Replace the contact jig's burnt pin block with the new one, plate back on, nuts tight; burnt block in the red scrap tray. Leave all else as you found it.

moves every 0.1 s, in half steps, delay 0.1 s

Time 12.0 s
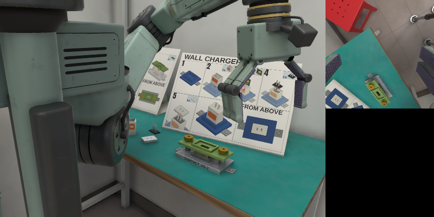C518 R546535359513599493405510471120e492506434

hold
B496503500
B486510500
B474520500
B464527500
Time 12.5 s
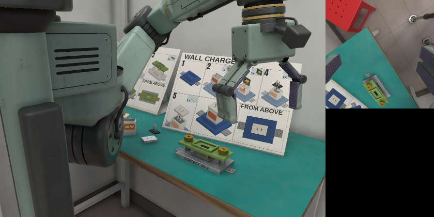C518 R542535358512599493405510471120e489506434

B458531500
B458531500
B464527500
B474520500
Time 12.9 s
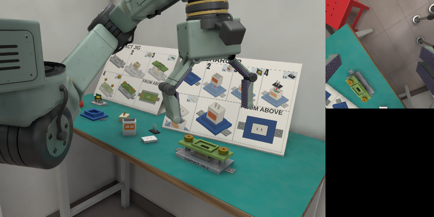C518 R519535355513599493405510471120e467506431

B487510500
hold
hold
hold
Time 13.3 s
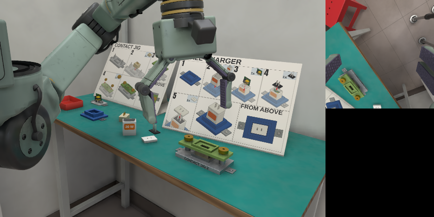C518 R513535354513599493405510471120e458506429

hold
hold
hold
R502496510502490499480
R505494526501476497500
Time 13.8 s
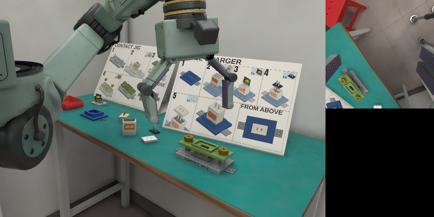C518 R513535354513599493405510471120e459506430

R514510553501454493500
R520530577504432489500
R523542593502416486500e423500509
R526544598500412480500e440526517
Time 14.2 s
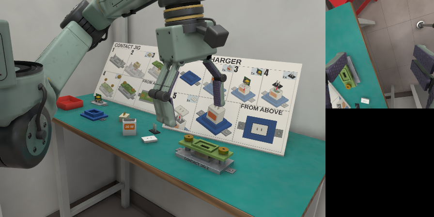C518 R515537363517598498416514447105e448504431

R527548602498410477500e441528514
R526548605496408473500e434514504
R526546605492410468500e442530509
R524544599491414467500e460550518
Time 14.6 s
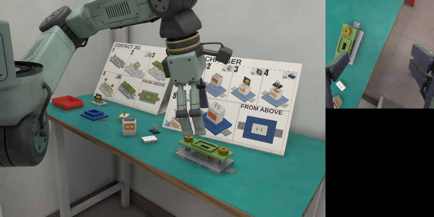C518 R522548388530594515479521405100e434508433

R527546600488414464500e460546514
R525542592487422462500e461536507
R518532571490442469500
R512522550494462477500
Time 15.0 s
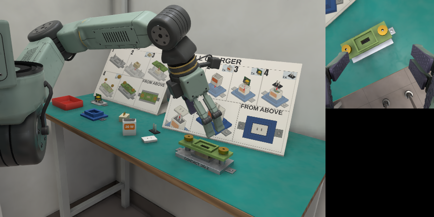C518 R527558409540587528545508411100e425517436

R507512525496480486500
R503504505500494496500
R500500500
R500500500
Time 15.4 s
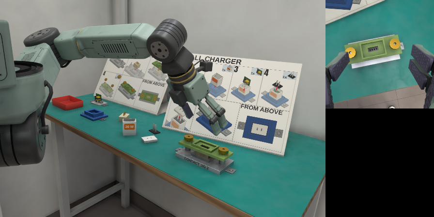C518 R529561416543584533561499420100e423521436

hold
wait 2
R503500501
hold
R500500500
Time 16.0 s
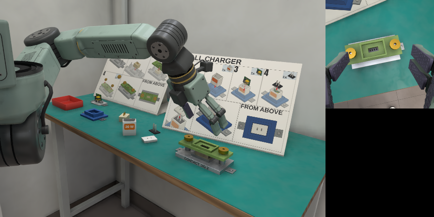C518 R529561416543584533561500420100e423521436

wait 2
R504504500509524514460
R509508500520552528460
R513510499526572537460
R514510498527582538460
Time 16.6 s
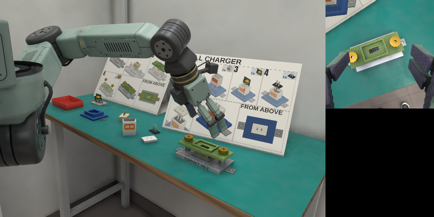C518 R530562416541586531543512411096e425519436

R514512498525588539460
R514512498525590539460
R513512500524592537468e535506504
R513512500520592535500
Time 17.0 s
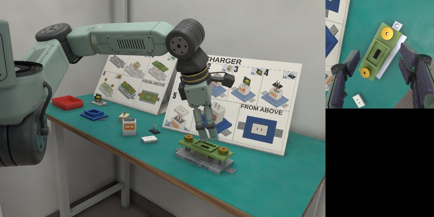C518 R533564416534591525483532407068e431517436

R515512500518594534500
R514512498515596533500
R514512498513596529500
R513512499511596528500
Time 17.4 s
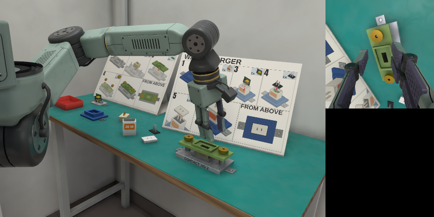C518 R536567416524595519420531449040e439519437

R513512500508598527500
R515512500507600525500
R514512498504598522500
R514510498500598520500
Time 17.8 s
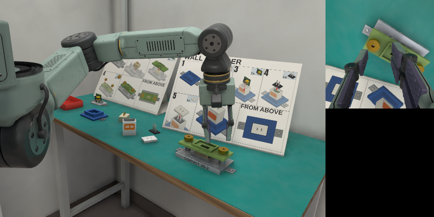C518 R540570415513599510405510530040e447523438

R515512500499600518500
R513512500497600517500
R513510499495588513500
R510508498495570509500
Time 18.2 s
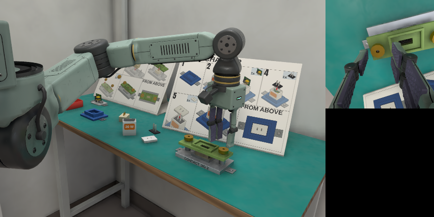C518 R543572415505600504443500582040e455527438

R504504500498540505500
hold
R500500500
hold
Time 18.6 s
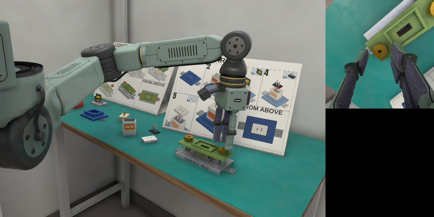C518 R544573415500600500482500598040e458529437

R500502500
R500510500
R500518500
R500518500
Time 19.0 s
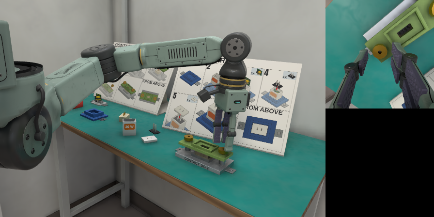C518 R544575415500600500482500598040e458529437

R500514500500500500483
hold
hold
hold
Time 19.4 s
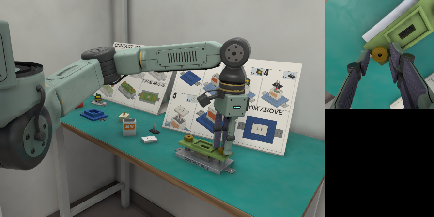C518 R544577415500600500482500598031e458531438

hold
hold
R500500500500492500500
R500500500500452500500
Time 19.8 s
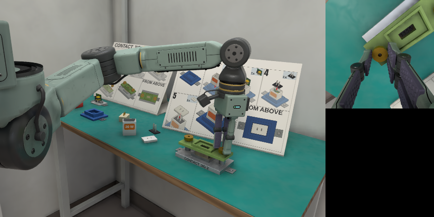C518 R544577415500600500481500598026e458531438

R500500500500408500500
R500500500502390499500
R500500500502386499500e497488499
R500500500500384500500
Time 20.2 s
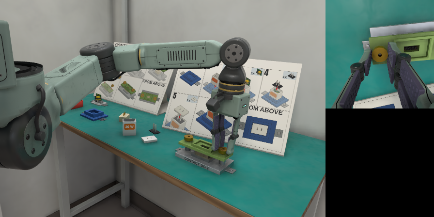C518 R544577415500600500424500565026e457528437

R500500500500386500500
R500500500500388500500
R500500500500386500500
R500500500500384500500
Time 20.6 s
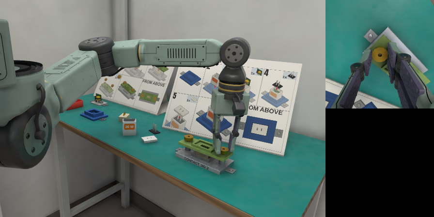C518 R544577415500600500401500483026e457525437

R500500500500386500500
R500500500500386500500
R500500500500384500500
R500500500500388500500
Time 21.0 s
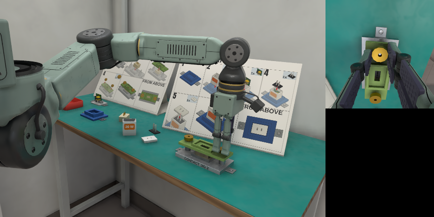C518 R544577415500600500451500413026e456519435

R500500500500388500500
R500500500502386499500e501496497
R500500500502384499500
R500500500500386500500e502498499
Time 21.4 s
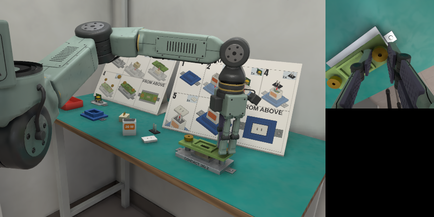C518 R544577415500600500534500406026e456515434

R500500500500384500500e503508503
R500500500500388500500
R500500500500386500500e503504501
R500500500500384500500e501504502
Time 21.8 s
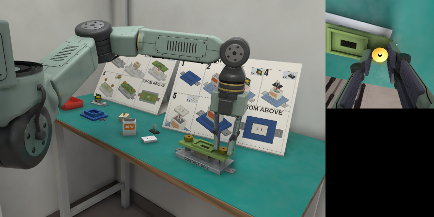C518 R544577415500600500594500466026e456515434

R501498502500386500500e501494497
R501500502500388500500e503504501
R501498502502392499500
R501498502502434499500
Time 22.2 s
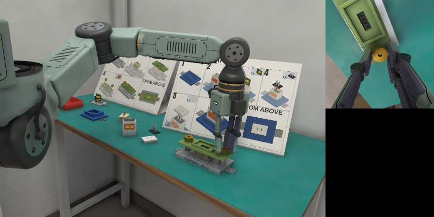C518 R544577415500600499587500549026e456515434

R501500502500478500500
hold
hold
R501500502501500502510
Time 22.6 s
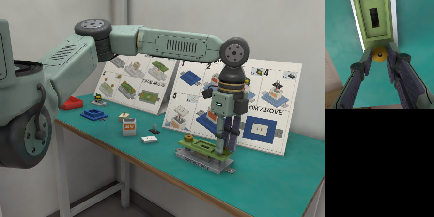C518 R544577415500600499576500565026e456514434

R501500502500500500509e503506501
Re499508503
hold
hold
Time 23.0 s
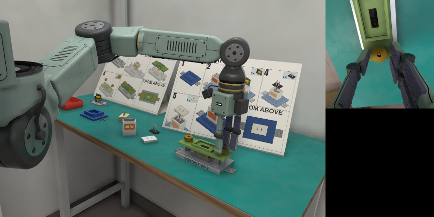C518 R544577415500600499576500565035e456515434

R499500498
R499500498500526500500
R500500500500572500500
R500500500500604500500
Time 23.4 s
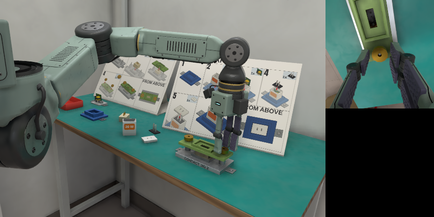C518 R544577415500600500581500559035e456515434

R500500500500612500500
R500500500500614500500
R502500499500616500500
R500500500500616500500
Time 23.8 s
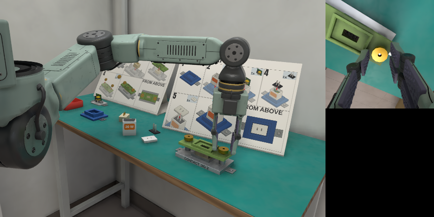C518 R544577415500600499598500481035e456520436

R500502500500614500500e505530506
R500500500500612500500
R500500500500614500500
R500500500500616500500
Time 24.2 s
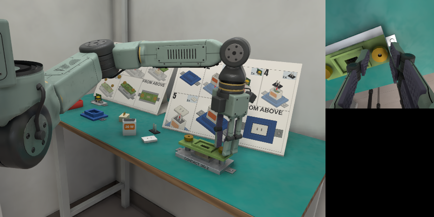C518 R544577415500600500538500407035e457526437

R500502500500614500500
R500500500500614500500
R500500500500614500500
R500500500500616500500e502498499
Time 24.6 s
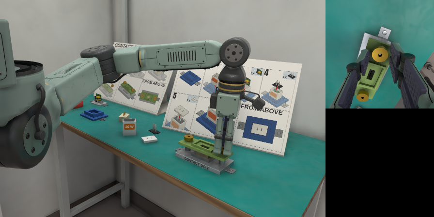C518 R544577415500600500453500411035e458530438

R500502500500614500500e499490498
R500500500500614500500
R500500500498612501500
R500500500498614501500
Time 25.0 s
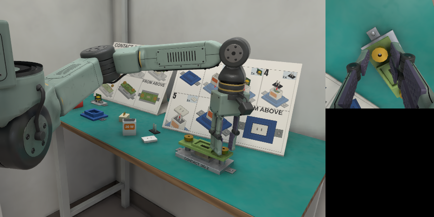C518 R544577415500600500405500468035e458530438

R500500500500614500500e499486498
R502500499500616500500
R500500500500616500500
R500502500500612500500
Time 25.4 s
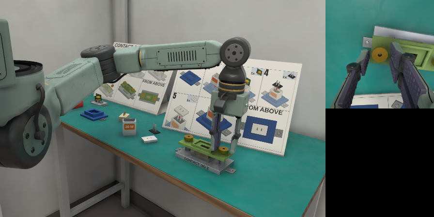C518 R544577415500600500421500562035e458530438

R498500501500612500500
R500500500500586500500
R500500500500540500500
hold
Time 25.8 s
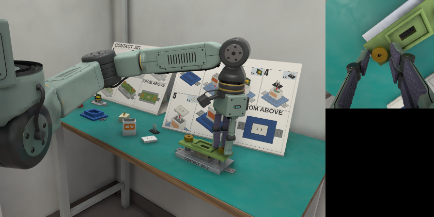C518 R544577415500600500477500597035e458533438

hold
R500500500500500500488
hold
hold
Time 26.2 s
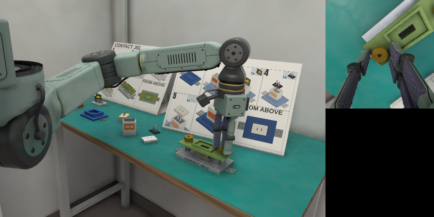C518 R544577415500600500482500598032e458533438

hold
R500500500500492500500
R500500500500452500500
R500500500500408500496
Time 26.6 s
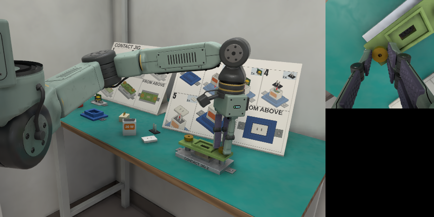C518 R544577415500600500475500597026e458533438

R500500500500388500500
R500500500500388500500
R500500500501388502500
R500500500501384502500
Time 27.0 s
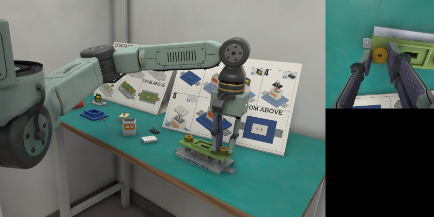C518 R544577415500600500417500556026e458530438

R500500500500386500500
R500500500500386500500
R500500500500386500500
R500500500502386499500
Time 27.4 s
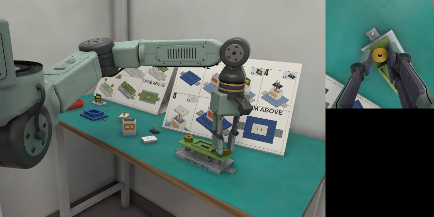C518 R544577415500600500407500462026e457525437

R500500500502384499500
R500500500500384500500
R500500500500388500500
R500500500500384500500
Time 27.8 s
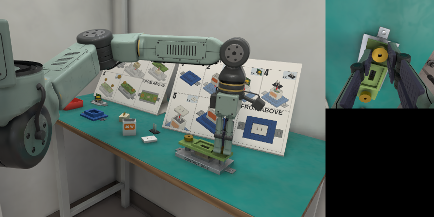C518 R544577415500600500470500405026e456520436

R500500500500386500500
R500500500500384500500e500490496
R500500500500386500500e500502500
R500500500500388500500e501494497
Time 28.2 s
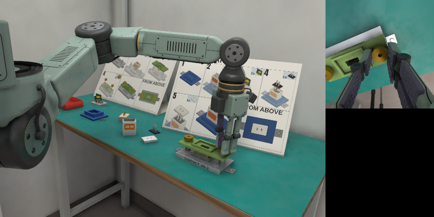C518 R544577415500600500545500411026e456515434

R500500500502386499500e503504501
R500500500503386501500
R500500500500388500500e502498499
R500500500500384500500e502510504
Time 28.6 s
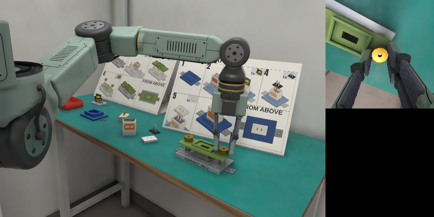C518 R544577415500600500599500486026e456515434

R501500502500384500500
R501500502500392500500
R501500502500436500500
R501500502500478500500
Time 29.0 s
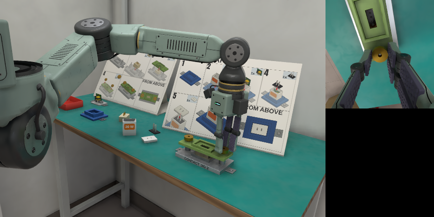C518 R544577415500600500579500562026e456513433

hold
hold
R501500502500502500510
R501500502500502500509
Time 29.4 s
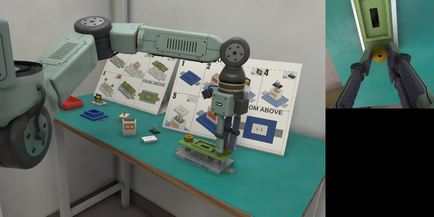C518 R544577415500600500576500565026e456512433

R500500500
hold
R499500498500508500500
R500500500500548500500
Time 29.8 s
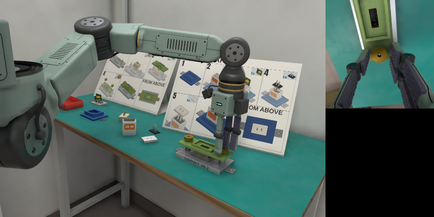C518 R544577415500600499577500564035e456512433

R500500500500592500500
R500500500500610500500e503536512
R500500500500612500500
R502500499500616500500
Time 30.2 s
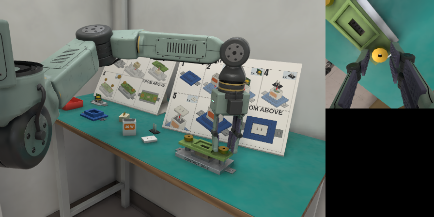C518 R544577415500600500600500502035e456517435

R500500500500614500500
R500502500500614500500
R500502500500614500500
R500500500500614500500
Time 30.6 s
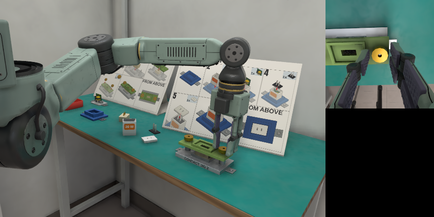C518 R544577415500600500573500432035e457523436

R500500500500616500500
R500500500500614500500
R502500499500612500500
R502502499500614500500
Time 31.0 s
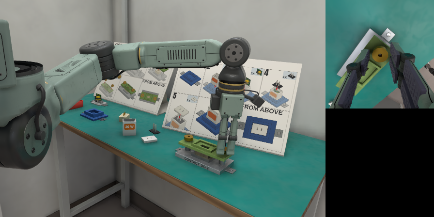C518 R544577415500600500484500401035e457527437

R500500500500612500500e502524504
R500500500500614500500
R500500500498614501500e499488498
R500500500498616501500
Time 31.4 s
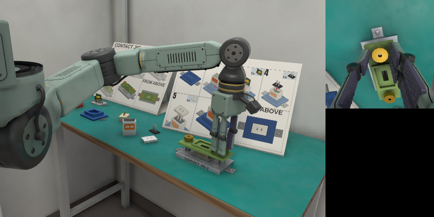C518 R544577415500600500414500448035e458532438

R498500501500614500500
R500502500500614500500
R500500500500612500500e502496499
R500500500500616500500e495480498
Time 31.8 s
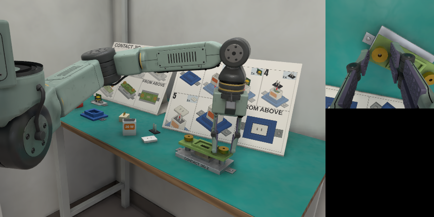C518 R544577415500600500402500521035e458532438

R500500500500614500500
R500500500500614500500
R500500500500606500500
R500500500500568500500
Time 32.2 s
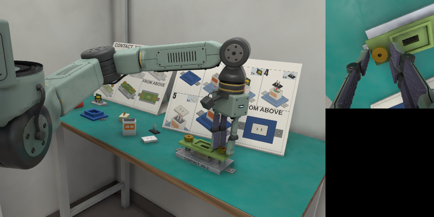C518 R544577415500600500463500593035e458531438

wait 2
R500500500500500500500
hold
R500500500500500500488
hold
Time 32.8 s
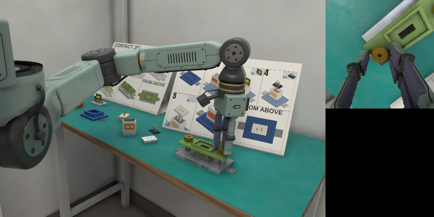C518 R544577415500600500482500598035e458532438

hold
hold
hold
hold
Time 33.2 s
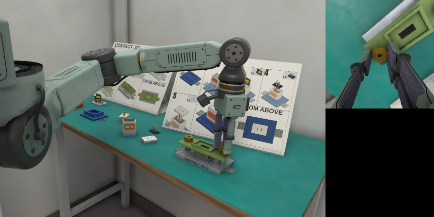C518 R544577415500600500482500598027e458532438

R500500500500492500496
R500500500500450500500
R500500500500408500500
R498500501500390500500
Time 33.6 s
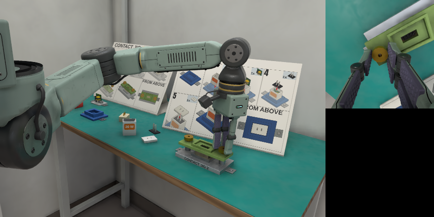C518 R544577415500600500458500591026e458531438

R498500501500384500500
R500500500500386500500
R500500500501388502500
R500500500501386502500
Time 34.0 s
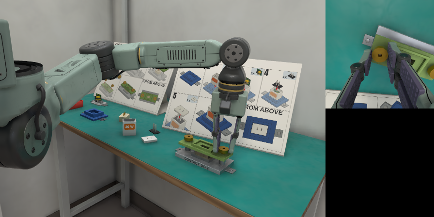C518 R544577415500600500403500526026e457527437

R500500500500386500500
R500500500500386500500
R500500500502386499500
R500500500502386499500
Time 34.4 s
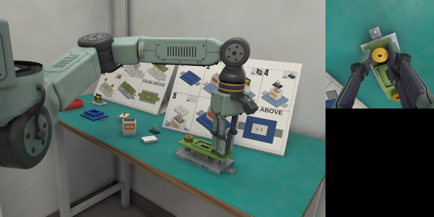C518 R544577415500600500418500443026e457522436

R500500500500386500500
R500500500500386500500
R500500500500386500500
R502500499502386499500e500500500
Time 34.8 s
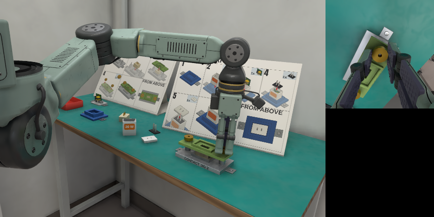C518 R544577415500600500491500400026e456516435

R502500499502386499500
R502500499500388500500e499494498
R500500500500386500500e501506502
R500500500500388500500e500502500
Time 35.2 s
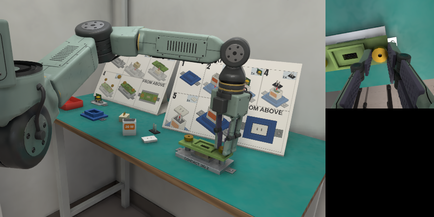C518 R544577415500600500563500422026e456515434

R501500502502388499500e499494498
R501500502502388499500e501504502
R501500502500384500500
R501500502500384500500e502500499
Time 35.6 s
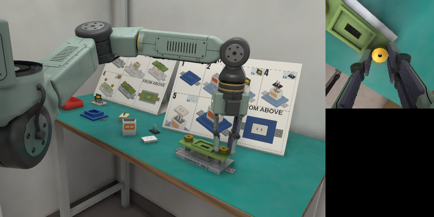C518 R544577415500600500600500508026e456515434

R501500502502392499500e501508502
R501500502500434500500
hold
hold
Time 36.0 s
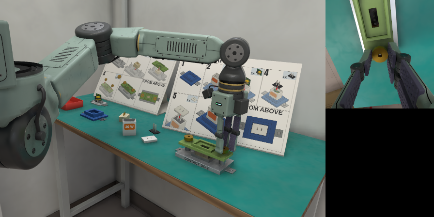C518 R544577415500600499576500565026e456515434

hold
R501500502502500499510
R501500502502500499509
hold
hold
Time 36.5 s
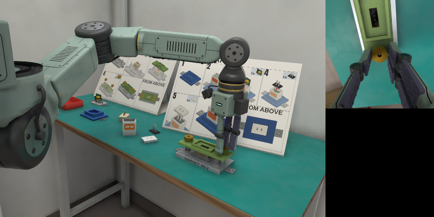C518 R544577415500600500576500565028e456515434

hold
hold
R499500498500526500500
R500500500501572502500
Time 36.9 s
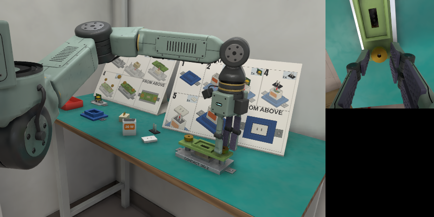C518 R544577415500600500578500563035e456515434

R500500500501604502500
R500500500498614501500
R500500500498614501500
R500500500500614500500e506534508
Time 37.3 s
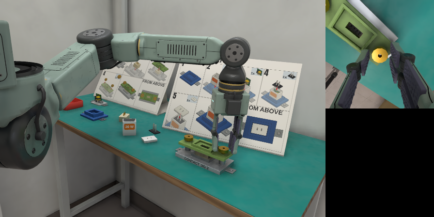C518 R544577415500600500600500502035e456519435

R500502500500614500500
R500502500500614500500
R500500500500614500500
R502500499500614500500
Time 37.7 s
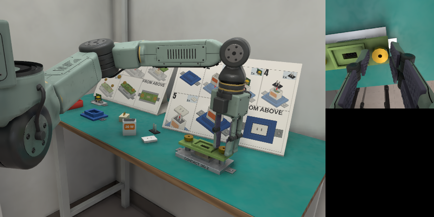C518 R544577415500600500557500418035e457526437

R502500499500612500500
R500500500500614500500
R500500500500614500500
R500502500500612500500
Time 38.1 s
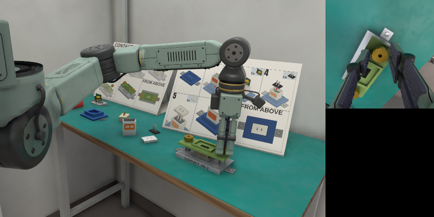C518 R544577415500600500474500403035e458530437

R500502500498614501500e499488498
R500500500499612503500
R498498501500616500500
R500500500499616498500
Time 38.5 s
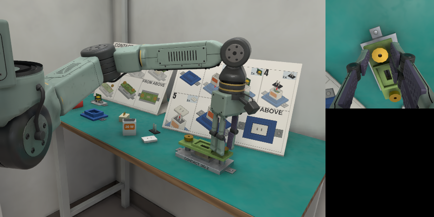C518 R544577415500600500409500458035e458529437

R500500500500612500500e497490499
R499500498501614502500
R500500500500614500500
R502502499498616501500
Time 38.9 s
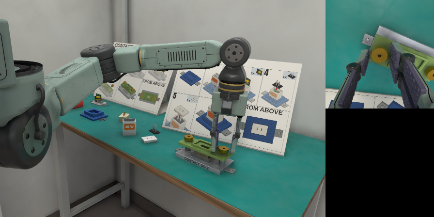C518 R544577415500600500410500543035e458530437

R500500500500614500500
R500500500500614500500
R498500501500588500500
R500500500500540500500
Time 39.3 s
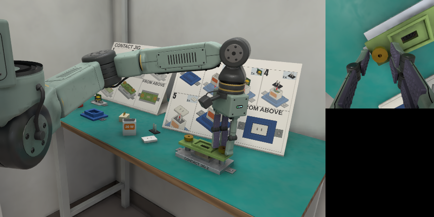C518 R544577415500600500464500593035e458533438

hold
hold
hold
R500500500500500500488
hold
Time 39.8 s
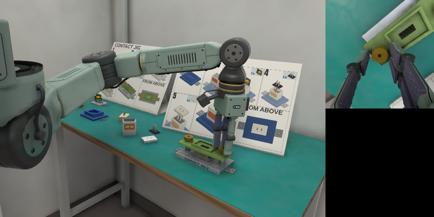C518 R544577415500600500481500598035e459534438

hold
hold
hold
hold
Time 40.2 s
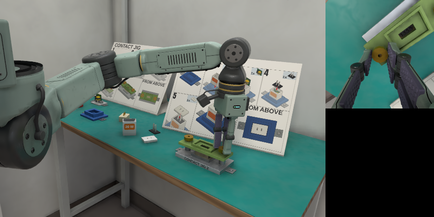C518 R544577415500600500482500598027e459534438

R500500500500474500496e497476497
R500500500500428500500e493454494
R500500500500398500500
R500500500500388500500
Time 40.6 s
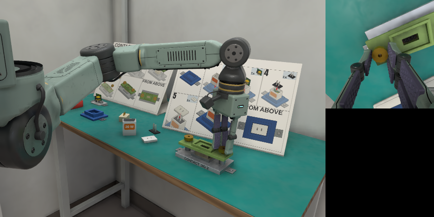C518 R544577415500600500457500590026e458529437

R500500500500384500500
R500500500500388500500
R500500500500388500500
R500500500500384500500
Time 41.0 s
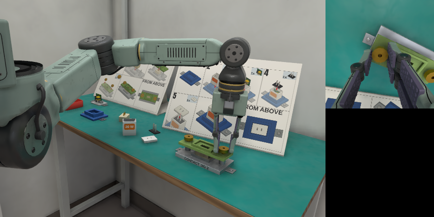C518 R544577415500600500401500515026e457524437

R500500500500388500500e498486496
R500500500500384500500
R500500500500386500500
R500500500502386499500
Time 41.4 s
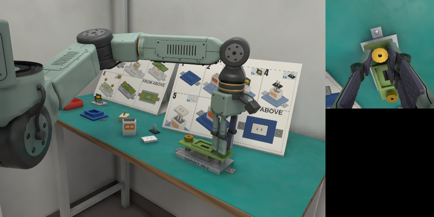C518 R544577415500600500425500434026e456520436

R500500500502384499500
R500500500500386500500e500486496
R500500500500388500500e503504501
R502500499500388500500e501508502
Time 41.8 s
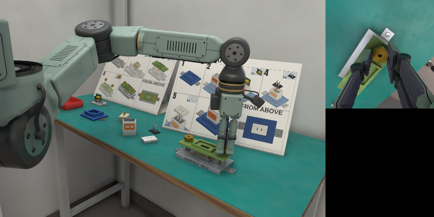C518 R544577415500600500502500400026e456514434

R502500499500386500500
R502500499502384499500e501504502
R500500500502388499500e502508504
R501500502500386500500e500500500
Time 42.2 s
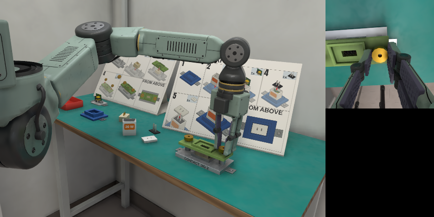C518 R544577415500600500578500437026e456515434

R501500502500386500500e503506501
R501500502502384499500
R501500502502384499500e501494497
R501500502502386499500e501504502
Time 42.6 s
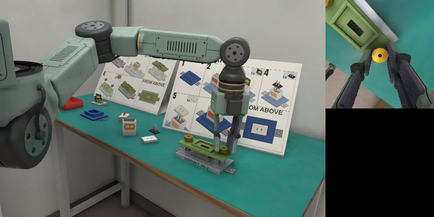C518 R544577415500600500598500519026e456515434

R501500502500412500500
R501500502500456500500
hold
hold
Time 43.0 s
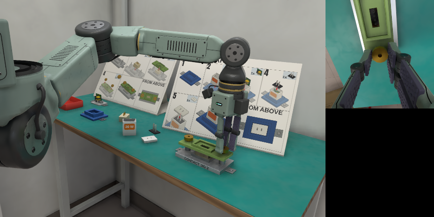C518 R544577415500600500576500565026e456514434

R501500502502500499510
R501500502502500499509
R501500502500502500500
hold
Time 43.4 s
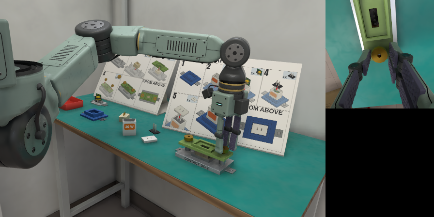C518 R544577415500600500576500565034e456514434

R499500498500508500500
R499500498500548500500
R500500500500592500500
R501500502500610500500
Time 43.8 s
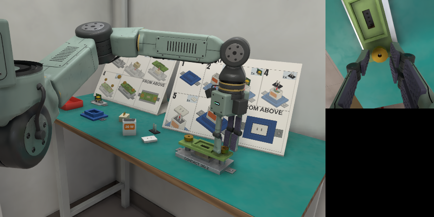C518 R544577415500600500585500552035e456515434

R500500500500612500500e504534509
R500500500501614502500
R500502500501614502500
R500502500500614500500
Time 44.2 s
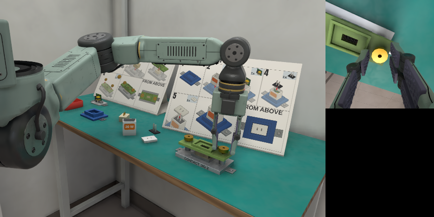C518 R544577415500600500591500459035e457522436

R500500500500614500500
R500500500498612501500
R500500500498614501500
R500500500500616500500
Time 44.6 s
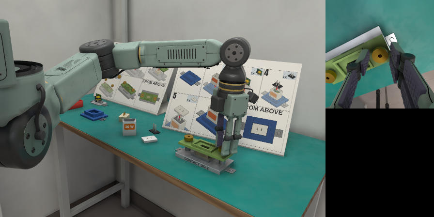C518 R544577415500600500528500404035e457526437

R499500498500614500500
R501500497500614500500e503522503
R502502499500612500500e504506500
R500502500500614500500e499488498
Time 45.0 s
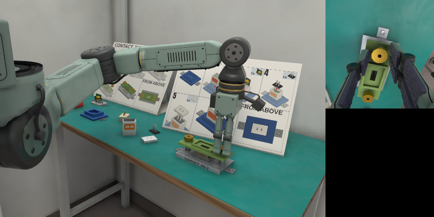C518 R544577415500600500444500417035e458531438

R498500501500614500500
R498500501500612500500
R501500502498612501500
R500500500499614503500e504494498
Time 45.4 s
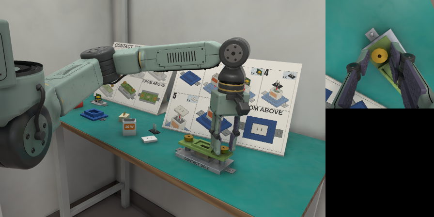C518 R544577415500600500401500489035e458531438

R500500500500616500500e501484497
R500500500500612500500
R500500500500614500500
R502500499500614500500
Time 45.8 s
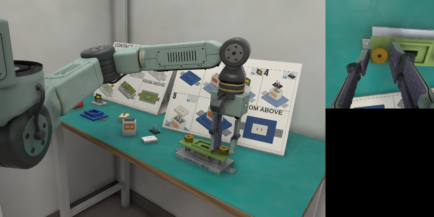C518 R544577415500600500421500561035e458530438

R500500500500608500500
R500500500500566500500
hold
hold
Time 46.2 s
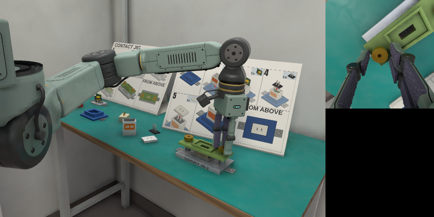C518 R544577415500600500481500598035e458533438

hold
R500500500500500500488
hold
hold
hold
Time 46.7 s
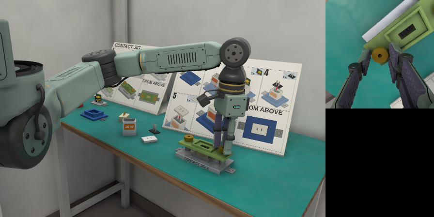C518 R544577415500600500482500598028e458533438

hold
hold
R500500500500474500496
R500500500500428500500
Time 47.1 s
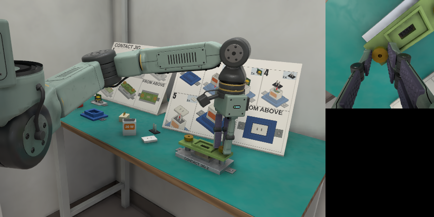C518 R544577415500600500479500598026e458533438

R500500500500396500500
R500500500500386500500
R500500500500388500500
R500500500500386500500
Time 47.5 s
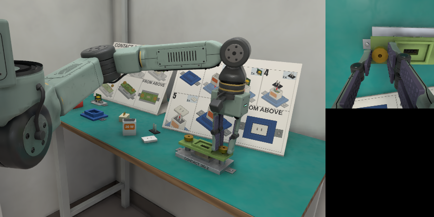C518 R544577415500600500423500564026e458530438

R500500500500386500500
R500500500500384500500
R500500500502384499500
R500500500502386499500
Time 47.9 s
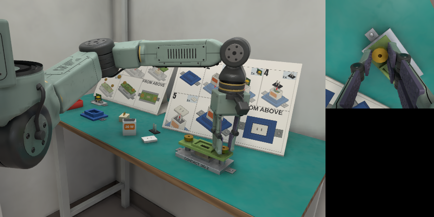C518 R544577415500600500404500473026e457526437

R500500500500384500500
R500500500500388500500
R500500500502386499500
R500500500502386499500
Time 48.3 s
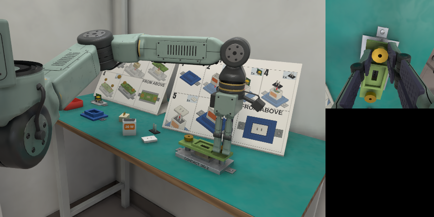C518 R544577415500600500460500408026e456520436

R500500500500388500500
R500500500502384499500e498478492
R502500499502386499500e498502501
R502500499500386500500
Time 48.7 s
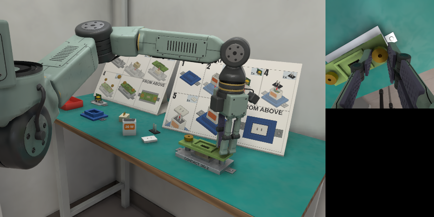C518 R544577415500600500544500410026e456515434

R500500500500384500500e501492497
R500498500502386499500e501506502
R501498502502386499500
R501498502500386500500e500502500
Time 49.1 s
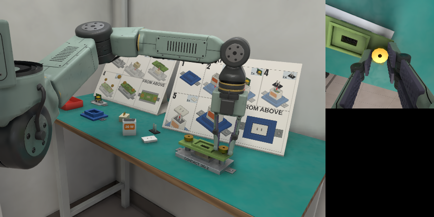C518 R544577415500600500597500476026e456515434

R500496500500386500500e501506502
R500498500502386499500
R500498500502410499500
R500498500500460500500
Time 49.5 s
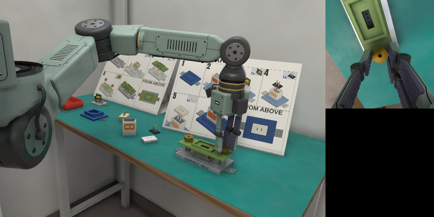C518 R544576415500600500586500550026e456514434

hold
hold
R500490500500500500500
R501480502500502500500
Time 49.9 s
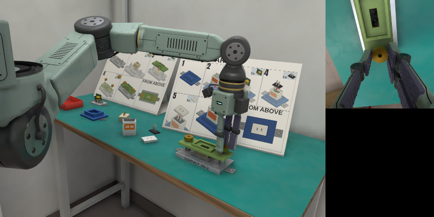C518 R544576415500600500576500565026e456512433

R502476508500518500500
R502478514500540500500
R503488525500568500500
R505498535500594500500
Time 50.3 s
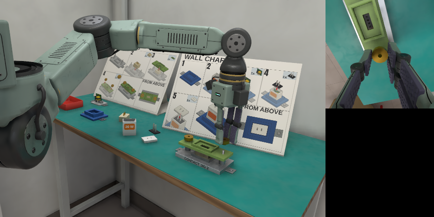C518 R545571417500600500589500546026e456511433

R504504538500602500500e506538513
R505504540500606500500e503538512
R506502537500604500500
R506502537500604500500
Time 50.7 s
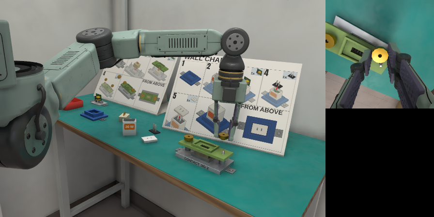C518 R546572426500600499596500471026e456519435

R504504538502604499500
R504508538500606500500
R505518540500606500500
R506532537500600500500
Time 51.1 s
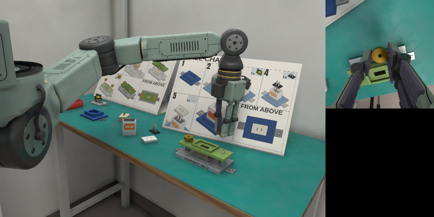C518 R547573434500600499546500411026e457524436

R504556527502578499500
R503570516502552499500
R502556508500526500500
R499534503500508500500
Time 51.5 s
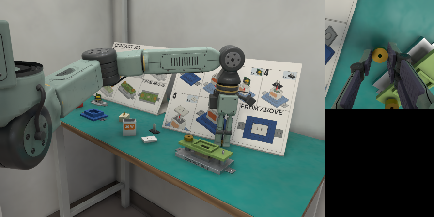C518 R548585440499600500495500400026e458532438

R498514501
R500504500500500500515
hold
hold
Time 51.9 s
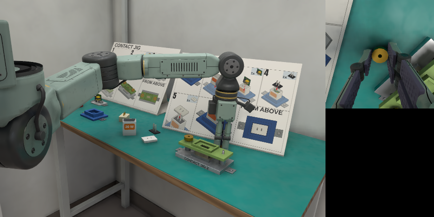C518 R547589440499600500494500400029e458534438

hold
hold
hold
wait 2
R500478500500502500500
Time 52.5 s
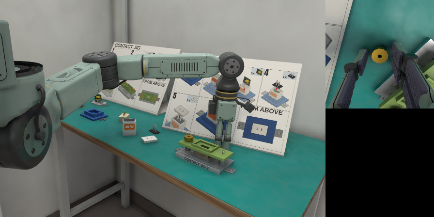C518 R548589440499600500494500400041e458534438

R497454499500510500500
R488440497500540500500
R476440496500572500500
R468454493500592500500
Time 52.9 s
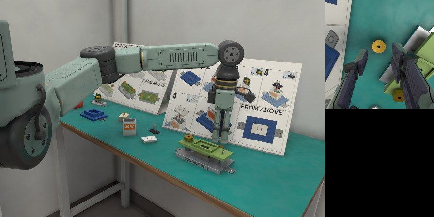C518 R546578439500600500472500404041e457530438

R466476494498598501500
R468490493498604501500e470488503
R468496493498604501500e466490503
R465496492498604501500
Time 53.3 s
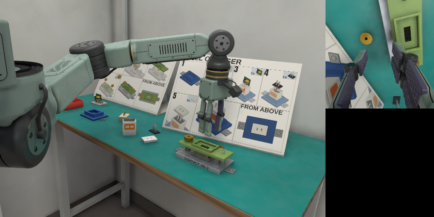C518 R538573438500600500413500450041e450527438

R467498491498602501500e469506504
R468500493500602500500e467488500
R466498494500606500500e467490500
R465498492499604503500
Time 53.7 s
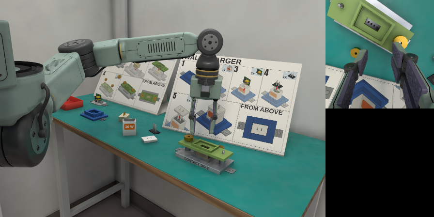C518 R531573436500600500404500527041e442527439

R467500491498602501500e469496499
R468502493500600500500e468490497
R471506494500586500500e473502499
R482520495498556501500
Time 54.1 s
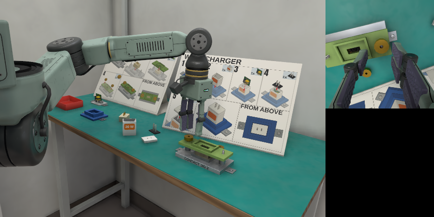C518 R524573434500600501449500586041e435526439

R495528498498522501500
R500518500
hold
R500500500
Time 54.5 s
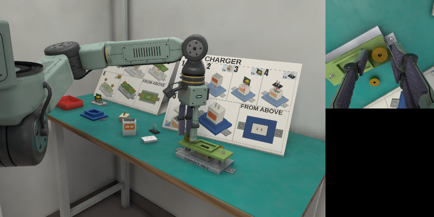C518 R522577434500600500464500593041e433529439

hold
R500500500500500500482
R500500500
hold
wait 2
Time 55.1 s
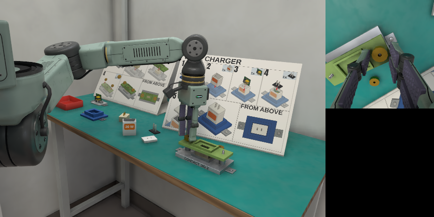C518 R522577434500600500464500593033e433529439

hold
R500500500500492500500
R500500500500452500496
R500500500501408502500
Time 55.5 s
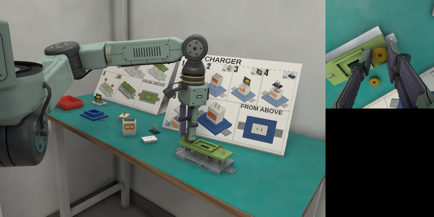C518 R522577434500600500462500593026e433529439

R500500500501390502500
R498500501502388499500
R498500501502386499500
R500500500500386500500
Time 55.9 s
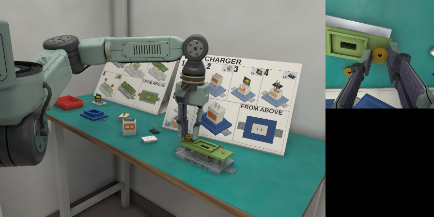C518 R522577434500600500408500539026e432524438

R500500500500388500500
R500500500500388500500
R498500501500386500500
R500500500500386500500
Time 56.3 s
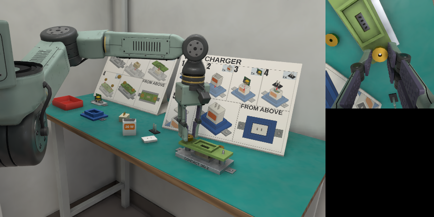C518 R522577434500600500411500455026e432518437

R500500500500386500500e502496499
R500500500500386500500
R500500500500386500500e501504502
R500500500500388500500e499508503
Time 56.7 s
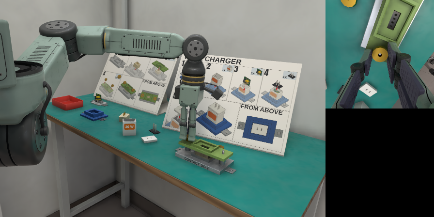C518 R522577434500600500478500402026e432515436

R500500500500386500500
R500500500500386500500e500502500
R500500500500386500500e501504502
R500500500500386500500e501504502
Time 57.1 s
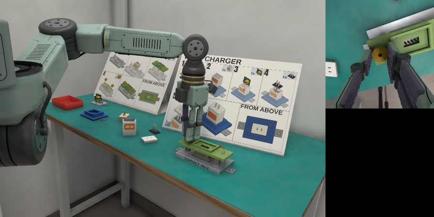C518 R522577434500600500559500420026e432515436

R500500500502386499500e501504502
R500500500502384499500
R500500500500384500500e503504501
R500500500500388500500
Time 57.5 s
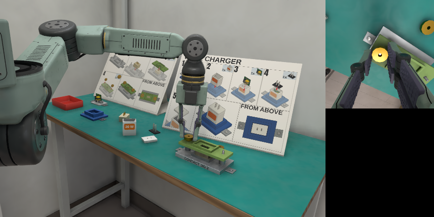C518 R522577434500600500600500495026e432514436

R500500500500386500500e502498499
R500500500500392500500e503508503
R501500502500434500500
R501500502500476500500
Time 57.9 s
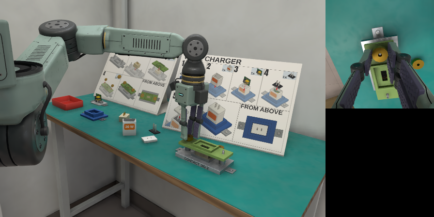C518 R522577434500600500571500571026e432515436

hold
hold
R500500500500500500510
R500500500500500500509
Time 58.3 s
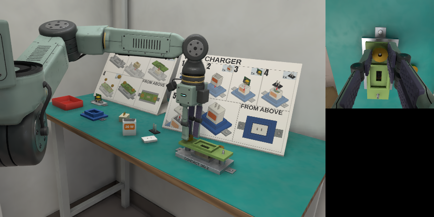C518 R522577434500600500563500578026e432515436

hold
hold
R500500500500510500500
R500500500500550500500
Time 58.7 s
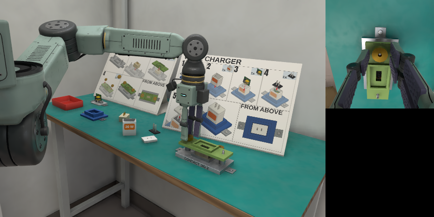C518 R522577434500600500562500578035e432515436

R500500500500592500500
R500500500500610500500e502534510
R500500500500614500500
R502500499500614500500
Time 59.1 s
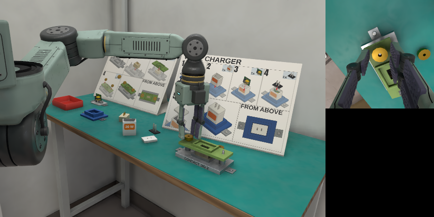C518 R522577434500600500595500531035e432520437

R500502500500614500500
R500502500500614500500
R500500500500612500500
R500500500500616500500
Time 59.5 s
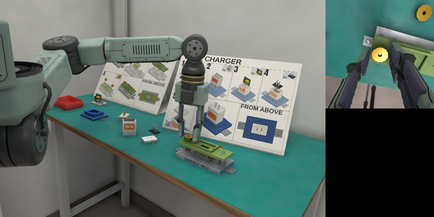C518 R522577434500600500585500447035e432526439

R502500499500612500500
R500500500500614500500
R500500500500614500500e500500500
R500500500500612500500
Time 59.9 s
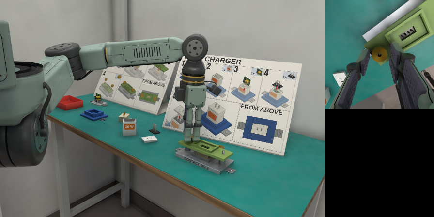C518 R522577434500600500513500401035e433530440

R500500500500616500500
R500502500500614500500
R500500500500612500500e501484497
R500500500500614500500e498478496
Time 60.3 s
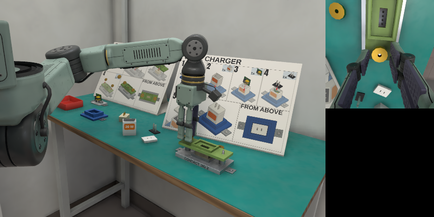C518 R522577434500600500441500419035e433532440

R499500503500612500500
R500502500498612501500
R502500499500616500500e500498500
R500500500500616500500e501484497
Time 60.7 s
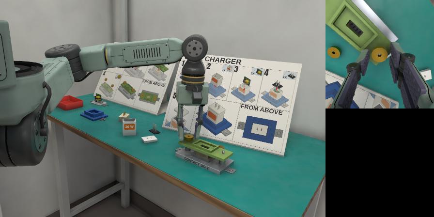C518 R522577434500600500400500503035e433531440

R498500501500614500500
R500500500500614500500
R500500500500604500500
R500500500500568500500
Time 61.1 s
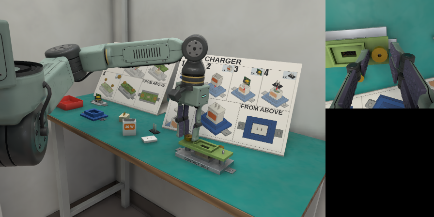C518 R522577434500600500438500578035e433531440

R500502500500522500500
hold
hold
R500500500500500500488
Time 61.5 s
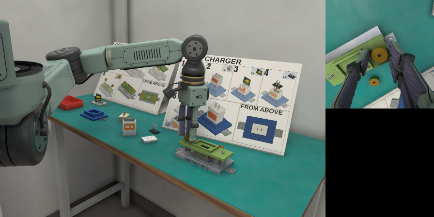C518 R522577434500600500465500593035e433533440

hold
hold
hold
hold
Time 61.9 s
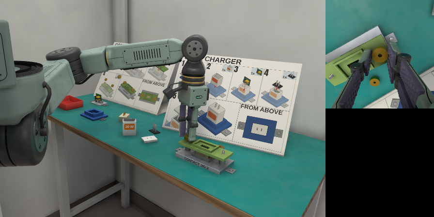C518 R522577434500600500465500594027e433533440

hold
R500498500500490500496
R500498500500450500500
R500498500500410500500
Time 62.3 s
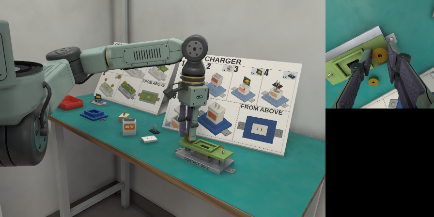C518 R522577434500600500457500590026e433532440

R500498500500390500500
R498498501500386500500
R498498501500388500500
R500498500501386502500
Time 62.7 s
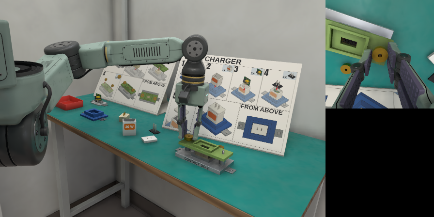C518 R522577434500600500405500530026e433528439

R500498500501384502500
R500498500500388500500
R498498501500386500500
R500498500502388499500
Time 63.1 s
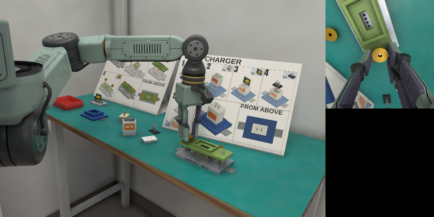C518 R522577434500600500416500446026e432523438

R500498500502386499500
R500498500500384500500
R500498500500386500500
R500498500500388500500e499494498
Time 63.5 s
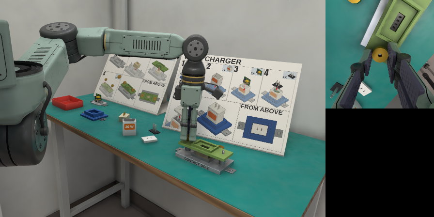C518 R522577434500600500488500401026e432517436

R500498500502386499500e500500500
R500498500502388499500e501504502
R500498500500386500500e501504502
R500498500500388500500
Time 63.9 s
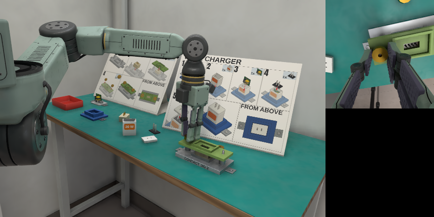C518 R522577434500600500560500420026e432516436

R500498500500386500500e500502500
R500498500502386499500e501506502
R500498500500384500500e502500499
R500498500500384500500e503502501
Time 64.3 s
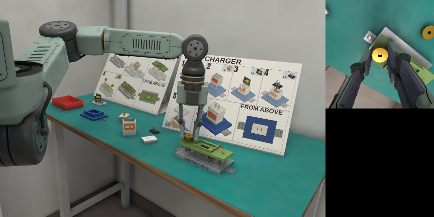C518 R522577434500600500600500505026e432516436

R500498500500386500500
R500498500500396500500
R500498500501434502500
R501498502501476502500
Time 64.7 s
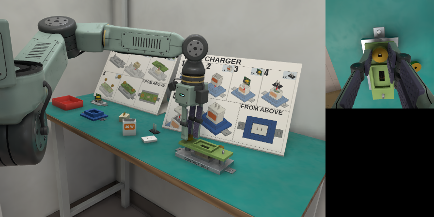C518 R522577434500600500571500571026e432513435

hold
hold
R500498500502500499510
R500498500502500499509
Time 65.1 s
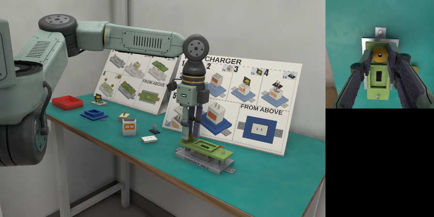C518 R522577434500600500563500578026e432512435

hold
hold
R500502500500508500500
R500502500498550501500e500524509
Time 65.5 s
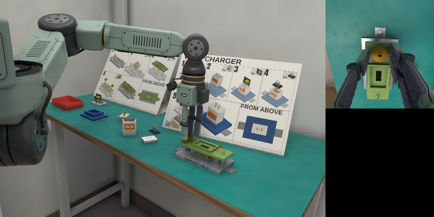C518 R522577434500600501563500578035e432511434

R500500500498592501500
R501500502500612500500
R500500500500616500500
R500500500500614500500
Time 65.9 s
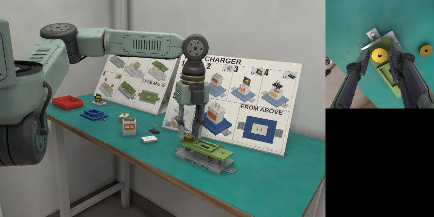C518 R522577434500600500595500531035e432517436

R500502500500612500500
R500500500500614500500
R499500498500616500500e503532507
R500500500500614500500
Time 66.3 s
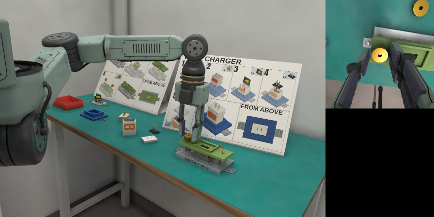C518 R522577434500600500579500438035e432523438

R502502499500614500500
R502500499500614500500
R500500500500614500500
R498500501501616502500
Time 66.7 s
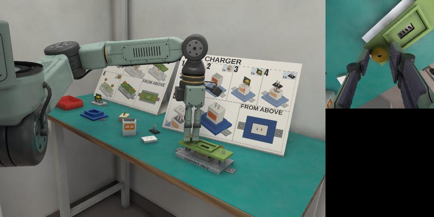C518 R522577434500600500503500400035e433529439

R500500500500614500500e502494499
R500500500500614500500
R500500500500614500500
R502502499498614501500
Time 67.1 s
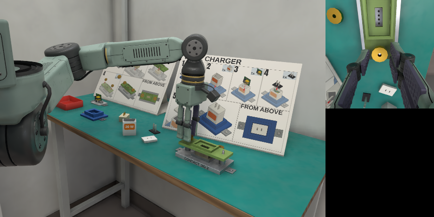C518 R522577434500600500425500434035e433530440

R500500500500614500500e501486497
R500500500500614500500
R498500501500614500500
R500502500500614500500
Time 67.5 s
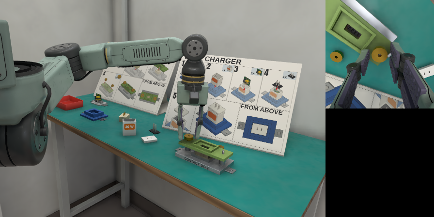C518 R522577434500600500400500503035e433530440

R500500500500616500500e501484497
R500500500500614500500
R498500501500604500500e500500500
R500502500500566500500
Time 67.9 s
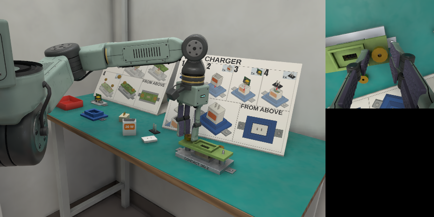C518 R522577434500600500439500579035e433530440

hold
hold
hold
R500500500500500500488
hold
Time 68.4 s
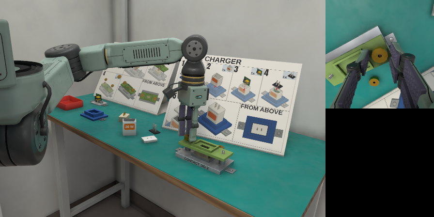C518 R522577434500600500464500593035e433530440

hold
hold
hold
hold
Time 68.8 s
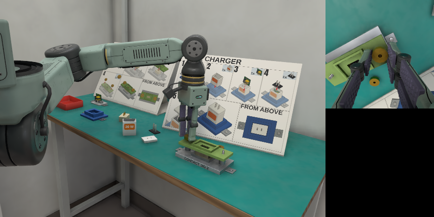C518 R522577434500600500464500593026e433530440

R501500502501492502496
R501500502501452502500
R501500502500408500500
R500500500502388499500
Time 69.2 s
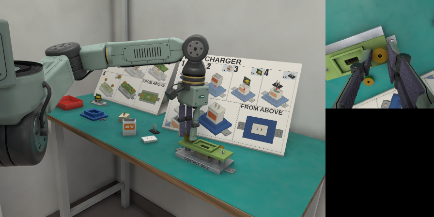C518 R522577434500600500450500587026e433529440

R500500500502384499500
R498498501500386500500
R498498501500388500500
R498498501500386500500
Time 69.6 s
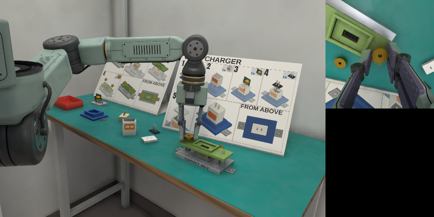C518 R522577434500600500402500519026e432525439

R500498500500386500500
R498498501500386500500
R498498501500388500500
R498498501501386502500
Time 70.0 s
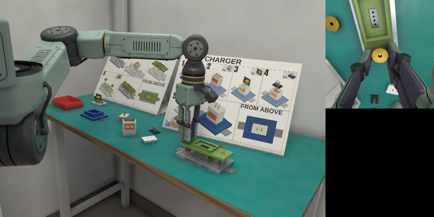C518 R522577434500600500423500437026e432519437

R500498500501386502500e501490497
R500498500502388499500e500500500
R499498498502386499500e497494497
R500498500500384500500e500502500
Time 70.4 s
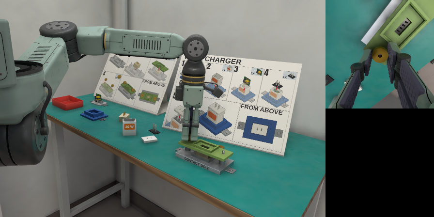C518 R522577434500600500509500400026e432516436

R500498500500386500500
R500498500500388500500e498502501
R500498500500388500500e499506503
R500498500500386500500e501492497
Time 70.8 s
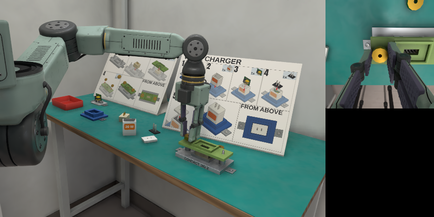C518 R522577434500600500582500443026e432515436

R500498500502386499500e500502500
R500498500502388499500
R500498500500386500500e503500501
R500498500500386500500e503506503
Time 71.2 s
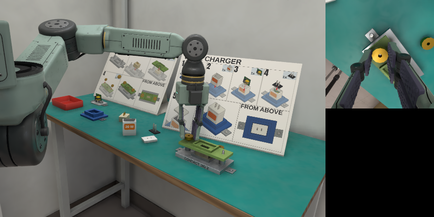C518 R522577434500600500596500527026e432515436

R500498500500394500500
R500498500500434500500
R500498500500478500500
hold
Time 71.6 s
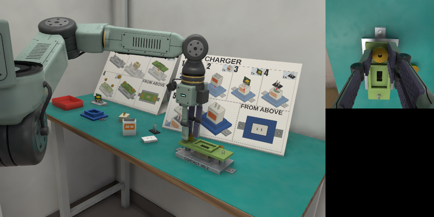C518 R522577434500600500563500577026e432514435

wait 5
R500496500
hold
hold
R500496500500500500510
R500496500500500500509
hold
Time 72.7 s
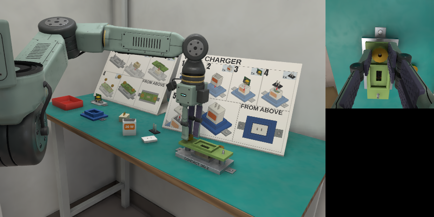C518 R522576434500600500563500578030e432513435

hold
R500502500500526500500
R500502500500572500500
R500502500500604500500e501532511
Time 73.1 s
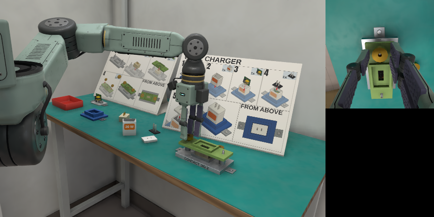C518 R522576434500600500569500573035e432514435

R500500500500612500500
R500500500500614500500
R500500500500616500500
R500500500500614500500e506532508
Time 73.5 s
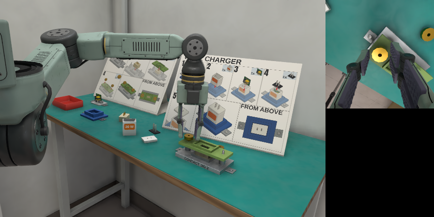C518 R522576434500600500599500487035e432520437

R500502500500612500500
R500500500500614500500
R500500500501614502500
R502500499500614500500
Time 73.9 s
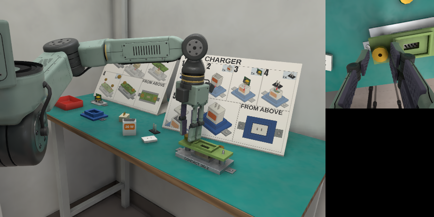C518 R522576434500600500554500416035e432527439

R500500500500612500500
R500500500500614500500e503506501
R500500500500614500500e499490498
R500500500500614500500
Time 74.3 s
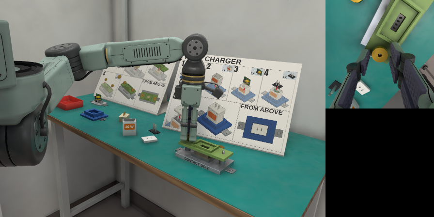C518 R522577434500600500470500404035e433530440

R500502500500614500500
R500502500498616501500e500500500
R500500500498614501500e501484497
R500498500500612500500
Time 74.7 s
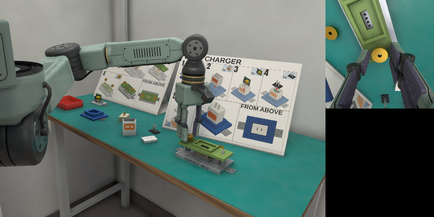C518 R522577434500600500408500461035e433530440

R500500500500614500500
R500502500500612500500e498506501
R500500500500614500500e497486497
R500500500500614500500
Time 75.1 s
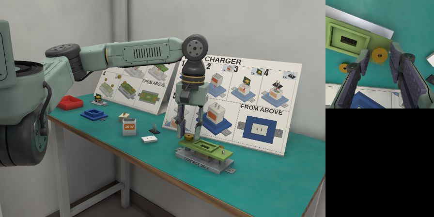C518 R522577434500600500411500546035e433530440

R500500500500614500500
R500500500500588500500
R500500500500540500500
hold
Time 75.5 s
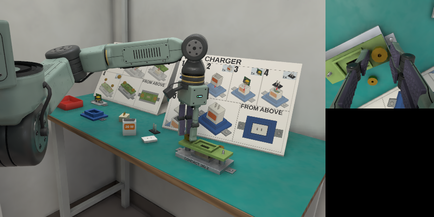C518 R522577434500600500463500593035e433531440

hold
hold
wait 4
R500502500500500500488
hold
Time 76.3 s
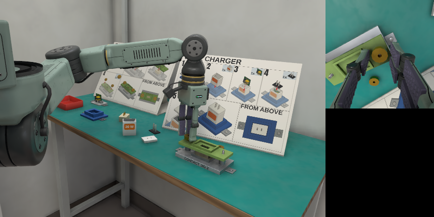C518 R522577434500600500464500593035e433532440

hold
hold
hold
hold
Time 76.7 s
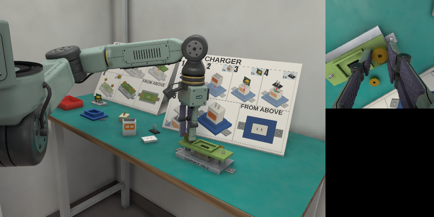C518 R522577434500600500464500593026e433532440

R498498501500474500496
R498498501500428500500
R498498501501396502500
R498498501501386502500
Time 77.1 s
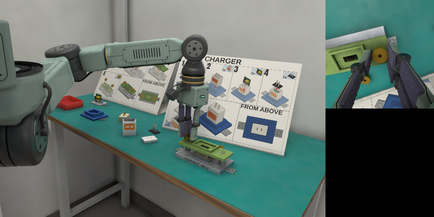C518 R522577434501600500442500582026e433531440

R498498501500386500500
R498498501500386500500
R498498501500384500500
R498498501500384500500
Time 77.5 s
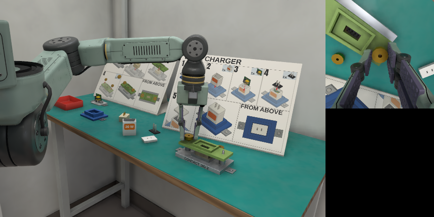C518 R522577434500600500400500498026e432526439

R498498501501382502500
R498498501501384502500
R497498499500386500500
R497498499500384500500
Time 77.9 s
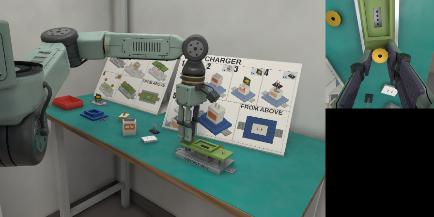C518 R522577434500600500438500422026e432520437

R499498498501386502500
R499498498501384502500e502496499
R500498500500384500500
R500498500500386500500e500500500
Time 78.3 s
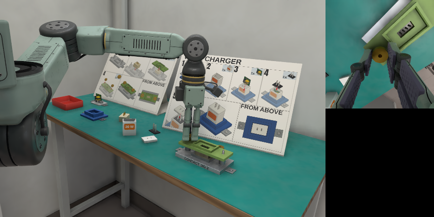C518 R522577434500600500510500400026e432515436

R500498500502386499500e500502500
R500498500500386500500
R500498500500388500500e501502502
R500498500502384499500
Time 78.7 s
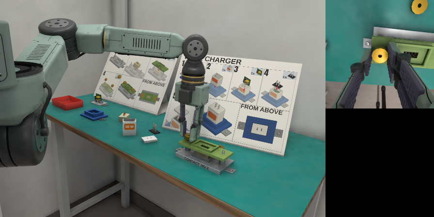C518 R522577434500600500588500452026e432514435

R500498500502384499500e499508503
R500498500500386500500e501508502
R500498500500386500500
R500498500500386500500e502498499
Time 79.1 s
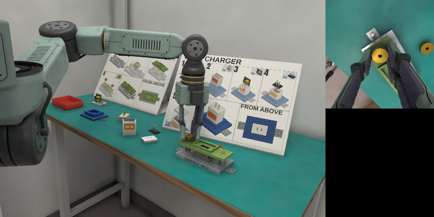C518 R522577434500600500593500537026e432516436

R500498500500412500500e502510504
R500498500500458500500
hold
hold
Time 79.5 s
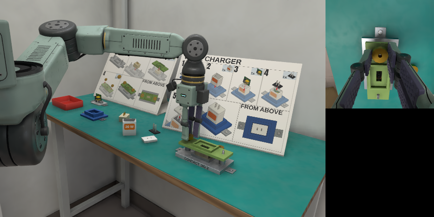C518 R522577434500600500563500578026e432515436

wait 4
R500496500
hold
hold
R500496500500500500510
R500496500500500500509
hold
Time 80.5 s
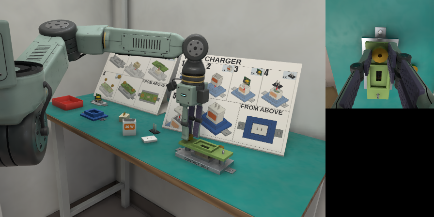C518 R522576434500600500563500578030e432515436

hold
R500502500500526500500
R500502500500572500500
R500500500500604500500
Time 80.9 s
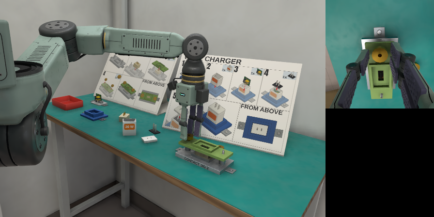C518 R522576434500600500574500567036e432515436

R500500500500614500500e501536511
R500500500500616500500
R500502500500614500500
R500502500501614502500
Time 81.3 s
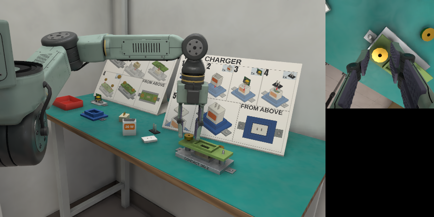C518 R522576434500600500599500488035e432522438

R500500500501614502500
R500500500500614500500
R500500500500616500500
R500500500500614500500e503528505
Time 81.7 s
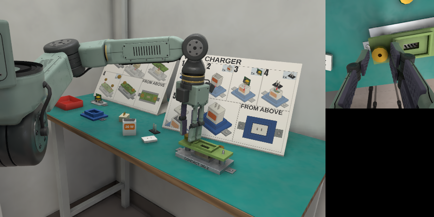C518 R522577434500600500563500422035e433527439

R500500500498614501500e503514503
R500502500498614501500e499490498
R500500500500616500500
R500500500500612500500
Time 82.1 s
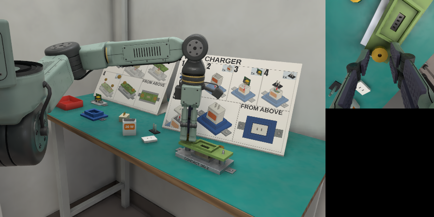C518 R522577434500600500480500402035e433529440

R500502500500614500500e503506501
R500500500500616500500e501486497
R500498500500612500500
R500500500500612500500
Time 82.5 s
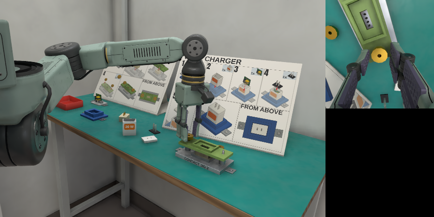C518 R522577434500600500408500461035e433529440

R500502500498614501500e503506501
R500500500498614501500e501484497
R500498500500612500500
R500500500500614500500
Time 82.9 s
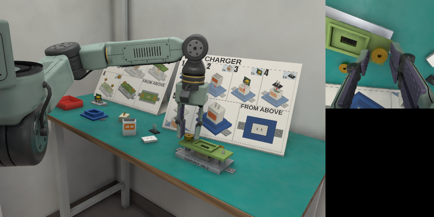C518 R522577434500600500411500545035e433529440

R500502500500616500500
R500500500500590500500
R500500500500544500500
hold
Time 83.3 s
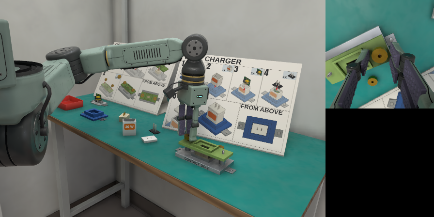C518 R522577434500600500460500592035e433532440

hold
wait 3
R500502500
hold
hold
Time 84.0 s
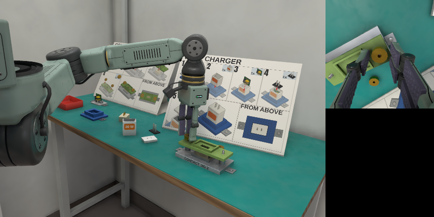C518 R522577434500600500464500593035e433533440

hold
R500500500500500500488
hold
hold
hold
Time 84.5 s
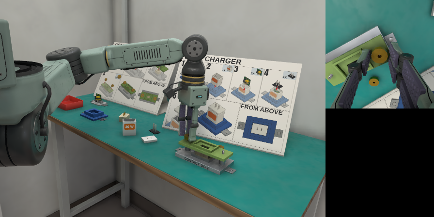C518 R522577434500600500464500593029e433533440

hold
hold
R500500500500474500496
R500500500500428500500
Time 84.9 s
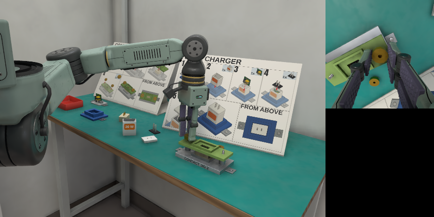C518 R522577434500600500464500593026e434533440

R498500501500398500500
R498500501500390500500
R498500501500388500500
R498500501500384500500
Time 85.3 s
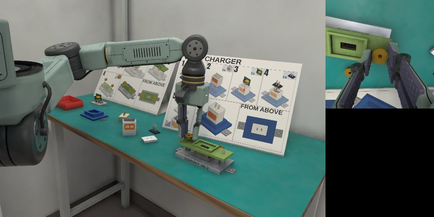C518 R522577434500600500414500550026e433529440

R498500501501386502500
R498500501501384502500
R498500501500384500500
R498498501500386500500
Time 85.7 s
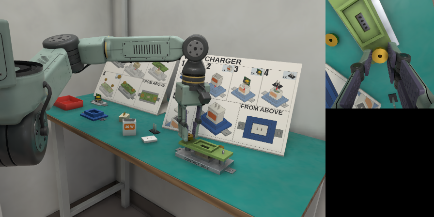C518 R522577434500600500411500455026e432524438

R498498501501388502500
R497498499501388502500
R497498499503388501500
R497498499500386500500e498476492
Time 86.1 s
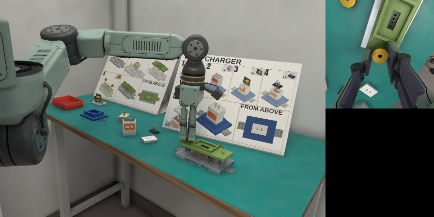C518 R522577434500600500466500406026e432518437

R497498499500386500500e497498499
R499498498501384502500
R499498498501386502500e503502501
R500498500500386500500e501504502
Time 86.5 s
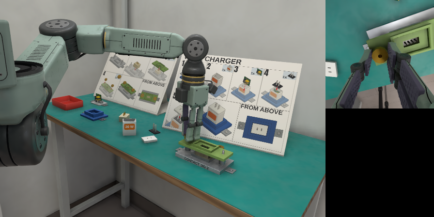C518 R522577434500600500560500420026e432515436

R500498500500386500500e501492497
R500498500502384499500e500502500
R500496500502386499500
R500496500500386500500e501506502
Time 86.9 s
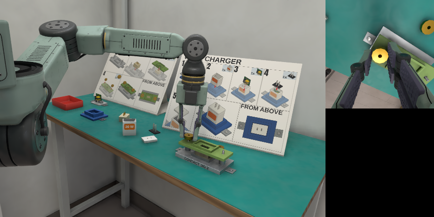C518 R522577434500600500600500494026e432515436

R500496500500384500500e499506503
R500500500500384500500
R500498500500412500500
R500498500500458500500
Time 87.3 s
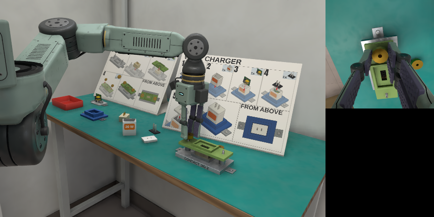C518 R522576434500600500571500571026e432514435

hold
hold
hold
R500490500
R500480500500502500500
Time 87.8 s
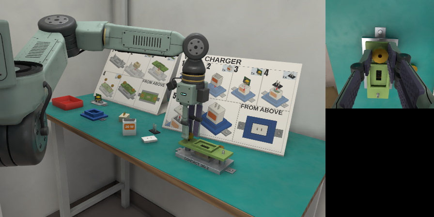C518 R522576434500600500563500578026e432512435

R499476507500518500500
R498478519500538500500
R495490531500566500500
R494500540500590500500
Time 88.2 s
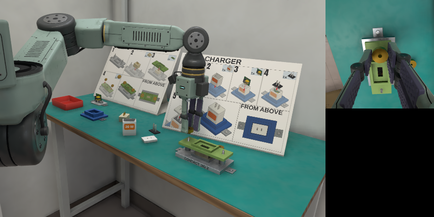C518 R522571436500600500574500568026e431512434

R495504546500602500500
R495508546500604500500
R494520545500604500500
R494534545502600499500
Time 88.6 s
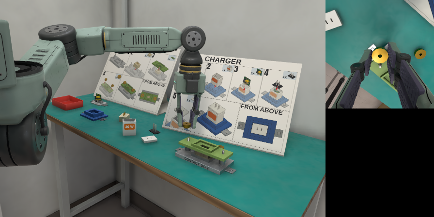C518 R521572445500600499600500501026e431519437

R496556535502576499500
R497572521502548499500e498548510
R498560510500526500500e499538507
R499536503e497522503
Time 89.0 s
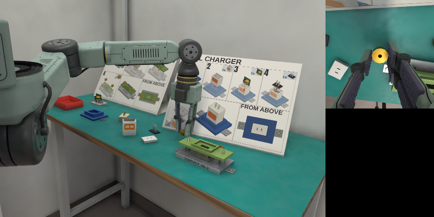C518 R520584453500600500584500446026e431529439

R500512500
R500504500502500499515
hold
hold
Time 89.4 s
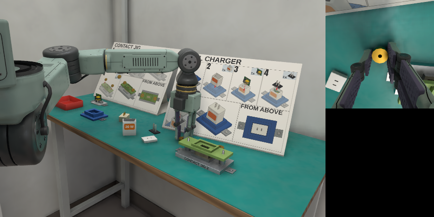C518 R520588453500600500582500442027e430531440

hold
hold
hold
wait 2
R499480498
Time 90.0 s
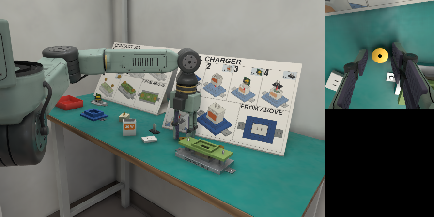C518 R520588453500600500582500442041e430531440

R502458495500506500525
R511438482500532500500
R518436463498562501500
R524456452501582502500
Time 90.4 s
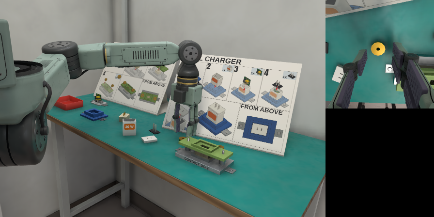C518 R521580451500600500575500434046e431528439

R527480439500594500500
R528494441498598501500
R528500441498600501500
R528500441498600501500
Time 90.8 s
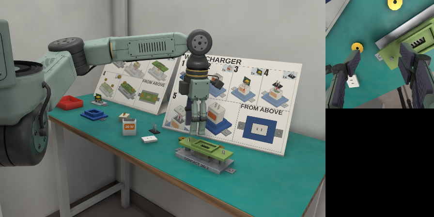C518 R526574439500600500516500401066e437526439

R528502441498598501500e535502499
R523514450500584500500e525492497
R517528461500564500500e515502500
R510532480498536501500
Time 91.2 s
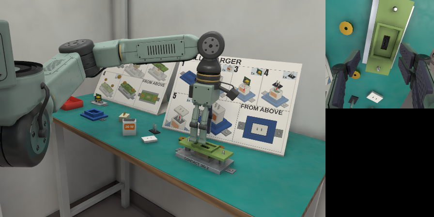C518 R532575427500600500448500415066e443527439

R504530494498512501483
R500518500
hold
hold
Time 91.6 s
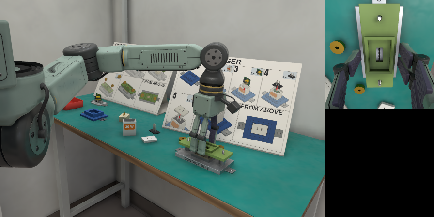C518 R533581424499600500434499425064e445529439

hold
hold
R500500500499500498495
hold
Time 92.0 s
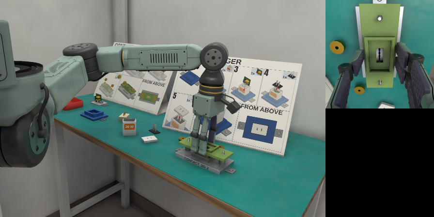C518 R533581424499600500435499424054e445529439

hold
hold
hold
R500486500
R502472499
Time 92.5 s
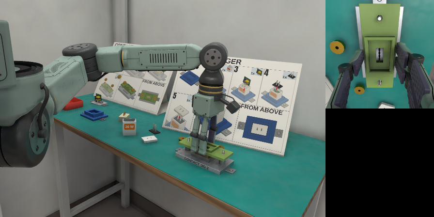C518 R533581424500600500434500424054e445529439

R504464500
R513464499
R544476495
R575492492
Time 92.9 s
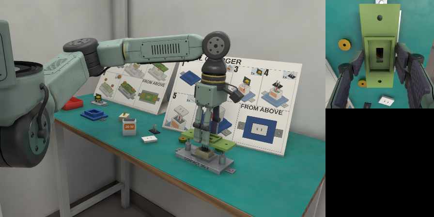C518 R536573424500600500435500424054e446526439

R599502490
R610504489502500499500
R609518487
R601534489
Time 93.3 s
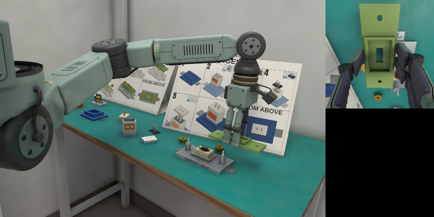C518 R557574422499600499435498424054e466525434

R567558493
R536574497
R511558499
R502534499
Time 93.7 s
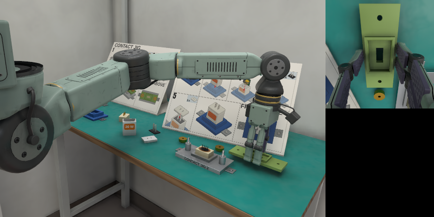C518 R570585420499600500435499424054e481531429

R500514500
R498504501500500500511
hold
R500500500
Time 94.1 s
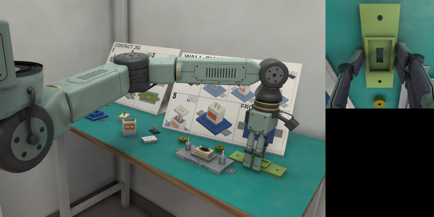C518 R570590420500600500434500424056e480533430

hold
hold
hold
R500482500
R496460502502496499500
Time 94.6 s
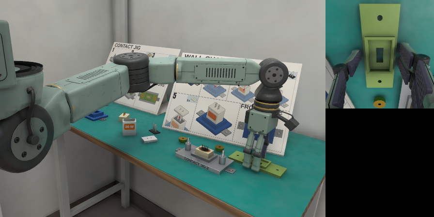C518 R570590420500600500434500424065e480533430

R483438501506480495500
R468428502510462489491
R452444505514442483500
R441472505513428476500e415474526
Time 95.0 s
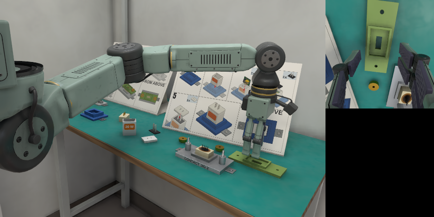C518 R566577421504600505447506415064e475526431

R434488506513424470500
R434496506510424469500
R434498504507422464500
R434498506504424461500
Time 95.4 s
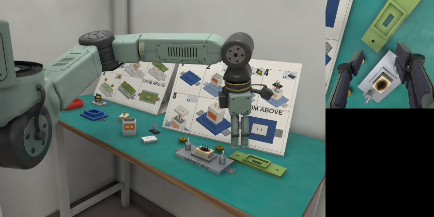C518 R553573422518596521502521402056e455520436

R434498506500426458500
R436498505500430456500e420508504
R444498504497440460500
R460498503496456469500
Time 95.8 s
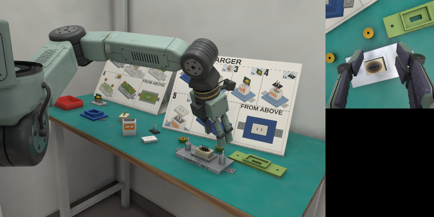C518 R538573423532587537560512421056e436519437

R478500501499476483500
hold
hold
hold
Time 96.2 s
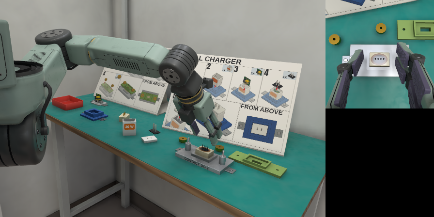C518 R532572423537582543576500435056e429521437

R501524502
R501546502
R500546500
R499532498
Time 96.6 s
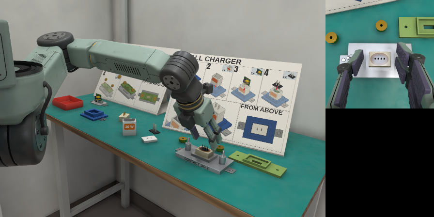C518 R532578424537582543576500435056e429523438

R499518498
hold
hold
R500498500498500501483
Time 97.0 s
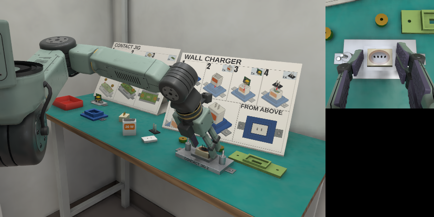C518 R532582423537582543576500435056e430525439

hold
R500500500500500500500
hold
hold
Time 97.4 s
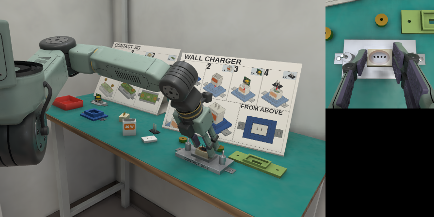C518 R532582424537583543576500435044e430525439

hold
hold
hold
R500486500
R499468503
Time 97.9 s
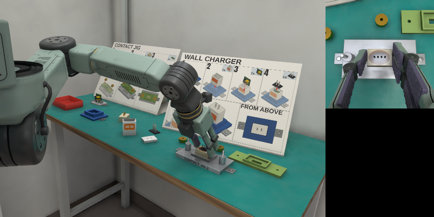C518 R532582423537583543576500435043e430525438

R489448510500498500500
R474440521500496500500
R448456544500492500500
R422478565499488503500
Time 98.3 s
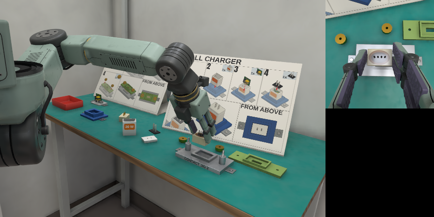C518 R530572426536583543577500436043e425521437

R411492574499486503500
R406498579501484502500
R407500576500484500500
R406500577500486500500
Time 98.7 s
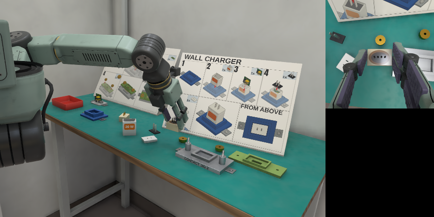C518 R509569443530583547583501445043e404523431

R406500577501486502500
R409500575501484502500
R407500576501484502500
R409500575501486502500
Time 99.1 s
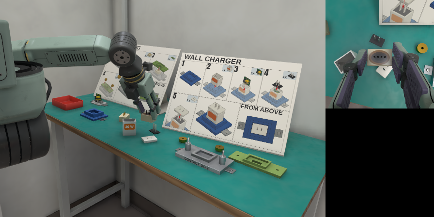C518 R490569458525583549588501453043e385528422

R409500575503486501500
R407500576503484501500
R406500577502484499500
R406500579502484499500
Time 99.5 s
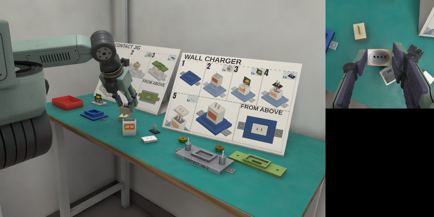C518 R467569477519583553594501465043e374531413

R409500575503486501500
R409500575503486501500
R407498576504486500500
R407498576504484500500
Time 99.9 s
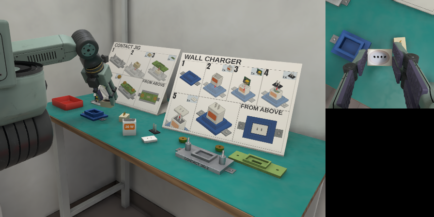C518 R447569494513582555597501475043e368535407

R406500574504484500500
R407500576504486500500
R409500575504486500500
R411498574504486500500
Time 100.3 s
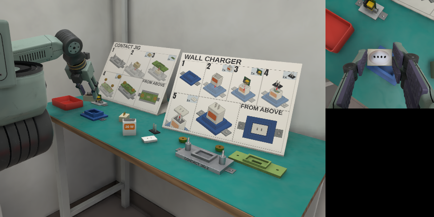C518 R426569511507581558599501486043e367537406

R409498575506486499500
R412498576505486497500
R415500573506486499500
R421500567506488499500
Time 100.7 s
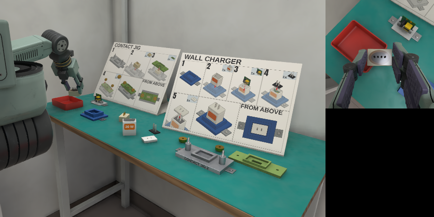C518 R406569528502579561600500496043e369538409

R447510547504490500500
R472520526
R492516510
hold
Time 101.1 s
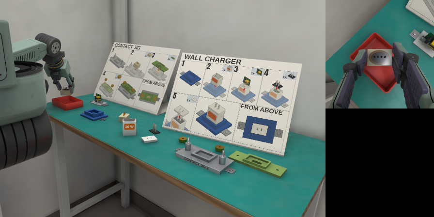C518 R395572536498578562600500502043e372540412

hold
hold
hold
R502516499
R504532498
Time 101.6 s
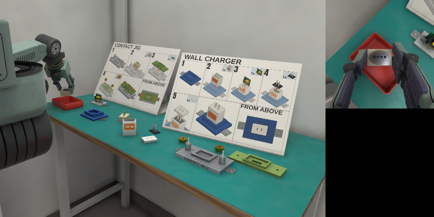C518 R395572537498578563600500502043e372541412

R502544499
R502546499
R500536500
R500520500
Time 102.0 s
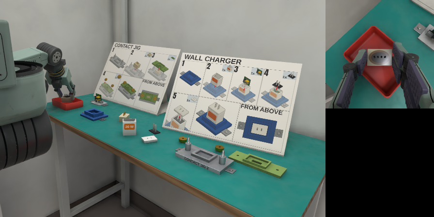C518 R396581536499578563600500502043e372545412

R500508500
R500502500500500500510
hold
hold
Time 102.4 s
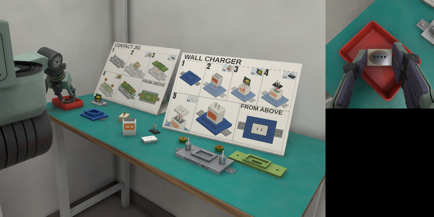C518 R396584536498578563600500502043e371546412

hold
hold
hold
R500486500
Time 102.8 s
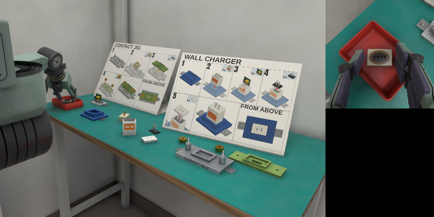C518 R396584536498578563600500502053e371546412

R500470500
R504456498
R512452492
R540458477500504500500
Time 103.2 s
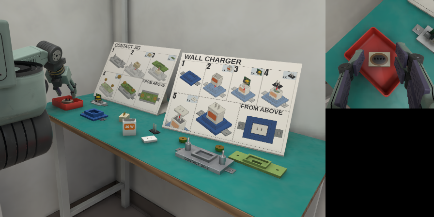C518 R396577536498578563600500502053e372543412

R570472461497506499500
R590486452496508500500
R598496446496508500500
R604502443496510500500
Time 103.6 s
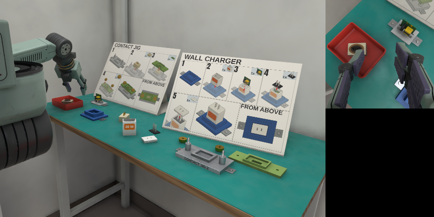C518 R412571527502579562600500497053e371539411

R606502442496510500500
R604502443496510500500
R602502444496510500500
R604502443496510500500
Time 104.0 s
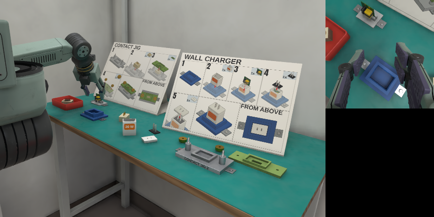C518 R435571514506580559599500490053e372537411

R602500444496510500500
R596500447497510499500
R593502448497510499500
R565508463
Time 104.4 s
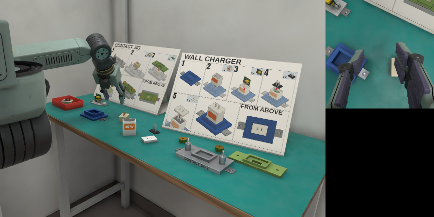C518 R455571503509581558599500483053e376535416

R539514480498504501500
R518510492
R505504497
hold
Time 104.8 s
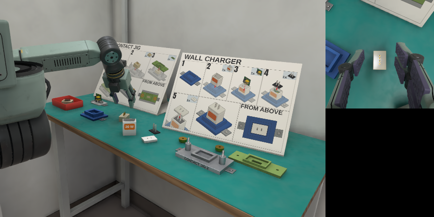C518 R465573498511582556598501480053e380535419

hold
R500516500499500498489
R500530500
R498542501
R498546501
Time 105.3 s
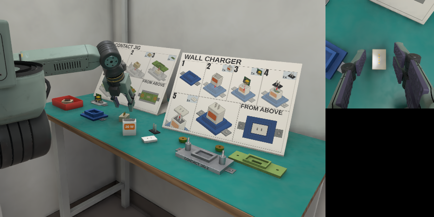C518 R465577498512582556598500480047e380537419

R500538500
R500524500
hold
hold
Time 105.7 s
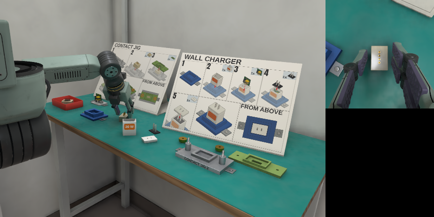C518 R465585498512582556598500480042e379541419

hold
R500500500500500500483
hold
hold
hold
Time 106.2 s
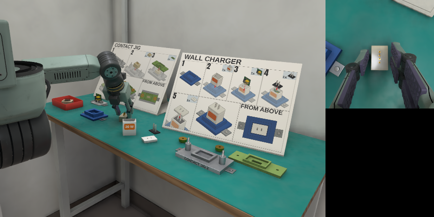C518 R465585498512582556598500480038e379541419

hold
hold
R500500500500500500495
hold
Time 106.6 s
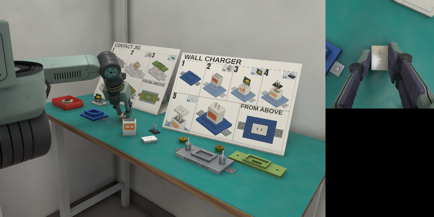C518 R465585498512582556598500480029e379541419

hold
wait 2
R502478499
R505454496498504501500
R518432481494516507500
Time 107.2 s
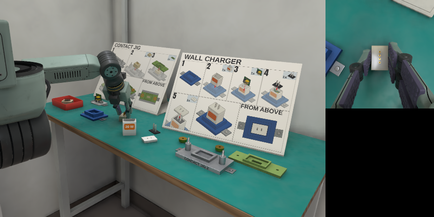C518 R465583498512582556598500480029e379540419

R535426462490530511500
R559448437483548517500
R576480421479562521500
R583496413478570519500
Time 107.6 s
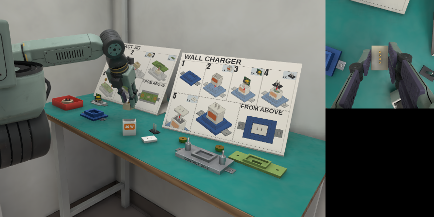C518 R473570489516587547591505458029e383531421

R583500413480572514500
R583502413481574507500
R584502410481576502500
R582502411484576499500
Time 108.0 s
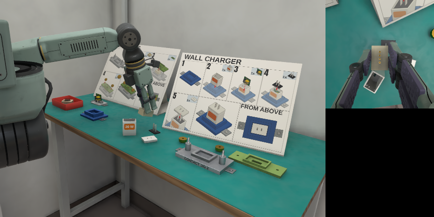C518 R488569472524594525561506421029e392530427

R585500408486578493500
R582500411488574488500
R586500410490576483500e560552530
R584500410492574477500e563558526
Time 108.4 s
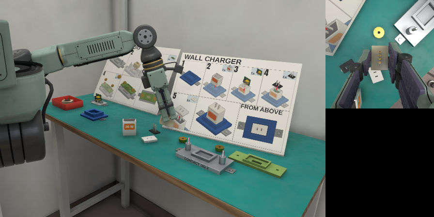C518 R507569453533595498507496400029e404536434

R580504415493570475500e560558521
R574512422495562471500e555562514
R567524430495554471500
R542536457498534481500
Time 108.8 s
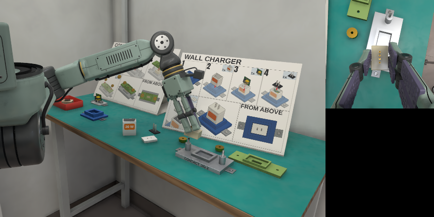C518 R527570431541586470448495415029e417549439

R518542481498516492500
R505526496
R500508500
hold
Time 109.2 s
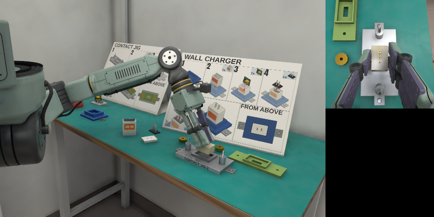C518 R532577425543582462434499425029e422557439

hold
R500500500
R500504500
R500508500
R498510501
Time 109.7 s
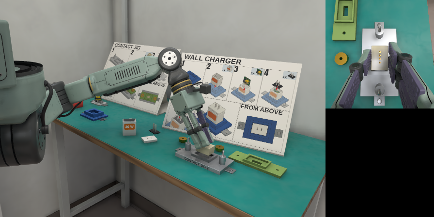C518 R532578425543582462434499425029e421557439

R498512501
R500510500
R500510500
R500510500
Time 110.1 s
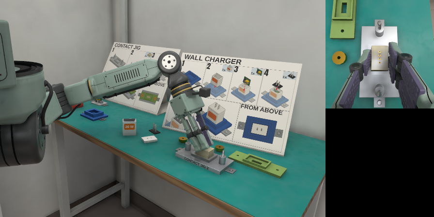C518 R532580425543582462434499425029e421559438

R500510500
hold
hold
R500502500500498500512
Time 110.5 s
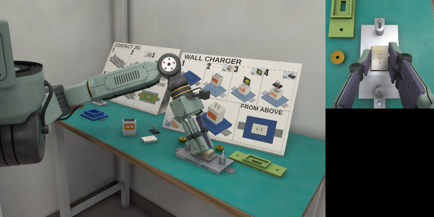C518 R532582425543582462434499425029e421560438

hold
R500500500500500500500
hold
hold
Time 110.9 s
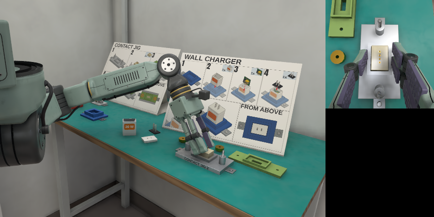C518 R532582425543582462435500424041e420560438

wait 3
R500486500
R504470498501500502535
R518458496505500506500
R538454496512500512500
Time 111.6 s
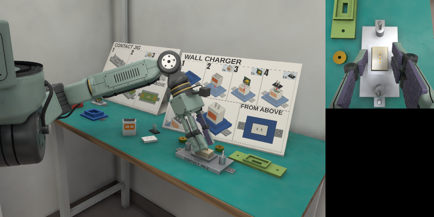C518 R533579425543582462435499424042e421558438

R565470492521500521500
R590492489528500531500
R602504488530500537500
R602506488532500536500
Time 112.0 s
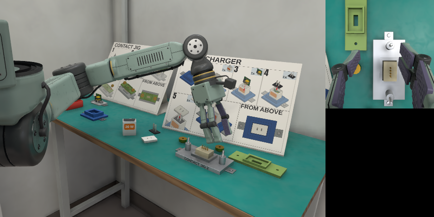C518 R543572424532590472435500424067e441541441

R593508488532500531500
R585510489529500529500
R554520493519500518500
R527528496510500508500
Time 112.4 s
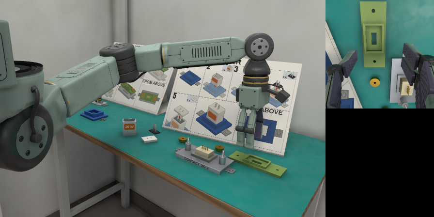C518 R564574421507600493434499425076e475527431

R508522503
hold
hold
hold
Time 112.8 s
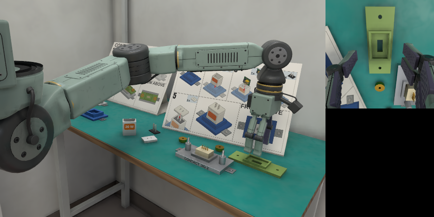C518 R570578420500600500434500424076e481527428

R500516500500500500490
R501532497
R499544498
R500546500
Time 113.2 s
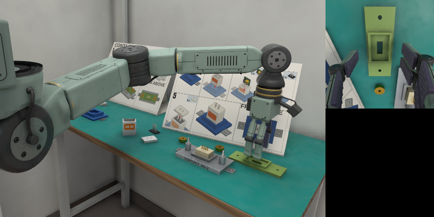C518 R570582420500600500434500424069e481529429

R500536500
R500524500
hold
hold
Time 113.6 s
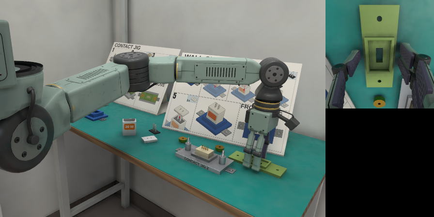C518 R570590420500600500434500425066e480533430

R500500500500498500483
hold
R500500500500500500500
hold
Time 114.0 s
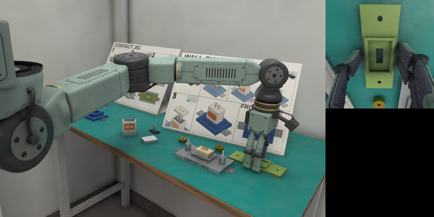C518 R570590420500600500435500424059e480533430

hold
hold
R500500500500500500495
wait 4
R500478500
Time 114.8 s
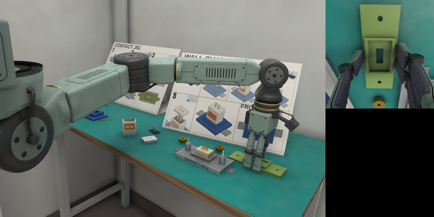C518 R570590420500600500435500424054e480533430

R496454500
R475432503
R448428506
R416448510
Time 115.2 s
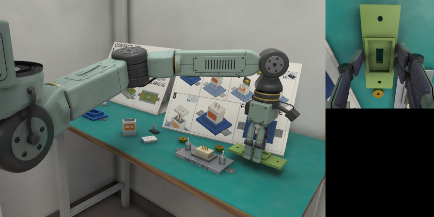C518 R568581420500600500435500424054e478529430

R395480511
R387500513
R391504513e397510526
R414504509
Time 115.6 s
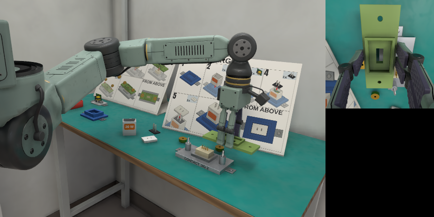C518 R547575423501600501435501424054e458525437

R445502506
R472502502
hold
hold
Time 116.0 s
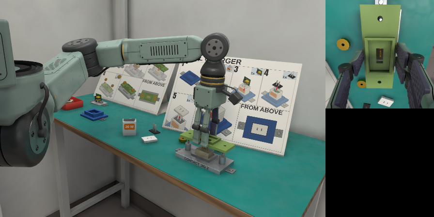C518 R534575424500600500435500424054e445526439

hold
R500502500
R498506501
R498510501
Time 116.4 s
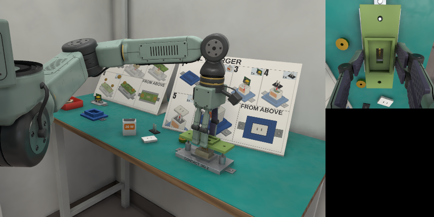C518 R533576424500600500435500424054e445526439

R500512500
R500512500
R500510500
R500510500
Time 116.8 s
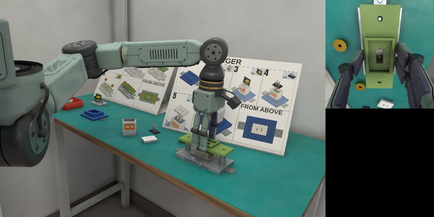C518 R533578424500600500435500424054e445528439

R500510500
R500510500
R500510500
R500508500
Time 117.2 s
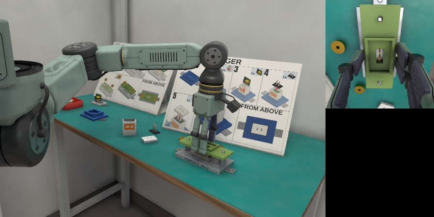C518 R533581424500600500435500424054e445529439

hold
hold
R501502502500500500511
hold
hold
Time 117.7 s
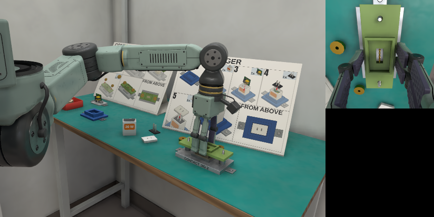C518 R533581424500600500435500424054e445529439

hold
hold
hold
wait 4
R500486500
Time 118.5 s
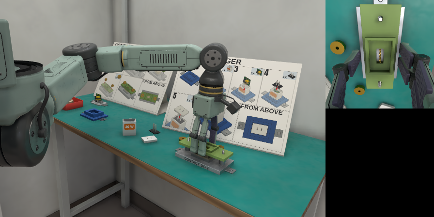C518 R533581424500600500435500424065e445529439

R497472503500494500486
R492464517500468500500
R484468532500440500500
R480482542500422500500
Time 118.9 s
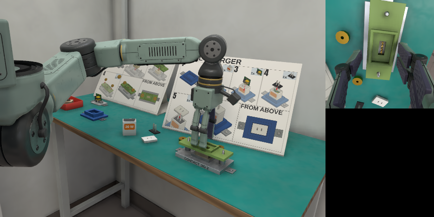C518 R532575427500600500449500414057e444526439

R476494548500410500500
R475500551500406500500
R475500551500406500500
R477500550500406500500
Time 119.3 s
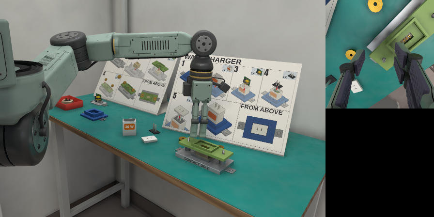C518 R527574438500600500515500401051e438522438

R475502551500406500500
R475500551502408499500
R476502548502412499500
R483512534500434500500
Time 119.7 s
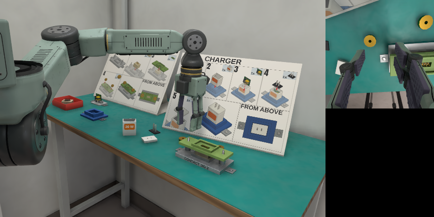C518 R522574449501600500577500436051e432518437

R490520520500460500500
R495516509501482502500
R499504503501496502500
hold
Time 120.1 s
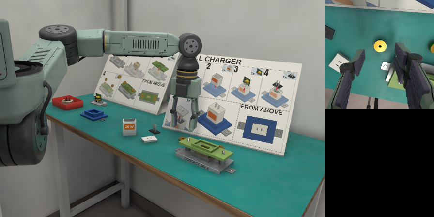C518 R519577453500600500591500458051e431518437

hold
R500514500500500500490
R502530499
R502544499
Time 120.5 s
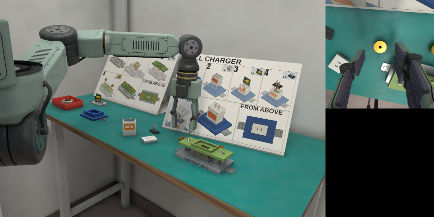C518 R520578453500600500591500458051e431518437

R500548500e497532508
R500538500e496526506
R500522500
hold
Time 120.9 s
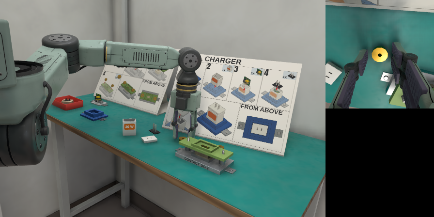C518 R520588453500600500591500458041e431524438

R500502500
R500500500500500500482
R500500500
hold
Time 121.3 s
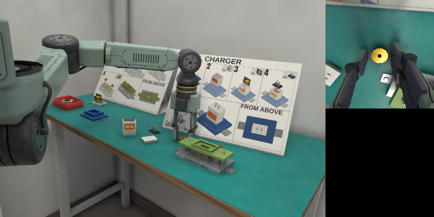C518 R520589453500600500591500458040e431524438

hold
hold
hold
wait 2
R500476500
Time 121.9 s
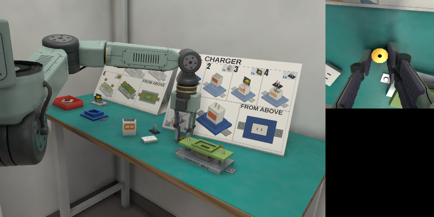C518 R520589453500600500591500458026e431524438

R501450497500492500500
R502434481500460500500
R504432465500428500500
R506452455500406500500
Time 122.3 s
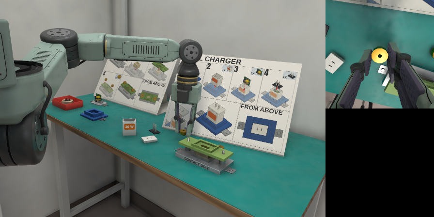C518 R520580451500600500596500471026e431519437

R505478449500396500500
R507494448500392500500
R508500450500394500500e503492497
R506504460499414498500e501532513
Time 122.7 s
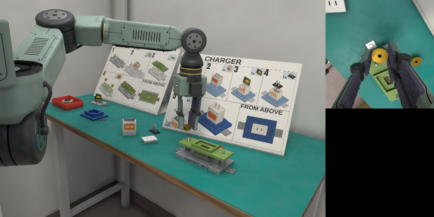C518 R521573442500600501593500536026e431508433

R504510470497436499500e501526511
R501508484498464501500e503506503
hold
R500500500500498500500
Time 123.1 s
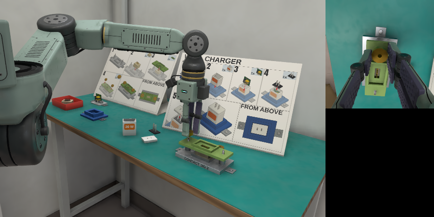C518 R522574434500600500557500582026e432512434

hold
R500500500
R500504500
R502506499
R502508499
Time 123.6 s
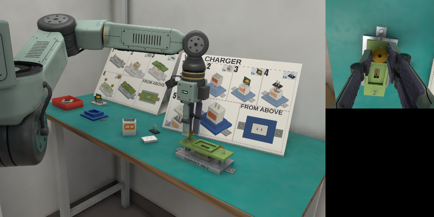C518 R522574434500600500556500583026e432512434

R500508500
R500508500
R500508500
hold
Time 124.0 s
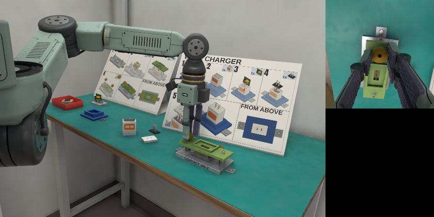C518 R522576434500600500556500583026e432512435

hold
R500502500500548500500
R500502500500596500500
R500502500500612500500
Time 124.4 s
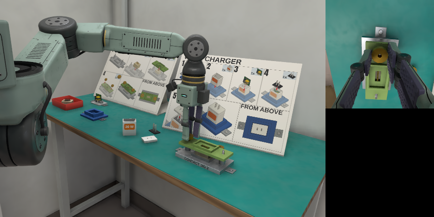C518 R522577434500600500560500580026e432514435

R500502500500616500500
R500502500500616500500
R501502502500616500500e501536511
R501502502500614500500
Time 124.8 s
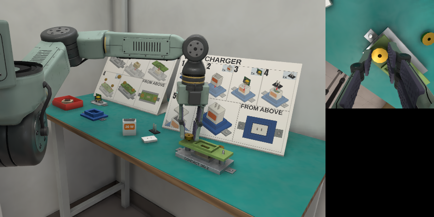C518 R522577434500600500600500496026e432520437

R503502501500616500500
R503502501500616500500
R503502501500612500500
R503502501500612500500
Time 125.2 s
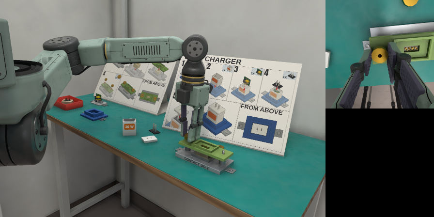C518 R522577434500600500569500428026e432526439

R503502501500612500500
R502502499500616500500e504528505
R502502499500616500500e503508501
R502502499498616501500e499490498
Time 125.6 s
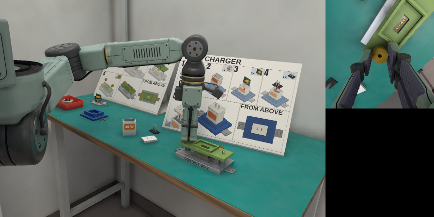C518 R522577434500600501480501402026e433531440

R502502499498616501500
R502502499500614500500
R502502499500614500500e503506501
R502502499498614501500e499488498
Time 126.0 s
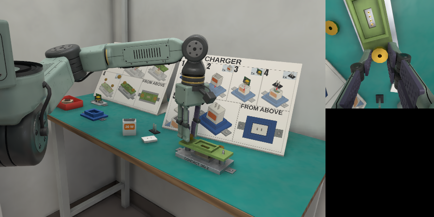C518 R522577434500600501417500444026e433531440

R502502499498614501500
R502502499500616500500
R502502499500616500500
R502502499500614500500e499488498
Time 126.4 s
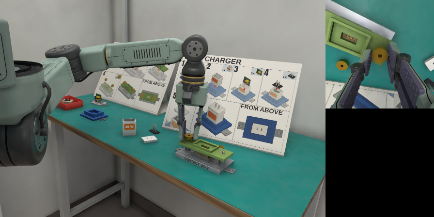C518 R522577434500600500404500527026e433531440

R502502499500606500500
R500502500500566500500
hold
hold
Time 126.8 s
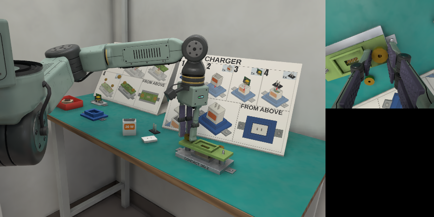C518 R522577434500600500455500589026e433531440

hold
R500502500500500500510
R500502500500500500508
hold
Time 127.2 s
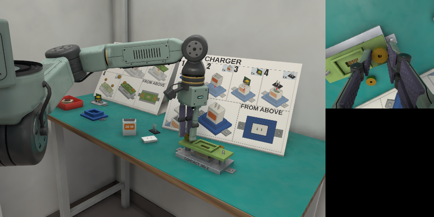C518 R522577434500600500457500590029e433531440

hold
R500500500500474500500
R500500500500426500500e498480496
R500498500500394500500
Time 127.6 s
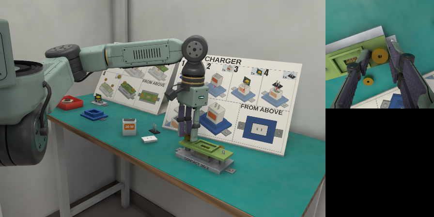C518 R522578434500600500450500586035e433531440

R500498500500388500500
R500500500500388500500
R500500500500384500500
R500500500500388500500
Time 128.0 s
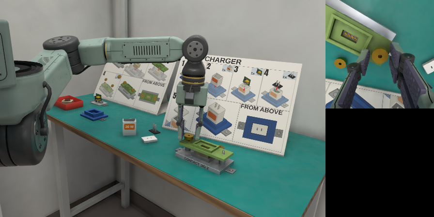C518 R522577434500600500402500520035e432525439

R500498500500386500500
R500498500500384500500
R500500500500384500500
R500500500502386499500
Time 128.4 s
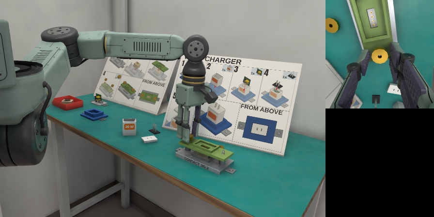C518 R522577434500600500428500431035e432519437

R500500500502386499500e497484495
R500498500499384498500e497498499
R500500500499386498500
R500500500500388500500e501504502
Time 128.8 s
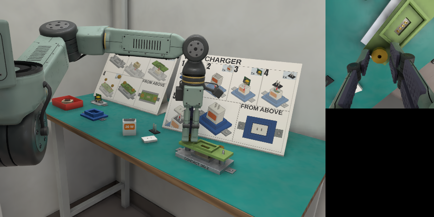C518 R522577434500600500507500400035e432515436

R500500500500384500500
R500500500500386500500e500502500
R498498501500386500500e501506502
R500500500500388500500
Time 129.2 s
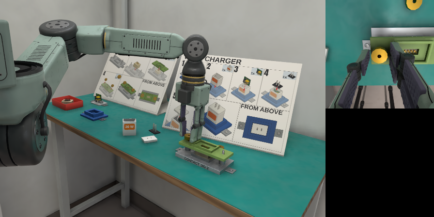C518 R522577434500600500581500441035e432515436

R500500500500384500500e503502501
R500500500500388500500e501506502
R500500500500386500500e500500500
R500498500500386500500e500500500
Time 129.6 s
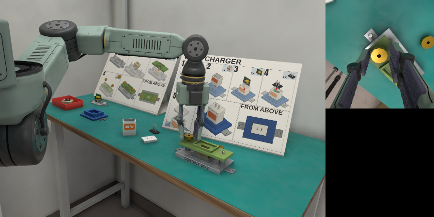C518 R522577434500600500597500524035e432515436

R500500500500384500500e501494497
R500500500500414500500
R500500500500460500500
hold
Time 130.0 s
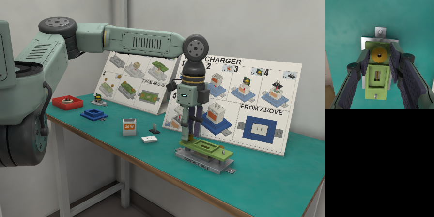C518 R522577434500600500557500582035e432513435

R500500500
hold
R500498500500500500488
R500500500
hold
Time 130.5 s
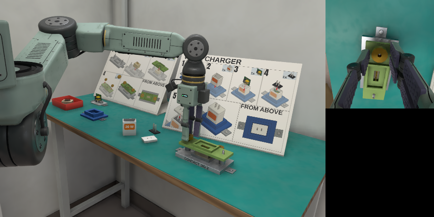C518 R522577434500600500556500583034e432513435

hold
hold
hold
R500500500500526500500
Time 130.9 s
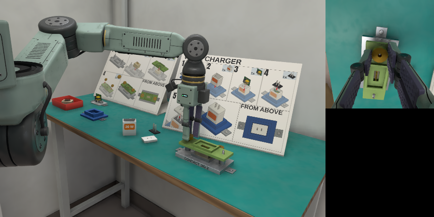C518 R522577434500600500556500583026e432513435

R500500500500572500500
R500500500500604500500
R500500500500612500500
R500500500500612500500
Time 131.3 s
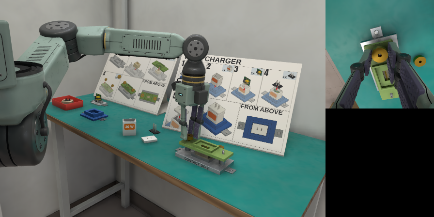C518 R522577434500600500582500557026e432516436

R501500502500614500500e501536511
R501500502500614500500
R503500501500614500500
R503500501500616500500
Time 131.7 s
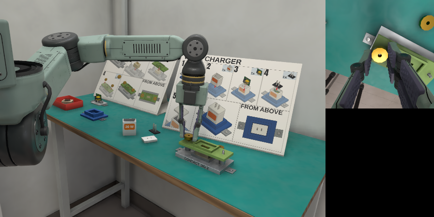C518 R522577434500600500594500465026e432523438

R503500501500612500500
R503500501500614500500
R502500499499614498500
R502500499497612499500
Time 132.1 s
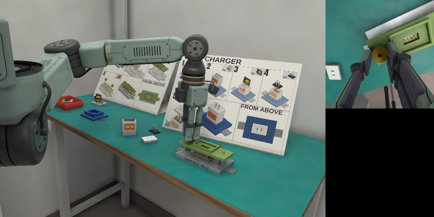C518 R522577434500600500542501409026e433528439

R502500499498614501500e503504501
R502500499500614500500e499490498
R502500499499614498500
R502500499500614500500
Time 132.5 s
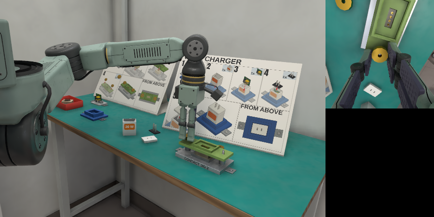C518 R522577434500600500458500409026e433529440

R502500499500616500500e500500500
R502500499498616501500e499488498
R502500499498612501500
R502500499500614500500
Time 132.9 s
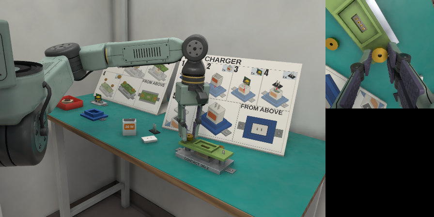C518 R522577434500600500401500484026e433529440

R502500499500614500500e503506501
R502502499500614500500e497484497
R500502500500614500500
R500502500500586500500
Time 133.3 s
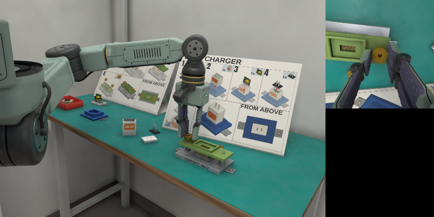C518 R522577434500600500425500566026e433530440

R500500500500544500500
hold
hold
R500500500500500500510
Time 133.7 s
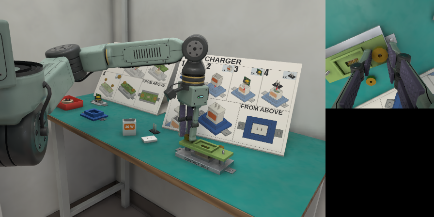C518 R522577434500600500456500590026e433531440

R500500500500500500509
hold
hold
R500500500500492500500
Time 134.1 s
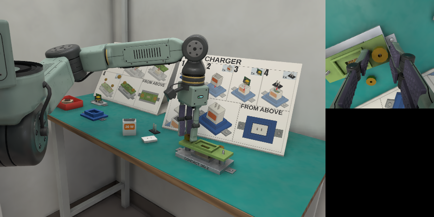C518 R522577434500600500456500590036e433531440

R500500500500452500500
R500500500500408500500
R500500500500388500500
R500500500500386500500
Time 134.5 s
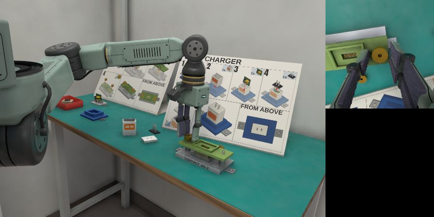C518 R522577434500600500427500569036e433529439

R500500500500384500500
R500500500500386500500
R500500500500386500500
R500500500500386500500
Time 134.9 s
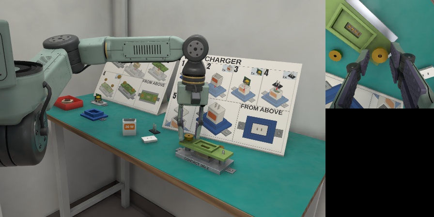C518 R522577434500600500401500488036e433524438

R500500500500388500500
R500498500502386499500
R500498500502384499500
R500500500500388500500e498488496
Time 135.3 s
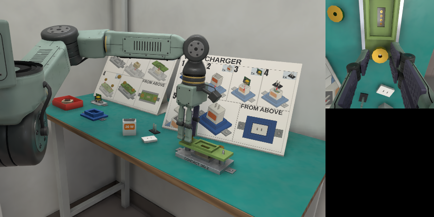C518 R522577434500600500445500416036e432517437

R500500500500386500500e500500500
R500500500500386500500
R500500500500384500500e498504501
R500498500502388499500
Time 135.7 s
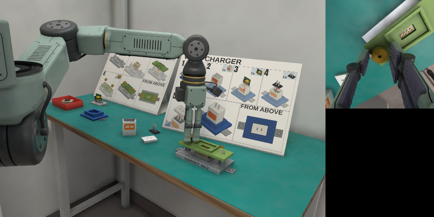C518 R522577434500600500529500404036e432514436

R500500500500386500500e498502501
R499500498500386500500e499508503
R500502500500386500500
R500500500500384500500e498502501
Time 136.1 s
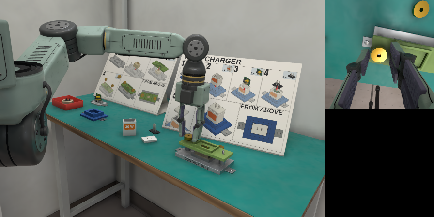C518 R522577434500600500592500460036e432516436

R500498500500386500500e499506503
R498500501500386500500e502496499
R498500501501388502500e500500500
R500500500500392500500
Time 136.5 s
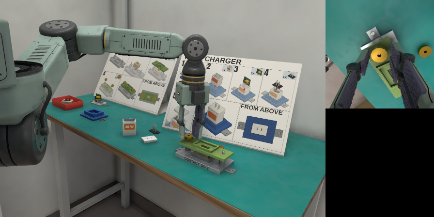C518 R522577434500600500594500535036e432515436

R502500499500434500500
R500498500500478500500
R500500500
R500500500500500500500
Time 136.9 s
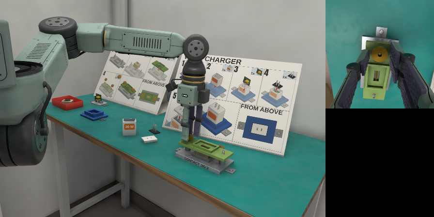C518 R522577434500600500556500583036e432513435

R500500500
R500500500500500500488
hold
hold
hold
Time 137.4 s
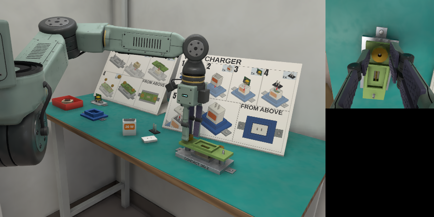C518 R522577434500600500556500583033e432513435

R500500500500508500500
R500500500500548500500e503520507
R500500500500592500496
R500500500500610500500
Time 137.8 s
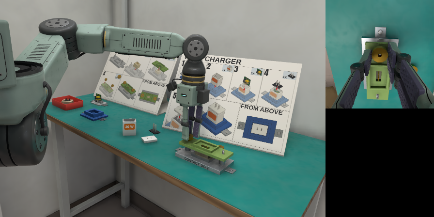C518 R522577434500600500569500573027e432515436

R500500500500616500500
R500500500500616500500
R502500499500614500500
R502500499498614501500e504536509
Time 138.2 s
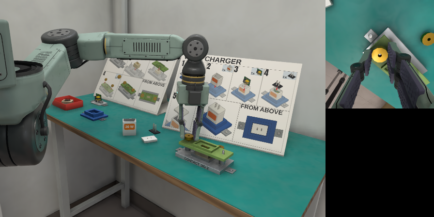C518 R522577434500600500600500496026e432521438

R502500499498614501500
R502500499499612498500
R502500499499612498500
R502500499498616501500
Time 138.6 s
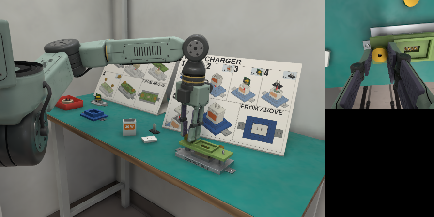C518 R522577434500600500562500421026e433528439

R502500499498616501500
R502500499499612498500e497494499
R502500499499612498500
R502500499497612499500
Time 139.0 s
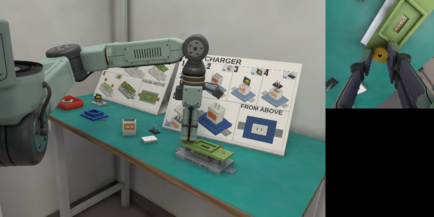C518 R522577434499600500489500401026e433530440

R502500499498614501500
R502500499500612500500e499490498
R502500499500612500500e497484497
R502500499500614500500
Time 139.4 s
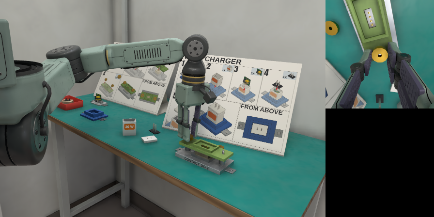C518 R522577434500600500417500444026e433530440

R502500499498614501500
R502500499498614501500e497492499
R500500500499614498500e498480496
R500502500499616498500
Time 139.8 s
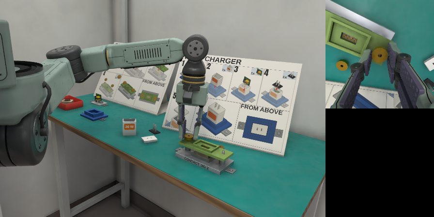C518 R522577434500600500407500537026e434530440

R500502500500606500500
R502500499500564500500
R502500499500524500500
hold
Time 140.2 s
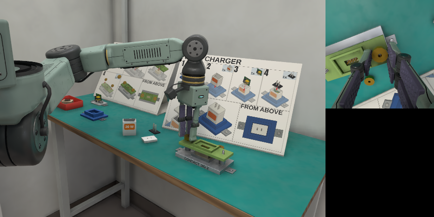C518 R522577434500600500455500589026e433531440

hold
R500500500500498500510
R500500500500498500508
hold
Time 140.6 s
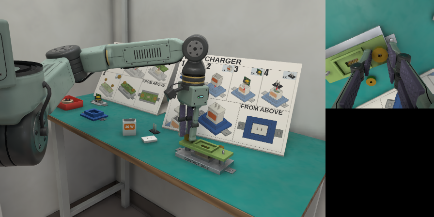C518 R522577434500600500456500590027e433531440

hold
R500500500500492500500
R500500500500452500500
R500500500500408500500
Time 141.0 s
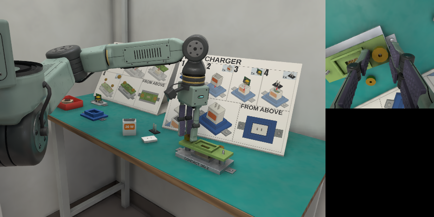C518 R522577434500600500455500590035e434531440

R500500500500390500500
R500500500500388500500
R500500500500388500500
R500498500502384499500
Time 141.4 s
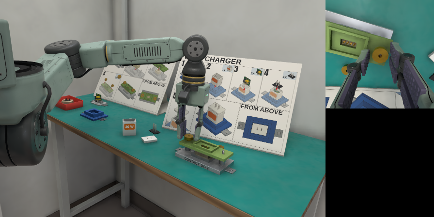C518 R522577434500600500405500532035e433527439

R500500500500384500500
R500500500500386500500
R500500500500384500500
R500500500500386500500
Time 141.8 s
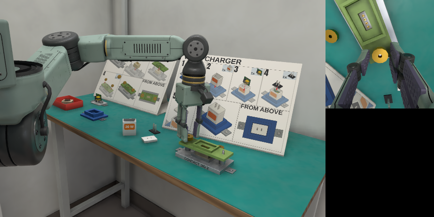C518 R522577434500600500415500447035e432521438

R498498501500386500500
R500500500500386500500
R500500500502384499500e498490496
R500500500502386499500e500502500
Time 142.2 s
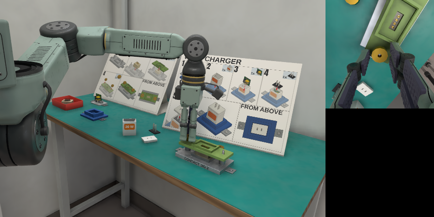C518 R522577434500600500475500403035e432515436

R500500500500386500500e501506502
R500498500500386500500e501506502
R500500500500386500500
R500500500500386500500e501504502
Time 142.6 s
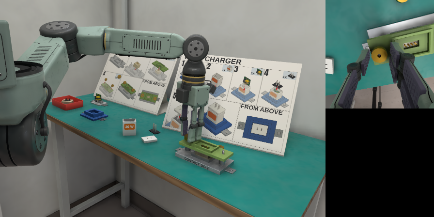C518 R522577434500600500566500425035e432516436

R498498501500388500500
R500500500500386500500e499494498
R500500500501386502500e501506502
R500500500500386500500
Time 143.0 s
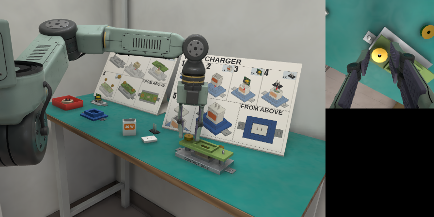C518 R522577434500600500600500503035e432515436

R500500500500384500500
R500498500500394500500e502472490
R500500500500436500500
hold
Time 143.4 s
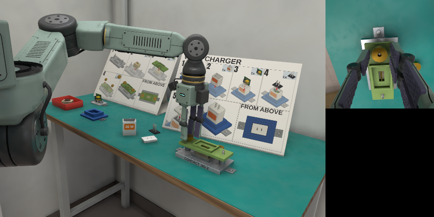C518 R522577434500600500564500577035e432511434

hold
R500498500500500500500
hold
R500500500500500500488
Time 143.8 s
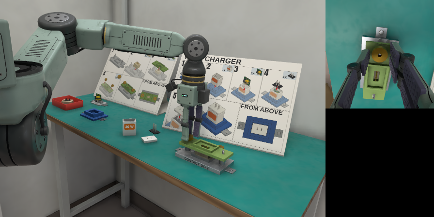C518 R522577434500600500556500583035e432511434

hold
hold
hold
hold
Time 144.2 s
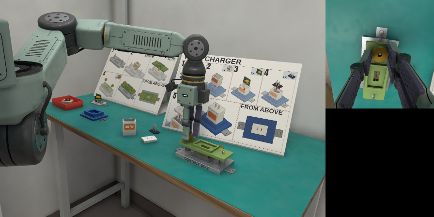C518 R522577434500600500556500583027e432511434

hold
R500500500500508500500
R500500500500550500500
R500500500500592500500
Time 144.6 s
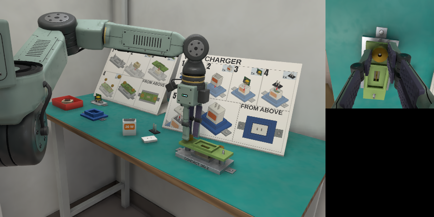C518 R522577434500600500558500582026e432511434

R500500500500610500500
R500500500500612500500
R502500499500614500500
R502500499500616500500e501536511
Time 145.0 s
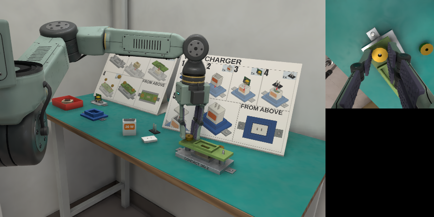C518 R522577434500600500598500519026e432517436

R502500499497616499500
R502500499498614501500
R502500499500614500500
R502500499499614498500
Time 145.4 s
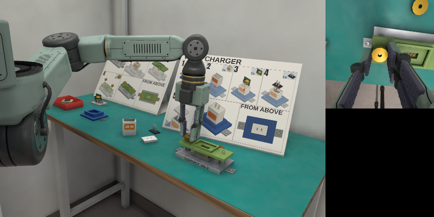C518 R522577434499600500577500436026e433523438

R502502499497614499500
R502502499497614499500
R502502499499616498500
R502502499500614500500
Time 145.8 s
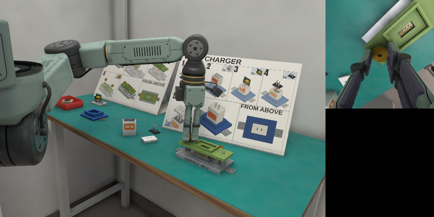C518 R522577434500600500500500400026e433528439

R502502499500612500500e502496499
R502502499498614501500
R502502499498614501500
R502502499497614499500
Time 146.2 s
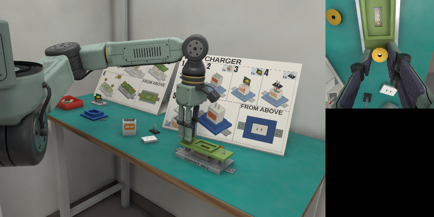C518 R522577434500600500431500427026e433530440

R502502499499616498500e497484497
R502502499500614500500
R500502500500614500500
R500500500498616501500
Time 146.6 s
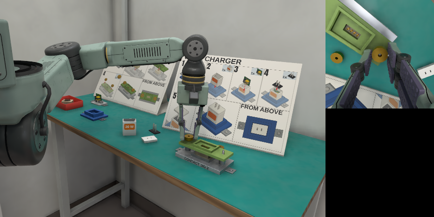C518 R522577434500600500400500506026e433529440

R502500499500616500500e497494499
R502500499499604498500e497484497
R500500500500564500500
R500500500500524500500
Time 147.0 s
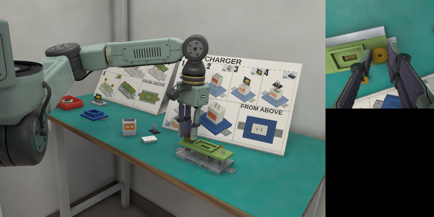C518 R522577434500600500447500585026e433530440

hold
hold
R502500499500500500510
R500500500500500500509
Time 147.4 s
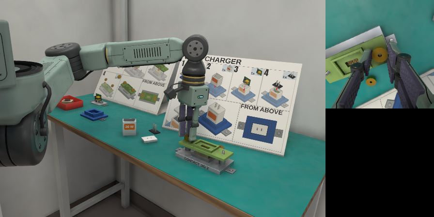C518 R522577434500600500456500590026e433530440

hold
hold
R500500500500492500500
R500500500500450500500
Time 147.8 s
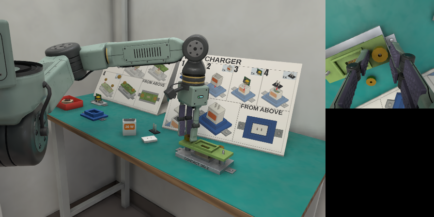C518 R522577434500600500456500590036e433530440

R500500500500408500500
R500500500500390500500
R500500500500386500500
R500500500500386500500
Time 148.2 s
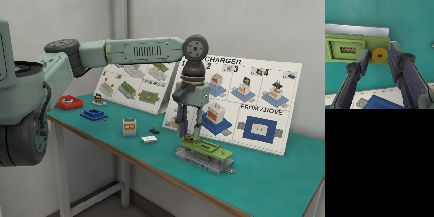C518 R522577434500600500414500551036e433526439

R500500500500386500500
R500500500502388499500
R500500500502386499500
R500498500500388500500
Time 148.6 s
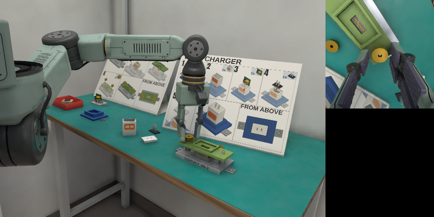C518 R522577434500600500406500467036e432521438

R500498500500388500500e497464488
R500500500500386500500e500486496
R500500500500386500500e500500500
R500500500500384500500e501492497
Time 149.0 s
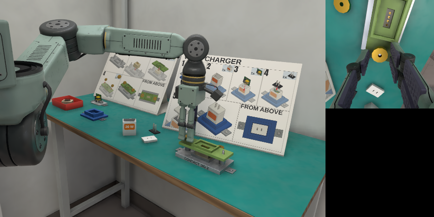C518 R522577434500600500464500407036e432515436

R500500500500386500500e498502501
R500500500502388499500
R500500500500386500500e500502500
R500498500500386500500e499508503
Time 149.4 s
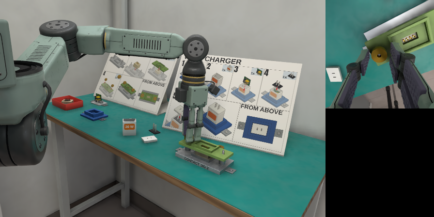C518 R522577434500600500549500413036e432514436

R500500500500384500500e500500500
R500500500501384502500e501506502
R500500500500388500500
R500500500500386500500e498502501
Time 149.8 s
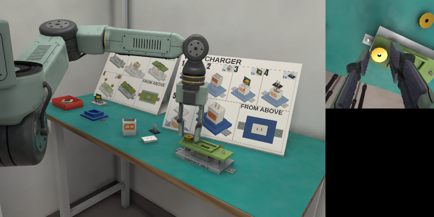C518 R522577434500600500598500481036e432516436

R498498501501386502500e501504502
R500500500500384500500
R500500500500394500500
R500500500500434500500
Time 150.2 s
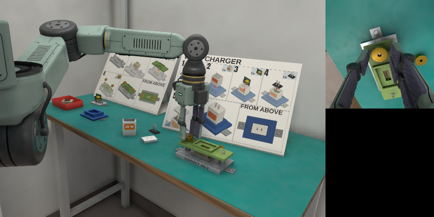C518 R522577434500600500578500563036e432514435

R500500500500476500500
hold
hold
R500500500500500500482
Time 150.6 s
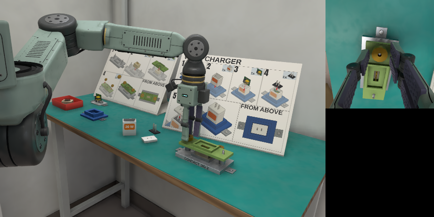C518 R522577434500600500556500583036e432511434

hold
hold
hold
hold
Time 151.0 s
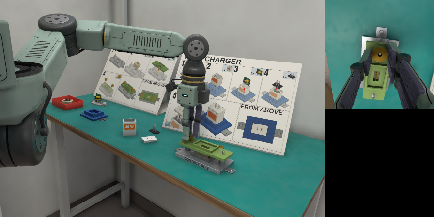C518 R522577434500600500556500583027e432511434

hold
hold
hold
R500500500500508500500
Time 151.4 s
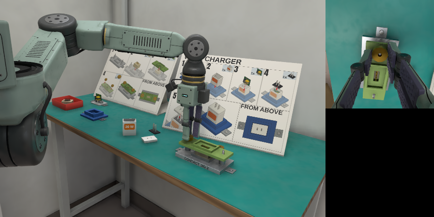C518 R522577434500600500556500583026e432511434

R500500500500544500500
R500500500500582500500
R500500500500600500500e501534513
R500500500500606500500
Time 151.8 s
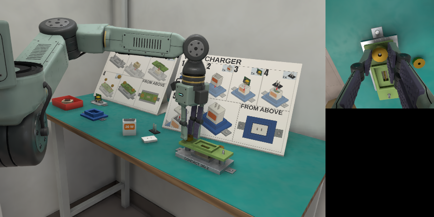C518 R522577434500600500585500553026e432514435

R500500500500604500500
R500500500500604500500
R502500499500604500500
R502500499498602501500
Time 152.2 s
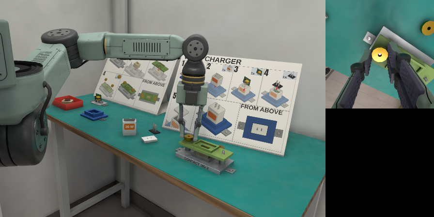C518 R522577434500600500599500485026e432520438

R502500499498602501500
R502500499500604500500
R502500499499604498500
R502500499499604498500e503528505
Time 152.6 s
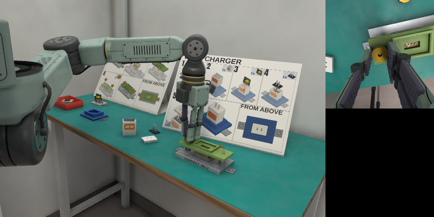C518 R522577434500600500560500420026e433525439

R502500499498604501500
R502500499498602501500
R502500499497604499500
R502500499497604499500e497494499
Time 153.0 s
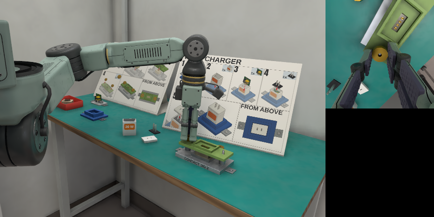C518 R522577434499600501475500403026e434530440

R502500499497604499500
R502500499497602499500
R502500499498602501500
R502500499498600501500e502494499
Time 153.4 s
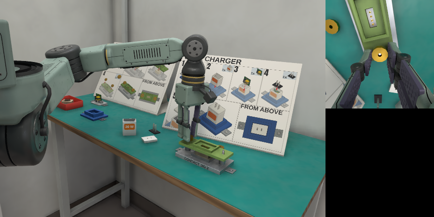C518 R522577434500600500419500442026e433531440

R502500499498588501500e498478496
R502500499500572500500
R502500499500566500500
R502500499500564500500
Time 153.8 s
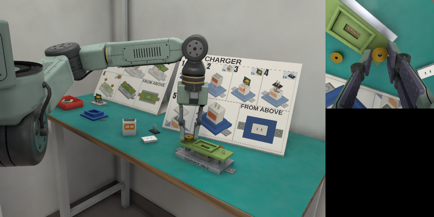C518 R522577434500600500401500511026e433530440

R502500499500566500500
R502500499500560500500
R502500499500538500500
hold
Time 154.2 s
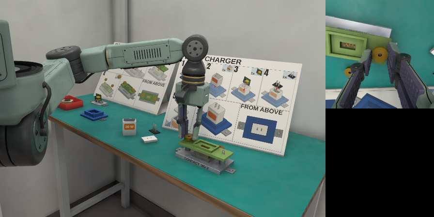C518 R522577434500600500415500553026e434532440

hold
R500500500500502500514
hold
hold
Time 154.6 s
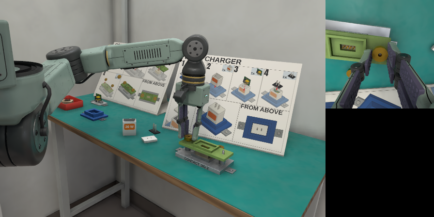C518 R522577434500600500417500555026e434532440

hold
hold
hold
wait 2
R502488499500494500500e500472496
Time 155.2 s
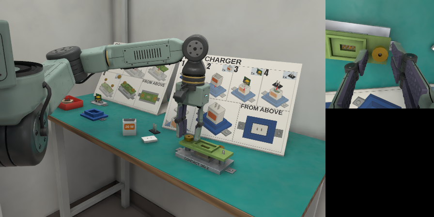C518 R522577434500600500417500556040e434532440

R504476500500484500511e500450491
R515478504500456500500e512458492
R528492507500426500500e526472495
R535500508500410500500
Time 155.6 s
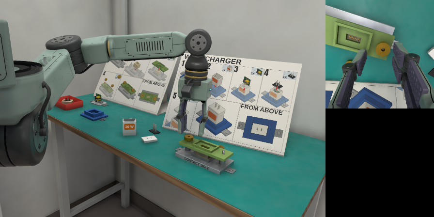C518 R525573434500600500406500534049e435525439

R537500509500404500500
R535500508500404500500
R535502508502404499500
R535502508502404499500
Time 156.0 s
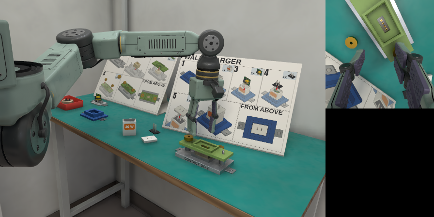C518 R533574436499600499408499462051e442520437

R535500508502404499500
R535500508502402499500
R535502508502406499500
R535502508502406499500
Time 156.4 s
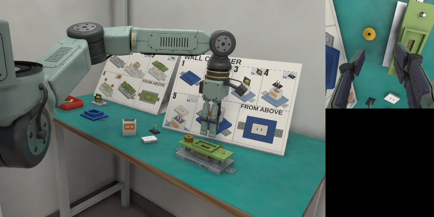C518 R540574438499600500457500410051e450516436

R535502508499406498500
R527512505499428498500
R515522504502456499500
R507516501502478499500
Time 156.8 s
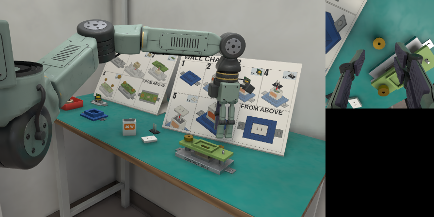C518 R547576439500600499516499401051e457514434

hold
hold
R501500502500500500500
R501500502
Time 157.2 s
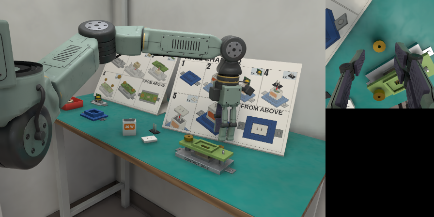C518 R548577440500600500522500403051e457514434

hold
R499502498500500500490
R500514500
R500528500
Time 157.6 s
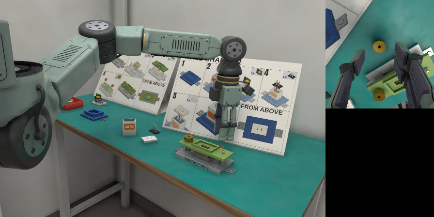C518 R548577440500600500523500403051e457515434

R500542500
R500546500
R500538500
R500522500
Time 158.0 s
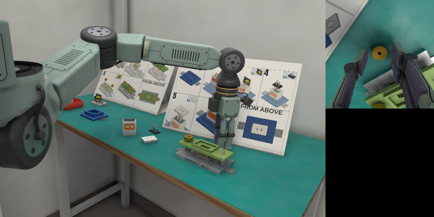C518 R548587440500600500523500403041e458518435

R498510501
hold
R500500500
R500500500500500500482
hold
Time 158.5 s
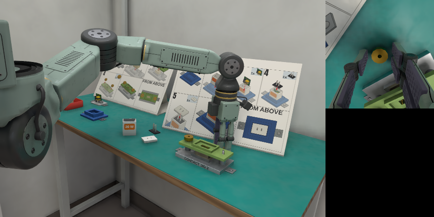C518 R548589440500600500523500403041e458520435

hold
hold
hold
hold
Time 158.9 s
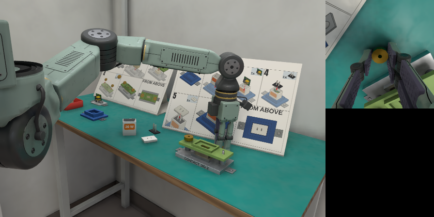C518 R548589440500600500523500403027e458520435

hold
hold
R500476500
R501454497500494500500
R498438486500464500500
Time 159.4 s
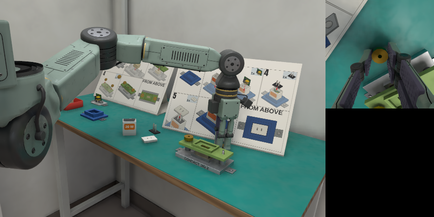C518 R548587440500600500523500403026e458519435

R495432471500432500500e495476494
R494450463500412500500e495502503
R495476460500400500500e496498500
R494492459501398502500e500500500
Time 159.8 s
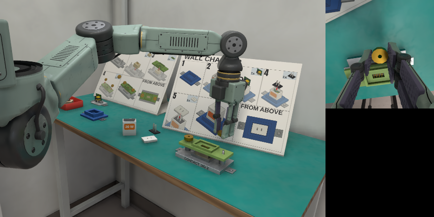C518 R547574433501600500571500429026e456515434

R494496459500398500500e498500501
R494500459500396500500e499506503
R493500457498392501500e501504502
R495502456498394501500e499496498
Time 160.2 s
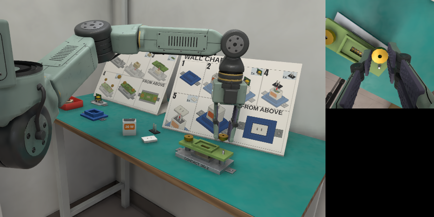C518 R545573424500600501600500501026e455514434

R495500460500400500500e500502500
R496506467500416500500e501504502
R496510478500440500500e500498500
R499508487500468500500
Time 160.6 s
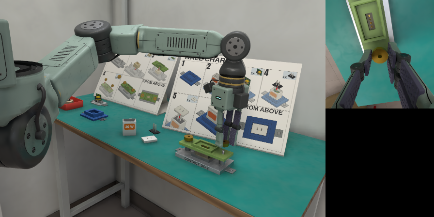C518 R544574416500600500577500564026e456514434

hold
hold
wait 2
R500504500
R500508500
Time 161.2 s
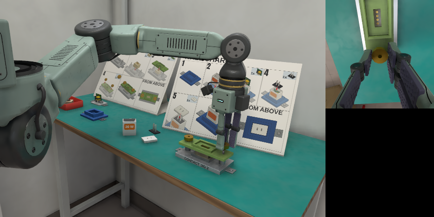C518 R544574415500600500571500570026e456514434

R500510500
R500508500
R500508500
R500506500
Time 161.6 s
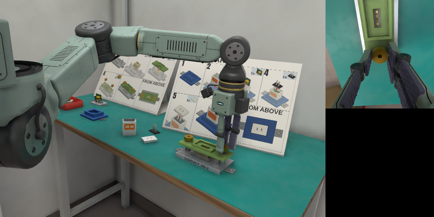C518 R544576415500600500571500570026e456515434

hold
hold
R500500500500548500500
R500500500498596501500
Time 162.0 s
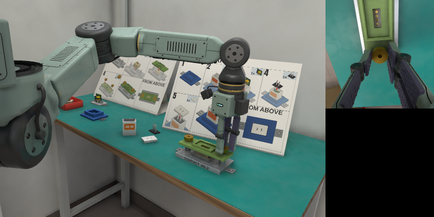C518 R544577415500600500571500570026e456515434

R500500500498612501500
R500500500500614500500
R500500500500614500500
R500500500498614501500
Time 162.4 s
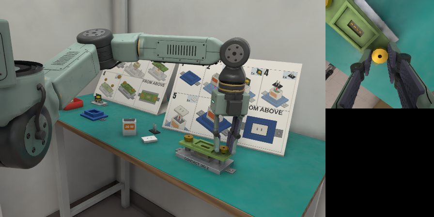C518 R544577415500600500600500509026e456520436

R500500500498614501500e503532507
R500502500500616500500
R500502500500612500500
R500502500498614501500
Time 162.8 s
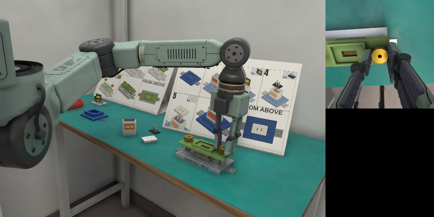C518 R544577415500600500563500422026e457526437

R500502500498616501500
R500502500500614500500
R500502500500612500500
R500502500498612501500
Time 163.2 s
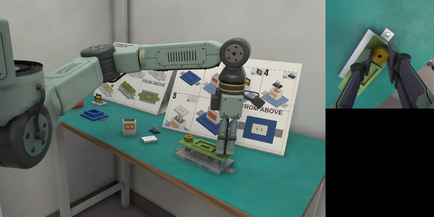C518 R544577415500600500480500402026e458530438

R500502500498614501500e497492499
R500502500498616501500
R500502500500614500500
R500502500500612500500
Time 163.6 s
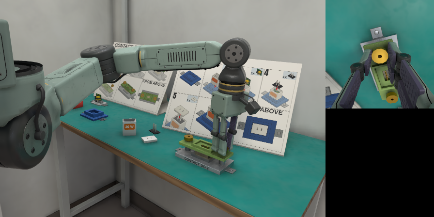C518 R544577415500600500412500452026e458530438

R500502500500616500500e500500500
R500502500500614500500e493484499
R498502501498612501500
R500502500498612501500
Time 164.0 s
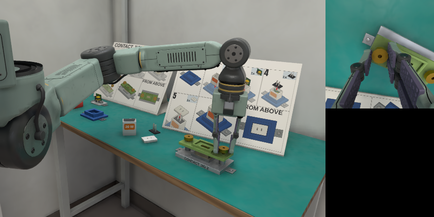C518 R544577415500600500407500537026e458530438

R500502500500614500500
R500502500500606500500
R500502500500564500500
hold
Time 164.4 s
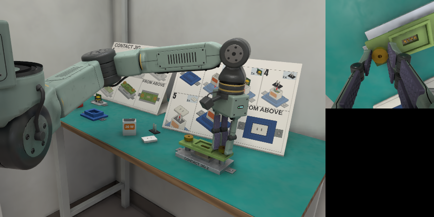C518 R544577415500600500465500594026e458533438

R500502500500504500500
hold
hold
R500502500500498500510
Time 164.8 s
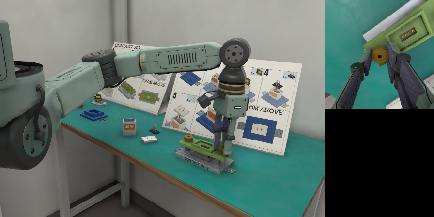C518 R544577415500600500475500597026e459533438

R500502500500498500509
hold
hold
R499500503500492500500
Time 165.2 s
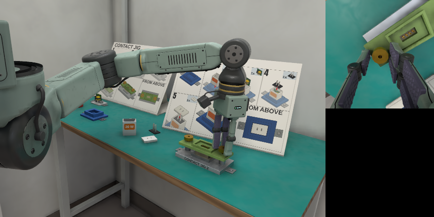C518 R544578415500600500475500597036e459533438

R500500500500452500500
R500500500500408500500
R500500500500388500500
R500500500500384500500
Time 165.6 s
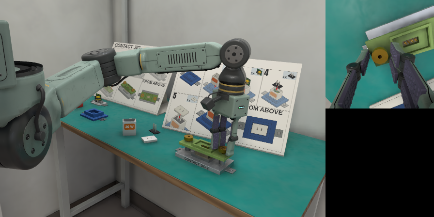C518 R544578415500600500452500588036e458532438

R500498500500384500500
R500498500502384499500
R500500500502386499500
R500500500500388500500
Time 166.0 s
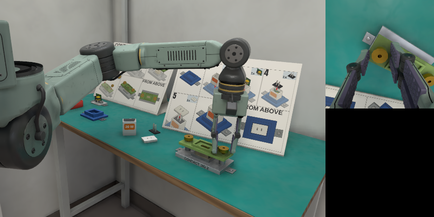C518 R544577415500600500402500518036e457527437

R500500500500384500500
R500498500500386500500
R500500500500388500500
R500498500500386500500
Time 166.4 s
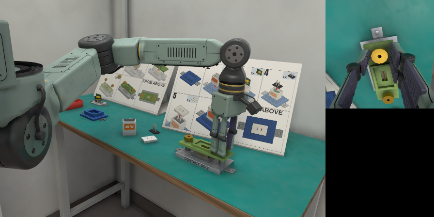C518 R544577415500600500422500437036e457522436

R500500500500386500500
R500498500502384499500
R498500501502384499500e495478494
R500500500500388500500e498500501
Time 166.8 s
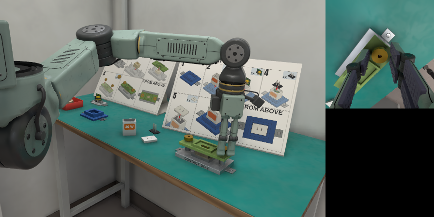C518 R544577415500600500499500400036e456516434

R500500500500386500500e499504503
R500500500500386500500
R500498500500386500500e499496498
R500498500500388500500e501506502
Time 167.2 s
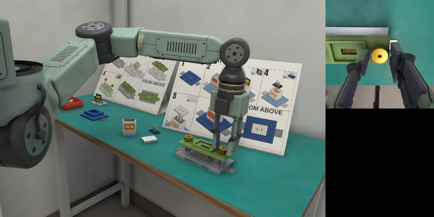C518 R544577415500600500583500444036e456514434

R500500500500386500500
R500500500500388500500e501506502
R500500500500386500500
R501502502500394500500
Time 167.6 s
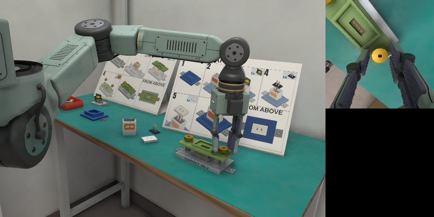C518 R544577415500600500597500526036e456515434

R500498500501432502500
hold
R500500500500498500500
hold
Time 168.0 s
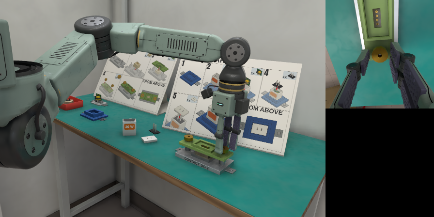C518 R544577415500600500571500570036e456512433

R500500500500500500488
hold
hold
hold
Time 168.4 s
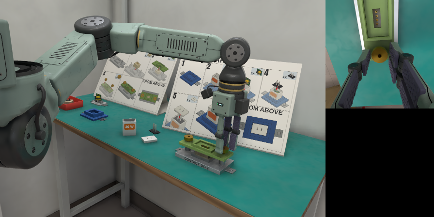C518 R544577415500600500571500570029e456512433

R500500500500508500500
R500500500500548500500e499520507
R500500500499592498496
R500500500499610498500
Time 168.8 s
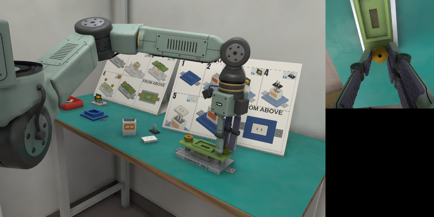C518 R544577415500600500582500558027e456514434

R500500500500614500500
R500500500500614500500
R500500500500616500500
R500500500500614500500
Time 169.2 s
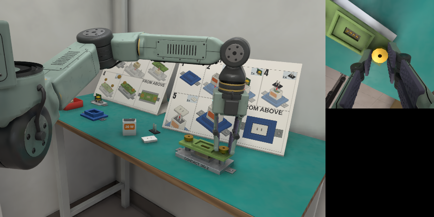C518 R544577415500600500597500477026e456520436

R500500500499614498500
R500500500498616501500
R500500500498616501500
R500500500500614500500e503528505
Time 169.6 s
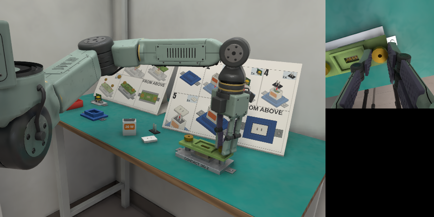C518 R544577415500600500545500410026e457525437

R500500500499616498500
R500500500498614501500
R500500500500612500500
R500500500500614500500
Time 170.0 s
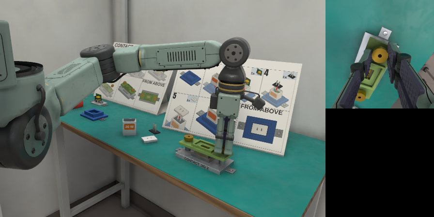C518 R544577415500600500470500405026e458530438

R500500500500614500500e497490499
R500500500500614500500
R500502500500614500500
R500500500500614500500
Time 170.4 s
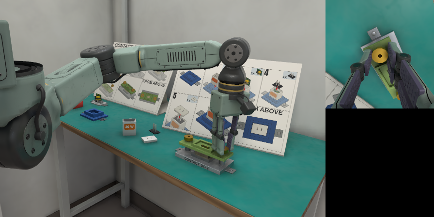C518 R544577415500600500404500472026e458530438

R500500500500612500500e497490499
R500502500500612500500e495480498
R500502500500612500500
R500502500500612500500
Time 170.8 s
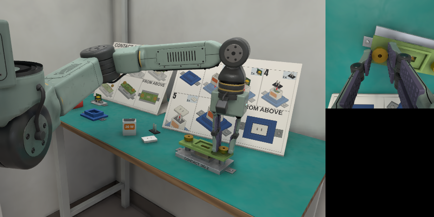C518 R544577415500600500417500556026e457530438

R500502500500606500500
R500502500500568500500
R500502500500524500500
hold
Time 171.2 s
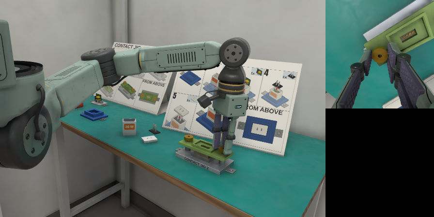C518 R544577415500600500473500596026e458532438

hold
R500500500500500500510
R500500500500500500509
hold
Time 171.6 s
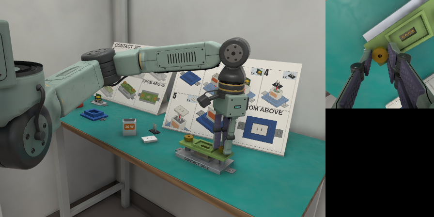C518 R544577415500600500475500597027e458532438

hold
hold
hold
R500500500500474500500
R500500500500428500500
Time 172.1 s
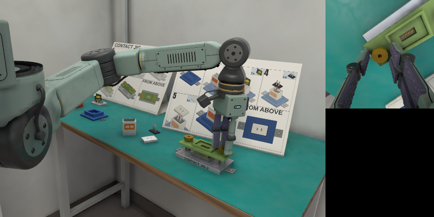C518 R544577415500600500475500597035e458532438

R500500500500396500500
R498500501500388500500
R500500500500384500500
R500500500500386500500
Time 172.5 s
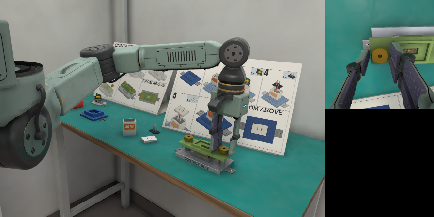C518 R544577415500600500419500559035e457529437

R500500500500384500500
R500500500500388500500
R500498500500388500500
R500500500500384500500
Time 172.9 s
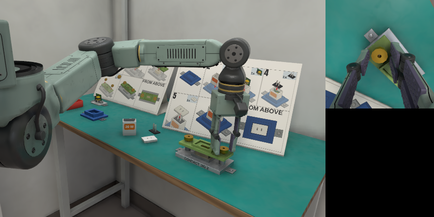C518 R544577415500600500403500476035e457524437

R501500502500386500500
R500500500500386500500
R498498501500388500500
R500498500500386500500
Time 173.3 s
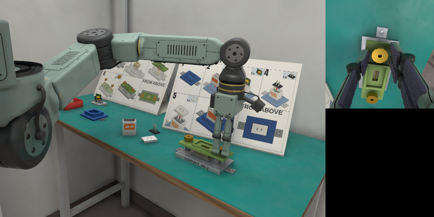C518 R544577415500600500447500415035e456519435

R500500500500384500500e497482495
R500500500500384500500e499506503
R498500501500384500500
R500500500500384500500e499494498
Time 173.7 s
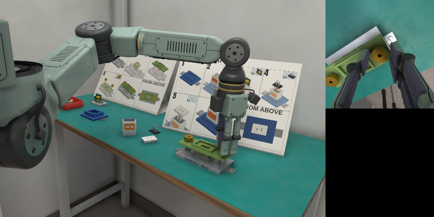C518 R544577415500600499540500408036e456516434

R500500500501384502500e501506502
R500500500500386500500
R500500500500386500500e500502500
R500498500501386502500e503504501
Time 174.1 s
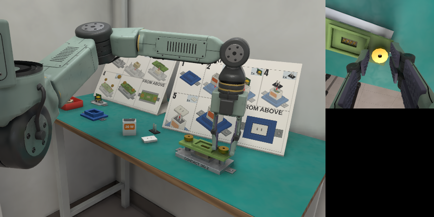C518 R544577415500600499593500462035e455515434

R500500500501384502500
R500500500500386500500
R500500500502412499500
R500500500500460500500
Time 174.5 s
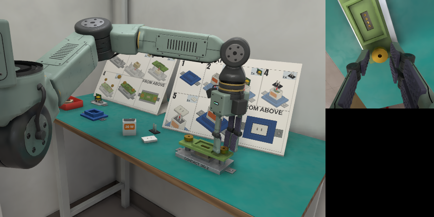C518 R544577415500600500588500547035e456512433

hold
hold
hold
R500500500500500500488
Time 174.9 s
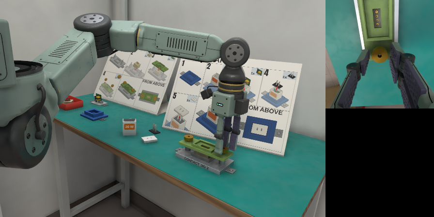C518 R544577415500600499571500570036e455510432

hold
hold
hold
hold
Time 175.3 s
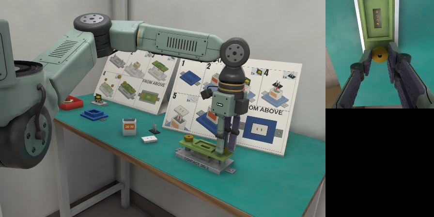C518 R544577415500600499571500570027e455510432

R500498500500500500496
R500500500500526500500
R500500500500574500500
R500500500500604500500
R500500500500614500500
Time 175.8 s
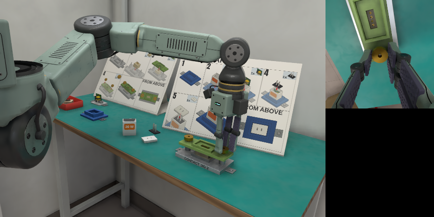C518 R544577415500600500581500559026e456512433

R500500500500616500500e503538512
R500500500500616500500
R500500500499612498500
R500500500497612499500
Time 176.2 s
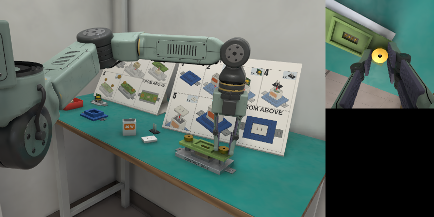C518 R544577415500600500594500465026e456520435

R500500500498616501500
R500500500500616500500
R500500500500616500500
R500500500500614500500
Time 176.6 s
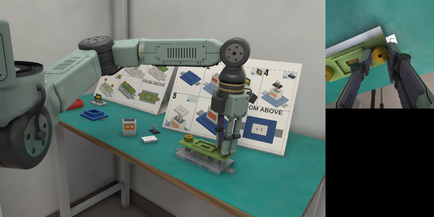C518 R544577415500600500535500406026e457525437

R500500500500614500500
R500500500500612500500
R500500500498612501500
R500500500498614501500
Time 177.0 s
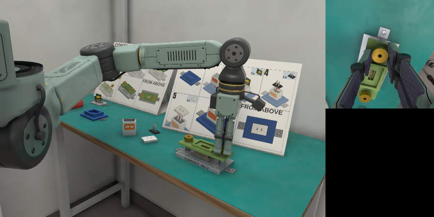C518 R544577415500600500460500408026e458529437

R500500500500614500500e496504502
R498500501500614500500e497492499
R498500501500616500500
R500500500500612500500
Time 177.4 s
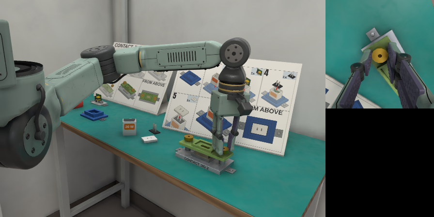C518 R544577415500600500404500472026e458530438

R500500500500612500500
R500500500500616500500e497488499
R500500500500616500500
R500500500500612500500
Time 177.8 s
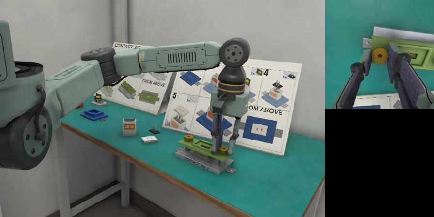C518 R544577415500600500424500565026e458531438

R500500500500588500500
R500500500500544500500
hold
hold
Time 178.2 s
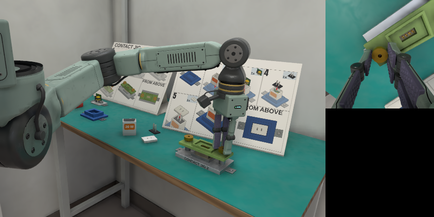C518 R544577415500600500475500597026e458532438

R500500500500500500510
R500500500500500500509
hold
hold
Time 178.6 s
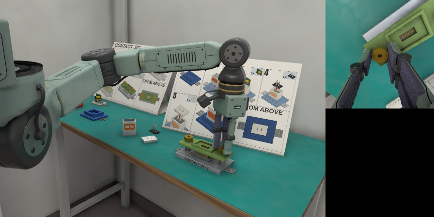C518 R544577415500600500475500597030e458532438

R500500500500490500500
R500500500500450500500
R500500500500408500500
R500500500500392500500
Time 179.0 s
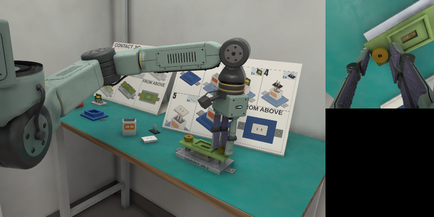C518 R544577415500600500467500594035e458531438

R500500500500388500500
R500498500500386500500
R498498501500388500500
R500500500500386500500e493470494
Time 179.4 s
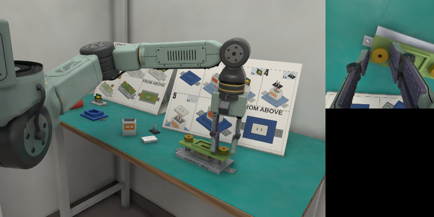C518 R544577415500600500404500529035e457527437

R500500500500386500500
R500500500500386500500
R500500500500386500500
R500500500500388500500
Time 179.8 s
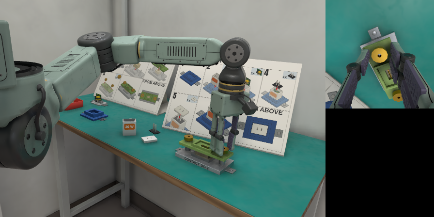C518 R544577415500600500416500445035e456521436

R501498502500388500500
R498498501500386500500
R500500500502388499500e498500501
R500500500500386500500
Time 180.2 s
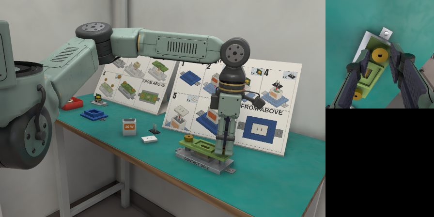C518 R544577415500600500477499403035e456515434

R500500500500384500500e498488496
R500498500500386500500e500502500
R500500500500386500500e501506502
R498502501500386500500e500500500
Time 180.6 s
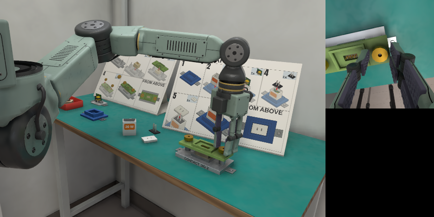C518 R544577415500600500568500427035e456515434

R500500500500388500500e498500501
R500500500500388500500
R500500500501388502500e503504501
R500498500501384502500e503510503
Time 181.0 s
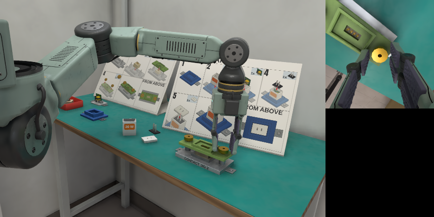C518 R544577415500600500600500504035e455514434

R500500500500392500500
R500500500500432500500
hold
hold
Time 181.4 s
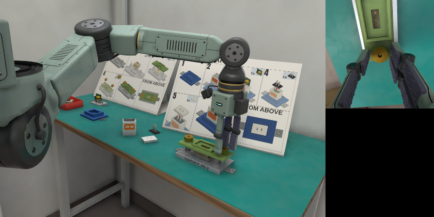C518 R544577415500600500574500568035e456513434

hold
R500498500500500500488
hold
R500500500
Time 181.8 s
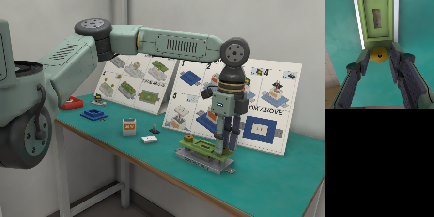C518 R544577415500600500571500570035e456513434

hold
hold
hold
R500500500500508500496
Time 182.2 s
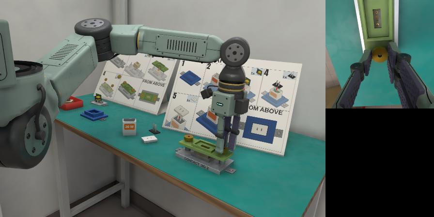C518 R544577415500600500571500570027e456513434

R500500500500548500500
R500500500500592500500
R500500500499610498500
R500502500499614498500
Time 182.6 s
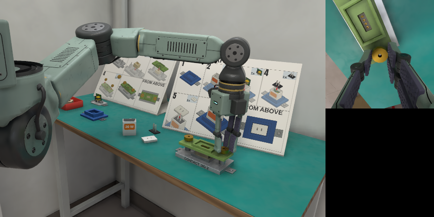C518 R544577415500600500595500530026e456516434

R500502500500612500500
R499502498500614500500
R499502498500612500500
R499502498498614501500e505532506
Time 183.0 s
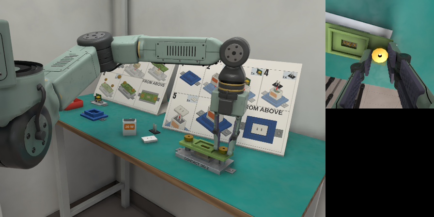C518 R544577415500600500590500456026e456521436

R499502498498614501500
R499502498498614501500
R499502498500614500500
R499502498500614500500
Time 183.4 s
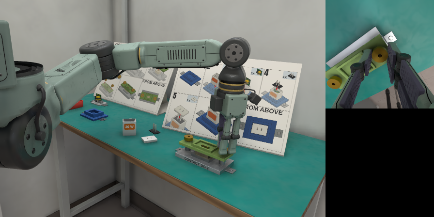C518 R544577415500600500524500403026e457527437

R499502498498616501500
R498502501498614501500
R498502501500614500500e503508501
R498502501500614500500e497490499
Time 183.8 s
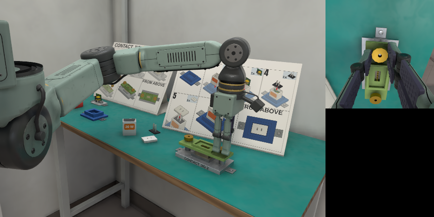C518 R544577415500600499433500426026e458531438

R498502501500616500500
R498502501500614500500
R500502500500614500500
R500502500500612500500e499488498
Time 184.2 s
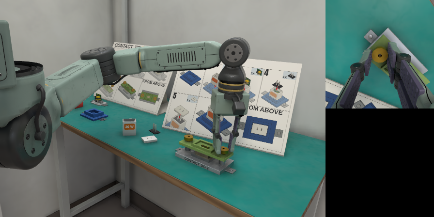C518 R544577415500600499400500494026e458531438

R500502500500614500500
R498502501500614500500
R500502500500612500500
R500502500500606500500
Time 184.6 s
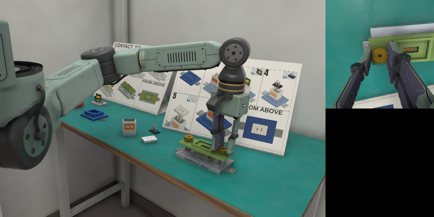C518 R544577415500600499439500579026e458531438

R500502500500566500500
R500502500500524500500
hold
hold
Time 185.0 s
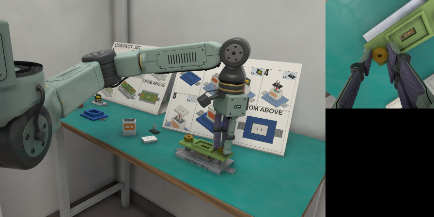C518 R544577415500600500475500597026e458533438

R500502500500500500510
R500502500500500500509
hold
hold
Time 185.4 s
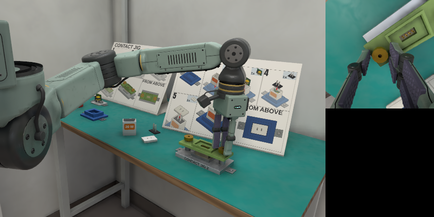C518 R544577415500600500475500597036e458533438

R501498502500490500500
R501498502500450500500
R500500500502408499500
R500500500502388499500
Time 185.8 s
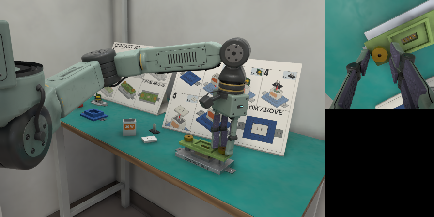C518 R544577415500600499460500592035e458532438

R500500500500386500500
R500500500500386500500
R500500500500386500500
R500498500500388500500
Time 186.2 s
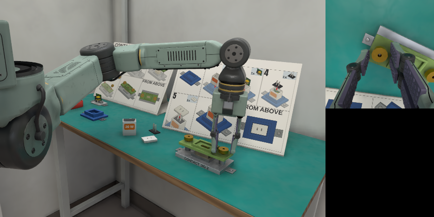C518 R544577415500600500402500519035e457528437

R500500500500386500500
R500500500500388500500
R500500500500388500500
R500500500502386499500
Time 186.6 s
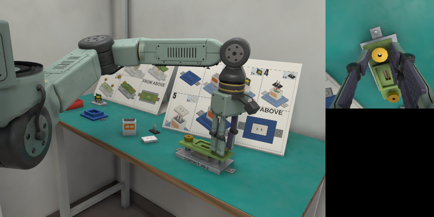C518 R544577415500600500423499437035e457524436

R500498500502386499500
R499500498500386500500
R500500500499386498500
R498500501500386500500
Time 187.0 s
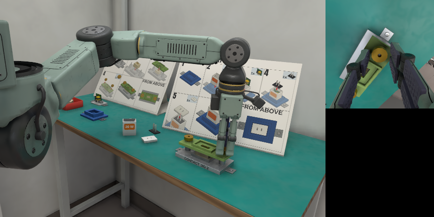C518 R544577415500600500499500400035e456518435

R500498500500388500500e502498499
R500498500500386500500
R500502500500386500500e500500500
R500500500500384500500e501504502
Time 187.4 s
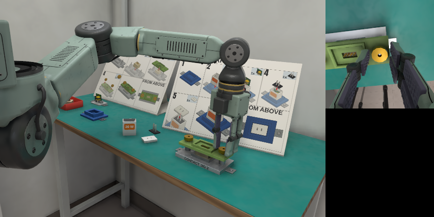C518 R544577415500600500575500434035e456515434

R500500500500386500500
R500500500500384500500e501506502
R500498500500386500500
R501500502500384500500e500488496
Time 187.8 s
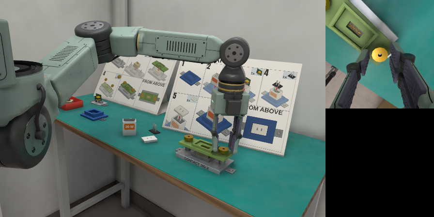C518 R544577415500600499599500516035e456515434

R500498500501394502500
R499500498500436500500
R500500500500480500500
hold
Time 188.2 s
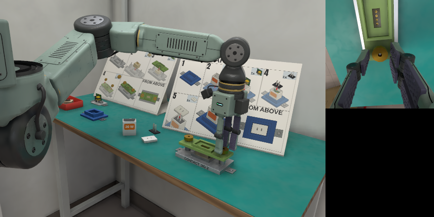C518 R544577415500600500571500570035e456511433

hold
R500500500500500500482
hold
hold
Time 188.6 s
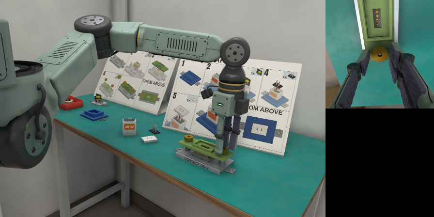C518 R544577415500600500571500570032e456511433

hold
hold
hold
hold
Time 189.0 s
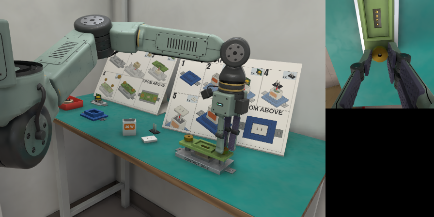C518 R544577415500600500571500570026e456511433

hold
R500500500500508500500
R500500500500544500500
R500500500500584500500
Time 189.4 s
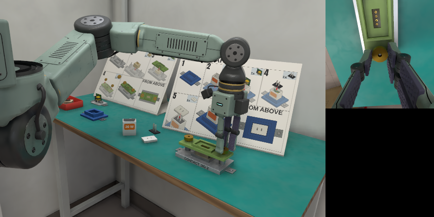C518 R544577415500600500576500565026e456511433

R500500500500600500500
R500500500500602500500
R500500500500602500500
R500500500500602500500
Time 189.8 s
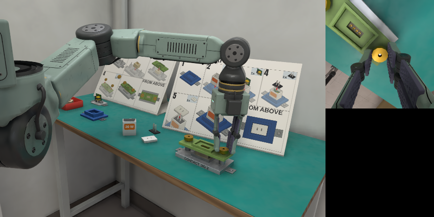C518 R544577415500600500600500505026e456516435

R500500500500604500500
R500500500498606501500e502532508
R500500500498604501500
R500500500500604500500
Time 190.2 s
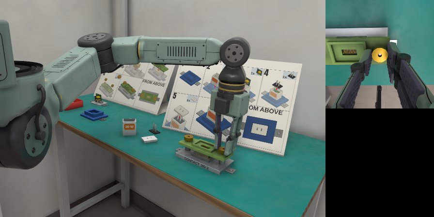C518 R544577415500600500567500426026e456522436

R500500500500602500500
R500500500500604500500
R500500500498606501500
R500500500498604501500
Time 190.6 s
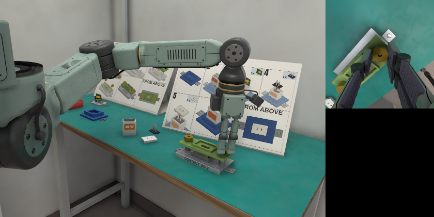C518 R544577415500600500494500400026e457527437

R500502500500602500500
R500502500500604500500
R500502500498602501500
R500502500498604501500e498502501
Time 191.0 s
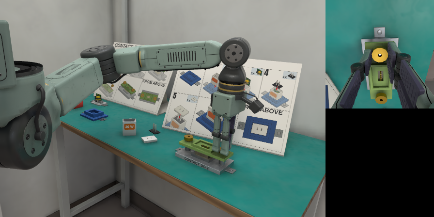C518 R544577415500600500425500434026e458530438

R498502501500604500500e497490499
R498502501500602500500
R500502500500588500500
R500502500500572500500
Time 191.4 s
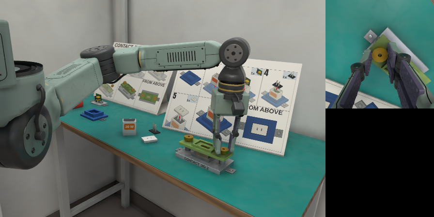C518 R544577415500600500400500496026e458530438

R500502500500568500500
R500500500500566500500
R500500500500566500500e497490499
R500500500500560500500e497476497
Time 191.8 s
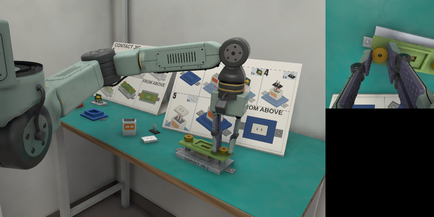C518 R544577415500600500415501553026e458532438

R500500500500538500500
R500500500500516500500
hold
hold
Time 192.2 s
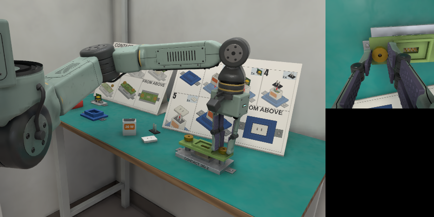C518 R544577415500600500429501570026e457529438

R500500500500502500514
hold
hold
hold
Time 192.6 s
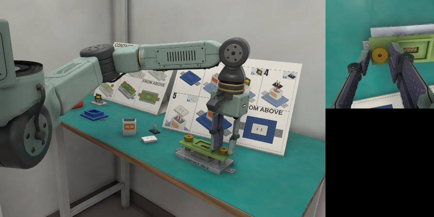C518 R544577415500600500429501571037e457529438

hold
hold
R500480500502496499500
R497458499501486497540
R491452495503454492540
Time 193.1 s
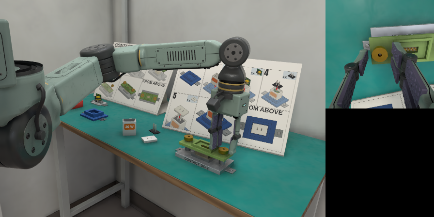C518 R544577415500600500429500571040e457528437

R486458493505422487540
R485466491504406480540
R484476490501404478537
R484478490496404478500
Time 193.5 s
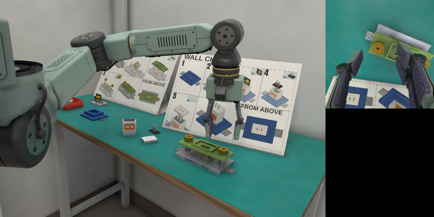C518 R542566413509599505404508526062e451521437

R482478491494402477500
R482478491490402474500
R485478491489406472500
R485478491486408469500e465502501
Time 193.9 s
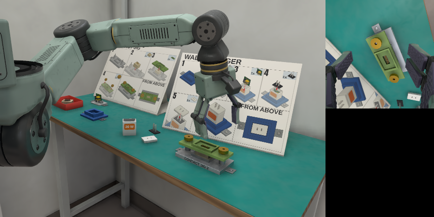C518 R538561411521597513415525454090e441514436

R484478490482408466500e467514504
R482478491478408466500e464502499
R483478492475410465500
R485478491474412463500
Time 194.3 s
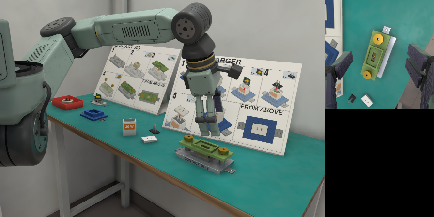C518 R534556409533592520473530408090e433514435

R484478490472414462500
R487482491473428466500
R490486493478442473500
R495492498486468484500
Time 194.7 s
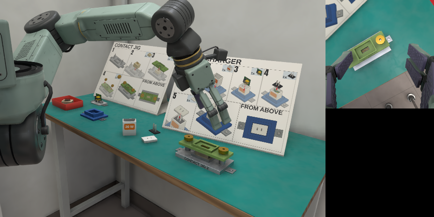C518 R531552407543587526533512406090e425510433

hold
hold
hold
hold
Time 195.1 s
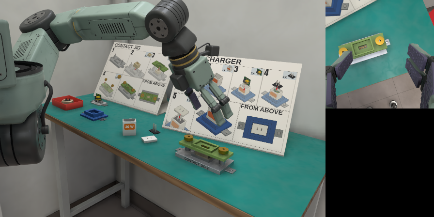C518 R530550407546584527552500414090e423510433

hold
hold
hold
hold
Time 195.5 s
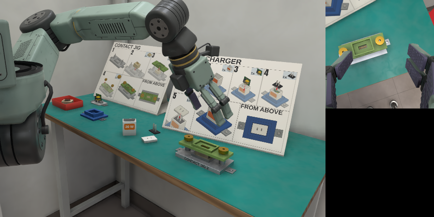C518 R530551407546585527551500414090e423510433

hold
hold
hold
hold
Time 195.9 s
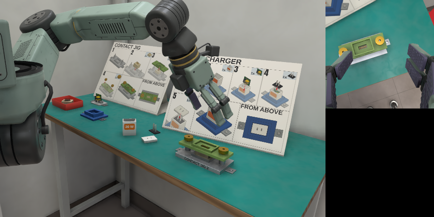C518 R530551407546585527551500414090e423510433

done
